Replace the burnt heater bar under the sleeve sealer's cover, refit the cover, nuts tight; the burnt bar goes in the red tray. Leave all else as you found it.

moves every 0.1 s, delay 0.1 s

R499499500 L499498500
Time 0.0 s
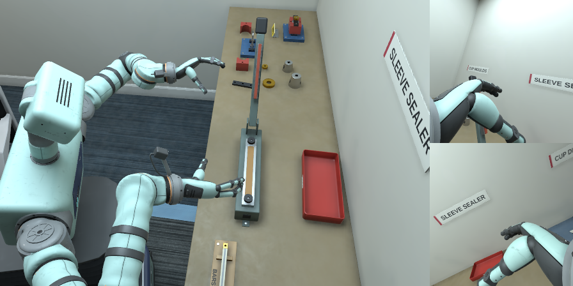C549 R506664373550533580583508445081t513490603i520589604m505590605e451666282 L501667463585532458447540425081t513510603i520411604m505411605e422698522

hold
Li501500500
Lm501500500
L498499499i502500500m502500500
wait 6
Ri501500500 L499498500
Rm501500500
Ri502500500m502500500
hold
hold
hold
hold
hold
R498495499 L498495499e503504498
R497488499500500499500e501496501 L497488499500500499500e506507493
R496480499e500490502 L496480500e506505489
R496475500e498484502 L496475500e505500487
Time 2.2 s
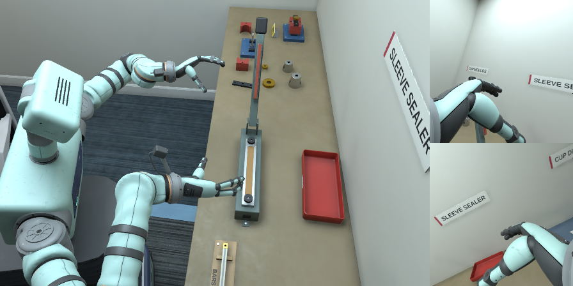C549 R506662373550533580583507445081t513490603i520589604m505590605e450665282 L500664463585531457448541425081t513510603i520411604m505411605e423699521

R497471500e498481503 L497472499e507497485
R498474500e498482503 L498474499e506496485
R500478499e497483502 L500478500e502495487
R500479500e497482501 L500479500e500494487
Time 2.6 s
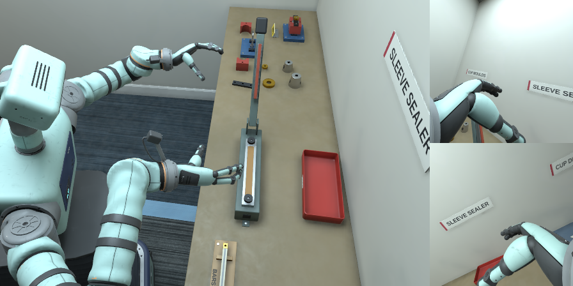C549 R505650373551532580583507445081t513490603i520589604m505590605e449656282 L499653463585531457448541425081t513510603i520411604m505411605e425697515

R500479500e497481502 L500479500e500493487
R499479500e497482502 L500479500e501493486
R499480500e497483502 L499480500e501494486
R501481499e498484502 L500481500e502496483
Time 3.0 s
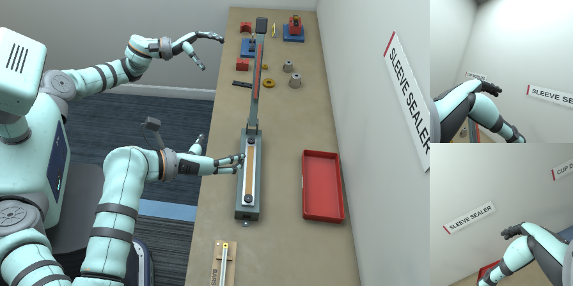C549 R505641373550532580583507445081t513490603i520589604m505590605e447648283 L500644463585531457448541425081t513510603i520411604m505411605e425693510

R501483500e498485502 L501482500e503498480
R501487500e498486501 L501487499e501501479
R501493500500500501500 L500494500500500501500e502508479
R500498500 L500499500e503509485
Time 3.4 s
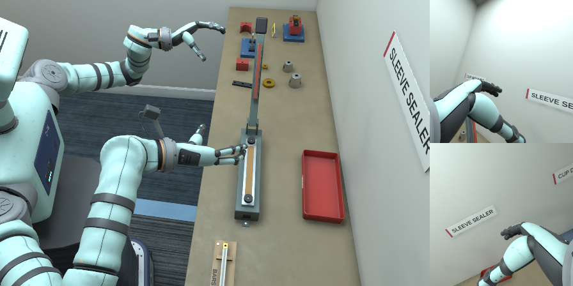C549 R506634373550532580583507445081t513490603i520589604m505590605e446640283 L500637463585531457448541425081t513510603i520411604m505411605e426692502

hold
hold
hold
R495499500501500502500t500501500i500497501m500499500 L498498499501500500500t500499500i500503501m500501500
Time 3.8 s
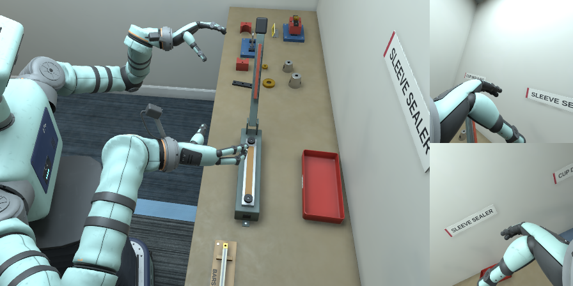C549 R507635373550533580583508445081t513490603i520589604m505590605e446640284 L501637463585532457447540425081t513510603i520411604m505411605e427695498

R492502501502499505500t500506501i500491501m500493500 L498500498502501500500t500494501i500509501m500507500
R489507502504498510500t500511501i500486501m500488500 L499502496503502501500t500489501i500514501m500512500
R486512502506498516500t500515501i500488500m500488500 L500505494504503502500t500485501i500512500m500512500
R482518503507497522500t500513500i500490500m500488500 L501507492505504503500t500487500i500510500m500512500
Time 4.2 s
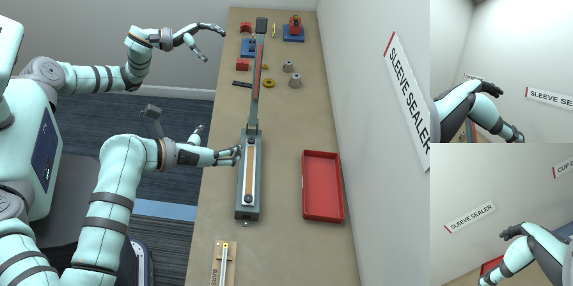C549 R504636374546534582583517446073t513495604i520580606m505583605e446640283 L501638462584534457446542427073t513505604i520420606m505417605e426695498

R479521504509496526500t500512500i500491500m500488500 L501510491507505504500t500488500i500509500m500512500
R476523504510496528500t500505500i500496500m500495500 L501511490508506504500t500495500i500504500m500505500
R475524504510496529500t500504500i500496500m500495500 L501511489508506504500t500496500i500504500m500505500
R476524504509495529500t501514498i500494499m500494499 L501511489507506504500t501486498i500506499m500506499
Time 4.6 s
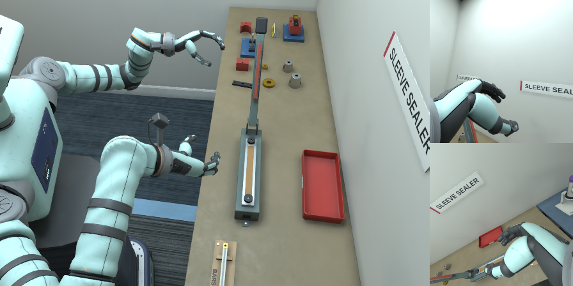C549 R495646376529537589572553455047t513510605i520568606m505570605e445643281 L502643458578543455438546436047t513490605i520432606m505431605e425694500

R476524504510495529500t500501500i500498500m500498500 L502512489507506505500t500499500i500502500m500502500
R476521505510496529500t501513498i500493499m500493499e502524497 L501513490508506504500t501488498i500506499m500507499
R476516504511497529500t499495500i500502500m500501500e502524499 L501513490508506504500t499505500i500498500m500499500
R477504504512498529500 L501512490507506504500
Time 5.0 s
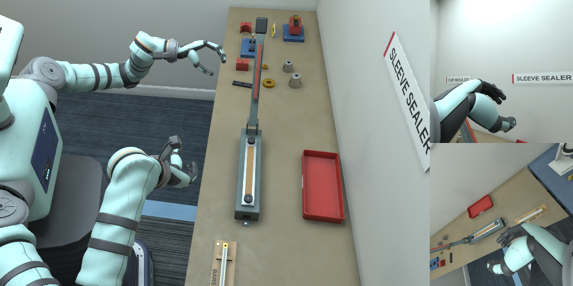C549 R484657378508530595543585469035t513517604i520564605m505565605e445651280 L503650453571553454430548447036t513483604i520436605m505435605e424693501

R478493504512499528500 L500512489507506504500t499507501
R479489503512500528500 L500513490507507504500
R479488503513500528500 L500514490507507504500
R478488504513500528500 L500514490507507504500
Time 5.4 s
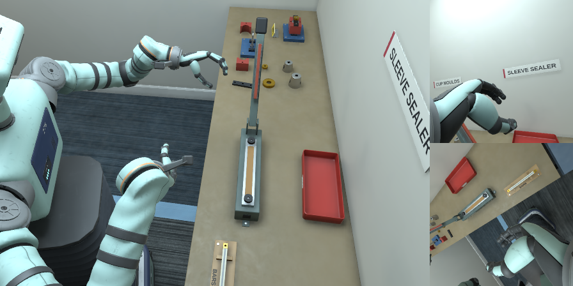C549 R474656379497513599503599487041t512513604i520566605m505566605e445658280 L504657448563562454423549460041t512488604i520434605m505434605e424693502

R478489504513500528500 L500514490507507504500
R478489504513500528500 L500514490507507504500
R480488503513500528500 L500514490507507504500
R489484500513501528500 L500514490507507504500
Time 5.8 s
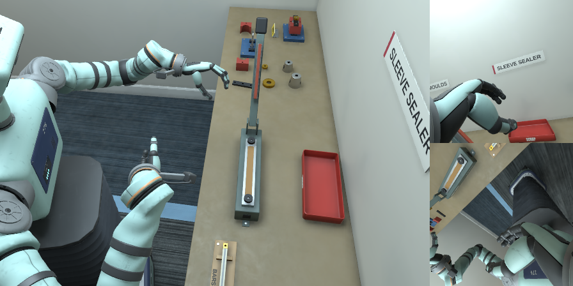C549 R465651381497491600460592507042t512512604i520566605m505566605e445668280 L504664444554571455416548474042t512488605i520434605m505434605e424692503

R499480497512503528500 L499515490507507504500
R504478495512503528500 L499515490506507504500
R505478494513503528500 L500514490506507504500
R505478494513504528500 L500515490507507504500
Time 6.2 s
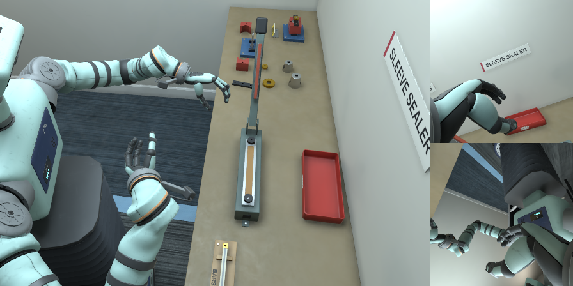C549 R464643380509474596427564524042t512512604i520566605m505566605e444677282 L504672440545578457411544487042t512488605i520434605m505434605e425691503

R506477495512504528500 L499515490507507503500
R505477495512503528500 L498515490506508503500
R506477494513503528500 L499515490506508504500
R513484491512504528500 L499516490506508504500
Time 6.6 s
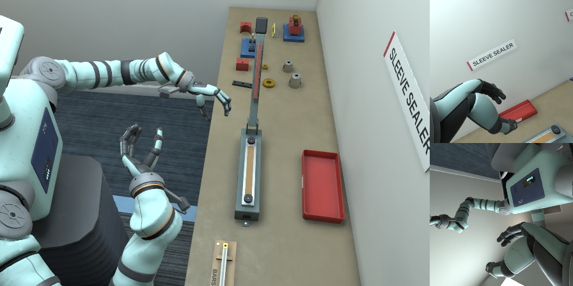C549 R467633377528464589409521536042t512512604i520566605m505566605e442684283 L504679435536585461408540502042t512488605i520434605m505434605e426691502

R520490488511505529500 L499516490506508503500
R524493486511505529500 L499515490506507503500
R524493485511505528500 L499515490506507504500
R524493485511505528500 L498516490506508504500
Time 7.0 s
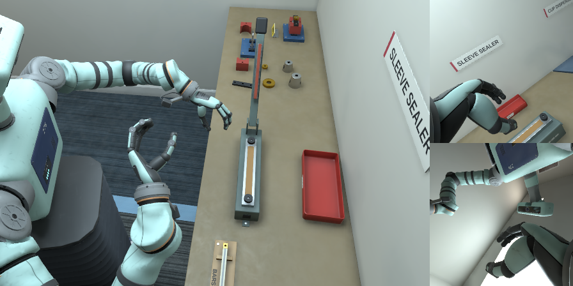C549 R477628372549467581413474542042t512512604i520566605m505566605e438690283 L504687431527590466408534516042t512488605i520434605m505434605e427691500

R524493485511505528500 L498515490506508503500
R525499485511504529500 L499515491506508503500
R525506484510504529500 L499515491506508503500
R526512483509505529500 L498516491506508503500
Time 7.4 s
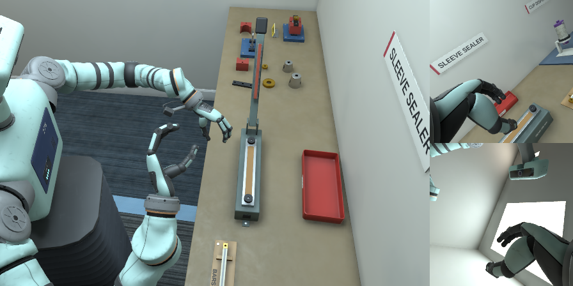C549 R489627364566480573436433539042t512512604i520566605m505566605e434691280 L503695426519594472409527530042t512488605i520434605m505434605e430690498

R525515482509505529500 L499515491506508503500
R524519482508504529500 L499515491506508503500
R524524482507504529500 L498516491506508503500
R522531482505504530500 L499515491506508502500
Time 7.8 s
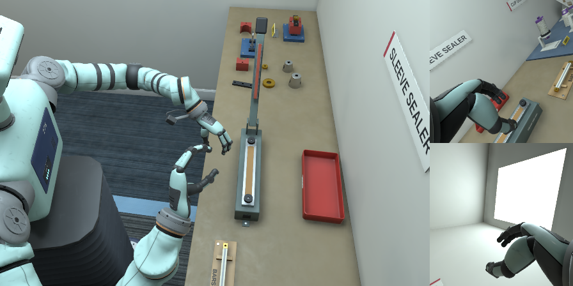C549 R501635356574503567475408531042t512512604i520566605m505566605e429690276 L503703422511597479412519544042t512488605i520434605m505434605e432690495

R518539482502504530500 L499515492506508502500
R511548484494504527500 L498514492506508503500
R504554487487503524500 L498514492507507503500
R499551489482501524500 L499514493507507502500
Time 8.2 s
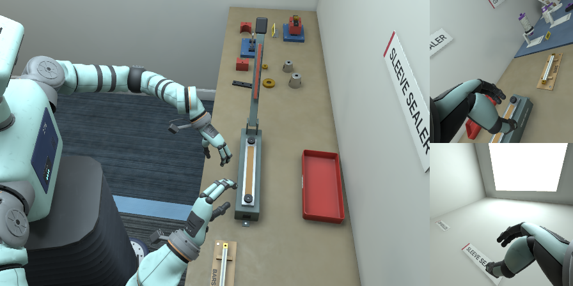C549 R509654348570534563519406530042t512512604i520566605m505566605e421680268 L503710419505599487418511556042t512488605i520434605m505434605e435690491

R497542491481500523500 L500512494506507501500
R496526494486501517500 L499508497504505501500
R496512497491502510500 L499503500
R496506500493501507500 L499501500501501500500
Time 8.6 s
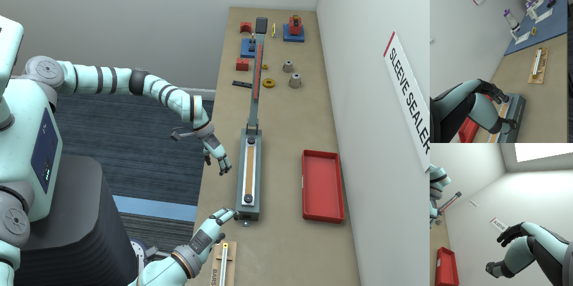C549 R509674343555568550546426549042t512512604i520566605m505566605e418655264 L503716416501600496423504564042t512488605i520434605m505434605e437690487

R495505500495500507500 L498501499501502500500
R495506500495500507500 L498501499
R496507500495501507500 L499501500501501501500
R496507500495501507500 L499501500501501501500
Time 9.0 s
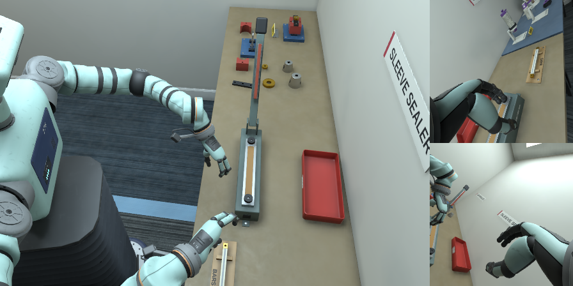C549 R508677343547577543554436555042t512512604i520566605m505566605e419643266 L503717415501600497425503566042t512488605i520434605m505434605e438690486

R496513501494503509500 L499500500501501500500
R498521503492505511500 L499500500
R499525504491507512500 L499500500501501500500
R501527503490510512500
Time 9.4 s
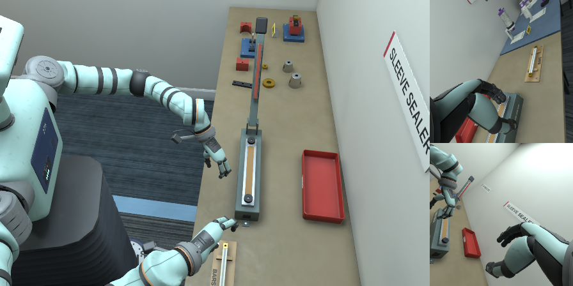C549 R507684343538586534565449557042t512512604i520566605m505566605e423633270 L503718415500600499426501567042t512488605i520434605m505434605e438690486

R507532503491518510500
R513535504493526508500 L499499501
R511533506496529507500e538509523
R505528508498530506500e537507527
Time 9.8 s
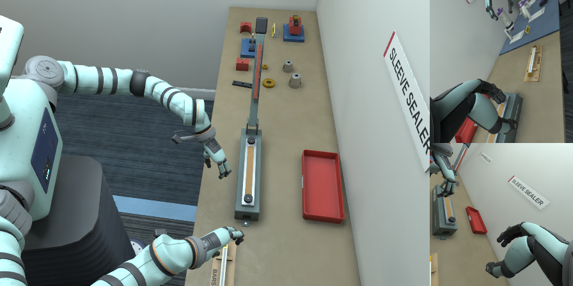C549 R510699343530594514585467542042t512512604i520566605m505566605e434631277 L503719415500600500426500568042t512488605i520434605m505434605e438690485

R496524510500531507500e534507528
R487522511502530508500e530506528
R479520513502528510500e528502532
R475518515502526513500
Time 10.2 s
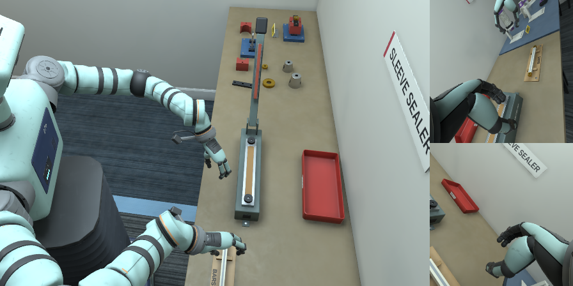C549 R509711346522597502597478500042t512512604i520566605m505566605e448633288 L503719415500600500426500568042t512488605i520434605m505434605e438690485

R473514515501521513500
R474510513501516511500
R481506509501511508500
R488502506500506505500
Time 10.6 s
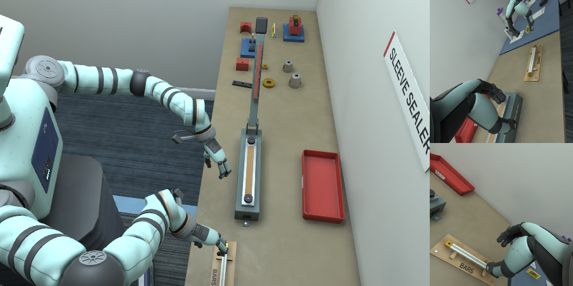C549 R498718352505600500594495468042t512512604i520566605m505566605e456633300 L503719415500600500426500567042t512488605i520434605m505434605e438690485

R494500503
hold
hold
hold
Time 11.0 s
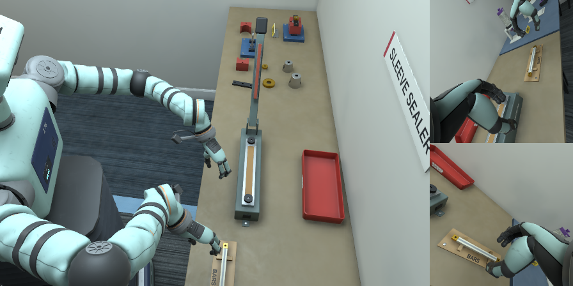C549 R495719353501600500593500463042t512512604i520566605m505566605e458632303 L503719415500600500426500567042t512488605i520434605m505434605e438690485

hold
R499498500
R498497501 L498497500
R498497501
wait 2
B501501500
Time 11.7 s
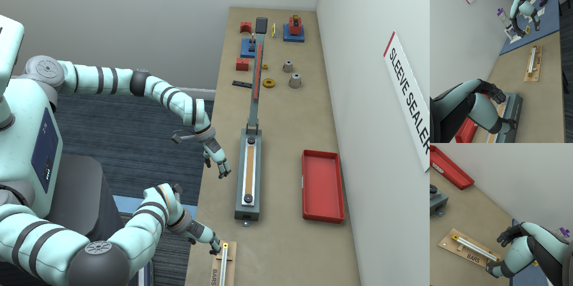C549 R495718353501600500593500463042t512512604i520566605m505566605e458632303 L503718415500600500426500567042t512488605i520434605m505434605e438690486

B506506500
B514514501
B523523502
L502501506 B531531502
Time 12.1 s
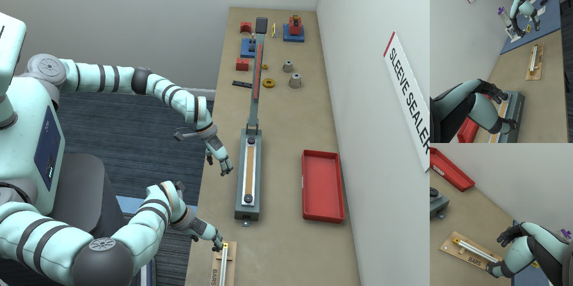C549 R497718357501600501593499463042t512512604i520566605m505566605e460632306 L505718419500600500426500567042t512488605i520434605m505434605e441690489

B538538502
B542542502
B543543503
B543543503
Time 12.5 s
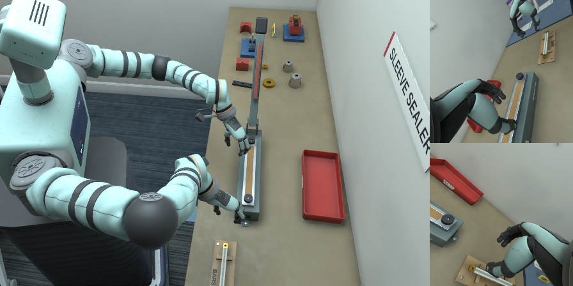C549 R513719379500600500593500463042t512512604i520566605m505566605e475632325 L521719441500600499426500567042t512488605i520434605m505434605e454690507

B540540502
B535535502
B529529502
B521521502
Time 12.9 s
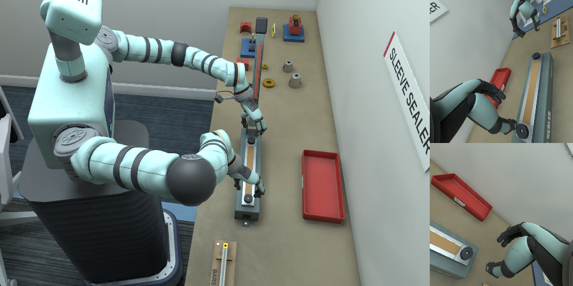C549 R528719399500600500593500464042t512512604i520566605m505566605e490632345 L535719461500600499425500566042t512488605i520434605m505434605e468690528

B511512501
hold
hold
hold
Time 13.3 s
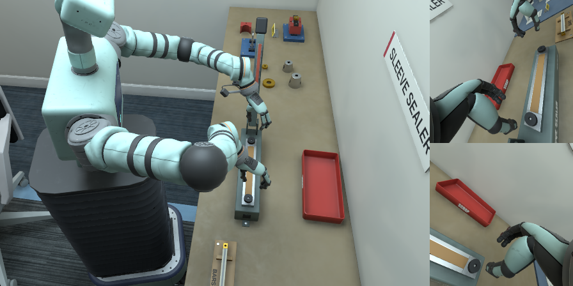C549 R531718404501600500593499464042t512512604i520566605m505566605e495632352 L538718466500600499425500566042t512488605i520434605m505434605e472690535

hold
hold
hold
hold
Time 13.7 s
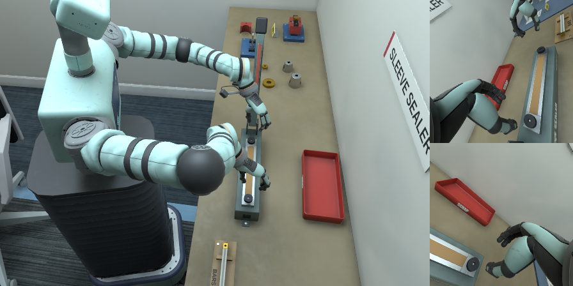C549 R531719403500600500593500464042t512512604i520566605m505566605e495632352 L538719465500600500425500566042t512488605i520434605m505434605e472690534

hold
hold
hold
Re501509497
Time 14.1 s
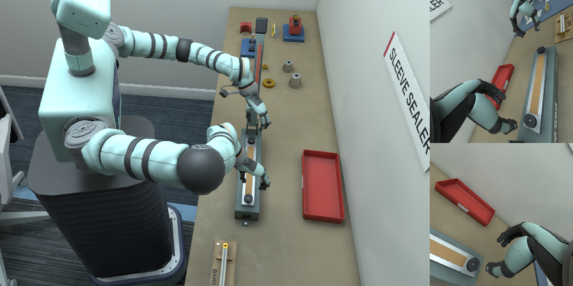C549 R531718403501600500593499464042t512512604i520566605m505566605e495632352 L538718465500600500425500566042t512488605i520434605m505434605e472690535

Re500524485
R499499501e498537479
Re498542481
Re496542482
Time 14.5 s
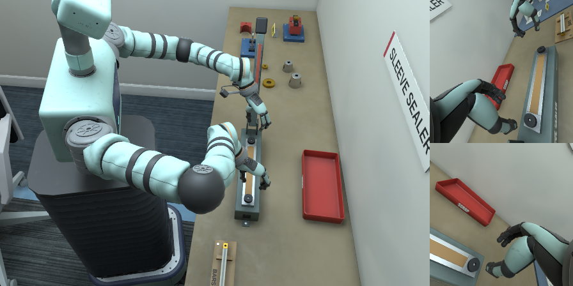C549 R531718404500600500593500464042t512512604i520566605m505566605e495641346 L538718465500600500425500566042t512488605i520434605m505434605e472690534

Re495545485
Re494545489
Re493546493
Re492548498
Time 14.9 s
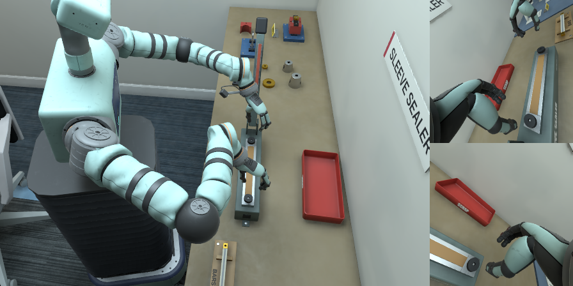C549 R531718403500600500593500464042t512512604i520566605m505566605e492660340 L538719465500600500425500566042t512488605i520434605m505434605e472690534

Re490550501
Re488552505
Re486554511
Re484556517
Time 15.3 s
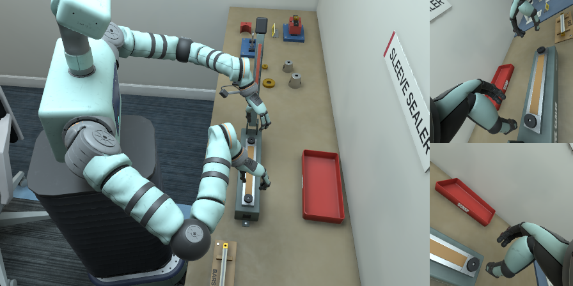C549 R531718403500600500593500464042t512512604i520566605m505566605e488681340 L538718465500600500425500566042t512488605i520434605m505434605e472690534

R499499501e483553522
Re489534517
hold
hold
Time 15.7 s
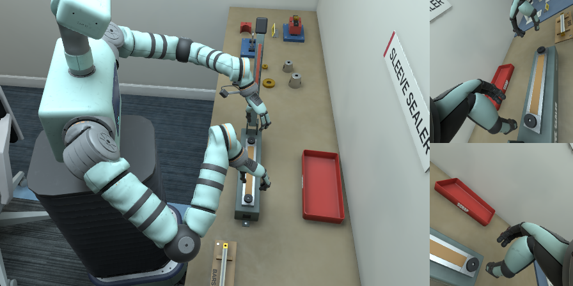C549 R531718403500600500593500464042t512512604i520566605m505566605e481701347 L538718465500600500425500566042t512488605i520434605m505434605e472690534

hold
hold
R498504501 L498504500
R497510501 L497511501
R497518501 L497518501
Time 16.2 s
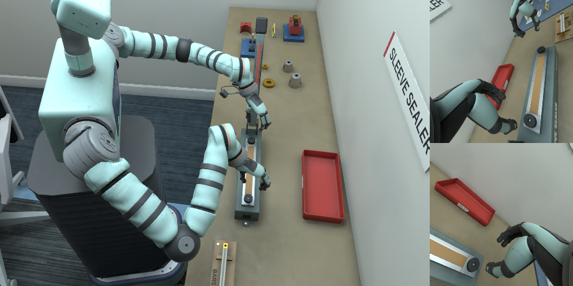C549 R531719403500600500593500464042t512512604i520566605m505566605e481702347 L538719465500600500425500566042t512488605i520434605m505434605e472690534

R496525502 L496525501
R496528502 L496528501
R496527501 L496528501
R497524501 L496524501
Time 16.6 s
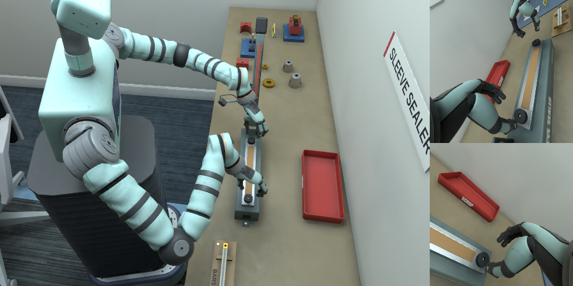C549 R530730404500600500593500464042t512512604i520566605m505566605e477706347 L537730466500600500425500566042t512488605i520434605m505434605e469696534

R497520501t500503500i500498500m500498500 L497520501t500496500i500502500m500502500
R498514501t500506500i500495500m500496500 L498515501t500494500i500505500m500504500
R499509500m500496500 L499509500t500494500m500504500
R499504500i500496500m500496500 L499504500t500495500i500504500m500504500
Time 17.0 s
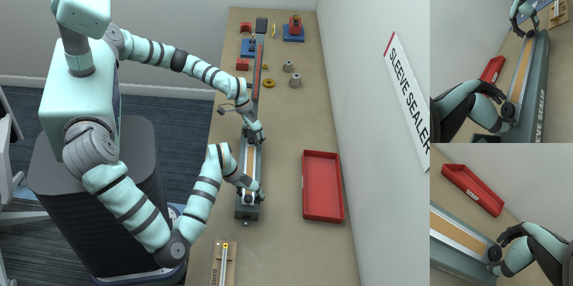C549 R529740404500600500593500464038t512514604i520564605m505565605e474709346 L536740466500600500425500566037t512485605i520436605m505435605e466701533

Rt500503500i500496500m500496500 Lt500496500i500504500m500504500
Rt500503500i500496500m500496500 Lt500496500i500504500m500504500
Ri500496500m500496500 Lt500496500i500504500m500504500
Rt500503500i500496500m500496500 Lt500501500i500504500m500504500
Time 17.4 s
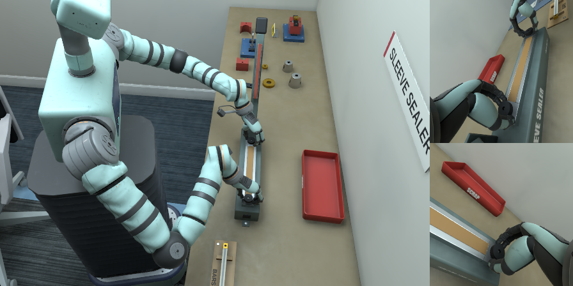C549 R529741404500600500593500464028t512519604i520559605m505560605e473709346 L536741466500600500425500566027t512480605i520441605m505440605e466701533

R499498500t500503500i500496500m500496500 Li500499500m500504500
Rt500499500i501500500m500501500 Lt501494499i500502500m500501500
Rt501509498i499496499m500497499 Lt502483496i499507498m500505498
R499498500500498500500t502519495i499491498m500492497 L498498501500497500500t502478494i499509498m500508497
R499498500500483500500t503526491i498487496m500488495 L499498500501484500500t501483495i499507498m500507497
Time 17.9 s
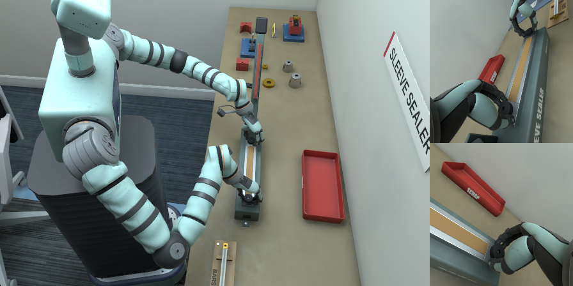C549 R529741404501600500593500464024t513520604i520557605m505558605e473709346 L536741466500600500425500566023t513479605i520443605m505443605e466701533

R499498500500466500500 L499498500501469500500t502482495i499509498m500508497
R499498500500455500500t502525491i498486496m499487495 L499498499500459500500t503481493i499510497m499509496
R499497500500450500500 L499498499500455499500t503479493i498511497m499510496e497520472
R499497500500455500500 L499497500500460499500t504476491i498512496m499511495
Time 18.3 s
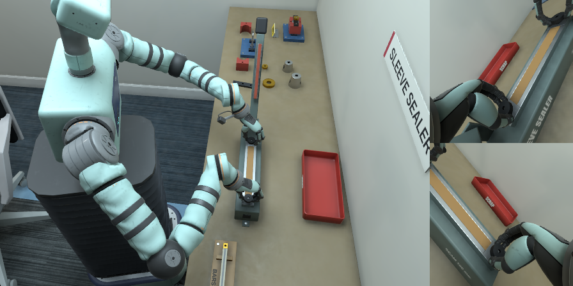C549 R529741404500600500600500507021t513523604i520556605m505556604e472700335 L536741466499600500405499531022t512478604i520443605m506443605e465705529

R499497500501466500500t501519494i498490497m500491497 L499497500500469499500t503480494i499509498m500509497
R499496500501481500500t500507498i499497499m501497499 L499496500501482500500t501493498i500503499m500503499
Rt500499500i500501500m500501500 Lt500501500i500499500m500499500
Ri500501500m500502500 Lt500501500i500499500m500499500
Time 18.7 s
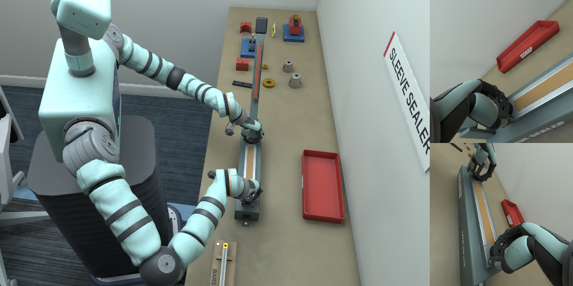C549 R529741404500600500584500555021t514522604i520556606m504556605e471690328 L536741466500600500401500485022t511478604i520443605m505443605e464711518

Rt499499500i500501500m500502500 Lt500501500i500498500m500498500
Rt499499500i500502500m500502500 Lt501502500i500497500m500498500
Rt499495500i500506500m500505500 Lt501506500i500494500m500494500
Rt500492500i500509499m500509500 Lt501508500i500493500m500492500
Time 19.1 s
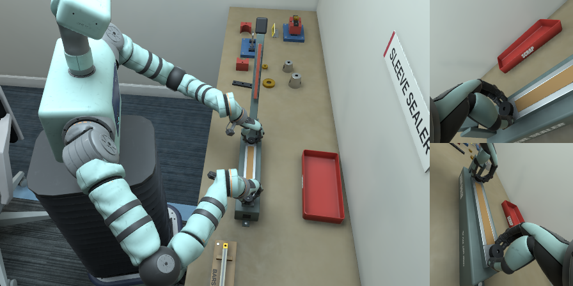C549 R529740404500600500583500555026t513520604i520559606m504559605e471690327 L536740466500600500401500485027t511480604i520441605m505441605e464711518

Rt500493500m501507500 Lm500494500
Ri500504500
Ri500501500
hold
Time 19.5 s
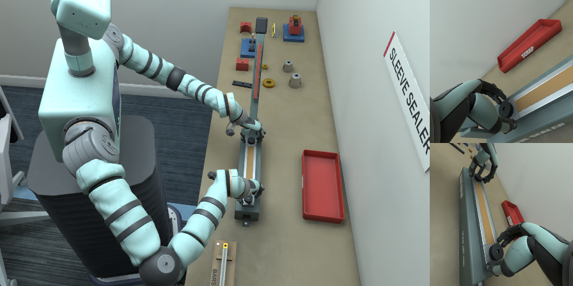C549 R529740404500600500583500555042t513513604i520567605m505567605e471690327 L536740466500600500401500485042t512488605i520434605m505434605e464711518

hold
R513498499500499500500 L511498494500500499500
R526498500 L523498490
R526499508 L526498497
R518498517t500503500 L523498509t500497500
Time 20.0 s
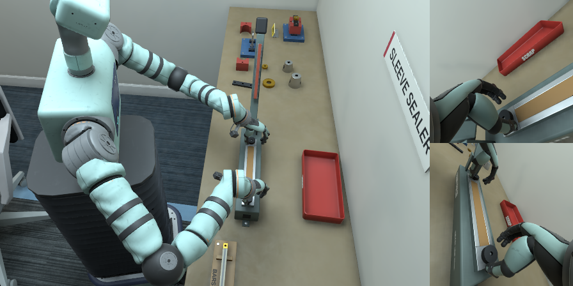C549 R535740404500600500583500556045t513509604i520567605m505567605e474689329 L541740463500600500401500485045t512491605i520434605m505434605e468708514

R504497523t502505500 L512499519t498494500
R490497523 L499498525499500499500t496494499
R478498513t506503500 L485498521t493497499
R473498500t507498501 L474499510t492502500e488508515
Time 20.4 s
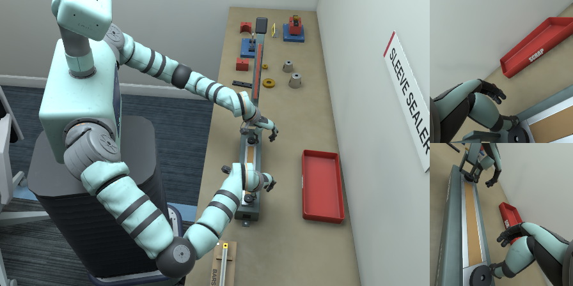C549 R539740411500600500583500556039t508515604i520567605m505567605e479692335 L547740468500600500401500484038t518484604i520434605m505434605e469706517

R479499485t506494501 L475498493t494505500
R492499475t502492501 L484498481t497507501
R508500478t499492501 L499499477t501505501
R520500487t495494500 L513500481t504503501
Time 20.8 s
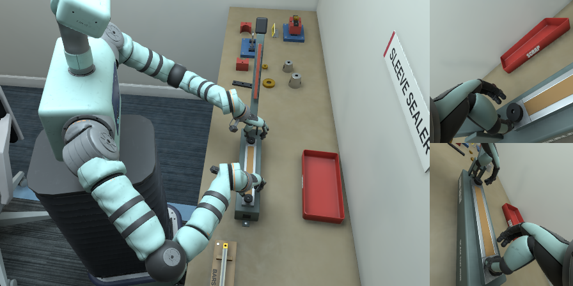C549 R531740407500600500583500556039t520515604i520567605m505567605e474690330 L538740468501600500401501485040t507486604i520434605m505434605e465709519

R523500502t493499500 L522499494t505499500
R519499516t493505500 L523499509t505495500
R505498524t496509500 L513499521t502492500
R490497524t501510500 L500498526t498492500
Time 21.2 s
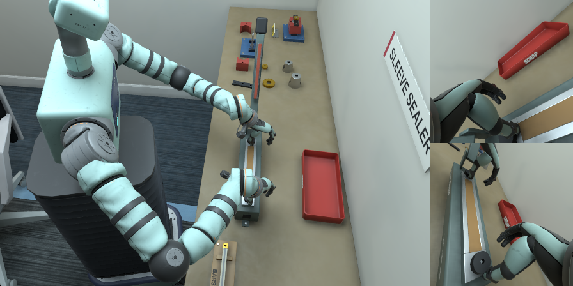C549 R539740406500600500583500556051t510503604i520567605m505567605e477690333 L546740463500600500401500485048t516494605i520434605m505434605e470706514

R477497514t506508500 L484498521t494495500
R472497500t511503501 L474498511t492500500
R478498485t510495502 L474498494t493506500e492508503
R491499476t505489502 L482498481t497509500e499504492
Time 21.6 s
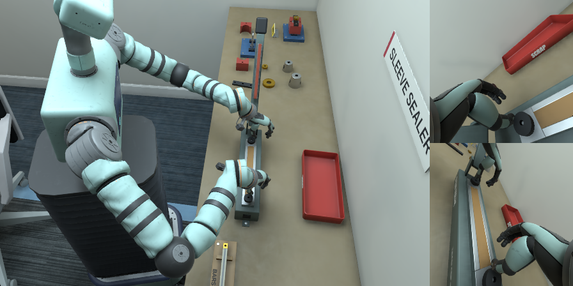C549 R534740412500600500583500556031t511523603i520567605m505567605e477692333 L543740472501600499401500484033t513479604i520434605m505434605e466708520

R508500477t500487502 L499499477t500508500e507498484
R520501485t495489501 L514500479t504506501e513492482
R524501501t492496500 L522500493t506501501
R520500516t491504500 L524499508t506496501
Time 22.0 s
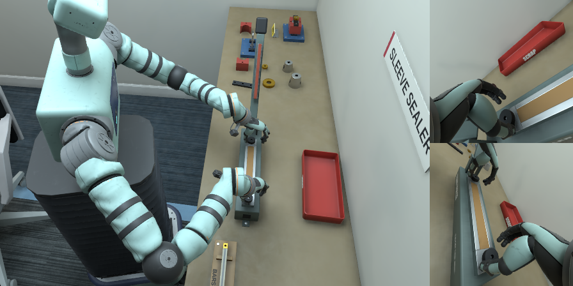C549 R534740404500600500583500556050t521505605i520567605m505567605e474689330 L540740463501600500401501485048t507494604i520434605m505434605e468708515

R506499523t494510500 L513499521t502493500
R490498524t500513500 L499498527t499491500
R477496514t505511500 L484498522t493493500
R472497501t513506501 L474498511t491500500
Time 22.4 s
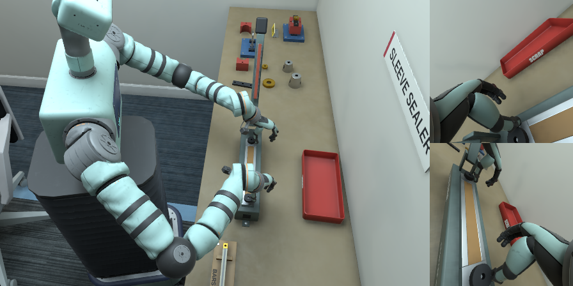C549 R539740410500600500583500556044t501510603i520567605m505567605e479691335 L547740468500600500401500484040t521486604i520434605m505434605e469706517

R478498487t513496501 L474499495t492506500
R490499476t508489502 L482498481t496510501
R506500477t502485502 L498498476t499508501
R520501484t495486502 L513499479t503506501e514490483
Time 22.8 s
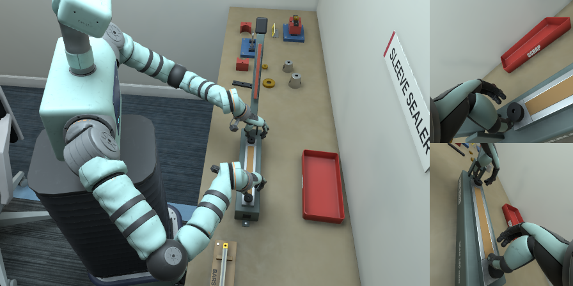C549 R531739408500600500583500556032t521522603i520567605m505567605e474690330 L539740469501600499401501484038t507484604i520434605m505434605e465710519

R525501499t490492501 L522500493t506501500e515486490
R521500514t489502500 L524500508t507496500
R506499523t492510500 L514500521t504492500
R491498525t499512500 L500499527t499490500
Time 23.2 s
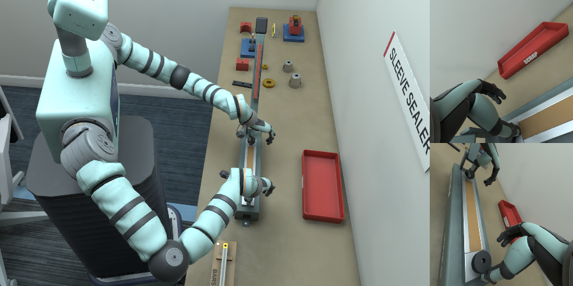C549 R539740406500600501583500556055t511500604i520567605m505567605e478690333 L546740463500600500401500485050t515496604i520434605m505434605e470705514

R478496515t505511500 L484498523t493492500
R471496502t513509501 L474498512t490499500
R476497488t517498502 L473498495t491506500
R488499477t513488503 L480498481t495510501
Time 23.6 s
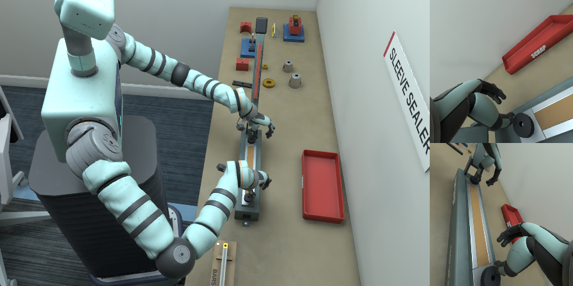C549 R534740411500600500582500557029t506526601i520567605m505567605e477691333 L543740471500600499401500484032t514478603i520434605m505434605e466708521

R505500477t505482504 L497498476t499509501
R520501484t497481503 L513499479t503508501
R525501498t494486501 L523500492t506503500e515486490
R521501513t491499500 L525501507t507497500e512486499
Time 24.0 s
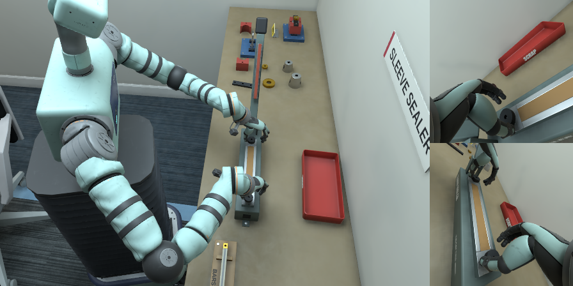C549 R534739405500600500583500556048t526506604i520567605m505567605e475689330 L540739464501600500401501485048t506494604i520434605m505434605e468708515

R506500523t492508501 L515500521t504492500e503493510
R491499526t498511500 L500498528t500490500
R478497516t504511501 L484498524t494491500
R471496503t513509501 L473498512t491498500
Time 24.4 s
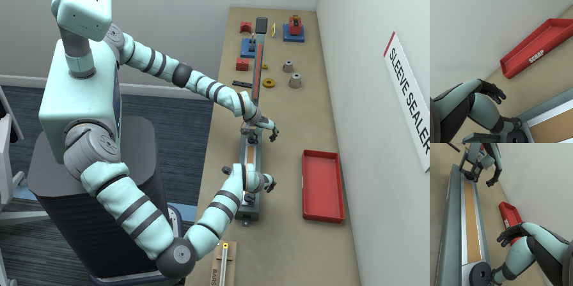C549 R539740410499600500582501557049t500505603i520567605m505567605e479691335 L548740468500600500401500484041t521487604i520434605m505434605e470705517

R476498488t517498502 L473498495t492505501
R489499476t510490502 L481498481t496509501
R507500477t503491501 L498499476t499508501
R521501486t499494500 L513500479t503506501
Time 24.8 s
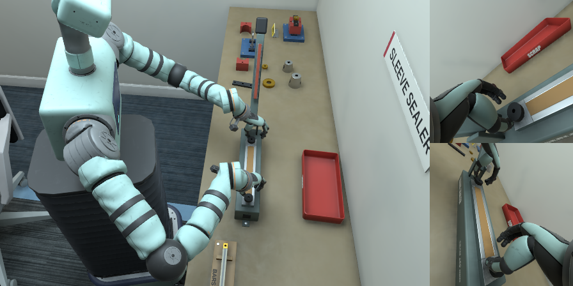C549 R531739408500600500583500556039t519516604i520567605m505567605e474689330 L538739469501600499401501485038t507484604i520434605m505434605e465709519

R524500502t496499500 L523500494t505501501
R519499517t496505500 L524500510t506496500
R504499525t499507500 L512499522t502493500
R488498524t502506500 L497498527t499495500e496498519
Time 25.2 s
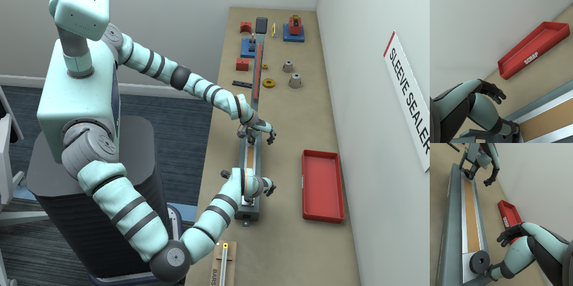C549 R540740406499600501583500556047t512507604i520567605m505567605e478689333 L546740463500600500401500485046t515492605i520434605m505434605e470705514

R476497512 L482497519t497499500
R473497497 L474497507t497502500
R482498483 L477498492
R495499477500500500500 L486499481t500503500
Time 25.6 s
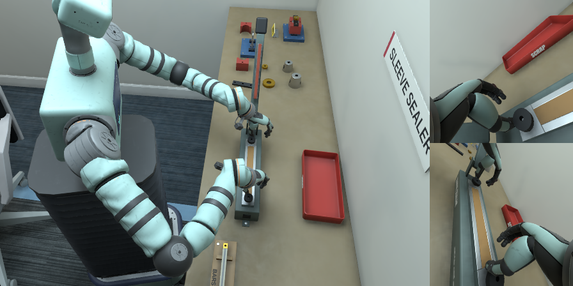C549 R532740412500600500583500556040t515514604i520567605m505567605e477691333 L542739472501600499401501485040t513486605i520434605m505434605e466707521

R511500481t499499500 L501500479
R521500490t498500500 L514500484
R521499505t498502500 L521499496
R515498519 L521498510
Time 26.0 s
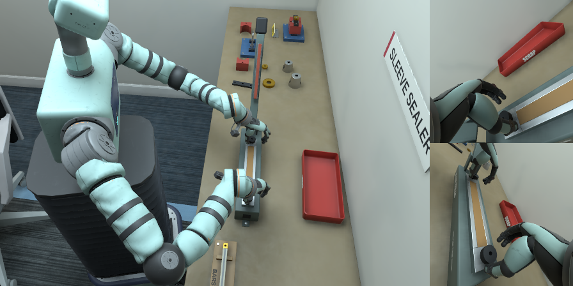C549 R535740403500600500583500556044t513510604i520567605m505567605e475688330 L541740463501600500401500485044t513491605i520434605m505434605e468708515

R502497524t500502500 L511498520t499497499
R488497521t502501500 L498498525t496498499
R478497511 L483497518e491505519
R474498497 L475497507t497502500
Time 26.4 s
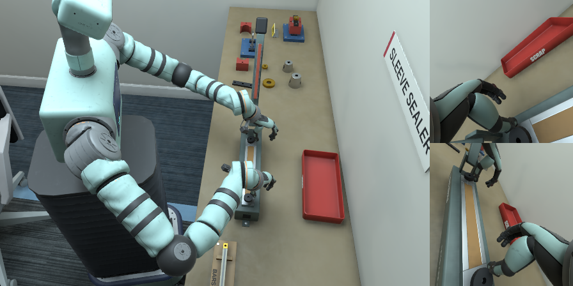C549 R538740411500600500583500556039t511515604i520567605m505567605e479691335 L547740469500600500401500484039t514485604i520434605m505434605e469705517

R482499483t500495500 L478498493
R492499477t499495500 L484499483t500502501
R495500482 L489500485t501501500
R493500491t498499500 L491500494t502500500
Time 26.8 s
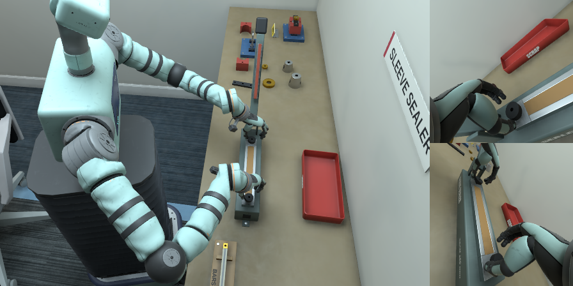C549 R531739406501600500583500556043t515511604i520567605m505567605e474689329 L538739468501600500401501485042t511488604i520434605m505434605e465709520

R495499498t499501500 L493499500
R497498501
hold
hold
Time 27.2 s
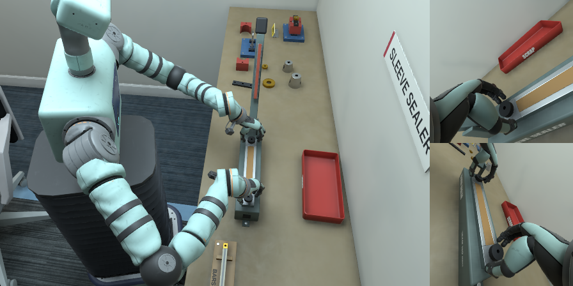C549 R529740404500600500583500556043t513511604i520567605m505567605e472688327 L536740466501600500401501485042t513488604i520434605m505434605e464710519

hold
hold
hold
hold
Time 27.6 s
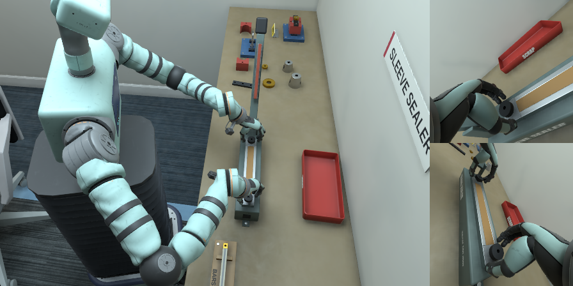C549 R529740404500600500583500556043t513512604i520567605m505567605e472688327 L536740466501600500401501485042t513488604i520434605m505434605e464710519

hold
R499499500500497500500t500503500i500497500m500497500 L499499500500497500500t500497500i500503500m500502500
R499499500500495500500t500505500i500495500m500495500 L500499500500495500500t500495500i500505500m500505500
Rm500495500 L500499500500496500500
Rt500504500i500495500m500495500 Lt500496500i500505500m500504500
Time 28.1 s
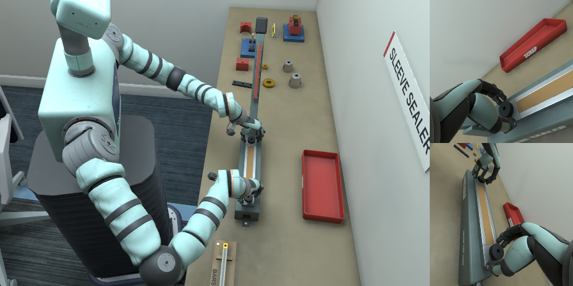C549 R529740404500600500580500560036t513515604i520563605m505563605e472687327 L536740466500600500402500480035t513485604i520437605m505437605e464711518

Rt500504500i500495500m500495500 Lt500496500i500505500m500504500
Rt500504500i500495500m500495500 Li500505500m500504500
Rt500504500i500495500m500495500 Lt500497500i500505500m500504500
R499498501500497500500t500504500i500495500m500495500 L499499501500498500500t500497500i500505500m500504500
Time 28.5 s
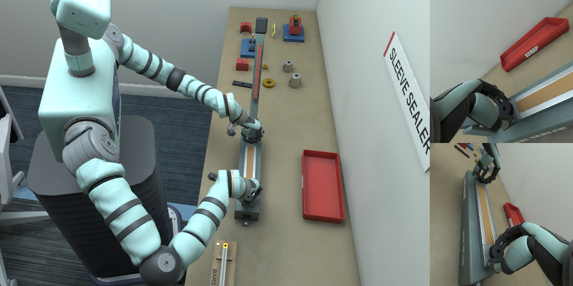C549 R529740404500600500580500560026t513519604i520558605m505558605e472687327 L536740466500600500402500479026t513481604i520443605m505442605e464711517

R498499501500484500500t500501500i500501500m500500499 L499499500500485500500t500501500i499500500m500504500
R498499500500470500500t500506499i499497499m500497499 L498499500500472500500m500502500e501507469
R499498500500467500500t501513496i499494498m500493497 L498499500500470500500t500493499i499504499m500502499
R499497500500472500500t502518494i498490497m500490496 L498498500501474500500t501485497i499509498m500505498
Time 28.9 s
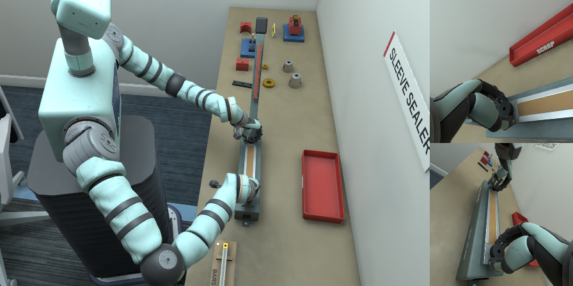C549 R529740404500600500559500581024t513521604i520557605m505557605e473684326 L536740466500600500411500454026t513482604i520443606m505444605e464713510

R499496500500483500500t501517495 L498496500501484500500t502480495i499511497m500508497
R499493501t501514496i499492498m499491497 L498494501t502482495
R499490501t500515496i499491498m499490497 L498490501t502485496
R499488501t500511498i499493499m500492498 L499488501t501488497i499509498m500507498
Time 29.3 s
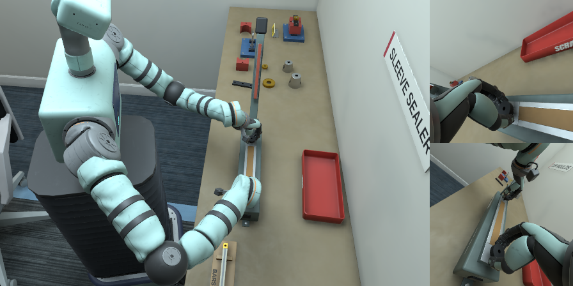C549 R529738404500600500541500591022t514522604i520556605m505556605e476681327 L536738466500600500422500438021t513479604i520445605m505444605e464714501

R499489501 L499489501
R499492501t500512497i499494499 L499492501
R499495501m499494498 Lt502487497i498508498m500506498
hold
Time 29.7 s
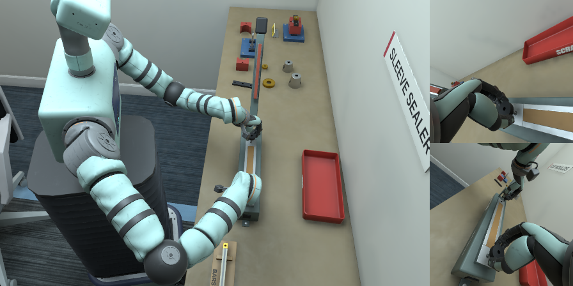C549 R529735404500600500541500591022t513520605i520555605m506556605e476679326 L536735466500600500422500438022t512479604i521446606m505445605e464714499

hold
hold
hold
R492499501500504500500 L489499502500502500500
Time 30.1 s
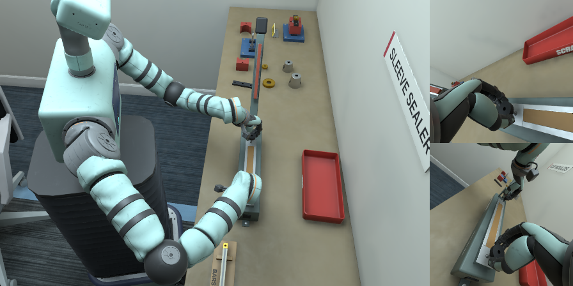C549 R529735404500600500541500591022t513521604i520555606m505556605e476679326 L536735466500600500422500438022t513479604i520445606m505445605e464714499

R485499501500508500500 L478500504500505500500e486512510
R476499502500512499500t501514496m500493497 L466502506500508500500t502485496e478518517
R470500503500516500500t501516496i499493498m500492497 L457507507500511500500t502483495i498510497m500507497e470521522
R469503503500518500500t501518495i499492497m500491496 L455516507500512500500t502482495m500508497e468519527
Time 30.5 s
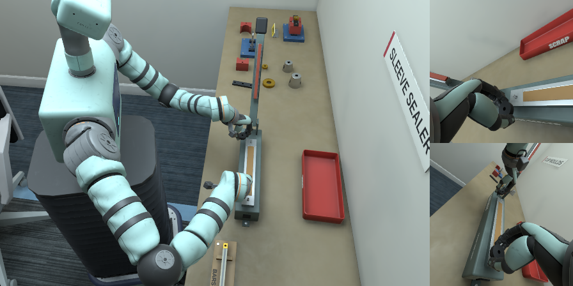C549 R522735404500600500554500584022t513521604i520555606m505556605e473678324 L525736468500600500416501445022t513479604i520445606m505445605e458719503

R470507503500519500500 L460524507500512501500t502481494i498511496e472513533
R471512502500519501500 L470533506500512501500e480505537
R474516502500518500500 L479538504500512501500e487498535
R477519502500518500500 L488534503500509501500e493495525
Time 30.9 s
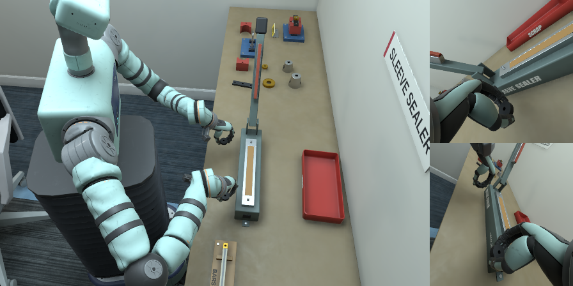C549 R509740405500600500575500566022t513521604i520555605m505555605e466683321 L510748470501600501408501461021t513479604i520445605m505445605e446725517

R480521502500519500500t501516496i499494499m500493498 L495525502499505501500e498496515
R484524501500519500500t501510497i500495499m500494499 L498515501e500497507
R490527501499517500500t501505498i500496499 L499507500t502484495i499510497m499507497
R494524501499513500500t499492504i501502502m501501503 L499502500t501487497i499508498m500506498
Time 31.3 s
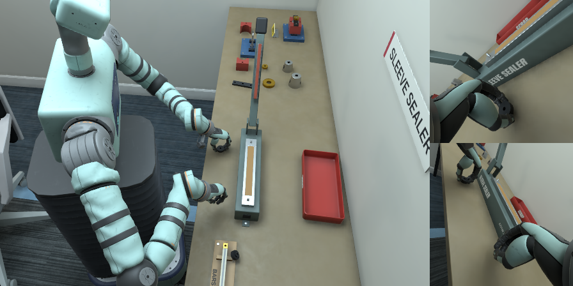C549 R502750405500600500591500542000t514538600i519547603m505547602e458697324 L508758470500600500405500468021t513479604i520445605m505445605e444724525

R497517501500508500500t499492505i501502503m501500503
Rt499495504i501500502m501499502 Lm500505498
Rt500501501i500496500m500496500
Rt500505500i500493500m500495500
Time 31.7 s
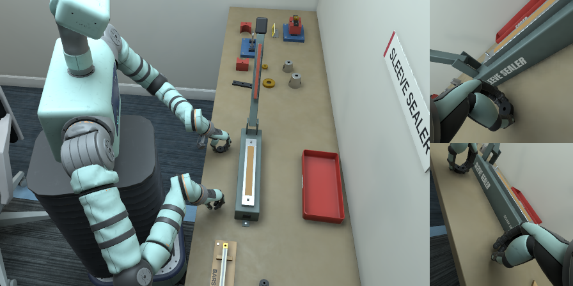C549 R501757406500600500594500533003t513531605i520548606m506546605e454705327 L508759470500600500405500468022t513480604i520446606m505445605e444723525

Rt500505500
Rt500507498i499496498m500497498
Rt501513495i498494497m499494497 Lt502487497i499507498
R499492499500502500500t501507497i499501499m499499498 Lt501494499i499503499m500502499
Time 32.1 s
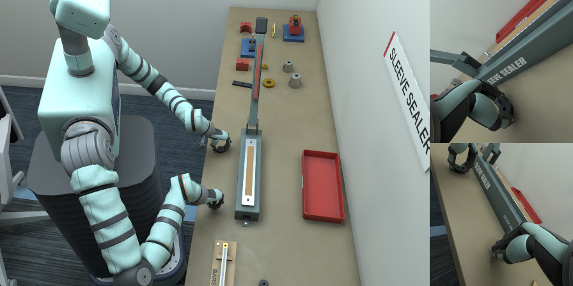C549 R501757406500600500594500533000t513536604i520542606m506542605e454705327 L508759470500600500405500468022t513480604i520446606m505445605e444723525

R500483497500504500500t500491500i501512501m501512501 Lt500501500i500499500m500499500
R503475491500506500500t500477501i502524501m501523501 L499499500i500499500
R507470483500509500500t500474501i501522500m500524501 L499500500t500502500i500498500m500498500
R514476473500509500500t500481500i500517499 Lt500502500i500498500m500498500
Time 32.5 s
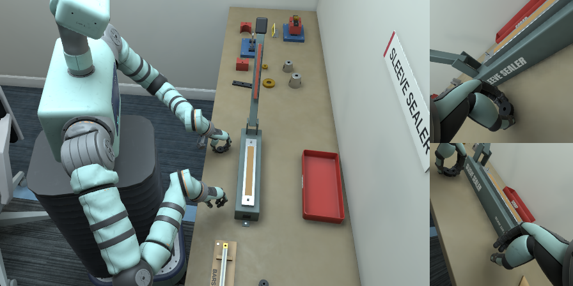C549 R502749402500600500597500526021t513524605i521556607m506557606e455703326 L508759470500600500405500468025t513481605i521444606m505444605e444723525

R521488464499508500500 L499499501t500504500i500496500m500496500
R524495459499508500500 Lt500508500i500490500m500491500
R524496458500508499500e495469483 Lt500505500
R524496458500507499500e495471486
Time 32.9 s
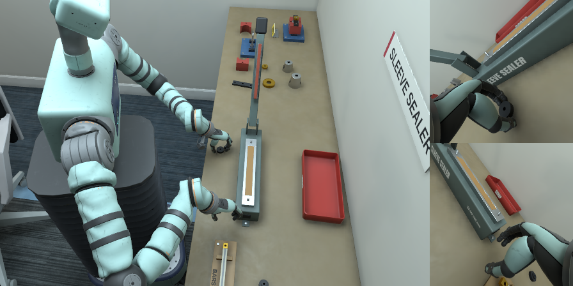C549 R511744386499600500599501513045t513510604i520568606m505568606e453692319 L508759470500600500405500468037t513487605i521437606m505437605e444723525

R525496458499507500500e496475489
R525496459500508500500
R525496458500508499500
R525496458499507499500
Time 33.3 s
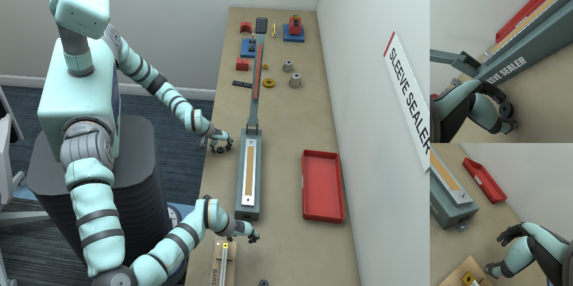C549 R523743367500600501600500502046t513510604i520568606m505568606e452680313 L508759470500600500405500468042t513488605i521433606m505434605e444723525

R524496459499507500500
R524500461500507500500
R522506463500506499500
R518515471499504499500
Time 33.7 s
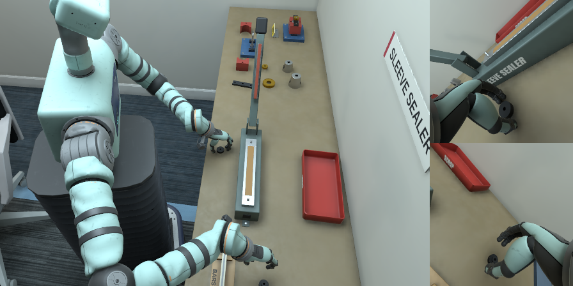C549 R534743349500600501600501492046t513510604i520568606m505568606e452675312 L508759470500600500405500468042t513488605i521433606m505434605e444723525

R513521479
R507516489
R501506497
hold
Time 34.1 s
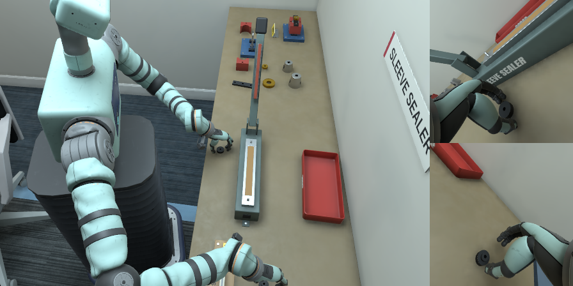C549 R539751341500600500599500489046t513510604i520568606m505569606e453679314 L508759470500600500405500468042t513488605i521433606m505434605e444723525

hold
R499498501
hold
hold
R498504502t500502500i500499500m500498500 L499494500
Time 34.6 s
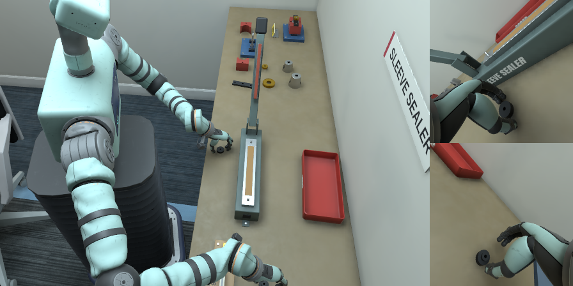C549 R539751341500600500599500489046t513510604i520568606m505569606e453680314 L508759470500600500405500468042t513488605i521433606m505434605e444723525

R496510504t500505500i500498500 L499488500
R496514504t501511499i499495499m500495499 L500481500
R497515504t500502500i500497500m500497500 L500475500
R498512503t500504500i500495500m500495500 L500471499e505500492
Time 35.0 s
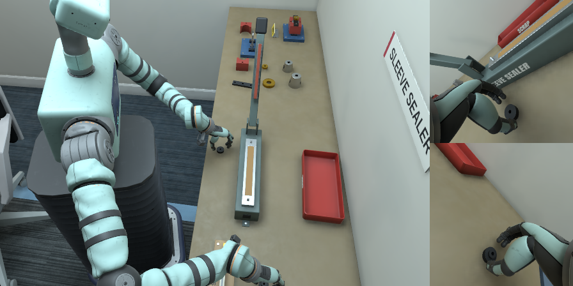C549 R538756342500600500599500489036t513517604i520565605m505565605e453683315 L508753470500600500405500468042t513488605i521433606m505434605e444724524

R498507501t500503500i500496500m500495500 L501470498e507500490
R498502501t500503500i500495500m500495500 L501473498
R499500501t500503500i500495500m500495500 L501478499
Rt500503500i500495500m500495500 L500484499
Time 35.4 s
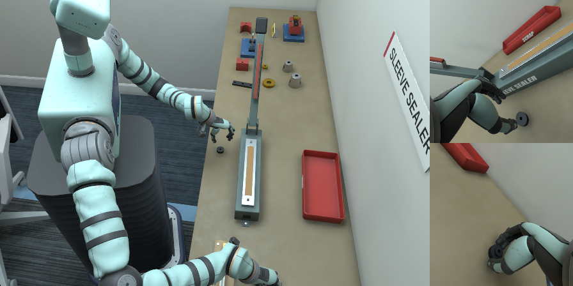C549 R538760342500600500599500489028t513519604i520560605m505560605e453686316 L509742469500600500405499468042t513488605i521433606m505434605e446724520

Ri500495500m500495500 L500490499
Rt500499500i500495500m500499500 L500494501
Rt500503499i500498499m500498499 L499497501
Rt501511498i499496499m500495498
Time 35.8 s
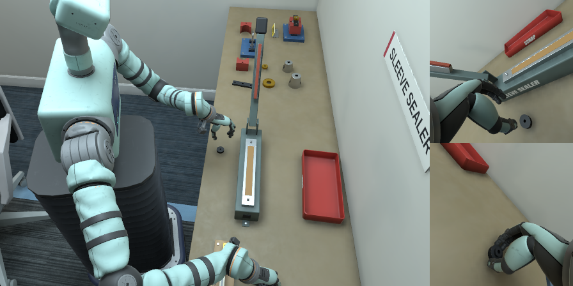C549 R538760342500600500599500489025t513518604i520555606m505556606e453686316 L509738469500600500405500468042t513488605i521433606m505434605e446725517

Rt501519495i499494498m500492497
R499497501t501519495i499492498m500492497 L499498500t500501500m500499500
R499491501t501519495i499491498m500491497 L502494497497501499500
R499484501500501500500i498490497 L504488494493502497500
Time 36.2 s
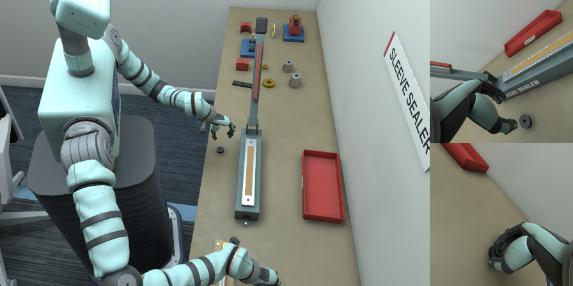C549 R538759343500600500599500489022t513522604i520555605m505556605e453686316 L509738468500600499405500468043t513488605i521433606m505433605e446725516

R499477502502501502500t502518495 L507481490489504495500
R500471505504502504500m499490496 L510475487485505494500e511490511
R502470509508503506500 L511474486484505494500
R503473512511505508500 L511474485484505493500
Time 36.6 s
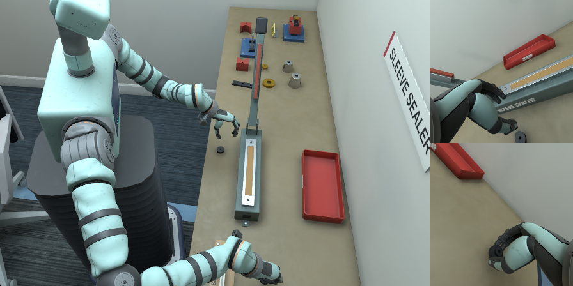C549 R538749344496600505599505487021t513522604i520555605m505556605e454680314 L513729463506598481404501473043t513489605i521433606m505433605e449722519

R504475514513506510500 L512475484483506493500
R504475514513506511500 L512476483483506493500
R504475514513506511500 L513480482483505493500
R504475515514506511500 L515484481484505493500
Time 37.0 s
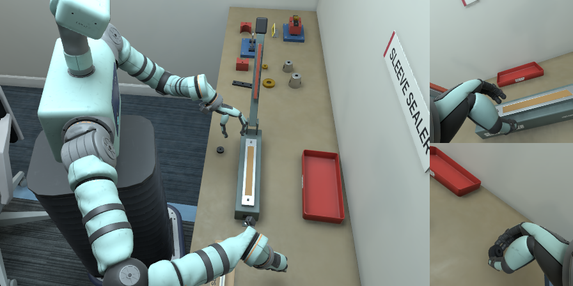C549 R540739350482595524595523481021t513522604i520555605m505555605e458674314 L519719454513589457402505481043t513489605i521433606m505433605e453719522

R503475515514506511500 L517486480484505493500
R503476515513506511500 L518489479483505494500
R503478516513506510500 L518491478483505494500
R503480517514506510500 L518492478483505493500
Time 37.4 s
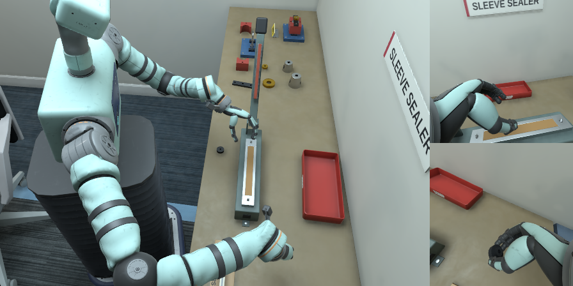C549 R542728357471584545588542479021t513522604i520555605m505555605e463672316 L528713444516575435401510487043t513489605i521433606m505433605e454718520

R502484519514505511500 L518492477484505493500
R501487520513505511500 L518492477484505493500
R501491521513506511500 L518493477483505493500
R501493522513507511500 L518493478484505493500
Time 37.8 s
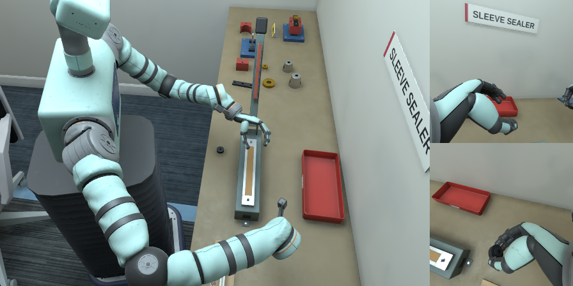C549 R543722366463567564578560482021t513522604i520555605m505555605e469672319 L536709433517555418402517491043t513489605i521433606m505433605e456718516

R501494523513506510500 L515494481487505494500
R500494523513506510500 L512495485489504496500
R500494523513506510500 L508496490492502497500
R500494523513506511500 L504497494495501498500
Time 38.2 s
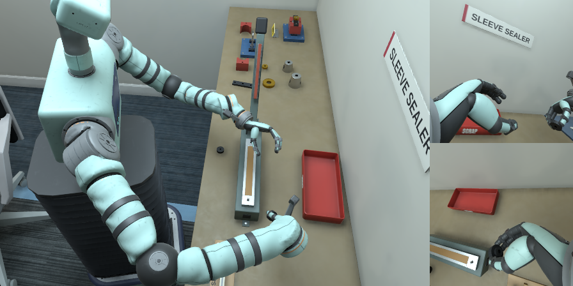C549 R544719377460546579565575489021t513522604i520555605m505555605e473675323 L543707425514537408403523494043t513489605i521433606m505433605e460716512

R500494523514506511500
R500494524514506510500
R500494524513506510500
R500494523513506510500
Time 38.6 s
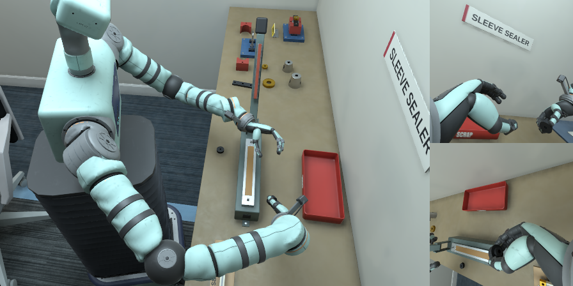C549 R544717387462522590552586501021t513522604i520555605m505555605e476679327 L544707423514534407403524494043t513489605i521433606m505433605e461715511

R499494524513506511500
R499495524513506511500t501518494m500492497
R499495524513506510500
R499494524513507510500e500522511
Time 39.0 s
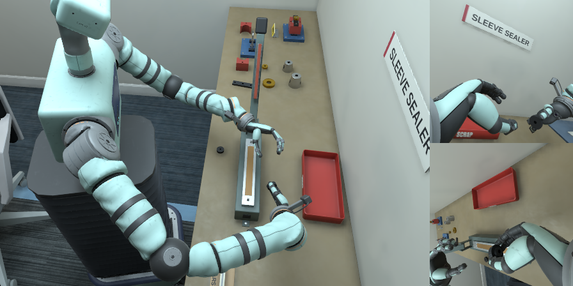C549 R545714398469498595537592515021t513522604i520555605m505555605e477684330 L544707423514535407403524494043t513489605i521433606m505433605e461715511

R499494524513506511500e498526514
R499494523513506510500e498525515
R499495520511505509500e497522514
R499496516509504507500e497519513
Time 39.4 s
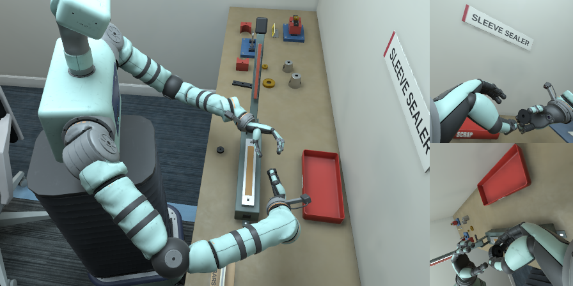C549 R545711407480475595525592530021t513522604i520555605m505555605e477694335 L544707423514535407403524494043t513489605i521433606m505433605e461715511

R499496512507503504500e498515510
R499497508504502503500e499510507
Re500505504
hold
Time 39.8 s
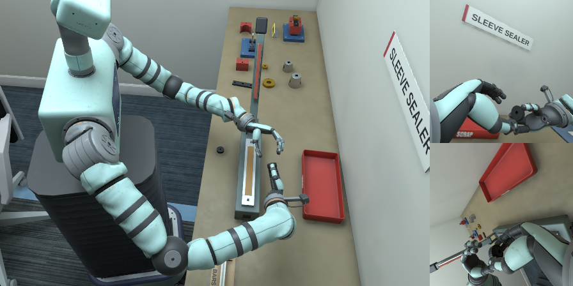C549 R546711412486466593520591537021t513522604i520555605m505555605e475701339 L544707423514535407403524494043t513489605i521433606m505433605e461715511

hold
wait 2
R498498502500499502500 L499498500t500499500m500501500
R498497503499498505500 L499498498
R498497504498497507500e507498506 L499499496
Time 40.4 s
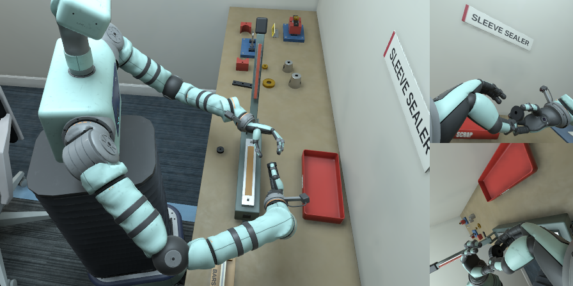C549 R545710412485465593517591537021t513522604i520555605m505555605e476701339 L544707423514535407403524494043t513488605i521433606m505433605e461715510

R498497506498497509500e507500510 L500499496
R498496506499497510500e508500510 L500499496
R498496506499497508500e507499508 L499499495
R498497506499498505500e505501507 L499500495
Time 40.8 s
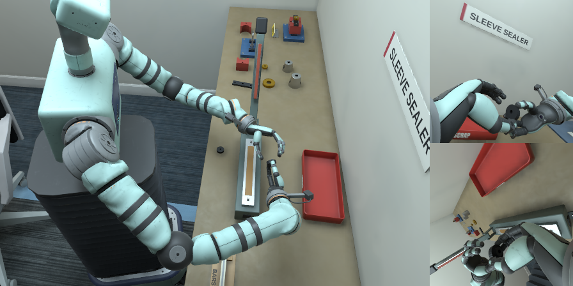C549 R545710414486465593503593535021t513522604i520555605m505555605e478700342 L544707421514535407403524494042t513488605i521433606m505434605e462715508

R498496506e503503506 L500500496t500497500i499503500m500503500
R498496505 L499500497t500495500i499506500m500505500
R498497503 L499499498t500495500
R498497502 Lt500495500i500506500m500505500
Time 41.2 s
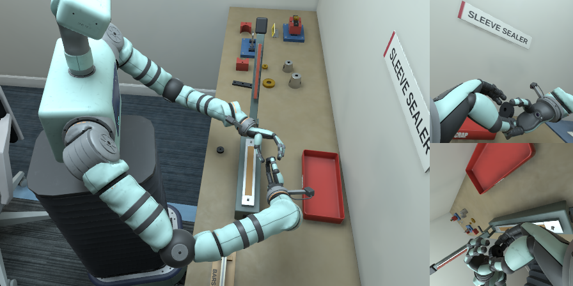C549 R545709416486466593500594535021t513522604i520555605m505555605e479701344 L545708419514535407403524494036t513485605i520437606m505437605e462715506

Lt500496500i500506500m500505500
L498499501t500496500i500506500m500505500
Lt500501500i500507500m500505500
Lt500501500i500507500m500505500
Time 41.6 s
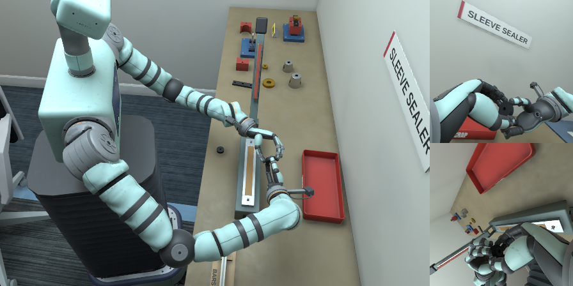C549 R545709416486466593500594535021t513522604i520555605m505555605e479701344 L545708419514535407403524494026t513481605i520443606m505443605e462715506

Li500501499m500505500
Lt500491498i500504498m500502499
Lt501483496i499507497m500504498
Lt502478494i498511497m500507496
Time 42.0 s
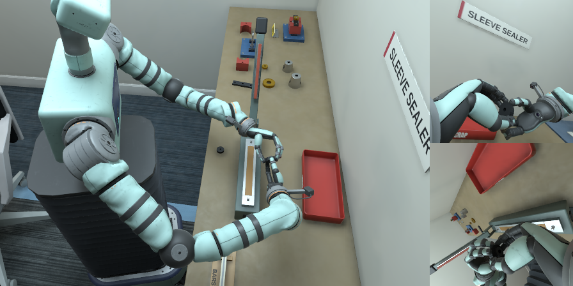C549 R545709416486466593500594535021t512522604i520555605m505556605e479701344 L545708419514535407403524494024t513481604i520445605m505445605e462715506

hold
Lm500508497
hold
hold
L499498502
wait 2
Rt502513497i499492498m500493498
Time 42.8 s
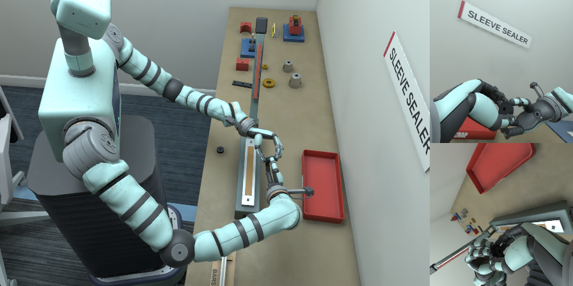C549 R545709416486466593500594535022t512522604i520555605m505556605e479701344 L545708419514535407403524494022t513480604i520446606m506445605e462715506

Rt501505499i500497499m500498499
R499499500t500499500i500501500m500501500
Rt500499500i500501500m500501500
Rt500498500i499502500m500502500
Rt500498500i500502500m500502500
Rt500495500i500507500m500505500
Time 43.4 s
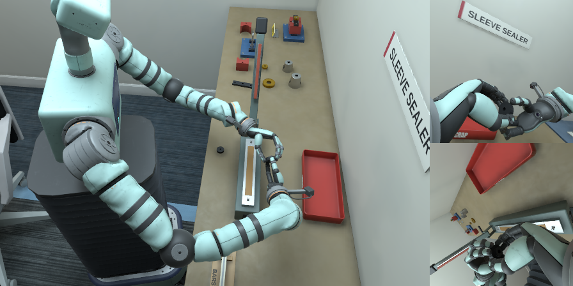C549 R545709416486466593500594535026t512519604i520558606m505558606e479701344 L545708419514535407403524494022t513480604i520446606m506445605e462715506

Rt500493500i500509500m500508500
Ri500507500
Rt501496500m501504500
hold
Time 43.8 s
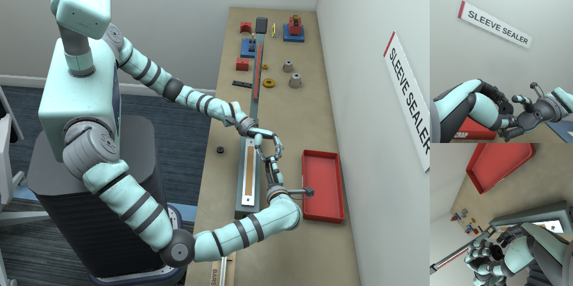C549 R545709416486466593500594535040t512513604i520566606m505566606e479701344 L545708419514535407403524494022t513480604i520446606m506445605e462715506

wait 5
R499498500
R499500496 L498498502
R500502490 L498498503
R501504483499499499500 L498497504
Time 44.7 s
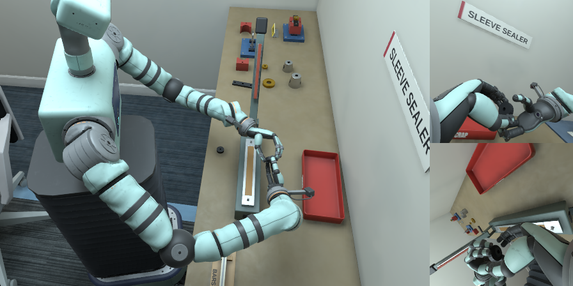C549 R545709415486466593500594535042t513512604i520567606m506566606e479701344 L544708419514535407403524494022t513480604i520446606m506445605e462715506

R501505478498498498500t500498501i500502500m500503500e501498500 L498496505
R501504478495497496500t500496501i500504500m500504500e502496499 L497497505502500500500
R500503480492496493500t500497500 L495499505504500500500
R498501480490495490500 L493502503509500501500
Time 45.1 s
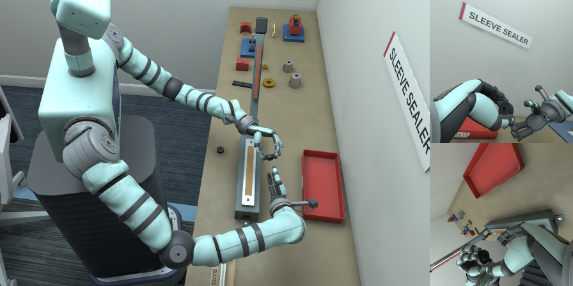C549 R546712406482469594502595531046t513510605i520568606m506569606e479700342 L544707421514536408403524494022t513480604i520446606m506445605e462715508

R497499481489493488500 L492504500513500502500e505494503
R497498482488493488500 L490506498516500503500e510490505
R498499482488493488500 L490507498517500503500e513486507
R498499482488493488500 L490507499518500503500e515483507
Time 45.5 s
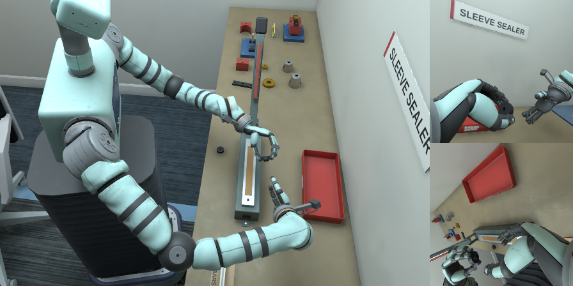C549 R545713397470489595516597516049t513508604i520570606m506570606e480694339 L541710421513552416403522498022t513480604i520446606m506445605e463714509

R498498482488493488500 L490507499518501503500e516481505
R497498482488493488500 L490508498518501503500e515484500
R496499483488493488500 L489508497518500503500e512488494
R496499482488493488500 L486509496518500503500e509491490
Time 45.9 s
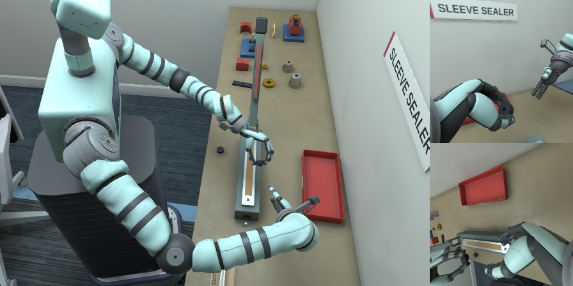C549 R544714389460512591533594501049t513508604i520570606m506570606e480690335 L537715420510573433402518504022t513480604i520446606m506445605e469707511

R497498483488493488500 L483511495518500503500
R497499484488493489500 L477514492518500503500
R496499486488493489500 L471518489518500503500
R495499488488493488500 L466522486518500503500
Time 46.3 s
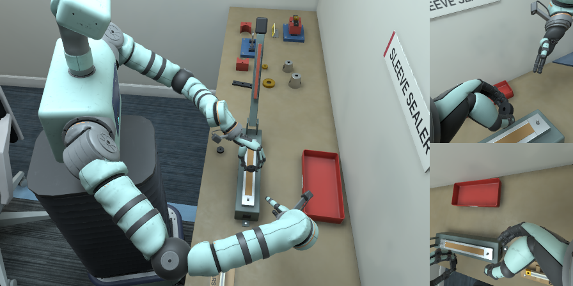C549 R543716381455536582549586489049t513508604i520570606m506570606e478687331 L530721418507589455401512508022t513480604i520446606m506445605e472705505

R494499491488493488500 L462524484518500503500m499509496
R493500493489493488500 L460525483518500503500e494505471
R493500495489493488500 L461526483517500503500e500496474
R492500497488493488500 L467527485514500502500e505489478
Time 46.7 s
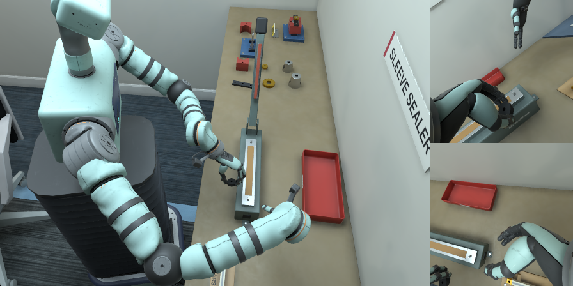C549 R541717375456558569566573481049t513508604i520570606m506570606e474685328 L514733412503598481401505510022t513480604i520446606m505445605e469708494

R492501497488493488500 L473529488511500502500e506487481
R493501497488493489500 L482532491507501502500e506487485
R493501497488493489500e491505496 L489532493504501501500e507487488
R492500497488493488500 L494528496e506489490
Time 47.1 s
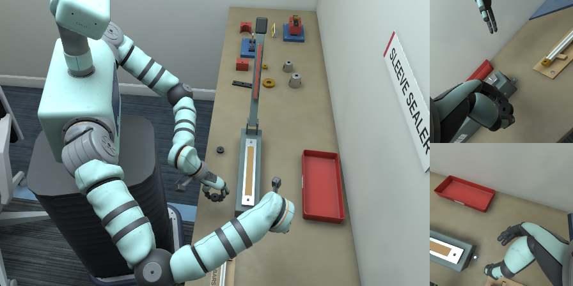C549 R539719373462576552580556477049t513508604i520570606m506570606e470686324 L502747407501600498401501511022t513480604i520446606m505445605e471703485

R492501497489493488500 L497521499e504492493
R492501497489493488500 L499513500e502495496
R491502497488493489500 L499507501e500499497
R491502496488493489500
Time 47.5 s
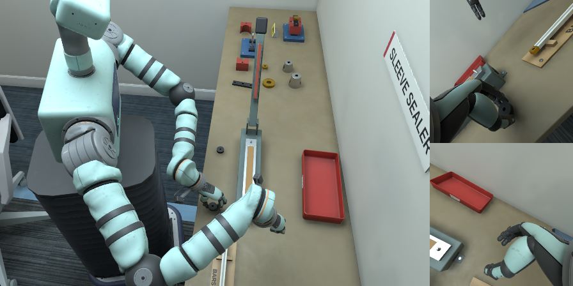C549 R536720370473590533591536478049t513508604i520570606m506570606e464688322 L501758405500600500401500511022t513480604i520446606m505445605e473700482

R491501496488493488500
R492502497488493488500
R492502497489493489500
R493501497491495491500
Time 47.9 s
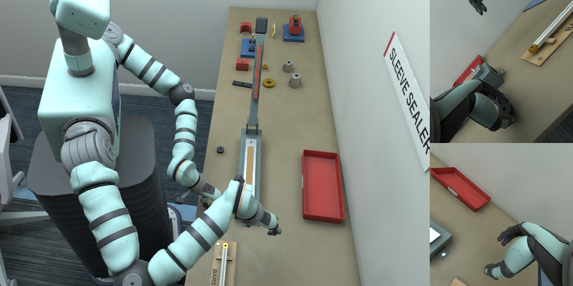C549 R533722368487598514597515483049t513508604i520570606m506570606e459689320 L501758406500600500401500511022t513480604i520446606m505445605e473700482

R494500498492496492500
R495500499494497495500
R497500500497498497500 Lt501486497i499508498m500506498
L499499501t500495499i500503499m500502499
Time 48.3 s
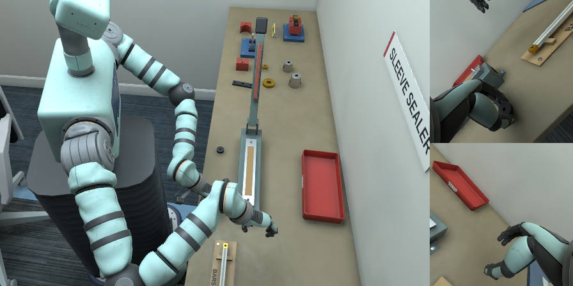C549 R531723366498600501599502489049t513508604i520570606m506570606e454691318 L501758406500600500401500511022t513480604i520446606m505445605e473700482

L499500500t500501500i500499500m500499500
Lt500501500m500499500
L499499501t500501500i500498500m500498500
Lt500502500i500498500m500498500
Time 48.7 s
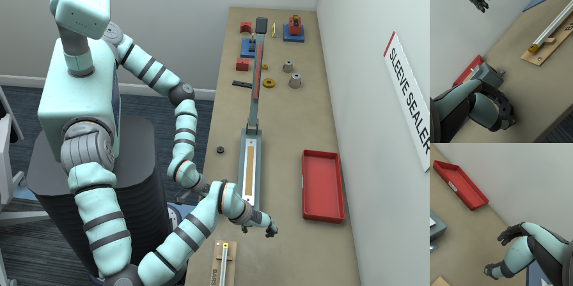C549 R531723366500600500599500490049t513508604i520570606m506570606e454691318 L501759405500600500401500511025t513482605i520444606m505444605e473700482

Lt500505500i500493500m500494500
Lt500508500i500490500m500491500
Lt500505500
Lt500502500
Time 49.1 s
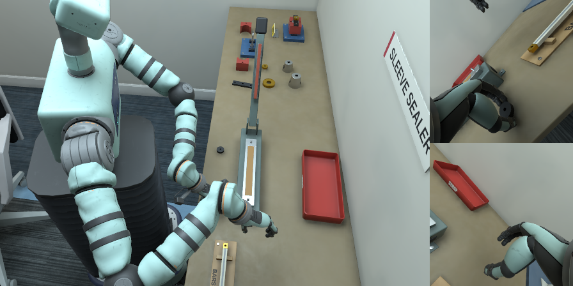C549 R531723366500600500599500490049t513508604i520570606m506570606e454691318 L501759405500600500401500511036t513486605i520438606m505438605e473700482

L499497501
R498499503 L499489501
R498499505 L500479502e508488502
R498500508 L501467504e518472503
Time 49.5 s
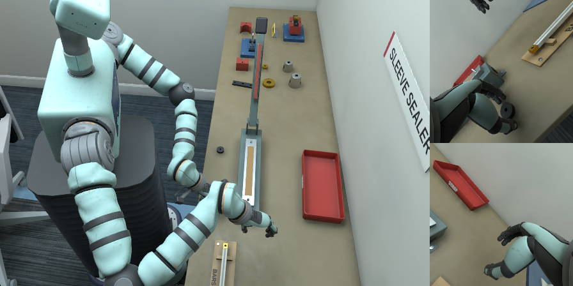C549 R531723366500600500599500490049t513508604i520570606m506570606e454691318 L501757406500600500401500511042t513488605i520433606m505434605e473700483

R498500511 L503456506t500501500i500499499m500499500e525457504
R499501512 L506456512t500504500i500496500m500496501e522460510
R499501512 L509463519i500496500m500496500e515472517
R498501513 L514473527
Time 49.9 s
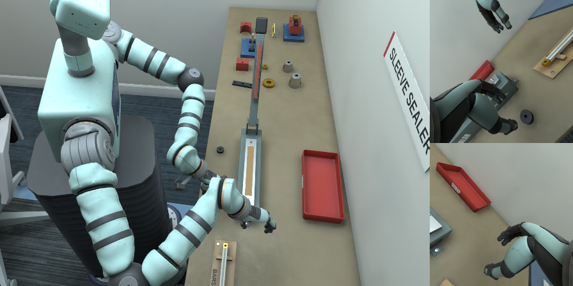C549 R531724370500600500599500490049t513508604i520570606m506570606e456693320 L503741408501600499401501511045t513489605i520432605m505433605e482685486

R498501514 L518483534t500501500
R497502517 L522491540
R497503521 L525497544
R498505526 L525499545
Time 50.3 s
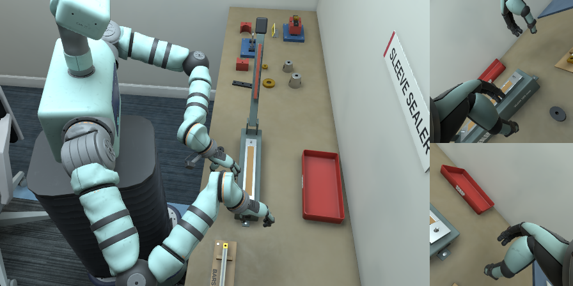C549 R531726376500600500599500489049t513508604i520570606m506570606e459696323 L511733422500600499401500511050t513492605i520429606m505430605e485679500

R498506530 L525499545
R497507533 L526499546500499500500
R496508535 L525499545
R496508536 L524499545e492492532
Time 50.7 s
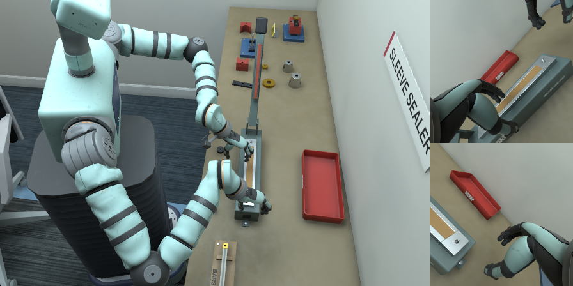C549 R530729389500600500599500489049t513508604i520570606m506570606e465702331 L523733442500600499401500511050t513492605i520429606m505430605e484678518

R497509536 L524500544
R498517530 L520510536
R498526521 L514522525
R499524511 L507522514
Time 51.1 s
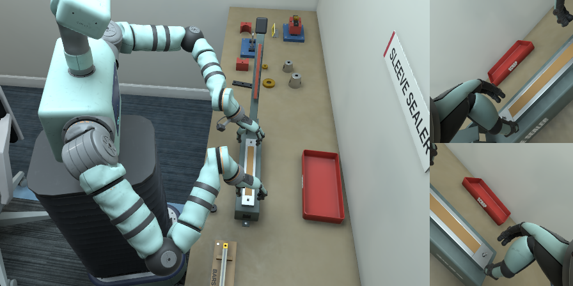C549 R529735404500600500599500489049t513508604i520570606m506570606e470709342 L533736460500600499401500511050t513492605i520429606m505430605e480676530

R499515503 L501514505
R498508500 L499508500
R498505500 L499505499
R499502500
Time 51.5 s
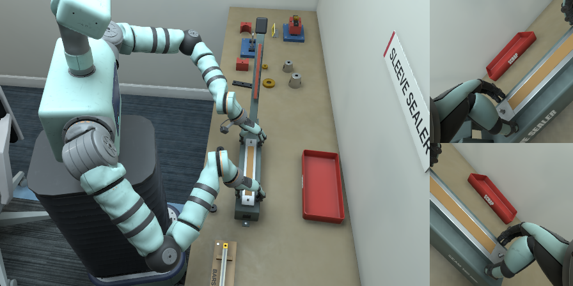C549 R529743406500600500599500489049t513508604i520570606m506570606e469712345 L535743464500600499401500511050t513492605i520429606m505430605e478680531

hold
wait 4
Rt500503500i500499500m500498500 Lt500498500i500501500m500501500
Rt500506500i500495500m500495500 L499499500500501500500t500495500i500504500m500505500
Rm500495500
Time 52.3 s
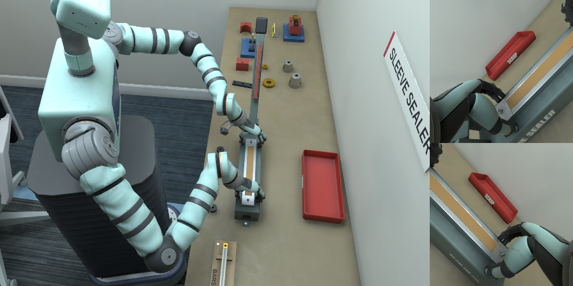C549 R529744406500600500599500490049t513509604i520570606m506570606e468712345 L535744464500600499401500511050t513492605i520430606m505430605e478681531

Rt500505500i500495500m500495500 Lt500495500i500504500m500505500
Rt500504500i500495500m500494500 Lt500496500i500505500m500505500
Rt500504500i500494500m500497500 Lt500496500i500505500m500505500
Rt500502499i500498499m500498499 Lt500499500i500506500m501500500
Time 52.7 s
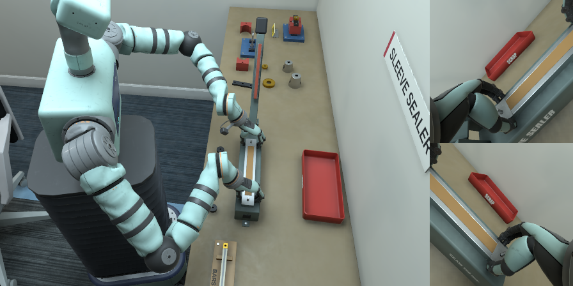C549 R529744406500600500599500490038t513514605i520565606m506564606e468712345 L536744464500600499401500512039t513486605i520435606m505435605e478681531

Rt501510498i499496499m500495498 Lt500497500i500502500m500501500
R499495500t501517496i499492498m499492497 L498496501t501489498i499505499m500505499
R499491500t501519496i499491498m499491497 L498492501t501482496i499508498m500509497
R499487500t501519496i499490498m499490497 L499487500t501481496i499510498m500510497
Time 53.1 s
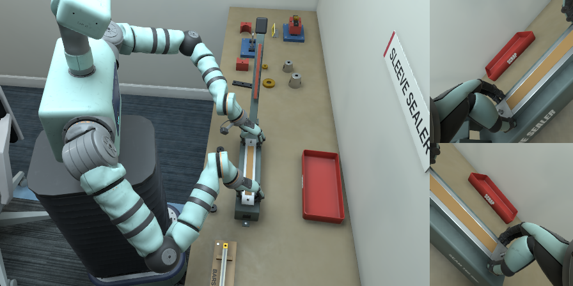C549 R529743406500600500599501490035t513516604i520563605m505563605e468712345 L535743464500600499401500512036t513485605i520437606m505436605e478681531

R498484500 L499484500t501480496i499511498m500511497
R499482500 L499482501
R500481500 L500481500
R504482499 L503482499t501480495
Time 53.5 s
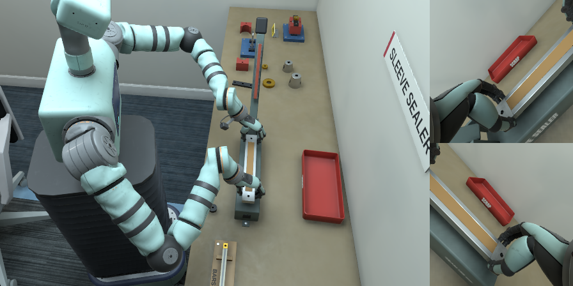C549 R529737406500600500599500490035t513516604i520563605m505563605e470711345 L536737464500600499401500512035t513485605i520437605m506437605e479678532

R510484497 L509484497
R520490493 L520489493
R530496489 L529495489500499500500e511495476
R534499487 L533498487
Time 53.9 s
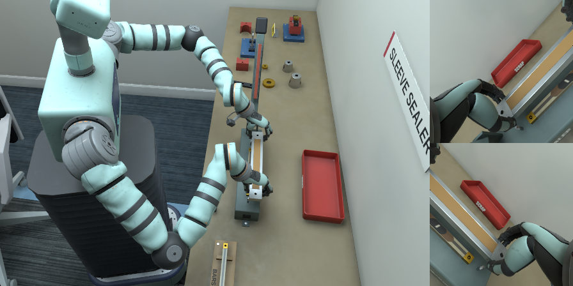C549 R536732404499600500599501490035t512516604i520563605m505563605e473708345 L542732461500600499401500511035t513485605i520437605m506437605e481674529

R533500487 L532500488
R527505490 L526505491
R520512493 L520512493
R512520496 L512521496
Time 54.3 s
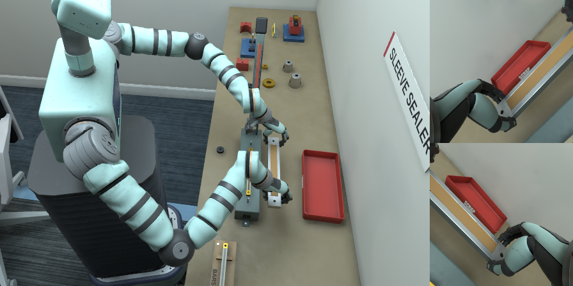C549 R550735399499600500599501490035t512516604i520563605m505563605e478704346 L556734456499600499401499511035t513485605i520437605m506437605e485674517

R506527498 L506528498
R502532499 L502533500
R500533500 L500534501
R499530501 L499530501
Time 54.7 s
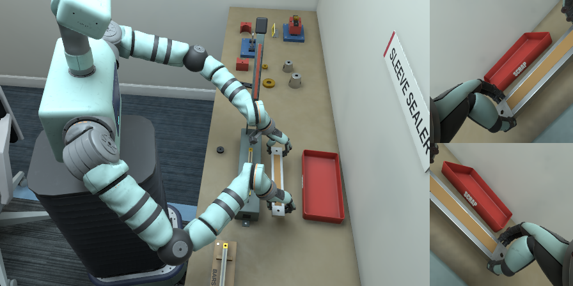C549 R553748398499600500599501490035t512516604i520563605m505563605e476707347 L559748455499600499401500511035t513485605i520437605m506437605e484681509

R499524500 L498525501
R498517500 L498517501500500500500
R498510501500499500500t501515497i499493499m500493498 L498510501t501485497i499508499m499508498
R498504501t500505500i500498500m500498500 L498504501t500495499i500503499m500503499
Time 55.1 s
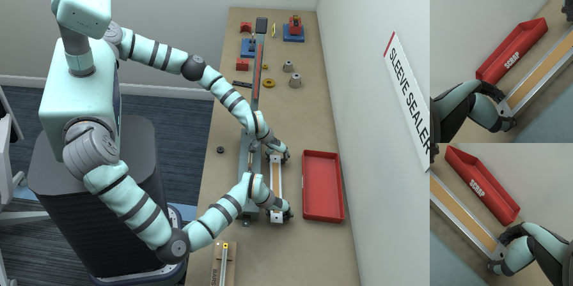C549 R553758398499600500599501490035t512516604i520563605m505563605e474710350 L559758455499600500401499511035t513485605i520437605m506437605e482687504

R499500500t500499500i500501500m500501500 Lt500501500i500499500m500499500
R499499500t500499500i500501500m500501500 L498499501t500501500
Rt500499500i500502500m500502500 Lt500501500i500498500m500498500
Rt500498500i500502500m500502500 Lt500502500i500497500m500497500
Rt500497500i500503500m500503500 Lt500504500i500496500m500496500
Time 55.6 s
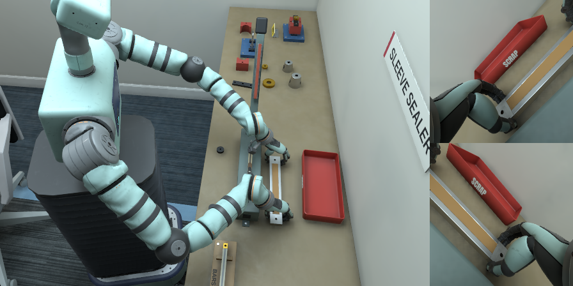C549 R553759398499600500600501491040t512513604i520565605m505565605e474710350 L559759455500600500401500511040t513487605i520435605m506435605e482688503

Ri500502500m500502500 Lt500503500
R499496501 L499496500t500501500
R499489501 L499488500
R498479502 L498478501e505487509
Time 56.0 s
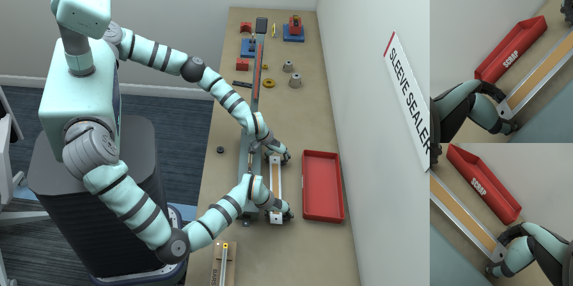C549 R553759398499600500600501491044t512511604i520567605m505568605e474710350 L559758455499600500401499511046t513490605i520432606m506432605e482688503

R497466503e507490496 L498464501
R496458505t501504500i500497500m500497500e510488496 L497455502t500499500
R494459510t501506500i500492500m500492500 L491455504498500499500t500494500i500503500m499503500
R492465515m500495500 L484460506496500499500t500498500i500502500m499501500
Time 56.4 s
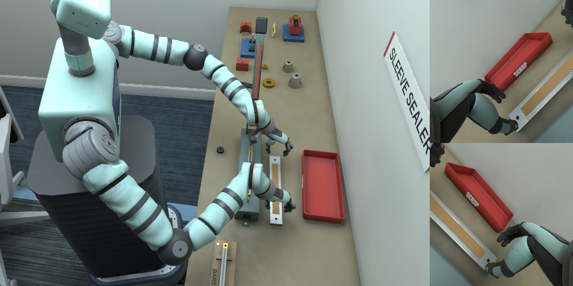C549 R552744399500600500600500491041t512512604i520566605m505566605e476707347 L558743455500600499401500511045t513489605i520432606m506432605e484680509

R487475523t500505500m500495500 L476467510494500498500t500493499i499504499m500504499
R483484530t500504500i500496500m500495500 L468474514491501497500t499501500i499500500m501500500
R479493535t500504500 L460481518489501497500i500499500m500499500
R477499540500501500500t500501500i500501500m501500500 L456485519488501497500
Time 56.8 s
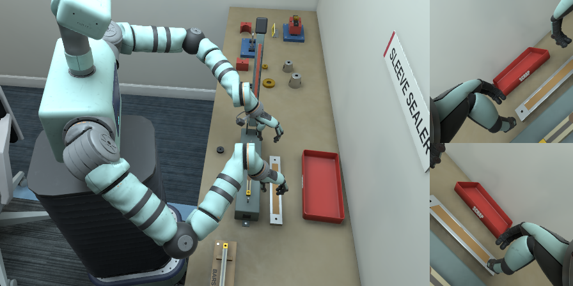C549 R547735410500600500600501490028t513518604i520558605m505559605e479707352 L547730460504599488401506511038t513485604i519434605m506434605e482675526

R476501541t500505499i500498499m500498499 L457488520486501496500t500502500
R476501540t500502500i500499500m500499500 L461490520485500496500e467505543
R479501535t500504499i500498500m500497499 L466492520485500498500e466505538
R483501529t501510497i500495499m500495498 L471494521484500498500e463507534
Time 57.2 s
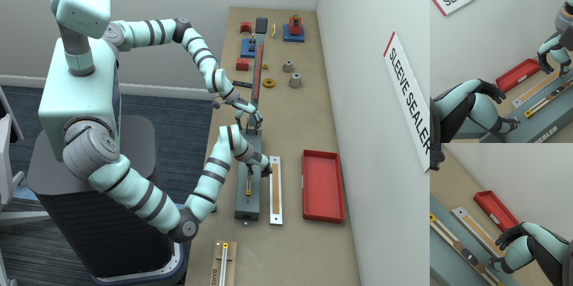C549 R537736427500600500599500490023t513521604i520557605m505557605e479713364 L530724468511594468401514509042t513488605i520433605m505433605e469677547

R488501520t499500500i500500501m500501500 L477497522483499498500
R493500511t499497501 L481498522483499498500
R496500504i500503501 L482498522482499498500
Rm500501501 L482497521483499498500
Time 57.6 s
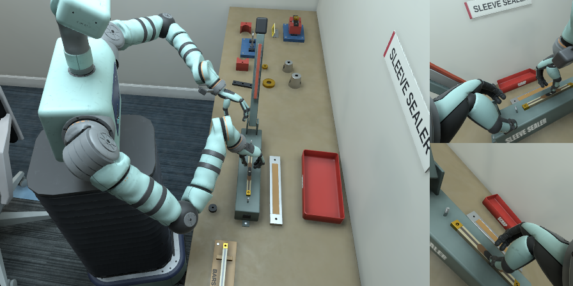C549 R532737435500600500599501490021t513523604i520557606m505557605e479716372 L521723477514583446402519504042t513488605i520433605m505433605e452680561

R499498499 L484498518485499498500
L487499515487499498500
L491499510491499499500
L494499506495500499500
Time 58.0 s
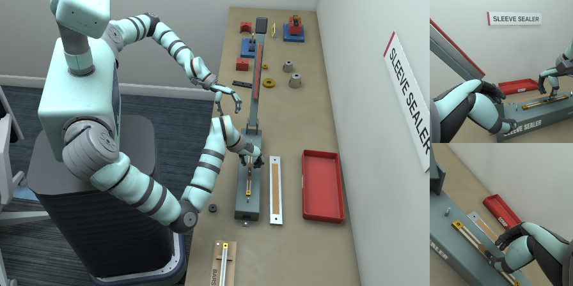C549 R532737435499600500599501490023t512522604i520557606m505557605e479716373 L514722484517569430402522498042t513488605i520433605m505433605e437683568

hold
L499499500499500500500
hold
hold
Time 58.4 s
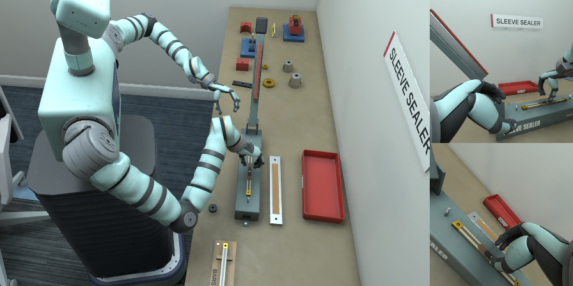C549 R532737435499600500599501490023t512522604i520557606m505557605e479716373 L514722486517567428402522497042t513488605i520433605m505433605e433684569

L499498499
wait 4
L499499498
R499499498 L500499497
hold
hold
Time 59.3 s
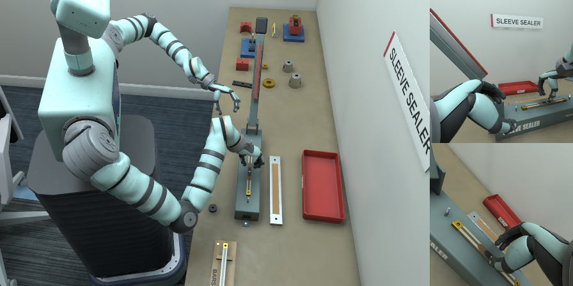C549 R532737435499600500599501490023t512522604i520557606m505557605e479716372 L514722485517567428402522497042t513488605i520433605m505433605e434685569

L499498499
hold
R499497499
R499494499
R500499499e503497499
R500513499e501498495
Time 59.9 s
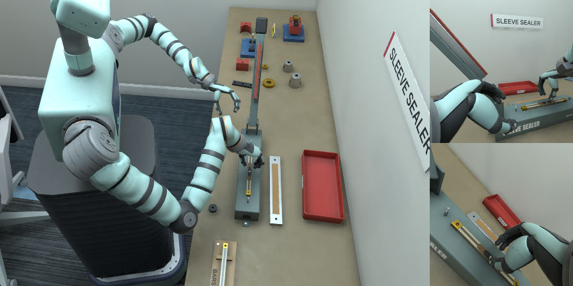C549 R532736435499600500599501490023t512522604i520557606m505557605e479716373 L514722485517567428402522497042t513488605i520433605m505433605e434685568

R499519499e499500495
R499515499
R499509499
R499505499
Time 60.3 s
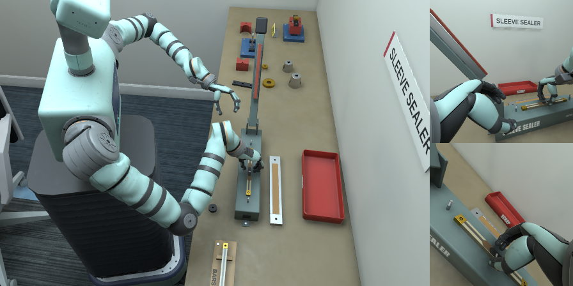C549 R532743435499600500599501490023t512522604i520557606m505557605e478716371 L514722485517567428402522497042t513488605i520433605m505433605e434685568

hold
hold
hold
R499499499
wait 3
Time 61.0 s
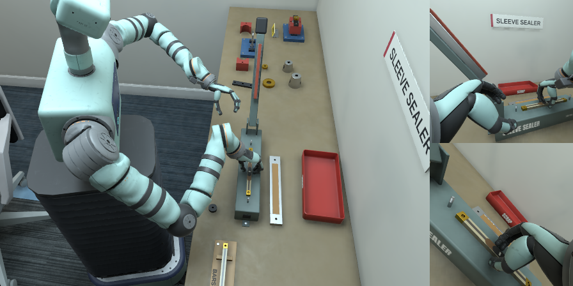C549 R532744435499600500599501490023t512522604i520557606m505557605e478716370 L514722485517567428402522497042t513488605i520433605m505433605e434685568

Rt500505500i500494500m500495500
hold
Rt500505500i500493500m500494500
Rt500504500i500493500m500494500
Rt500504500m500494499
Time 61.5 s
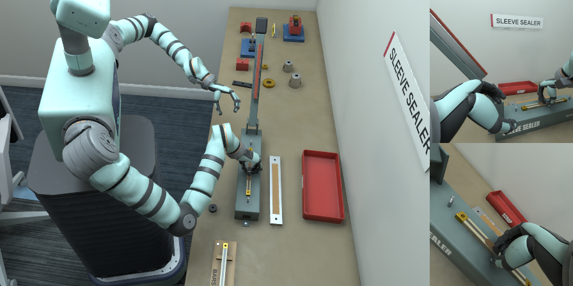C549 R532744435499600500599501490013t513526604i520552606m505552606e478716370 L514722485517567428402522497042t513488605i520433605m505433605e434685568

Rt501500500i500497499m500499499
Rt501505498i499495498m500497498
Rt501510496i499494497m499495497
R498497500t501512496i498492497m499494497
R499495500
R499493500
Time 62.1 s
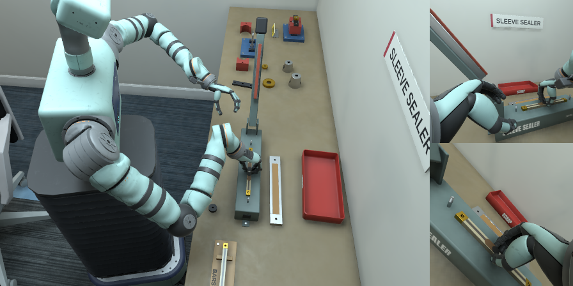C549 R532744435499600500599501490010t513528604i520550606m505550605e478716370 L514722485517567428402522497042t513488605i520433605m505433605e434685569

R499491499
R499490499
R499490499
R499492500
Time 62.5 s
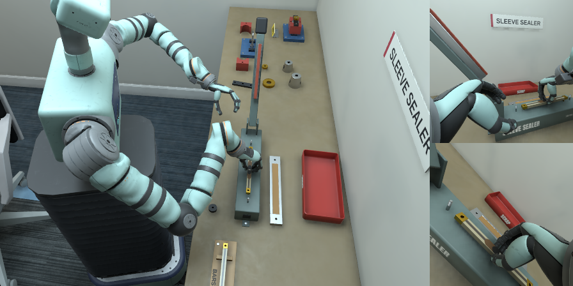C549 R532741435499600500599501490010t513528604i520550606m505550605e478716371 L514722485517567428402522497042t513488605i520433605m505433605e434685569

R499494500499501500500
hold
hold
hold
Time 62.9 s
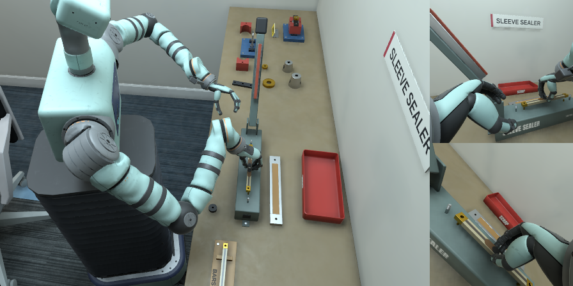C549 R532739435499600500599501489010t513528604i520550606m505550605e479716372 L514722485517567428402522497042t513488605i520433605m505433605e434685568

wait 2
R499492499
R501487498
R512488497500500498500
R524492497500500497500
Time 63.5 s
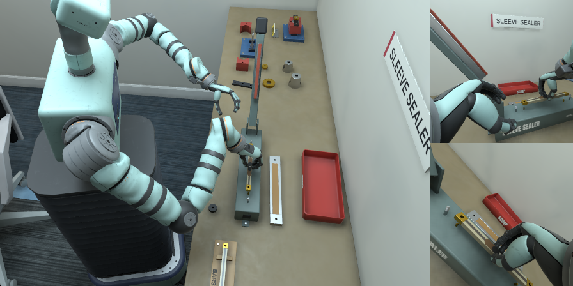C549 R533737435499600500599501489010t513528604i520550606m505550605e479716373 L514722485517567428402522497042t513488605i520433605m505433605e434685568

R536498495500501496500e519481497
R544504494500501495500
R547507493500500495500
R548506493500500495500
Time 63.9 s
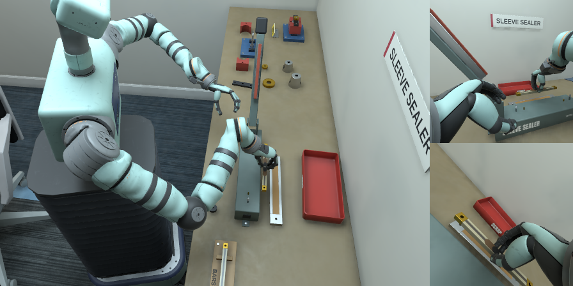C549 R548737433504600499599495488010t513528604i520550606m505550605e486709372 L514722485517567428402522497042t513488605i520433605m505433605e434685569

R548506493500501494500
R547506494500501494500
R546507494499500494500e516478519
R547507493499501494500t500511497m500495499
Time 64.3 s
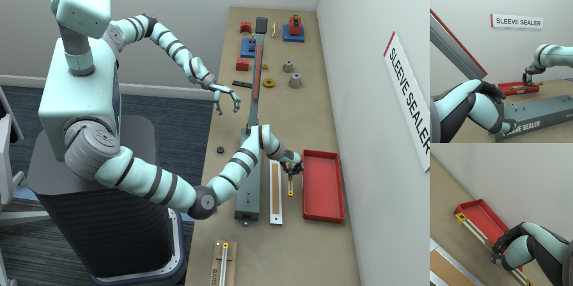C549 R569741431511599498599489487010t513528604i520550606m505550605e493701377 L514722485517567428402522497042t513488605i520433605m505433605e434685569

R546506494500501494500
R540505494500500495500
R523501496
R507498498500500498500
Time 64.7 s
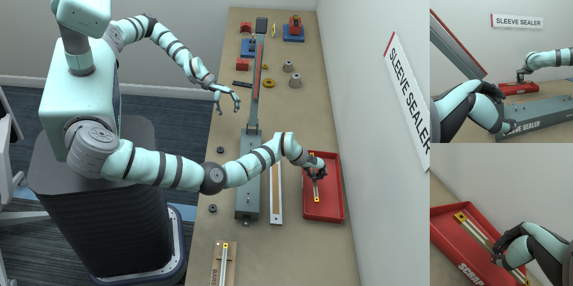C549 R590745428518598497597482486010t512527604i520549606m505550606e498691391 L514722485517567428402522497042t513488605i520433605m505433605e434685568

hold
hold
hold
hold
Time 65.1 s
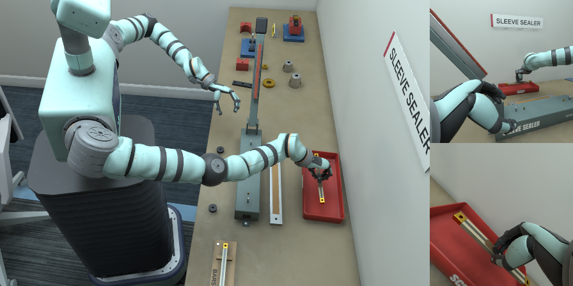C549 R592744428519598497597480486010t512527604i520549606m505550606e499689394 L514722485517567428402522497042t513488605i520433605m505433605e433685569

hold
R497498499
hold
hold
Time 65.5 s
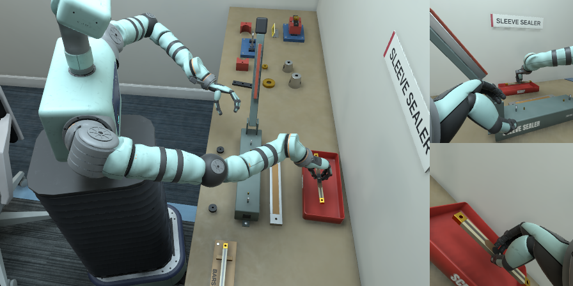C549 R592745428519598497597480486010t512527604i520549606m505550606e499689393 L514722485517567428402522497042t513488605i520433605m505433605e434685569

hold
R498497499 L499500499
R498496499e502502498 L499503499e500507499
Re504507493 L499506499e499514499
Re505512491 L499509499e499519499
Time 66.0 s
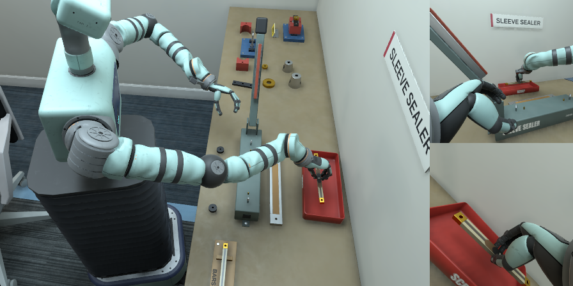C549 R592744428519598497597480486010t512527604i520549606m505550606e499690392 L514723485517567428402522497042t513488605i520433605m505433605e433686568

R499497499e506515490 L500511499e500522499
Rt502512496m500495497e506517489 L499514499500500500500e500525499
Re507519489 L499516498e500527500
R499496499e508519489 L499517499e500528500
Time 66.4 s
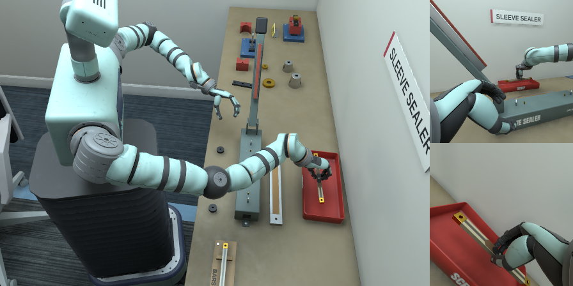C549 R591744428519598497597481486010t512527604i520549606m505550606e501697387 L514729485517567428402522497042t513488605i520433605m505433605e432695568

Re509520490 L499518499e500529500
Re509520492 L499518499e500529500
Re509520493 L499517499500500500500e501528500
R499497499e508518494 L499516499e501527500
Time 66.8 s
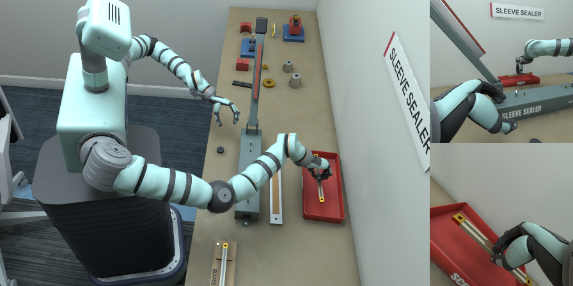C549 R591744428519598497597480486009t512528604i520549606m505550605e504706382 L514738485517567428402521497042t513488605i520433605m505433605e432708568

Re508517496 L499514499e500525499
R499498499e507514498 L499512499e500522499
R499499499e506511499 L498509499e500519499
Re504508500 L498505499e500515499
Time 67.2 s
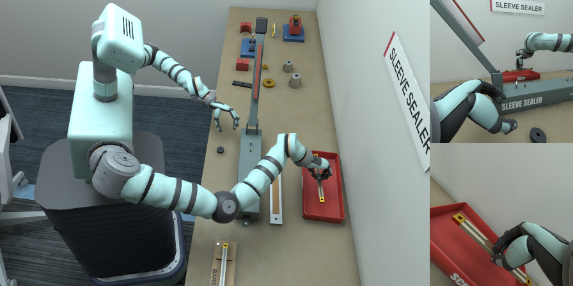C549 R592744428519598497597480486009t512528604i520549606m505550605e507714379 L514745485517567428402521497042t513488605i520433605m505433605e431719568

R498500499 L499503499500500499500e500511498
R498499499 L499500499e500506498
hold
R499499499
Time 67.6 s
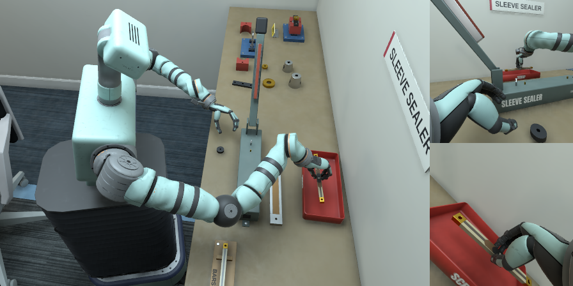C549 R591744428519598497597480486009t512528604i520549606m505550605e509717378 L514747485517567428402522497042t513488605i520433605m505433605e430724568

hold
hold
R510501498500500499500t503512496 L499499499
R520503497500501498500
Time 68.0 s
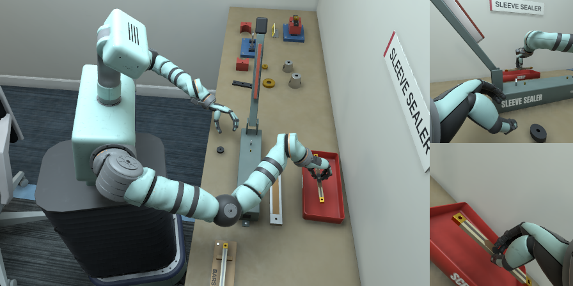C549 R591744428519598497597480486009t512528604i520549606m505550605e509716378 L514747485517567428402522497042t513488605i520433605m505433605e430724568

R518502497500500498500
R510500498500500498500
R504498499
hold
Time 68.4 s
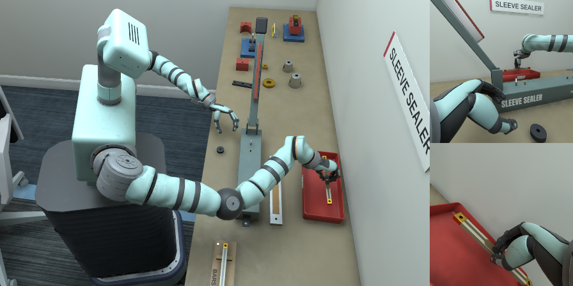C549 R599746427522598497597478486010t513528604i520549606m505550605e510713382 L514747485517567428402522497042t513488605i520433605m505433605e430724568

R499499499
hold
hold
hold
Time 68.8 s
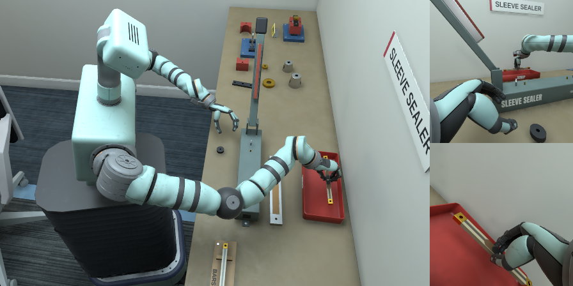C549 R600746427522597497596478486010t513528604i520549606m505550605e510713382 L514747485517567428402522497042t513488605i520433605m505433605e430724568

R498502499
R498507500
R498514501
R498519502
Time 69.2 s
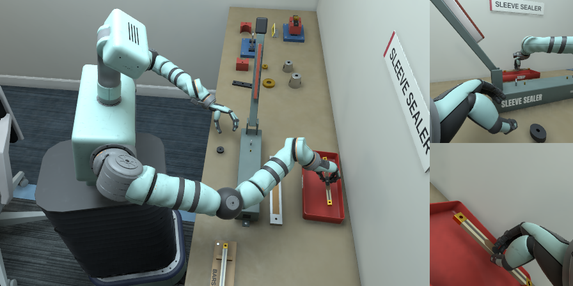C549 R599749427522597497596478486010t513528604i520549606m505550605e510714383 L514747485517567428402522497042t513488605i520433605m505433605e430724568

R498518501
R498515500
R498511500
R498506500t501509498i499495499m500496499
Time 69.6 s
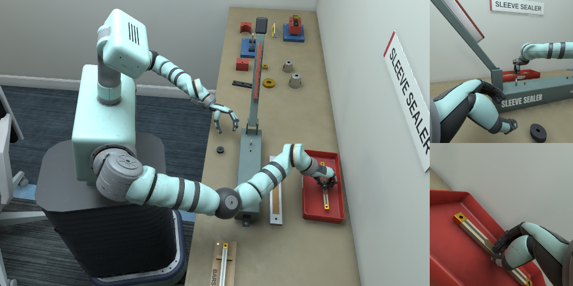C549 R599757428522597497596478486010t513528604i520549606m505550605e509717384 L514747485517567428402522497042t513488605i520433605m505433605e430724568

Rt500503499i500498499m500499499
Rt500499500i500500499m500501500
R499498499t500499500i500501500m500501500
Rt500498500i500502500m500502500
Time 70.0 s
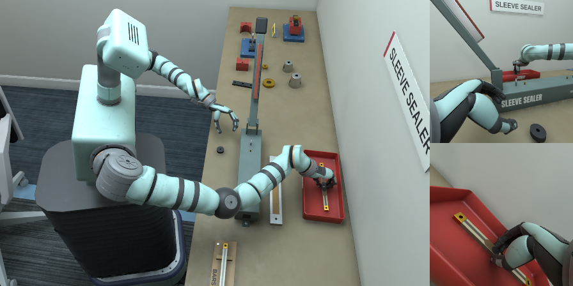C549 R599758428522597497596478486012t512527604i520550605m506551605e508717385 L514747485517567428402522497042t513488605i520433605m505433605e430724568

Rt500497500i500502500m500502500
Rt500495500i500503500m500504500
Rm500503500
Rt500496500
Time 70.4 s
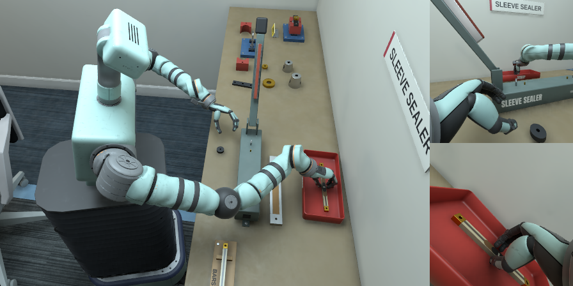C549 R599758428522597497596478486018t512524604i520553606m506554605e509717385 L514747485517567428402522497042t513488605i520433605m505433605e430724568

hold
hold
Rt501498500
hold
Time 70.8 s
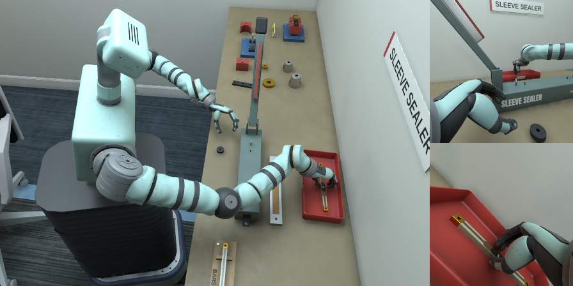C549 R599758428522597497596478486021t512522604i520554606m506556605e509717385 L514747485517567428402522497042t513488605i520433605m505433605e430724568

hold
hold
R496488497
R494476494
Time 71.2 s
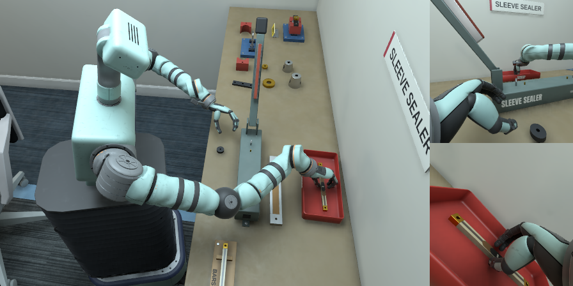C549 R599757428522597497596478486022t513521604i520554606m506556605e509717385 L514747485517567428402522497042t513488605i520433605m505433605e430724568

R489467490t500502501i500502500e502493482
R484463486500500501500t499501501i500503500m500502500
R478468480
R472477475500499502500
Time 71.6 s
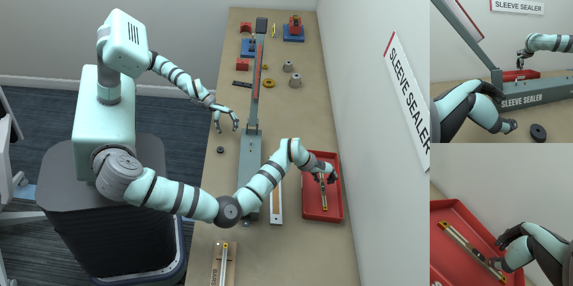C549 R594743423522598497597478486022t513521605i520556606m506556605e509716377 L514747485517567428402522497042t513488605i520433605m505433605e430724568

R467487470500499503500
R463495466501500504500
R460498464501500504500e480509459
R460498463500500503500e478505459
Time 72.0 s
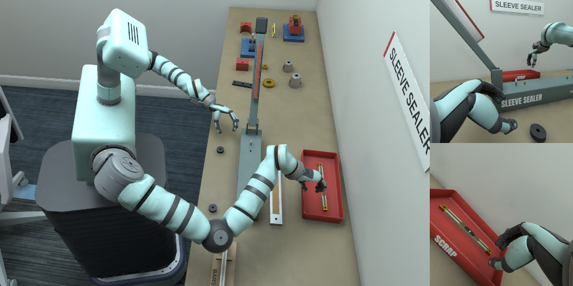C549 R579739410518598498597482487023t512521605i520557606m506557605e503720361 L514747485517567428402522497042t513488605i520433605m505433605e430724568

R460499464500500504500e476502461
R460499464500500504500
R460499464500500504500
R460499464500499504500
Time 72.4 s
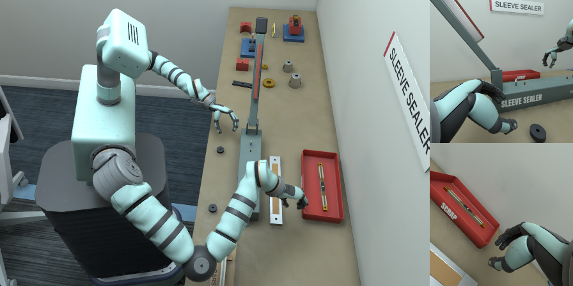C549 R561739395514599498598485487023t512521605i520557606m506557605e491721342 L514747485517567428402522497042t513488605i520433605m505433605e430724568

R461499464500499504500
R461499464500500504500
R460500464500500504500
R460500464501500504500
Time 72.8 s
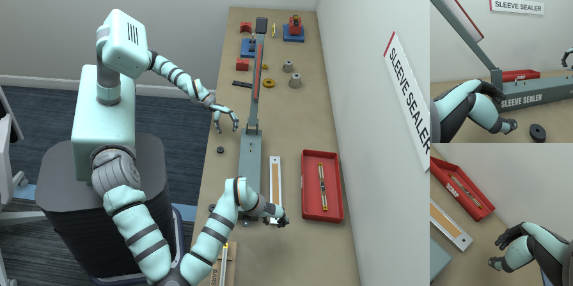C549 R544739379510600499599490488023t512521605i520557606m506557605e476716325 L514747485517567428402522497042t513488605i520433605m505433605e430724568

R460499465501500504500e453477472
R460499465500500504500e449482477
R460499465500500504500e446488483
R460500465500500504500e444499491
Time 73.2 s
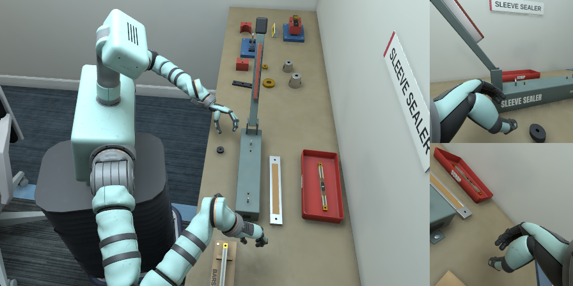C549 R527739364505600500599495489023t512521605i520557606m506557605e454707313 L514747485517567428402522497042t513488605i520433605m505433605e430724568

R462504466500500504500e444510498
R465509468500500503500
R473518475
R481523483
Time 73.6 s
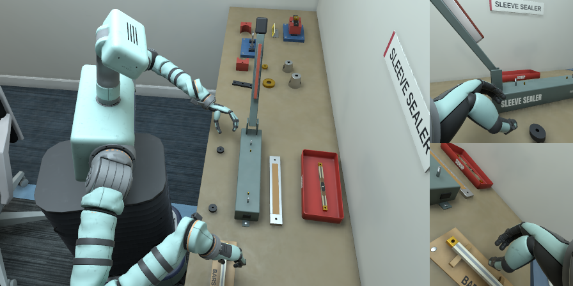C549 R511742350501600501599499490023t512521605i520557606m506557605e429711311 L514747485517567428402522497042t513488605i520433605m505433605e430724568

R490516491
hold
hold
hold
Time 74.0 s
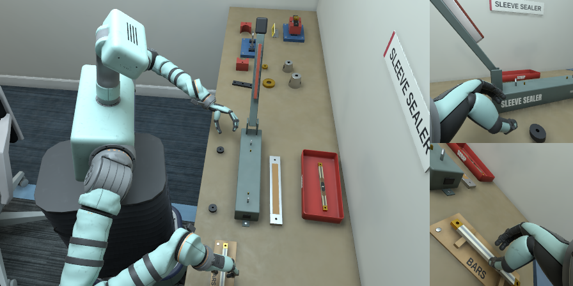C549 R508748347500600500599500489023t512521605i520557606m506557605e419716314 L514747485517567428402522497042t513488605i520433605m505433605e431724568

hold
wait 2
R500499501
hold
hold
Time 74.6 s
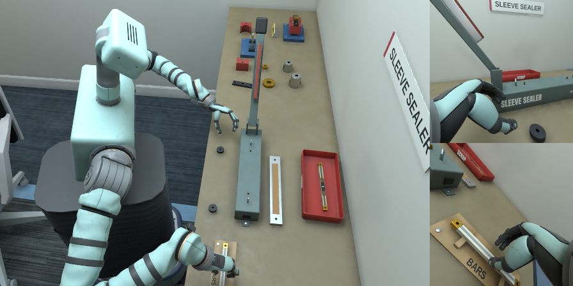C549 R508748347500600500599500489023t512521605i520557606m506557605e420716314 L514747485517567428402522497042t513488605i520433605m505433605e431724568

hold
R499504501
R499511501
R499513501
R500512501t500504500i500495500m500497500
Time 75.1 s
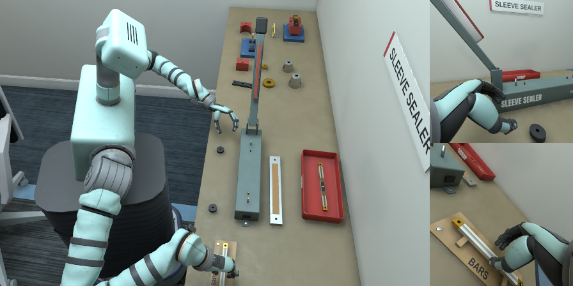C549 R508751347500600500599500489023t512521605i520557606m506558605e419718315 L514747485517567428402522497042t513488605i520433605m505433605e431724568

R500509500t500506500i500493500m500495500
R499505500t500506500i500493500m500495500
R499502500t500506500i500493500m500495500
Ri500494500m500495500
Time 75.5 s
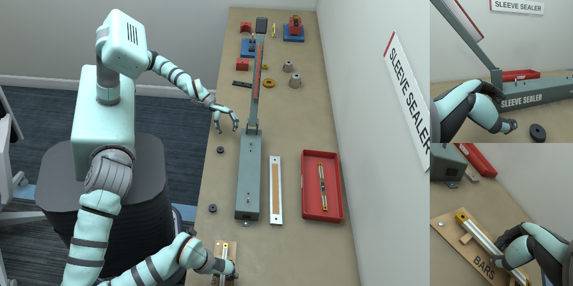C549 R508756347500600500599500489014t512526605i520551606m506553605e419720317 L514747485517567428402522497042t513488605i520433605m505433605e431724568

Rt500500499i500498499m500494500
Rt501505498i499495498m500499499
Rt501510497i499494498m499498498
Rt502515496i499493498m499498498
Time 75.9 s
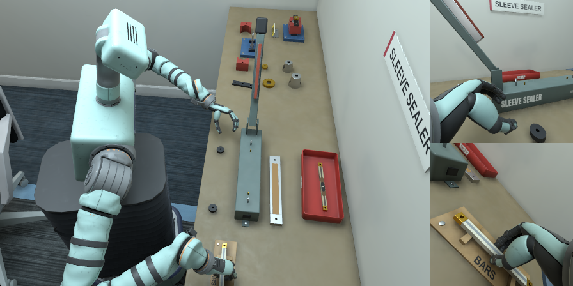C549 R508756347500600500599500489011t512525605i521549606m506549606e419721317 L514747485517567428402522497042t513488605i520433605m505433605e431724568

hold
R499498500m500496498
R499497500t501512496i498492497
R499495500
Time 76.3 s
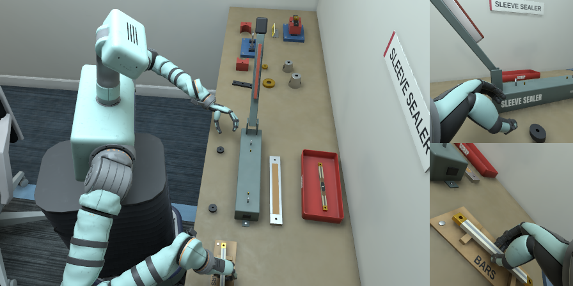C549 R508756347500600500599500489010t512528605i521549606m505551605e419721317 L514747485517567428402522497042t513488605i520433605m505433605e431724568

R499493500
R499491500
R499491500
R499494500
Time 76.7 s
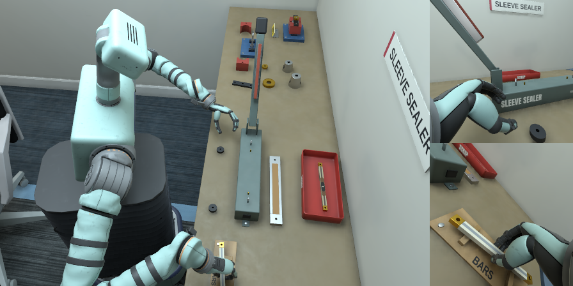C549 R508754347500600500599500489009t511528605i521548606m506551605e419719316 L514747485517567428402522497042t513488605i520433605m505433605e431724568

R499496500t503512497i498493498
hold
hold
hold
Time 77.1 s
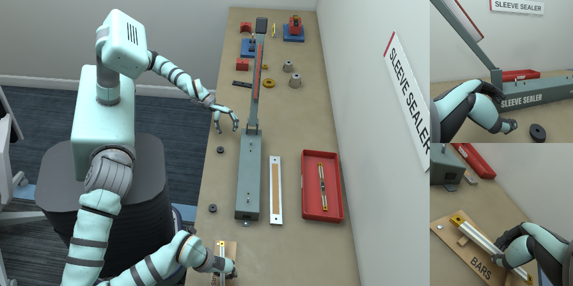C549 R508753347500600500599500489010t512528605i521549606m506551605e419718315 L514747485517567428402522497042t513488605i520433605m505433605e431724568

R500488503
R501476506
R502467513
R504463519
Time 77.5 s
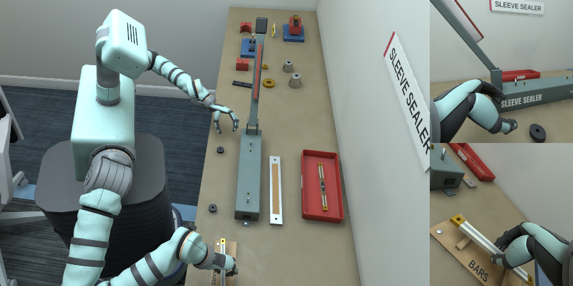C549 R508748348500600500599500489010t512528605i521549606m506551605e421715314 L514747485517567428402522497042t513488605i520433605m505433605e431724568

R507469525e536460487
R508477529499500500500e541418487 Le501501499
R510486538e555388500
R511495549501499500500e568401521
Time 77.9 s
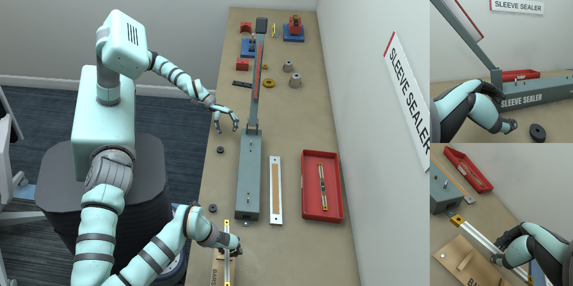C549 R512735358500600499599500489010t512528605i521549606m506551605e436692308 L514747485517567428402522497042t513488605i520433605m505433605e431724567

R512499553t504512496i498492497e571424538
R513500552
R513499551
R513498550
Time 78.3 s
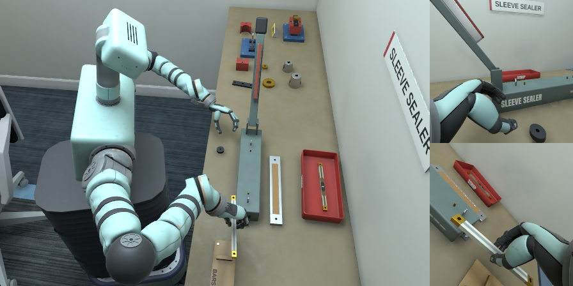C549 R517734380500600499599500489010t512528605i521549606m506551605e466656323 L514747485517567428402522497042t513488605i520433605m505433605e430724567

R513498550e541484553
R513498550e536500545
R512499547e534524526
R509498537501499500500e529548505
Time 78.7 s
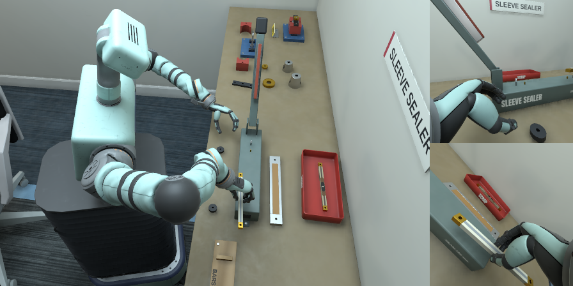C549 R523735402500600499599500489010t513528605i521549606m506550605e485647346 L514747485517567428402522497042t513488605i520433605m505433605e430724567

R506498517e516541495
R503498502e504518494
hold
hold
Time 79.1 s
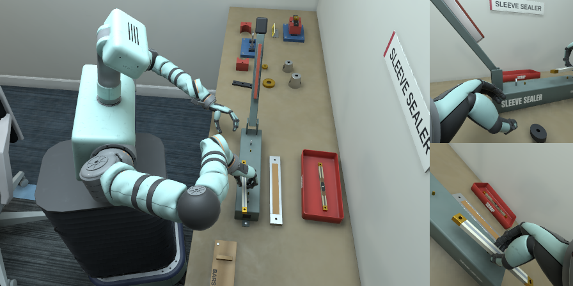C549 R526735413499600499599501490010t513528605i521549606m506550605e493661347 L514747485517567428402522497042t513488605i520433605m505433605e430724567

hold
hold
hold
hold
R500498499
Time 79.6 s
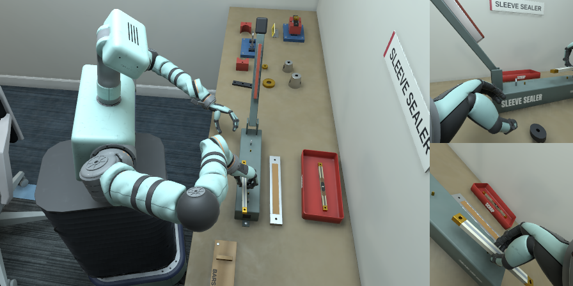C549 R526735413500600500600500490010t513528605i521549606m506550605e493661347 L514747485517567428402522497042t513488605i520433605m505433605e430724567

Rt502512496
R499498499
hold
hold
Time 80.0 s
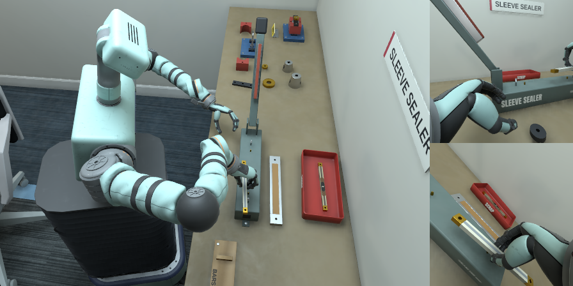C549 R526735412500600500600500490010t512528605i521549606m506550605e492661347 L514747485517567428402522497042t513488605i520433605m505433605e430724567

L499497500
R499496500 L499496500
hold
hold
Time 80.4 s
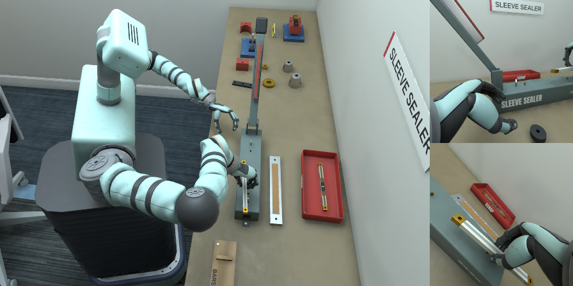C549 R526734412500600500600500490010t512528605i521549606m506550605e492661346 L514746485517567428402522497042t513488605i520433605m505433605e430724568

R499499499
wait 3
R500497498500501500500
R502494493
R506490482500502500500e489492487
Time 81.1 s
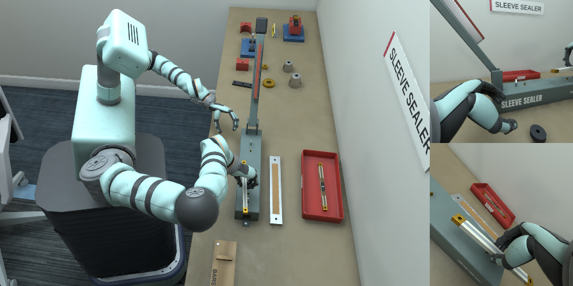C549 R527734412500600500599500490010t512528605i521549606m506550605e492660346 L514746485517567428402522497042t513488605i520433605m505433605e430724568

R511483469500503500500e481488480
R514476455500504500500e471488470
R514471442500506499500e461489463
R510468432500508499500e453493461 L499499499
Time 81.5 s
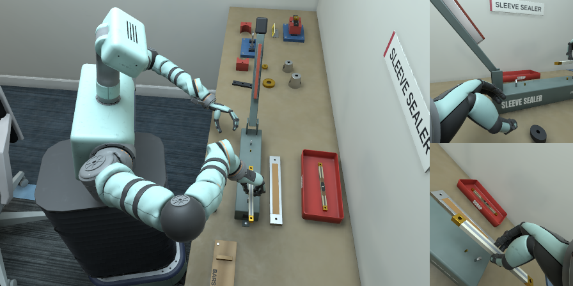C549 R531727399500600500599500485010t512528605i521549606m506550605e483656337 L514746485517567428402522497042t513488605i520433605m505433605e430723567

R504468428499509500500e450502461
R496475431499508500500e452515464
R489485439499507500500e457526467
R484497451e465539473
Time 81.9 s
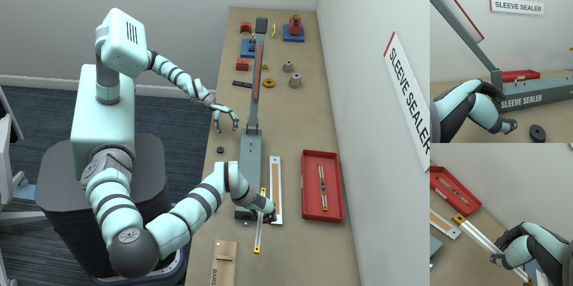C549 R534715369500600500597500474010t512528605i521549606m506550605e461658319 L514746485517567428402522497042t513488605i520433605m505433605e430724567

R483510466e474550478
R485521485499496500500e486557486
R488526504499492501500e496553493 Le500500500
R492523517499489501500e506543500
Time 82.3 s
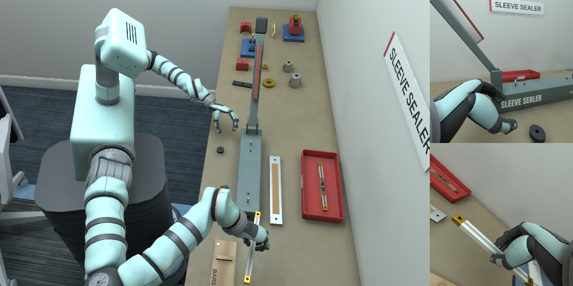C549 R527719354500600500596500473010t512528605i521549606m506550605e449680309 L514746485517567428402522497042t513488605i520433605m505433605e430724567

R495516522500489500500e509531503
R497510519500492500500e509520503
R498504511500496500500e506510502
R498501504500498500500
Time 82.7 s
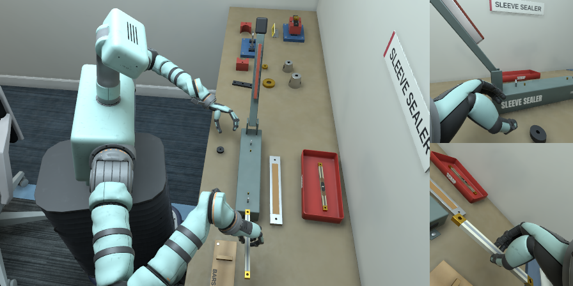C549 R525728361500600500599500487010t512528605i521549606m506550605e451694310 L514746485517567428402522497042t513488605i520433605m505433605e430724567

R498498501
hold
hold
hold
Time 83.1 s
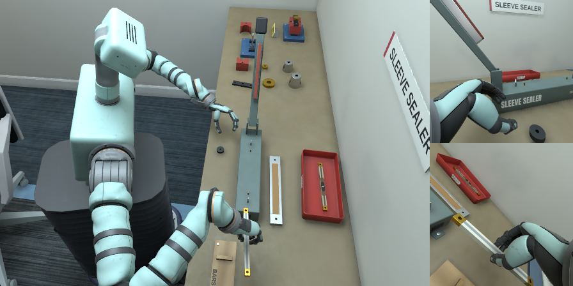C549 R525729363500600500599500489010t512528605i521549606m506550605e452696310 L514746485517567428402522497042t513488605i520433605m505433605e430724567

hold
hold
R498497501
hold
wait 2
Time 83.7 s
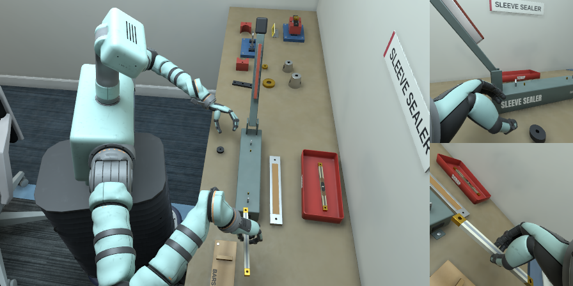C549 R525728363500600500599500489010t512528605i521549606m506550605e452695310 L514746485517567428402522497042t513488605i520433605m505433605e430724567

R499499500 L499498500
L499495500
R499499500e499499501 L499491500e499495498
Re498497501 L499487500e497492496
Re498495502 L498485500e497488496
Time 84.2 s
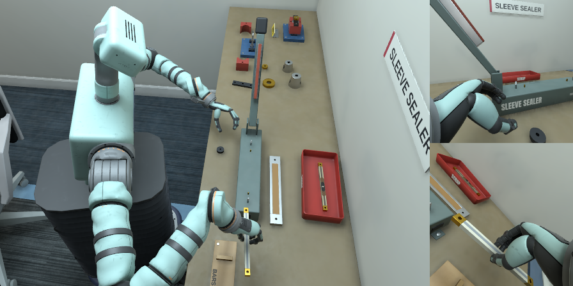C549 R525728363500600500599500489010t512528605i521549606m506550605e452695310 L514744485517567428403522497042t513488605i520433605m505433605e430723567

Re498497502 L498484500e497486496
Re497497503 L499481500e498483496
Re496498504 L499480501e498481497
Re495499504 L499480500e498481497
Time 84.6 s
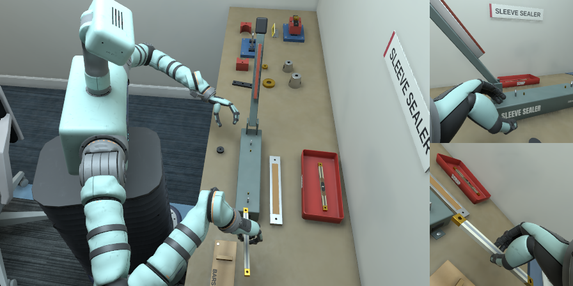C549 R525728363500600500599500489010t512528605i521549606m506550605e450693311 L514736485517567428403522497042t513488605i520433605m505433605e429716565

Re495498505 L499480500e498480496
Re494497505 L499480500e498480496
Re495497505 L499481500e498481497
R499498500e495497505 L499484501e499483498
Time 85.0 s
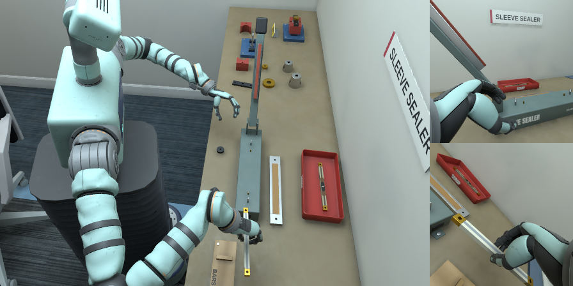C549 R525729363500600500599500489010t512528605i521549606m506550605e448692313 L514728484517567428403522497042t513488605i520433605m505433605e427707564

Re496497504 L500485501e499485498
Re496497503 L500487500e499489498
R499497500 L499491500e500492498
L499494500e500496499
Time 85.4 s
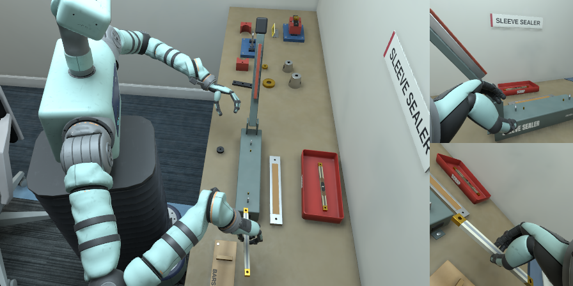C549 R525729363499600500599501489010t512528605i521549606m506550605e446690315 L514722485517567428402522497042t513488605i520433605m505433605e427701563

L499497500
hold
hold
hold
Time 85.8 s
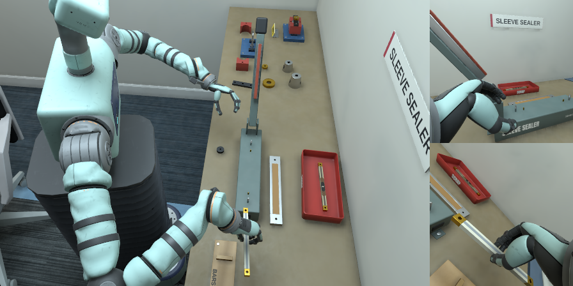C549 R525729363499600500599501489010t512528605i521549606m506550605e446690315 L514722485517567428402522497042t513488605i520433605m505433605e426700563

R500498509
R501499520
R502500533 L499498501
R503501542
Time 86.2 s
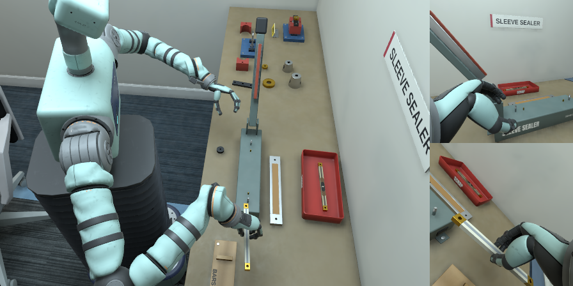C549 R525729369500600500599500489010t512528605i521549606m506550605e449692317 L514722484517567428402522497042t513488605i520433605m505433605e426700563

R504501546
R504500546501500499500
R504500546
R503501546
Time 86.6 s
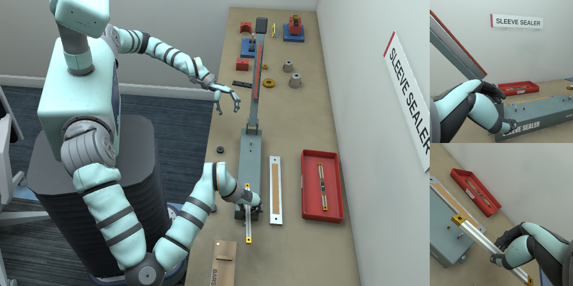C549 R528730389500600500599500489010t512528605i521549606m506550605e461701328 L514722485517567428402522497042t513488605i520433605m505433605e426700563

R503501545
R504501545
R504502546
R503501546
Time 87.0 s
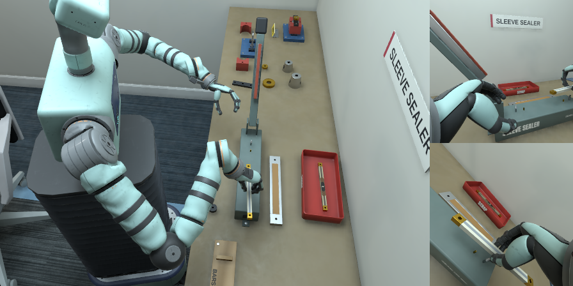C549 R530732409500600500599500489010t512528605i521549606m506550605e472708345 L514722485517567428402522497042t513488605i520433605m505433605e426700563

R503501544
R503502541
R503504535
R502506526
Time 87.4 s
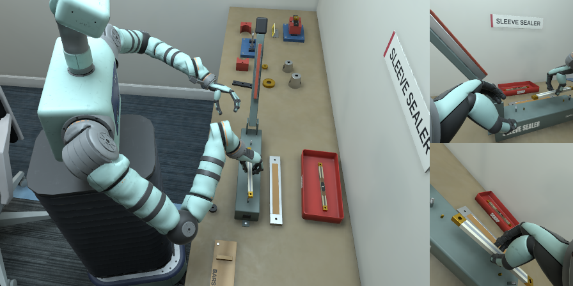C549 R532733428500600500599500489010t512528605i521549606m506550605e479712363 L514722485517567428402522497042t513488605i520433605m505433605e426700563

R501509516
R500511508
R499510503t502512497i498491497m500496499
R499507501
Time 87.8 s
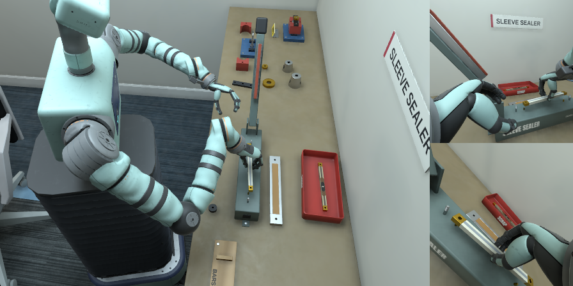C549 R532738435500600500599500489010t512528605i521549606m506550605e481713370 L514721485517567428402522497042t513488605i520433605m505433605e426700563

hold
hold
hold
hold
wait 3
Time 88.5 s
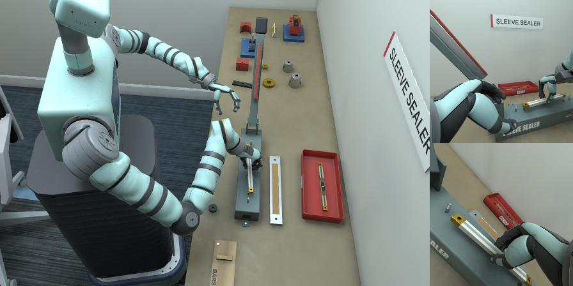C549 R532740435500600500599500489010t512527605i521548606m506551605e480713370 L514721485517567428402522497042t513488605i520433605m505433605e426700563

R499499498
hold
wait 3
R500498499500501500500
R500499499500502500500
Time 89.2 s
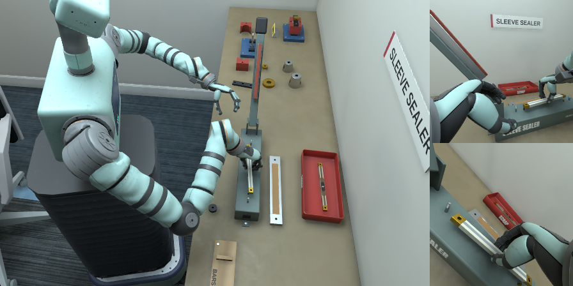C549 R532740435500600500599500489010t512527605i521548606m506551605e480713370 L514721485517567428402522497042t513488605i520433605m505433605e426700563

R499500500500503500500
R499500500500503500500
R500500499500503500500
R500500499499503500500
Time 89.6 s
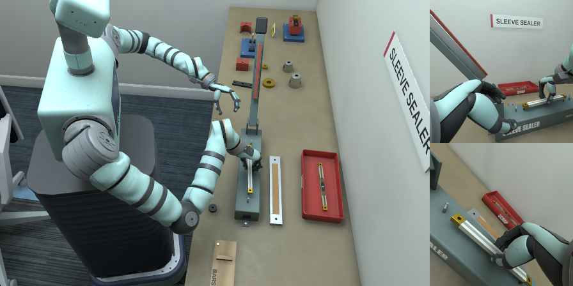C549 R533741435500600500599500485010t512527605i521548606m506551605e480714371 L514721485517567428402522497042t513488605i520433605m505433605e426700563

R499500500499503500500
R499500500500502500500e502498501
R499501499
R499502499500501500500
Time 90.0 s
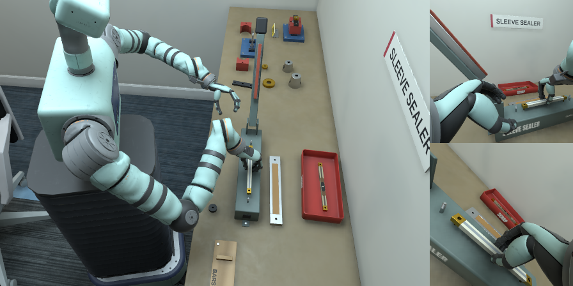C549 R533742435500600499598500481010t512527605i521548606m506551605e480714373 L514721485517567428402522497042t513488605i520433605m505433605e426700563

R499504499
R499503499
R500501499
R500500499
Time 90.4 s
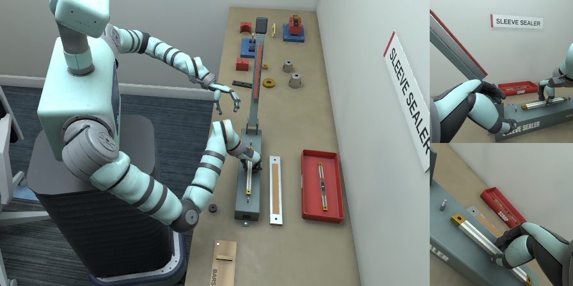C549 R533744435500600499598500480010t512527605i521549606m506551605e479714372 L514721485517567428402522497042t513488605i520433605m505433605e426700563

R499499499
hold
hold
hold
L503499494504500500500
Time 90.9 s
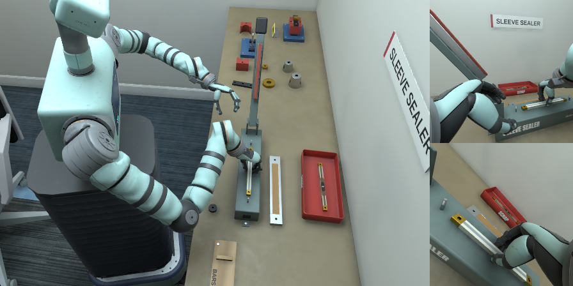C549 R533744435500600499598500480010t512527605i521548606m506551605e479714372 L514721485517567428402522497042t513488605i520433605m505433605e426700563

R499499499t503509497i499494498 L507499488509500501500
R499500499t501503499i500498499m500499499 L512500482514501502500
R500500499t500499500i500501500m500501500 L516500478517501502500
R500500499t500499500m500502500 L518500476519501502500
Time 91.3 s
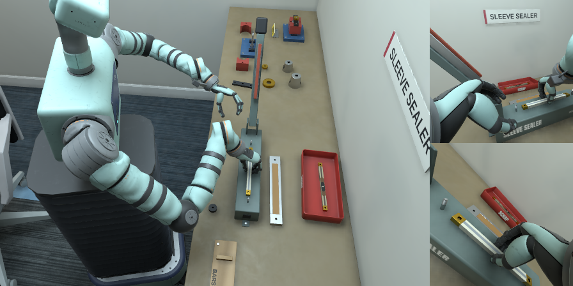C549 R533744435500600499598500480010t512527605i521549606m506551605e479714372 L517722481516575436402521501042t513488605i520433605m505433605e433701559

R499497499t500499500i499502500m500502500 L518500476519501503500
R499488497t500498500i500503500m500503500 L520501476518501503500
R501478494i500503500 L524503476518501503500t500503500i500497500m500498500
R507475486t500494500i500509500m500507500 L529505477517501503500t500505500i500495500m500495500
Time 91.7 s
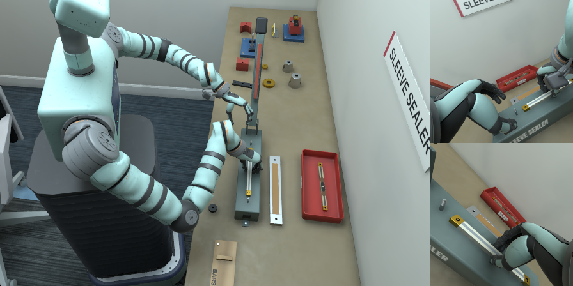C549 R533743435500600499598500481015t512525605i520551606m506553605e479714372 L526724471511591459401516507042t513488605i520433605m505433605e452700549

R513477476500499500500t501489499i499513499m500512500e507489482 L535506478516500503500
R518485466500497500500t501485499i499516499m500516500e506485470 L541508478515500504500
R521494458500497500500i500513500e503484464 L544511479513500504500
R523498455501497500500t500493500i500507500m499506500 L542515481512499503500
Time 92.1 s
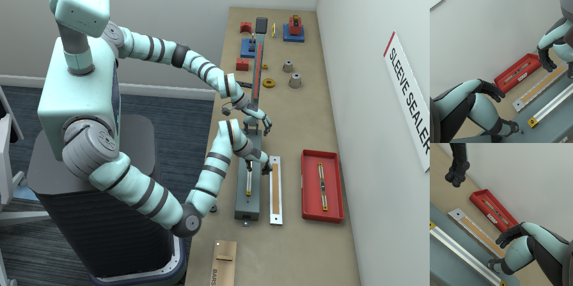C549 R539734425500600499598500483037t513515605i520563605m506565606e481710365 L541728462505598483401507511051t512492605i520429605m505428605e470695531

R523500456501497499500 L537520484510499503500
R521503460500497499500 L527528489507499502500
R517509466500497499500 L516536494504500500500
R512521475 L507536499502500499500
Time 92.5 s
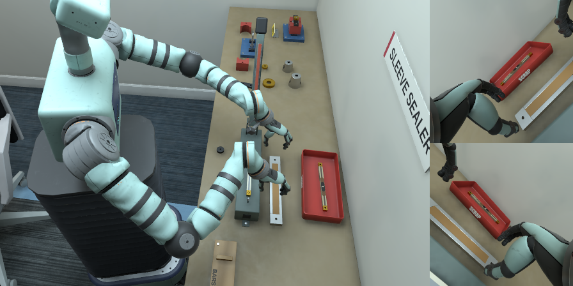C549 R549735406500600500599500487050t513508605i520570606m505571606e480704350 L557738455500600498401500511052t512493605i520429605m505428605e480690511

R509529483 L501530501
R504530491 L499516502
R501525497 L499504501
R499514499
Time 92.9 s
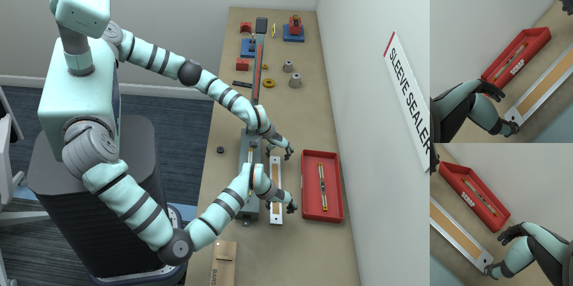C549 R554747397500600500599500489050t512508605i520570606m505571606e477705347 L560750455500600500401500511052t512493605i520429605m505428605e479693504

R499503500500499500500
hold
hold
hold
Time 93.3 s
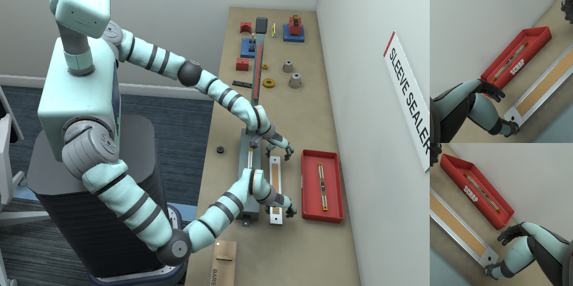C549 R554751397500600500599500490050t512508605i520570606m505571606e476706347 L560751455500600500401500511052t512493605i520429605m505428605e479693504

hold
hold
R499498502 L498498503
R499498503
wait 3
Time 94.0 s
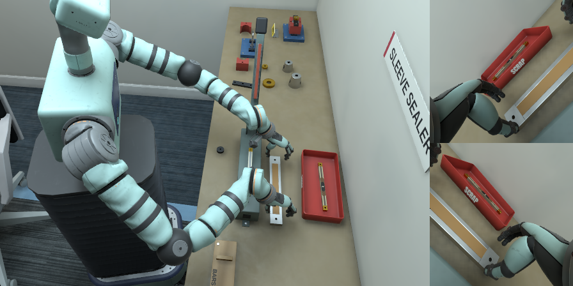C549 R554751397500600500599500490050t512508605i520570606m505571606e476706347 L560751455500600500401500511052t512493605i520429605m505428605e479693504

R497504501 L497504500t500499500i500501500m500501500
R497511501499500500500 L495511501500499500500
R497515501 L495515501
R498515501t500503500i500498500m500497500 L497516501500499500500t500497500i500503500m500502500
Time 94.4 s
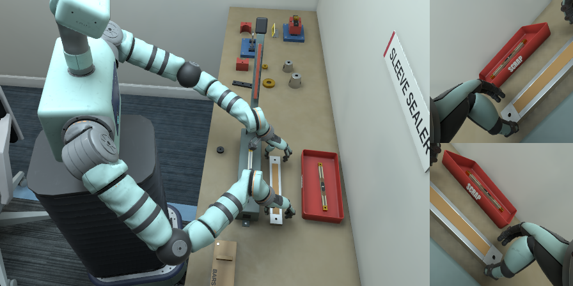C549 R553754397500600500599500490050t512508605i520570606m505571606e476707348 L559754455500600500401500510050t512492605i520429605m505429605e478695504

R498511501t500505500i500495500m500495500 L498512501t500495500i500505500m500505500
R498506501t500505500m500495500 L498507500i500505500
R499502500t500505500i500495500m500495500 Lt500496500i500505500m500505500
Rt500504500i500495500m500495500 L498499501t500496500i500505500m500505500
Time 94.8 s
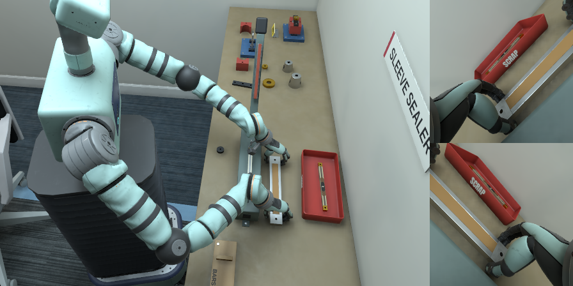C549 R553759397500600500599500490042t513512605i520566606m505566606e475709349 L558760455500600500400500509042t513488605i520434605m505433605e477696501

Rt500504500i500495500m500494500 Lt500496500i500501500m500505500
Rt500499500i500499500m500499500 Lt500501500i500499500m500505500
Rt501507499i500497499m500497499 Lt500496500i500502500m500501500
Rt501516497i499494498m500494497 Lt501488498i499507499m500504499
Rt501521495i499491498m500491497 Lt501480496i499510499m500507498
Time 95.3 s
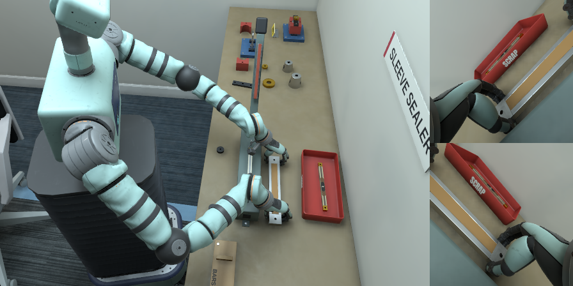C549 R553759397500600500599500490038t513513605i520563605m505563606e474709349 L558760455500600500400500509039t513487605i520436605m505437605e477697501

Lt501481495i499509498m500508497
R499496501i499490499m500490498 L499497501t501480495i499511498m500510497
R498489501m500490497e504495498 L499490501
R498481501 L498480501
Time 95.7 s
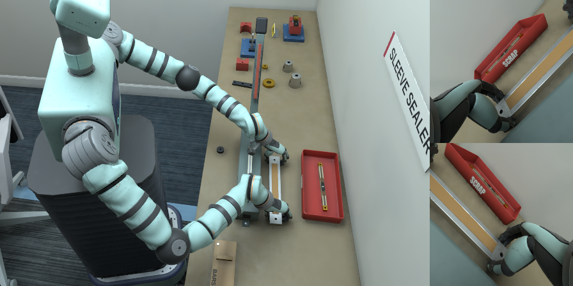C549 R553759397500600500599500490035t513516604i520563605m505563605e474709349 L559760455500600500400500509035t513484604i520437605m506437605e477697501

R498471501 L497471501e505490512
R497464501 L496465501
R496463502 L495463502
R494465503 L494464503
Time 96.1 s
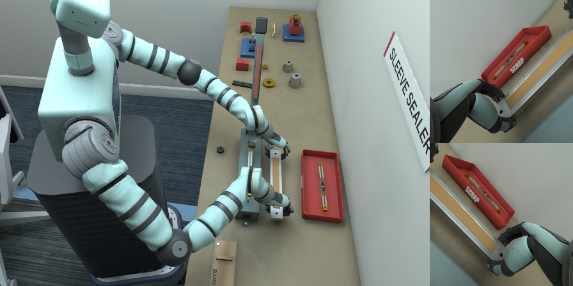C549 R552748397500600500599500490035t513515604i520562606m506563605e476706346 L558749455500600500400500509035t513485604i520437605m506437605e479693507

R489470505 L489470505
R483477506 L483477506
R476484508 L477485508500501500500
R470490511 L472491510
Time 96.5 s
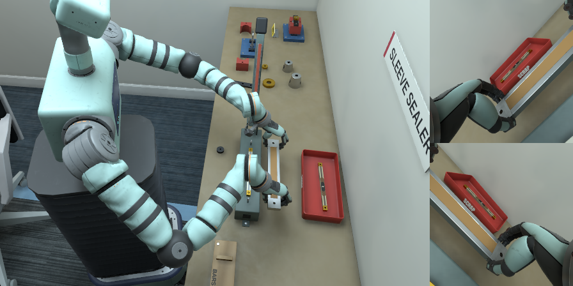C549 R548736399500600500599500490035t513515604i520562606m506563605e477704345 L554736457500600500400500509035t513484604i520437605m506437605e479691514

R467495512500501500500e494506500 L469496512500501501500
R468498512 L469499512e489506524
R473500510499501501500 L474500509e490504519
R480501507 L480501507500501501500
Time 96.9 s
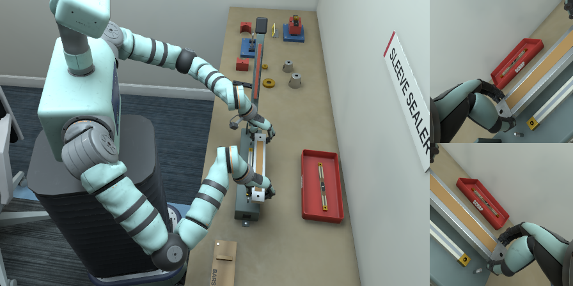C549 R535734404501600500599499489035t513515604i520562606m506563605e473706344 L541734462500600500401500511035t513484604i520437605m506437605e474695525

R488502504 L488502504
R494502502 L494503502
R497501501 L497502501
R498500501
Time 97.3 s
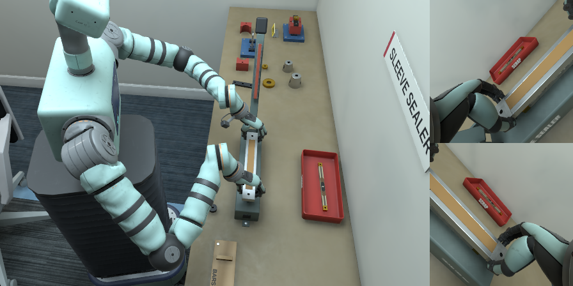C549 R529735406500600499599500488035t513515604i520562606m506563605e471709344 L536735464500600500401500512035t513484604i520437605m506437605e471696529

L499499500
R499499500
hold
hold
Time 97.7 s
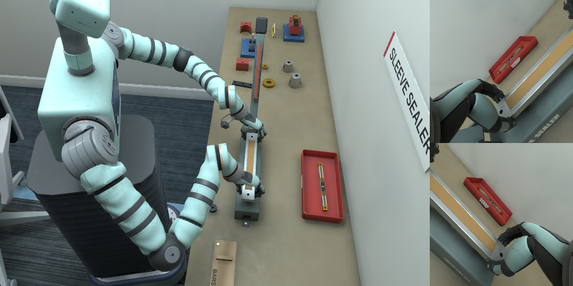C549 R529736406500600499599500488035t513515604i520562606m506563605e471709344 L536736464499600500401499512035t513484604i520437605m506437605e471696529

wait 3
R499498501 L498499501499500499500
R499499501500499499500 L498500501
R500500501 L499500501500499499500
R500501501 L499501501t502480496m499510497
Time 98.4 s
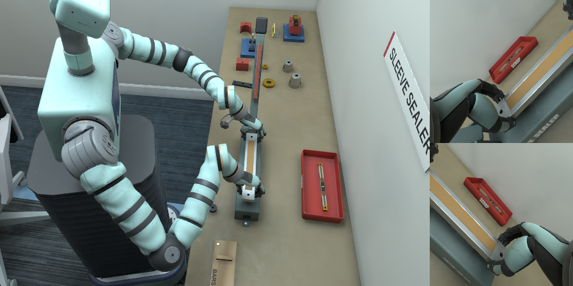C549 R529736406500600499599500489035t513515604i520562606m506563605e471709344 L536737464500600499401500511035t513484604i520437605m506437605e470697529

R499502501500500499500 L499502501
R499503500 L499503500
R499503500 L498503500500500499500
R499503500 L498502500
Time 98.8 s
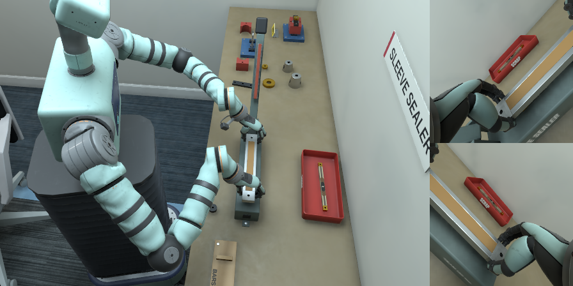C549 R530738406501600499599498489035t513515604i520562606m506563605e470709344 L536738464500600500401501511035t513485605i520437605m505437605e470698529

L499501501
R499499501
hold
hold
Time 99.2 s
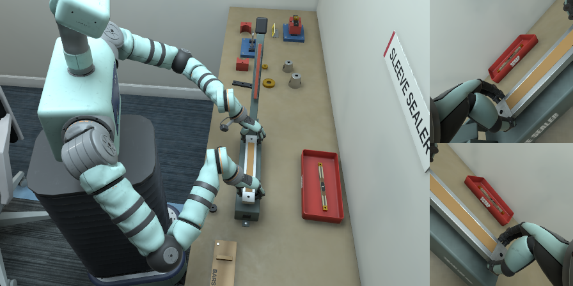C549 R530739406501600499599498489035t513515604i520562606m506563605e470710344 L536739464501600500401501511035t513485605i520437605m505437605e470698529

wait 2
R498500500 L499500500
R498503500 L499503500
R499506500 L498506500
R499507500 L499507500
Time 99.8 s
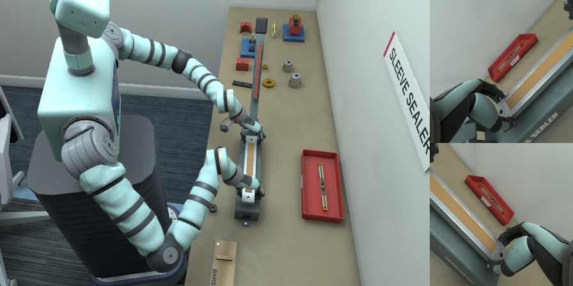C549 R529740406502600499599498489035t513515604i520562606m506563605e469710344 L536741464501600500401501511035t513485605i520437605m505437605e469699528

R499506500 L499506500
R499505501t501515497i500493498m499493498 L499504501t502485497i500508499m500508498
R498502501t500505500i500497500m500497500 L499502501t500495499i500503499m500503499
R498500500t500499500i500501500m500501500 Lt500501500i500499500m500499500
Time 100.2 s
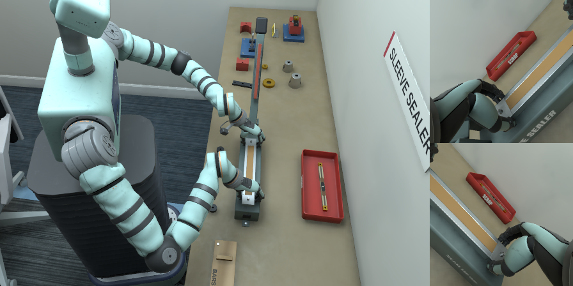C549 R530744406501600499599498489035t513515604i520562606m505563605e469711344 L536744464501600500401501511035t513485605i520437605m505437605e469700528

R499499500t500499500i500501500 L498499500t500501500
R499497500t500499500i500502500m500502500 L498497500t500501500i500498500m500498500
R498489500t500498500i500502500m500502500 L498489500t500502500i500497500m500498500
R496480500500499500500i500502500m500502500 L496480501m500497500
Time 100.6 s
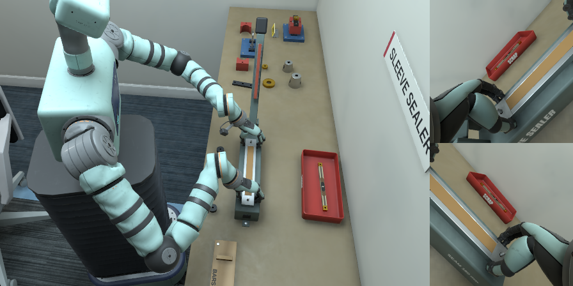C549 R529744406501600499599498489039t513513604i520564606m506564606e468711344 L535744464501600500401501511039t513487605i520435605m505435605e468700528

R490476501500497500500i500503500 L490476503500497500500t500502500m500498500
R483476501500494500500i500502500 L483476504500493500500t500501500m500499500
R474486500500489501500i500501500e494492484 L475486505500489500500e495502505
R468498499500486501500t500501500 L469498507500486500500
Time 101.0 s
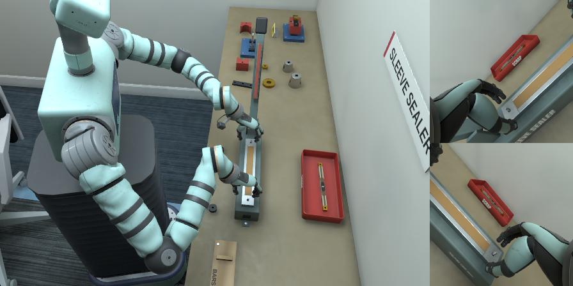C549 R526735406502600500600498494043t513511604i520567606m506566606e469709342 L532735465501600499400501506043t513489605i520433605m505433605e468699530

R466507500500484500500 L465507508500485501500t500499500
R465513500500484501500i500499500 L464513508500484501500
R465518500501484501500 L465520508500484501500
R467524500501486501500 L467525507501486501500
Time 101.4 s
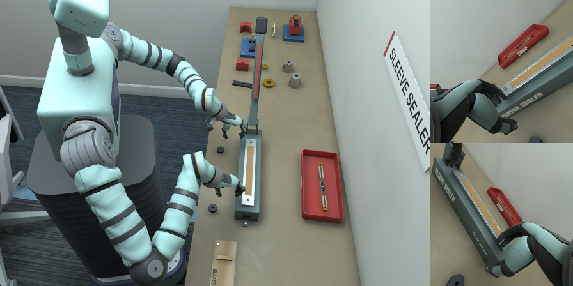C549 R511738406501600500599499517042t513512604i520567606m506566606e461707333 L517738468501600499401501483043t513488605i520433605m505433605e462706532

R476528500500490501500 L477529505501490500500e483517498
R488528500500495500500 L488529503500494500500e490509500
R495518501500498500500 L495518502
hold
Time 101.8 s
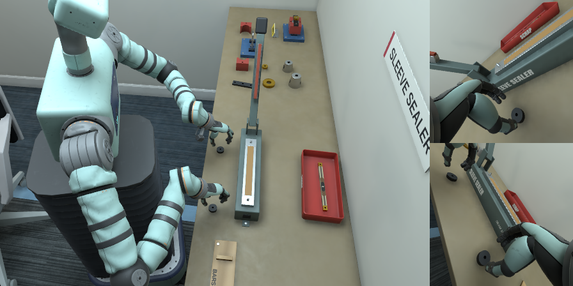C549 R501750406501600500595499532042t513512604i520566606m506566606e451707328 L507750470501600500405501468043t513488605i520433605m505433605e454714531

L499500500
hold
hold
hold
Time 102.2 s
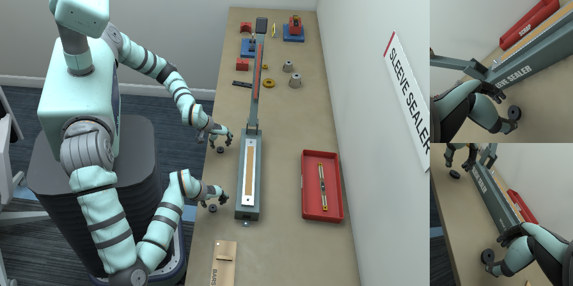C549 R501752406500600500595500532042t513512604i520566606m506566606e451708328 L507752470501600500405501468043t513488605i520433605m505433605e453714531

hold
hold
R500499500
L500498500
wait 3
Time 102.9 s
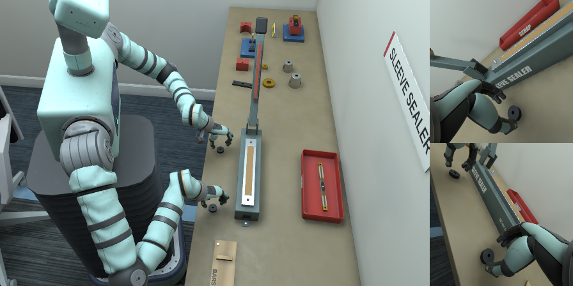C549 R501752406500600500595500532042t513512604i520566606m506566606e451708328 L508752470501600500405500468043t513488605i520433605m505433605e454714531

R498504500 L499505501
R498511500 L499511501
R498513501 L499513500501500500500
R498512501t500503500i500497500m500497500 L499513500t500497500i500503500m500503500
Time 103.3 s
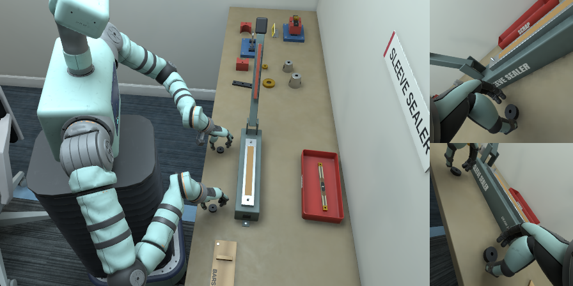C549 R501755406500600500595500532042t513512604i520566606m506566606e450708329 L508755470501600500405500468043t513488605i520433605m505433605e453714531

R498509500t500505500i500495500m500495500 L499509500t500495500i500505500m500505500
R499505500i500494500m500494500 L499505501t500495500i500505500m500505500
Rt500504500i500494500m500494500 Lt500495500i500505500m500505500
R499500501t500504500i500494500m500494500 Lt500495500i500506500m500505500
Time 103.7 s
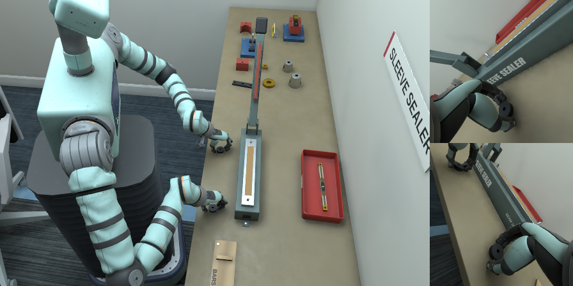C549 R500759406500600500595500532032t513516604i520561606m506561606e448710329 L508759470500600501405501468033t513484605i520438605m505438605e453715530

Rt500504500i500493500m500494500 Lt500496500i500506500m500505500
Rt500504500i500493500m500494500 Lt500495500i500506500m500505500
R499498500t500499500m500499500 Lt500495500i500506500m500505500
Rt500508498i499496498m500497498 Lt500498500i500502500m500501500
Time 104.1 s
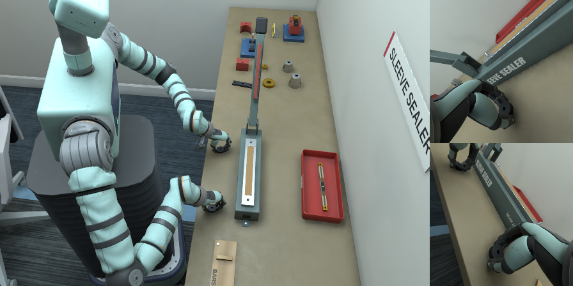C549 R500759406500600500595500532024t513518605i521555606m506555606e448710330 L508759470500600500405501468024t513480605i520444606m505443606e453715530

Rt501516496i499494497m499494497 Lt501491498i499504499m500503499
Rt502519495i499494497m499493497 Lt501484495i498507497m500506497
R499497500t502514497i499495499m500495498 L499498500t502479493i498510496m500509496
R499492500500497500500t501513497i499494499 L499491500500498500500t502481494
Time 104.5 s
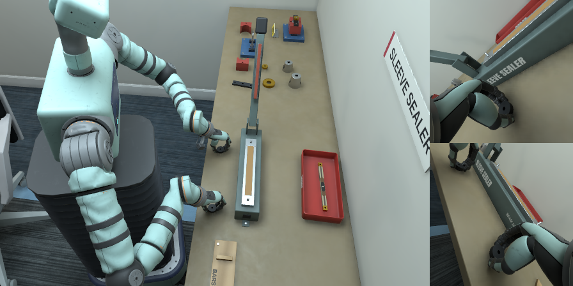C549 R500759406500600500595500532022t513520604i520554605m505555605e448710329 L508759470500600501405501468022t513478605i520445605m505444605e453715530

R499485500500493500500m500494498e511485492 L500481500500496500500t502480494i499511497m500510497e503499497
R500475501500488500500t501513497i499493498 L502470500500494500500
R502469501500485500500 L506462499500492500500i498511497
R506468500500484500500t501514496i498492497m500493497 L515462498500491500500
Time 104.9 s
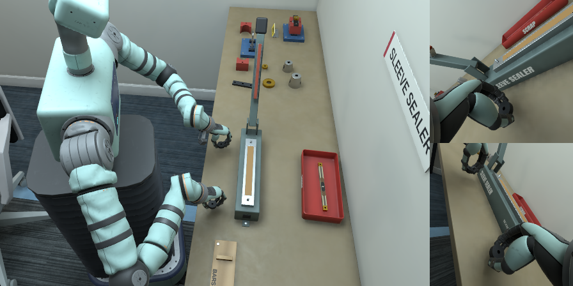C549 R501751406500600500589500545022t513520604i521554606m505555605e452704326 L508750470500600500408500461021t513478605i521445605m506444605e453715528

R511471499500483501500t501516495m500492497 L524467497500490500500e517497474
R518475499500483501500t502518495i498491497m500491497 L532474496500490500500e522491474
R524478499500483500500 L537481495500490499500e525486475
R526482499500483500500 L538489495501490499500e526481479
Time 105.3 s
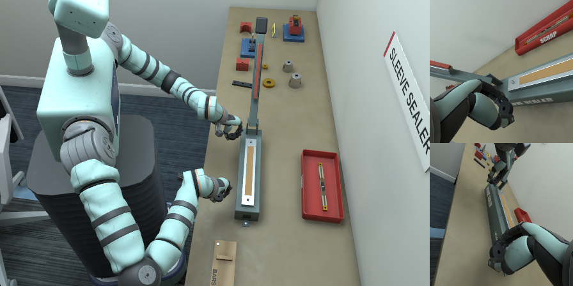C549 R507740405500600500575500566022t513520604i520554605m506555605e461690322 L521737468499600500415499448021t513478605i520445605m506444605e460714518

R527486499500483500500 L536495496501491499500
R529491499500483500500 L527498497500494499500
R529496499500484500500 L516499498499496499500
R525497499501486500500 L507499500
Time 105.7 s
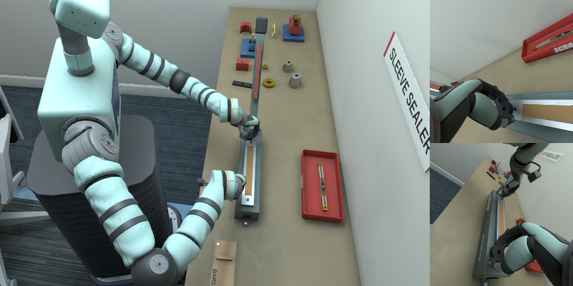C549 R520736404499600500556501583022t513520604i520554605m506555605e470680322 L535736466499600501422500438021t513478605i520445605m506444605e469707509

R520498500501488499500 L501498501500500499500
R514499500500492499500
R508499500499495499500
hold
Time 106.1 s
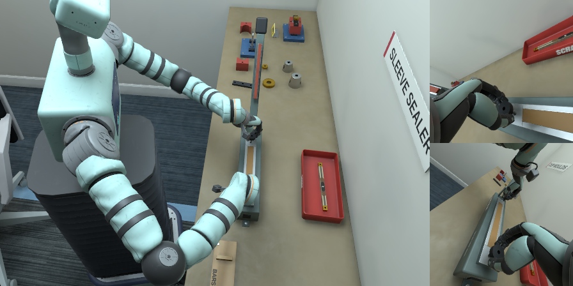C549 R529736404500600500542500591022t513520604i520554605m506555605e475679326 L536736466500600500422500437021t513478605i520445605m506444605e470706508

hold
R498498501500500500500
R499498501
hold
hold
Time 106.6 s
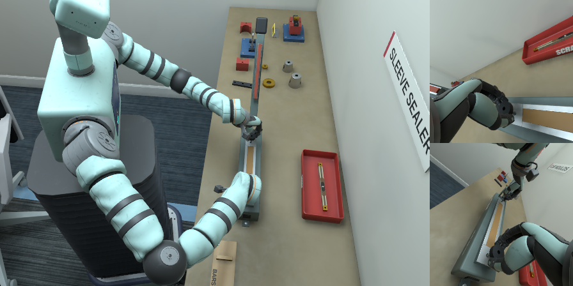C549 R529735404500600500541500591022t513520604i520554605m506555605e475680327 L536736466500600500422500437021t513478605i520445605m506444605e470706508

hold
hold
hold
R498499501
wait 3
R498499501 L499500500
R499500501 L499501500
R499501501 L499501501
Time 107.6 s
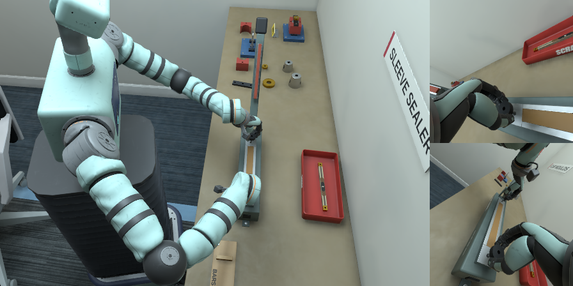C549 R529736404500600500541500591022t513520604i520554605m506555605e475680327 L536736466500600500422500437021t513478605i520445605m506444605e470706508

R499502502 L499502501
R499503502 L499503501
R499503501 L499503501
R499502501 L499502501
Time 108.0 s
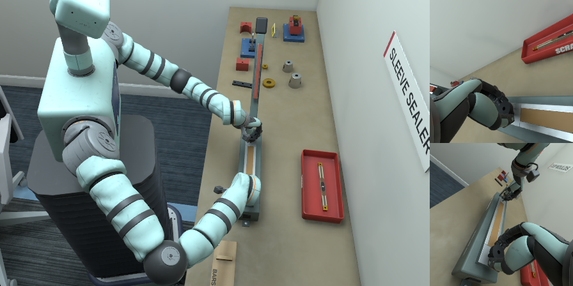C549 R529737404500600500541500591022t513520604i520554605m506555605e475681327 L536737466500600500422500437021t513478605i520445605m506444605e470706508

R499501501 L499501501
hold
hold
Rt501518495i499492498
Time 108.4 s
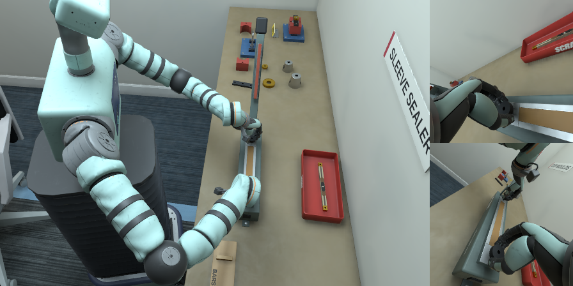C549 R529739404500600500541500591022t513520604i520554605m506555605e475681327 L536739466500600500422500437021t513478605i520445605m506444605e470706509

hold
hold
R498500501 L498500500
R498501501 L498501500t503480494m499510495
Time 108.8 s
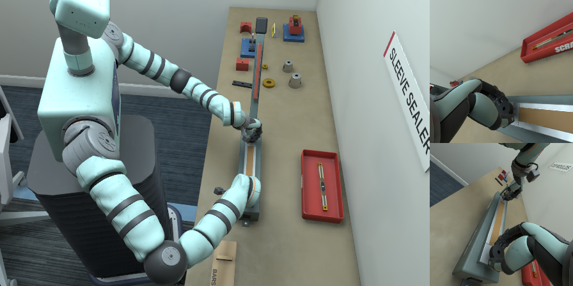C549 R529739404500600500541500591022t513520604i520554605m506555605e475681327 L536739466500600500422500437021t513478605i520445605m506444605e470706509

R499502501 L499501501
R499502500500502500500 L499501501500502500500
R499500500500512500500 L499500501500511500500
R498499501500523500500 L499499501499521500500
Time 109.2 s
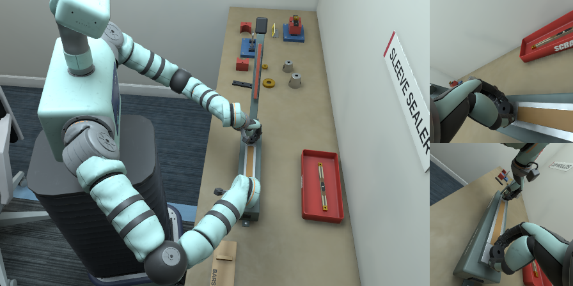C549 R529740404500600500542500591022t512520604i520554605m506555605e475682327 L536740466500600501421500438021t514478605i520445605m505445605e470706509

R498499501500530500500 L499499500499529500500e502487533
R498499501500532500500 L499499500500531500500
R498498500500529500500 L499499501500528500500
R499498500500523500500t503513497i499494498m499492497 L499499501499522500500t500485496i499508498m500506498
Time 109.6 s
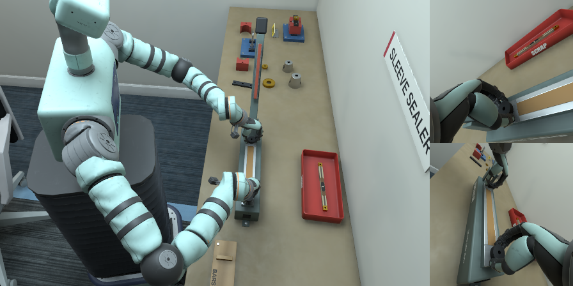C549 R529740404500600500575500566022t511521604i520554605m506556606e473685327 L536740466500600500404500473021t514479605i520445605m505445604e470702521

R499498501500513500500t501504499i500498499m500497499 L499498500499512500500t500495499i500503500m500502500
R498497501t500499500i500501500m500501500 L499497500t500501500i500499500m500499500
R498497500499501500500t500499500i500501500 Lt500501500i500499500m500499500
Rt500498500i500502500m500501500 Lt500501500i500498500m500498500
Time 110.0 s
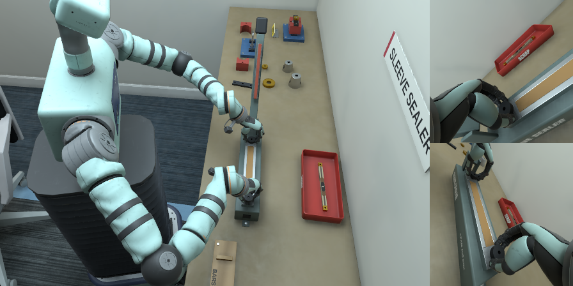C549 R529740404500600501587500549024t511520604i520555605m506557606e472688328 L536740466500600500400500493023t514480605i520444606m505444605e470700526

Rt500497500i500502500m500502500 Lt500502500i500498500m500498500
R499498503500499499500t500494500i500507500m500506499 L500498502500499500500t500505500i500494500m500494500
R503498513500495499500t501493500i500510500m500510499 L508498511500495500500t499508500i500491500m500491500
R509498523500492500500i500508500m500507500 L517499519500492500500t499506499m501493500
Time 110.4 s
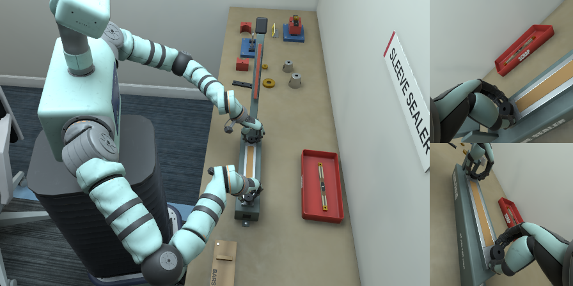C549 R529740405500600500587500549030t511517604i520559606m506560606e473688328 L536740466500600500400500493029t514483605i520441606m505441605e470699526

R516498520500494500500t502498501 L523499514500494500500t498502499m501496500e508491494
R522499511 L525499502e512489487
R522499496m499499500 L518499488t501493500m500499500
R516499483t496506500 L507499477t504493500
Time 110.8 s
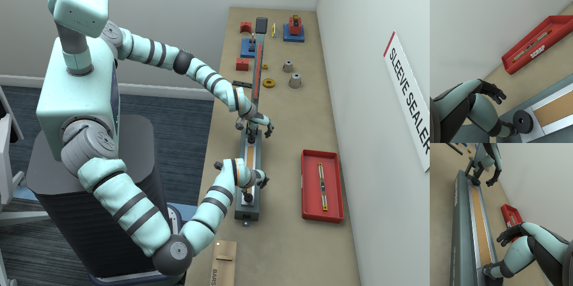C549 R535739412500600500583500556047t517507605i520567606m506567606e479690335 L545740471499600500401499485047t509493604i520434606m505434605e473696524

R501499475t493504500 L491498476t506495500
R486499476t493500499 L479498483t507500501
R477499488t495494500 L474498498t506506501
R474499503t498491500 L477499513t502510502
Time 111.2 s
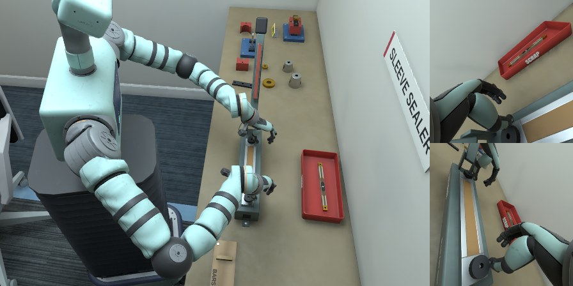C549 R538739405500600500583500556034t511521604i520567606m505567606e476687331 L544740463499600500401499485033t514479603i520434606m505434605e474697519

R483498518t501492500 L491499522t498510501
R496498526t503495500 L506499525t494508501
R511499521t505499500 L518500516t491502500
R522500511t504503500 L524500503t492494500
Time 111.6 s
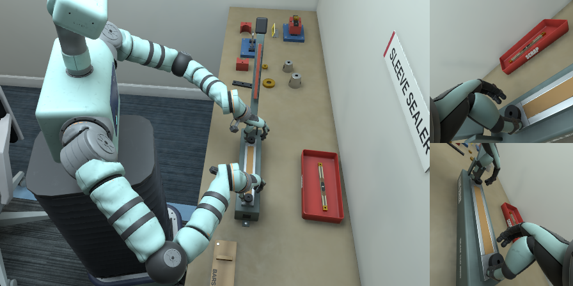C549 R531739409501600500583500556048t509507604i520567606m505567606e476689332 L540739469500600499401500485050t519496605i520434606m505433605e470699526

R523499495t502506500 L519500487t496490500e512492482
R516499482t498508500 L507499477t502489500e510495481
R501499474t494506500 L491498477t505492500
R486499476t492501500 L479498483t508498500
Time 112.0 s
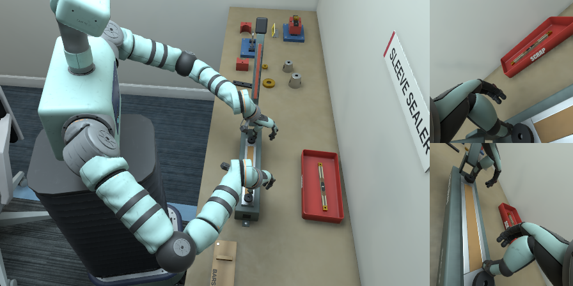C549 R539739410500600500583500555041t519513604i520567606m505567606e479689335 L548740468499600500401499485041t505487604i520434606m505433605e475696520

R476499488t493494501 L474498496t508505501
R473499502t497490502 L476499511t505513502
R482499516t501489502 L489500522t499516502
R495498526t505493501 L504500526t493515501
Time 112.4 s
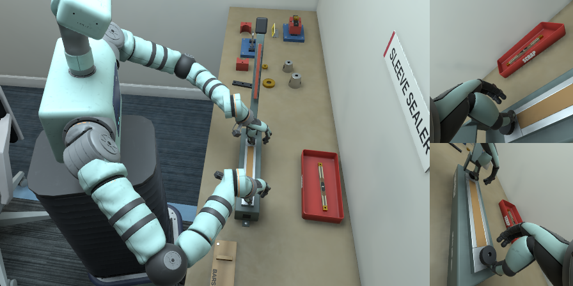C549 R533740404500600500583500556039t507515604i520567606m505567606e474687329 L540739464500600500401500485032t521478603i520434606m505433605e472699523

R511499522t506498500 L518500518t491507500
R522500511t505502500 L525501504t490497500
R522500495t502505500 L520500488t495492500
R516499482t498507500 L508499476t500491500
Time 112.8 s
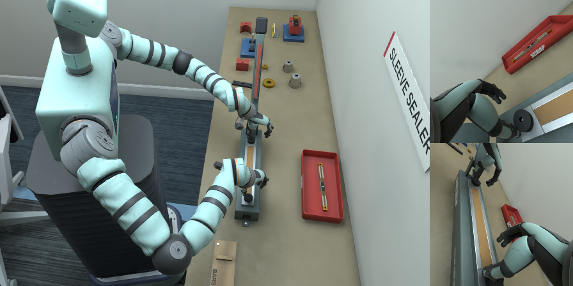C549 R535740413500600500583500556049t515505605i520567606m505567606e479690335 L545740471500600499401499485052t510498604i520434606m505433605e472697524

R501499474t494505499 L491498476t505492501
R486499475t492501499 L478497482t509497501e497506498
R476499487t493494500 L473498496t510505502e493507509
R472499502t497489501 L475500511t507513502e490507517
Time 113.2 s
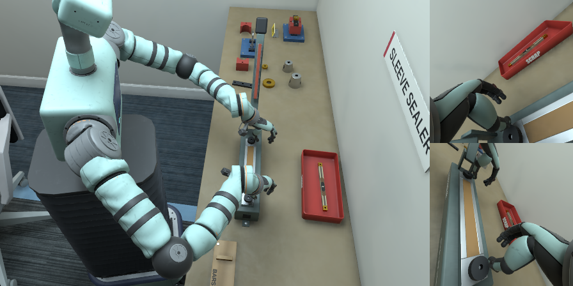C549 R538740405500600500583500555033t513521603i520567606m505567606e476687331 L545740464500600500401500485029t509475602i520434606m505433605e474697519

R481498517t501490501 L488500522t500519503e492502517
R495498526t504493501 L504501526t494517501e497496512
R511499522t504498500 L518501518t492509500e505492500
R522500511t503502500 L525501504t490499500
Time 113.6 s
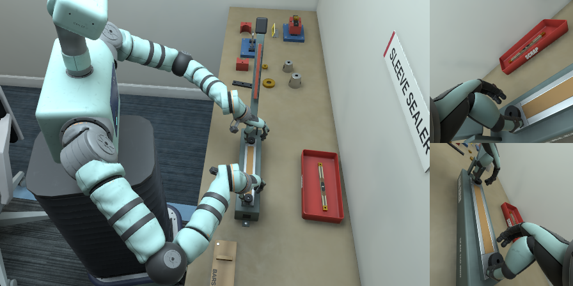C549 R531739409501600500583499556047t510507604i520567606m505567606e476690332 L540739469500600500401500485050t521496605i520434606m505433605e471698526

R522500495t501504500 L519500487t493492500
R515499481t498505500 L508499476t499490500
R501499474t494504500 L492498476t505490501
R486499475t492500500 L479497481t513493502
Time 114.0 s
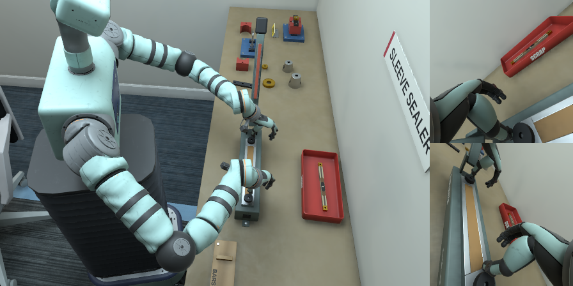C549 R539740411500600500583500555042t519513604i520567606m505567606e479689335 L548740468499600500401499485047t500493603i520434606m505433605e474696520

R476500486t493494501 L473498493500499499500t515503502
R472500500t497489501 L475499508t512513503
R480498515t502489501 L487499519t506523504
R493497525t505493501 L501500525t496526503
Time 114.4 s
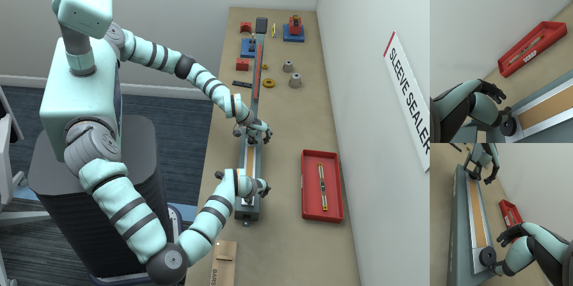C549 R533740404500600500583500555040t507515604i520567606m505567606e474688329 L541740464500600500401500485023t521469601i520434606m505433605e472699522

R510498523t505497500 L515502519t489523502
R521500513t504502500 L523504509t482516501e511490491
R523500497t502506500 L519505494t479505501
R518499483t498510500 L509503484t478494501
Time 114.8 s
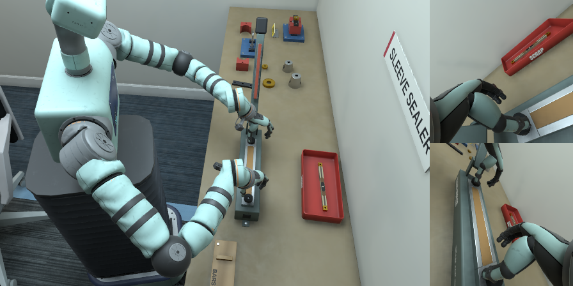C549 R535740412500600500583500556052t516502604i520567606m505567606e479691335 L545739469500600498401499484058t531504603i520434606m505433605e473697523

R504499476t492509500 L494503483t481486501
R490500475t486504500 L483504488t485481500
R479501485t487494501 L478504500t490482499
R474501497t488484502 L477504511t494484499
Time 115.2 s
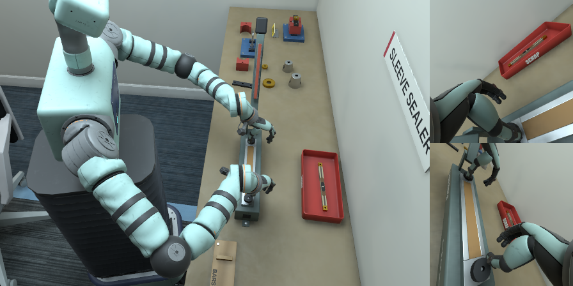C549 R538739406500600500583500555027t519528602i520567606m505567606e477688332 L544739463499600499401499484053t511499604i520434606m505433605e474697519

R475500501t495477503 L481501511t494486498
R481500500t503476503 L486499506t496489499
R490499499t506487502 L492499503t500493499
Rt506500501 Lt505502501
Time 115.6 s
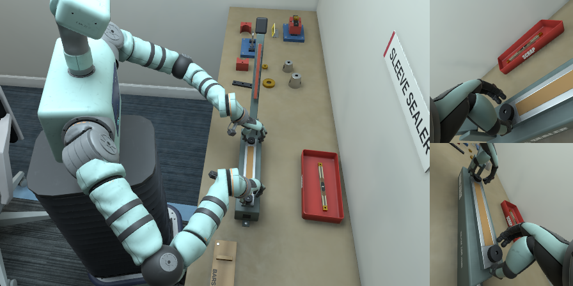C549 R529740404500600500583500556044t506510604i520567606m505567606e472688328 L536740466500600500401500484037t506483603i520434606m505433605e470701524

Rt505505501 L500499499t506506502
Rt503506500 Lt506506502
hold
hold
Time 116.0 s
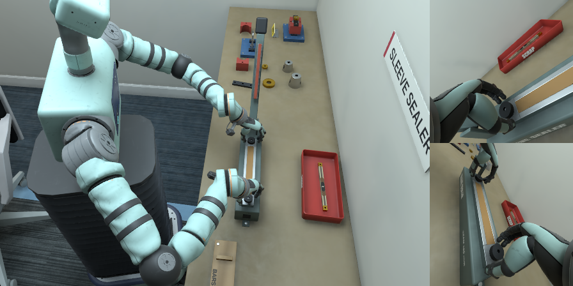C549 R529740404500600500583500556044t512510605i520567606m505567606e472688327 L536740466500600500401500484041t511487604i520434606m505433605e470701524

hold
hold
R504499514 L509499511
R510499526 L519499520e504489508
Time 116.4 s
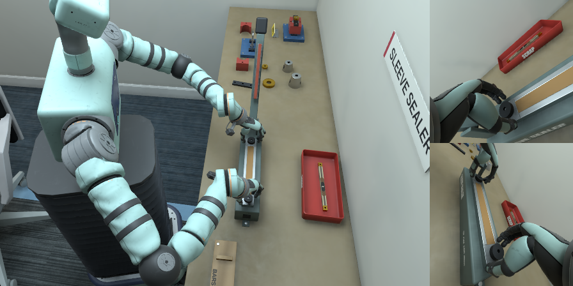C549 R529740404500600500583500556042t512512605i520567606m505567606e472688327 L536740466500600500401500484042t513488605i520434606m505433605e470701524

R518499524500500501500 L523499514
R523498513 L524499502
R522498496t498507500 L518499487t502494500
R516499482 L507499478t503495499
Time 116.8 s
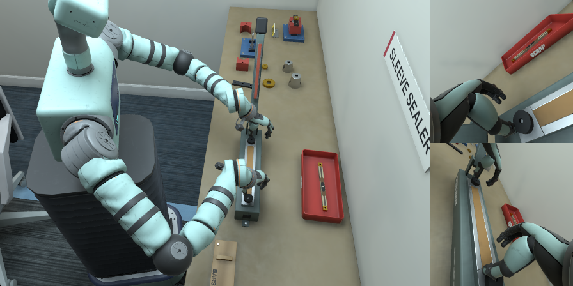C549 R535740413499600500583501556046t516508605i520567606m505567606e479691336 L545740471500600500401500485045t510491605i520434606m505433605e473697524

R501499475t494503499 L490498477t505498500
R486499477t495500499 L478498484t505501500
R476498490t498496500 L474499499t503506501
R474497503500500499500t500495501 L476499512t500508501
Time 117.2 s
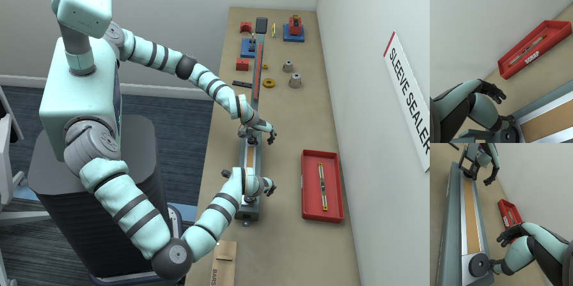C549 R538741404499600500583501556037t511517604i520567606m505567606e476688331 L544741463500600500401500485035t515481604i520434606m505433605e473698519

R481498505 L482499513t497507500e493503514
R489499501t503500500i500497500m500497500 L488500506500499500500t495501500i500504499m500502500e497501506
R495500498500497500500i500495500m500494500 L494500500500493500500i500506499m500505500
R498500498500494500500i500495500 L498499498500487500500t498499500i500506500
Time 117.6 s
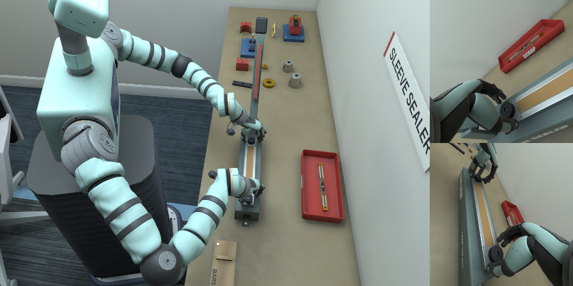C549 R529740405500600500583500556041t511512605i520566606m505566606e472688328 L536741466501600500401501484042t514489604i520435606m505434605e470701524

Rt501500500i500494500m500494500 L499499499500490500500i500504500m500505500
Ri500494500m500494500 Li500504500m500504500
R499498501i500494500m500494500 Li500505500m500504500
Ri500494500m500494500 Lm500504500
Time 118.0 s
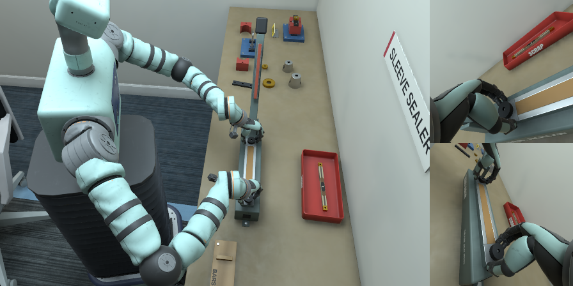C549 R529741404500600500580500560033t512513604i520559606m505559606e472687327 L536741466501600500404501471035t513488604i520441605m505440605e470702521

Rt500503500i499498499m500498499 Li500505500m500504500
R499499500500502500500t501509499i499496499m500496498 L498498500500502500500i499500500m500504500
R498499500500513500500t501516497i499493497m500494496 L498498500500513500500m500505500
R497498500500525500500t501518496i499491497m500492496 L498499500500525500500t500495500i499503500m500501500
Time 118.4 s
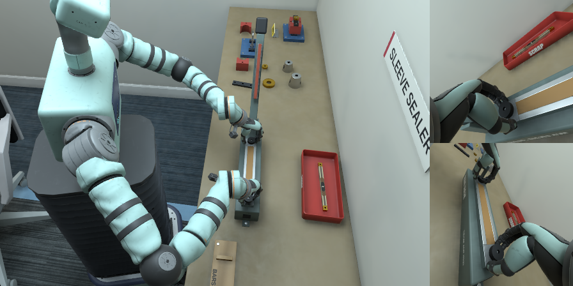C549 R530741404500600500581500559028t513516604i520556605m505556605e472687327 L536741466501600500404501473031t512488604i521444606m505444605e470702521

R497498501500534500500t501514497 L498498500500533500500t501489499i499507499m500503498
R498498501499538500500t502515497i498489498m500489497 L498498500500538501500t501483497i499510497m500506497
R498498501500539500500 L498498500499539501500t501483496i499511496m500508496
R498498500500539499500 L498498500499538500500
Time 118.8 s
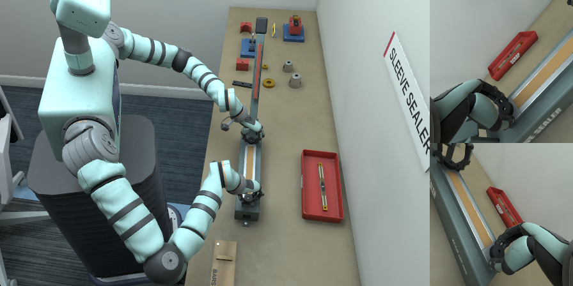C549 R529741404499600500599501516022t512521604i520555605m505555605e472695333 L536741466500600501402500519023t513480604i520445606m505445605e469697531

R498498500499533499500t503515496i498490497 L498498500499533500500t499484496i499513497m500509497
R498498501499525500500 L498497500499525500500t497485496
R498498501500515500500 L498497500499514500500
L497498500500505500500t496484496i498513496
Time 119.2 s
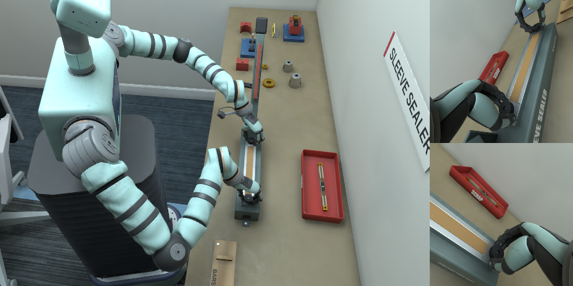C549 R530741404500600500595500468022t512520604i520554606m505554605e474705344 L536741466500600500422500562022t516480604i520445606m505446605e470691536

Rt505516496
hold
Rt503512497i499493498m500492497 Lt498488497i499510497m500506498
Rt500504499i500498499m500498499 Lt500496499i500503499m500502499
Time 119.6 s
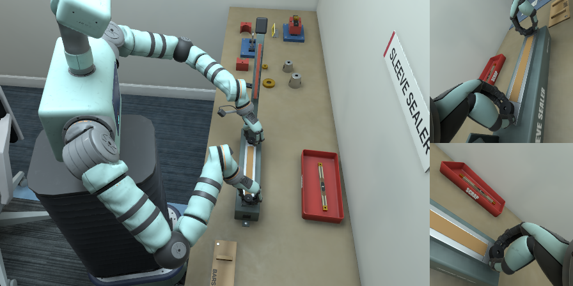C549 R530741404500600501593500464022t512520604i520554605m505554605e474706345 L536741466500600500425500566021t514480604i520445606m505447605e470691537

R497497501t499500500i500501500m500501500 L497497500t501501500i500499500m500499500
Rt500499500i500501500m500501500 Lt500501500i500499500m500499500
R498497501500497500500t500498500i499501500m500501500 L497498500500498500500t500502500i500499500m500499500
R499498500500482500500t500497500i499501500m500501500 L497498500500484500500t500502500i500498500m500498500
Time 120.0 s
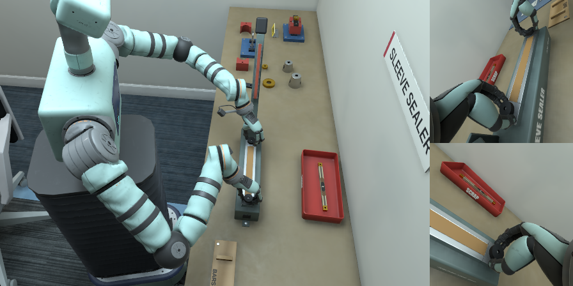C549 R529741404500600501594500465026t511519604i521557606m505557606e474707345 L536741466500600500424500565025t515481604i521443606m505444605e470691537

R499498500500466500500t500494500i499506499m500506499 L498498500500469500500t500506500i499494499m500493499
R498498500500455500500t501492500i500512499m500511499 L499498500500459500500t499508500i499488499m500489499
R499498500500451500500t501495500i500510499m500508499 L499498500500455500500t498505500i499492499m500489499
R500498499501456500500t501498500i500505500m500504500 L500499500500459499500m500495500
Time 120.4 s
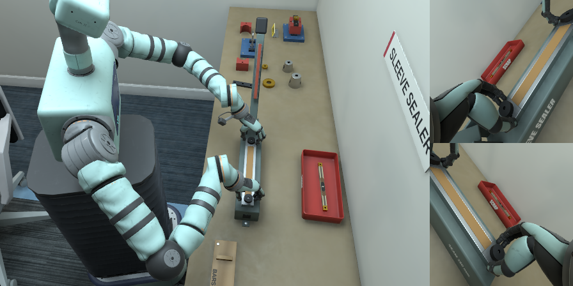C549 R529741404499600499598501518040t512513604i520565605m505565605e473698335 L536741466499600500403500523040t514487604i520434606m505436605e469695534

R501498502501466500500 L500499500501468499500e505510477
R504498514501481500500i500499500 L499498500501482500500i500501500m500501501
R509498525i500499500 L499498501
R516498522 L499498502500499499500
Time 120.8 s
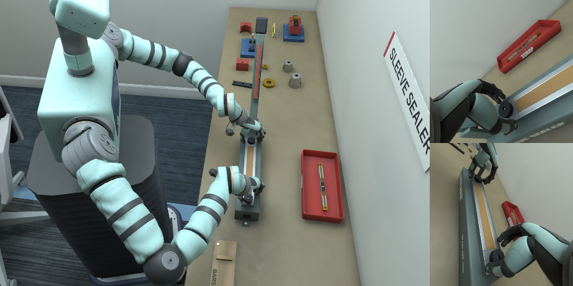C549 R531741408499600500583500556044t513511604i520567605m505567605e473690330 L536741466500600500401500485043t513489604i520433605m505433605e471699525

R521497512t500504500
R521498496t497507500
R516499483t495507500
R502500477t493503500
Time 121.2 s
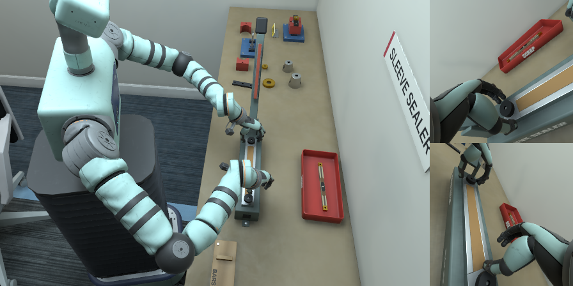C549 R539740411499600500583501556040t518514604i520567605m505567605e479691336 L536741466501600500401500485043t513489604i520433605m505433605e471699525

R487500478t493499500
R477499489t496495500
R474498501t499493500
R479499503t503492501
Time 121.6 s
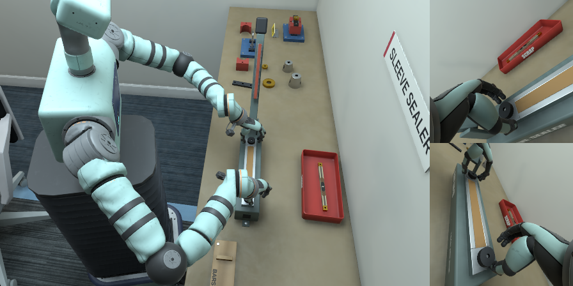C549 R534740404500600500583500556038t506517604i520567605m505567605e474688330 L536741466500600500401501485043t513489604i520433605m505433605e471699525

R487499500t506499501i500498500m500497500 L499499502500499500500t500497500i500502500m500503500
R494499498499497500500t504500500i500495500m500495500 L500500501500492500500t500495500i500505500m500505500
R498500499500495500500t503501500m500495500 L500500500500487500500m500505500
R499500500500496500500i500496500m500495500 L499499500500490500500t500496500i500505500m500505500
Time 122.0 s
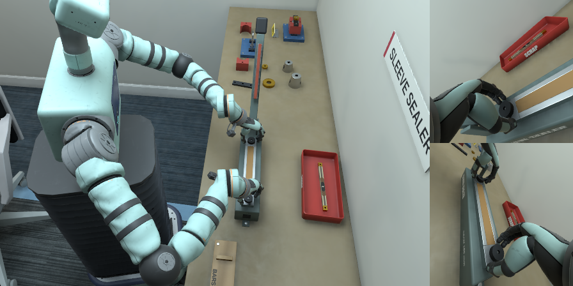C549 R529741404500600500581500558038t512513604i520564605m505563605e472688328 L536741466500600500403500477037t513486604i520436605m505436605e471700524

R499499500i500496500m500495500 Lt500496500i500505500m500505500
R499498501500500500500i500496500m500495500 Lt500496500i500504500m500505500
R499498501500503500500i500496500m500495500 L498499501500502500500i500505500m500505500
R499498501500513500500i500496500m500495500 L499499501500513500500t500496500i500504500m500505500
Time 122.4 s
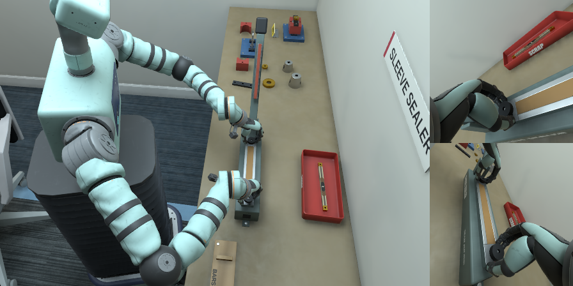C549 R529741404500600500580500560033t513513604i520559605m505558605e472688327 L536741466500600500404500472027t513481604i520442605m505442605e471701521

R498499501500525500500i500496500m500499500 L499499501500526500500i500499500m500501500
R498499501500534500500t500503500i500501500m500498499 L498499501500534500500t499500500i500501500m500501500
R498498500500538500500t500509499i500498499m500495498 L498498500499538500500t500493498i500504499m500504498
R499498500499539500500t501516498i499495499m499492497 L499498500499539500500t500486496i499509498m500508497
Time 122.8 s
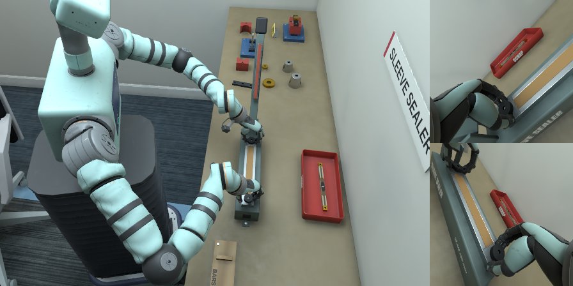C549 R529741404499600501597501523031t513514604i520557605m506557606e472694331 L536741466500600501401500512025t513480604i520442606m505444606e470698529

R499498500499538499500t501518496i499492498m499490496 L499498500499538500500t501482495i499511497m500510496
R498498500499533499500 L499497500499532500500
R498498500499525500500t502516496i499491498m500487496e505516524 L499497499500525500500t498483495i499511497
R498498499499514500500t504516496 L498497499500514500500t496483495
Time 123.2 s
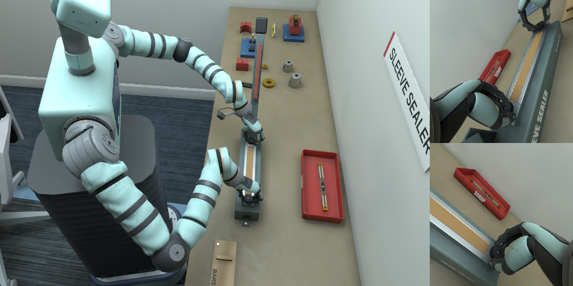C549 R529741404500600501596501472022t511521604i520555605m505556605e474704342 L536741466500600500419500559021t517478604i520444605m504446605e470691537

L498497499500505500500t495483495
R498498500500501500500
hold
Rt503512497i499494498m499490496 Lt494483494
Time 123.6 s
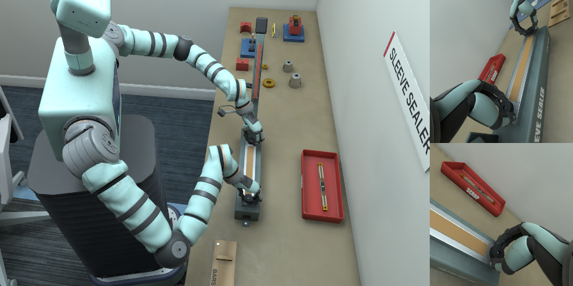C549 R530741404500600500593500464022t511521604i520554605m506556606e475706345 L536741466500600500424500565021t517478604i520444605m504446605e470690537

Rt501504499i500498499m500497499
R497497500t500499500i500501500m500501500
Rt500499500i500502500m500501500 Lt493483495
R498498500500498500500t500498500i499502500m500501500
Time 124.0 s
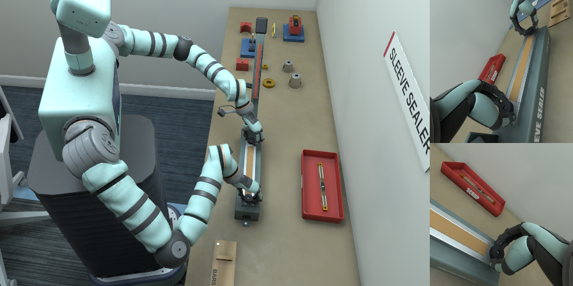C549 R529741404500600500593500464025t511520604i521556605m506558606e475706345 L536741466500600500424500565021t517478604i520444605m504446605e470690537

R499498500500485500500t500497500i500502500m500501500
R499499499500471500500t501494500i500506500m500506499
R498499499500463500500t501496500i500506500m499506499
R498498500501459500500t502504500i499497500m499494499 Lt493483494
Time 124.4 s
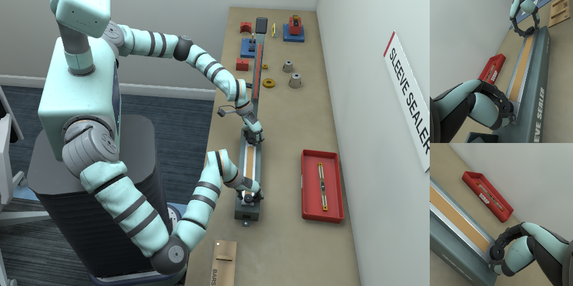C549 R529741404499600500600500493033t511516604i521560605m506562606e474702339 L536741466500600500424500565021t516478604i520444605m504446605e470690537

R499498500501463500500i499495500m499494499
R500498499501471499500m500494500
R499498500501484500500t500504501i500495500m500500499
R499498500500495500500t500502500i500499500m500499500
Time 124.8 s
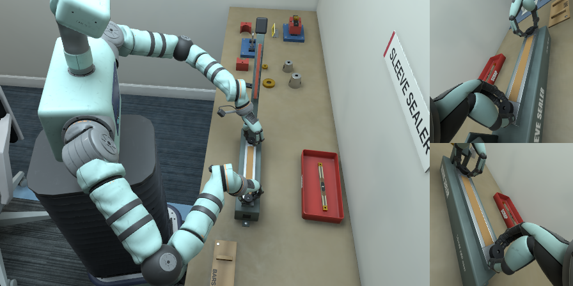C549 R529741404500600500591500540026t513519604i520557605m506557605e472692330 L536741466500600500424500565021t515478604i520444605m504446605e470690537

Rt501509498i500495499m500495498
R499499500500503500500t501516495i499492497m499492497
R498499501500515500500t501518495i499491497m499492497
R498499501500528500500t501518494i499490497m499491497
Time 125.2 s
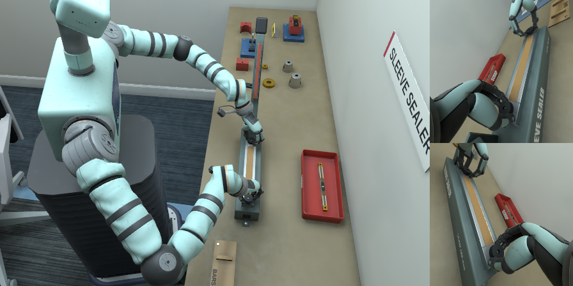C549 R529741404500600500593500538022t512521604i520556605m505556604e472691329 L536741466500600500424500565021t514478604i520444605m504446605e470690537

R499499500500538500500t503518495e507522523
R499498500500542500500t505518495i498491498
R499498500499537499500t506517495 Lt493483494m501507497
R499498500499528499500
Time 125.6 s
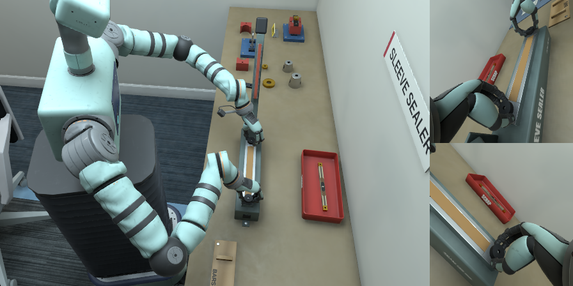C549 R529741404499600501599501483021t509522604i521555605m505556605e474700338 L536741466500600500424500565021t514478604i520444605m504446605e470690537

R499498500500516500500
Rt508518495
hold
hold
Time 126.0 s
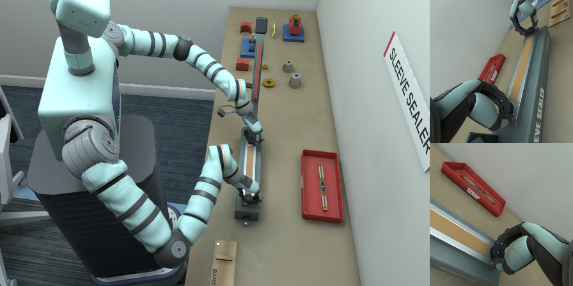C549 R529741404500600501593501464021t509522604i521554605m505556605e474706345 L536741466500600500424500565021t513478604i521444605m505446605e470690537

Rt504509498i499496499m500495499 Lt497491498i499505499m500504499
R498497499t499500500i500499500m500499500 L498496500t501500500i500501500m500501500
Rt500499500i500501500m500501500 Lt500501500i500499500m500499500
R499496499t500498500i500502500m500501500 L498495499t500502500i500499500m500499500
R498485499t501498500i500502500m500502500 L498486499t499502500i500498500m500498500
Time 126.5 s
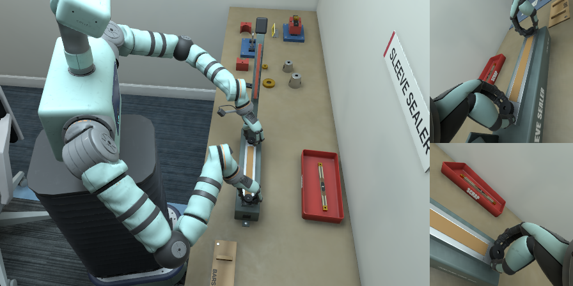C549 R529741404499600501593501464024t508520604i521556605m505557606e474706345 L536741466500600500424500566025t514480604i521442606m505444606e470690537

R498474499501500499500t500501500i500499500m500500499 L497477500499500500500t499499500i500500499m500500499
R498473494504500496500t500496500i500505500m500505500e501490489 L493474503495499501500t499505500i500495500m500494499
R498476488508500492500t502490500i499511500m500511500 L488477505491497503500t500510500i500489500m500488500
R497482484511500489500t503485500i499516500m500516500 L483483506488496504500t500515500i500484500m501483500
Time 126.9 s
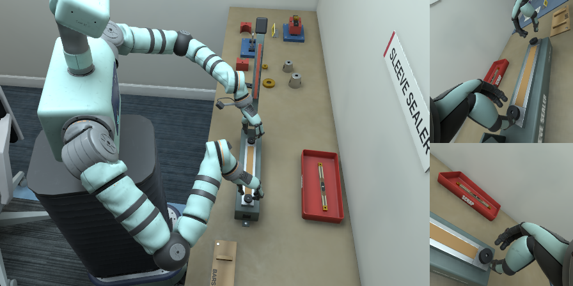C549 R529731402504600505593498464029t508518604i521559606m505560605e475704343 L534732466499600495424503565031t513483604i521439605m505440605e470686540

R496487481513499488500t503487501i499514500m501513500 L481488507486495505500t500512500i499487500m501487500
R496489480514499488500 L479491507484495505500
R497489480513499488500t501496500 L479492507484495505500m500497500
R497489481513499487500t501499500m500501500 L480492507484495505500
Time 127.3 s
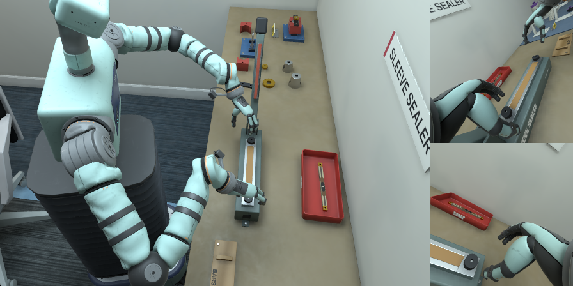C549 R529726394521595525593489464059t512504605i520575606m505575605e464699328 L526727469493596473419511557059t513496604i520425606m506425605e463687549

R497490482514499487500 L480492507484494505500
R497490481514499487500 L479492507484494505500
R497490481514499488500 L479492507484495505500
R497491484512500489500e470493488 L479492507484495505500
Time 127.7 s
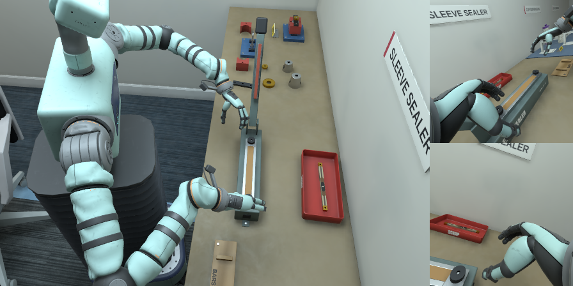C549 R528721386538582543590478462060t512503605i520575606m505575605e448692317 L517723471490586450413517546060t513497604i520424606m505425605e452690556

R497492487510500490500 L480493507485495505500e476502513
R498494491507500493500 L482494506487496504500
R499497494505500496500 L485494504489497504500
R499498497 L489496502492498503500
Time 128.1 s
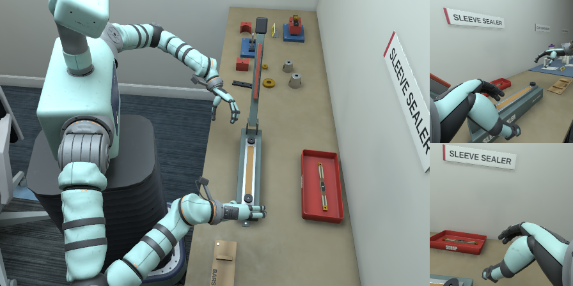C549 R528718381547570554587473459060t512503605i520576606m505575605e436690313 L509720473489573432409519536060t513497604i520424606m505425605e441692562

L493497502495498501500
hold
hold
hold
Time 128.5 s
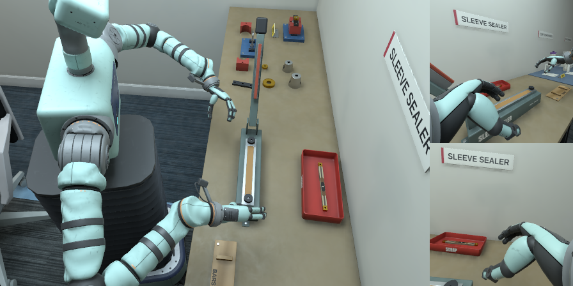C549 R528718381548569555587473459060t512503605i520576606m505575605e435691313 L507719474489568428408520533060t513497604i520424606m505425605e437693564

hold
hold
L498499499
hold
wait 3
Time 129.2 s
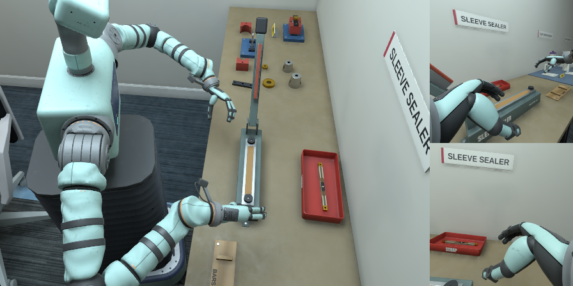C549 R528718381548569555587473459060t512503605i520576606m505575605e435691313 L506719473489568428408520533060t513497604i520424606m505425605e437693563

hold
hold
hold
hold
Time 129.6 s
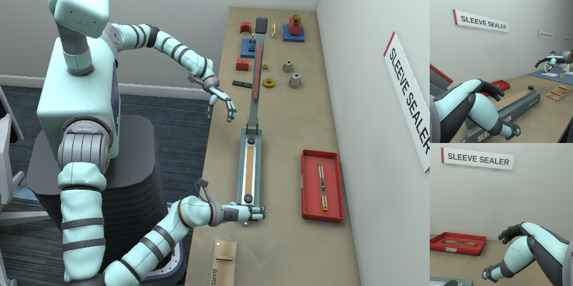C549 R528718381548569555587473459060t512503605i520576606m505575605e435691313 L506720473489568428408520533060t513497604i520424606m505425605e437693563

hold
hold
hold
hold
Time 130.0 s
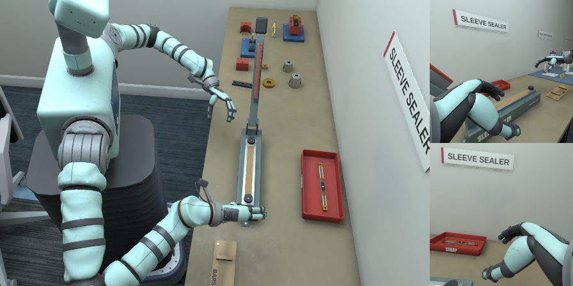C549 R528718381548569555587473459060t512503605i520576606m505575605e435691313 L506720473489568428408520533060t513497604i520424606m505425605e437693563

done
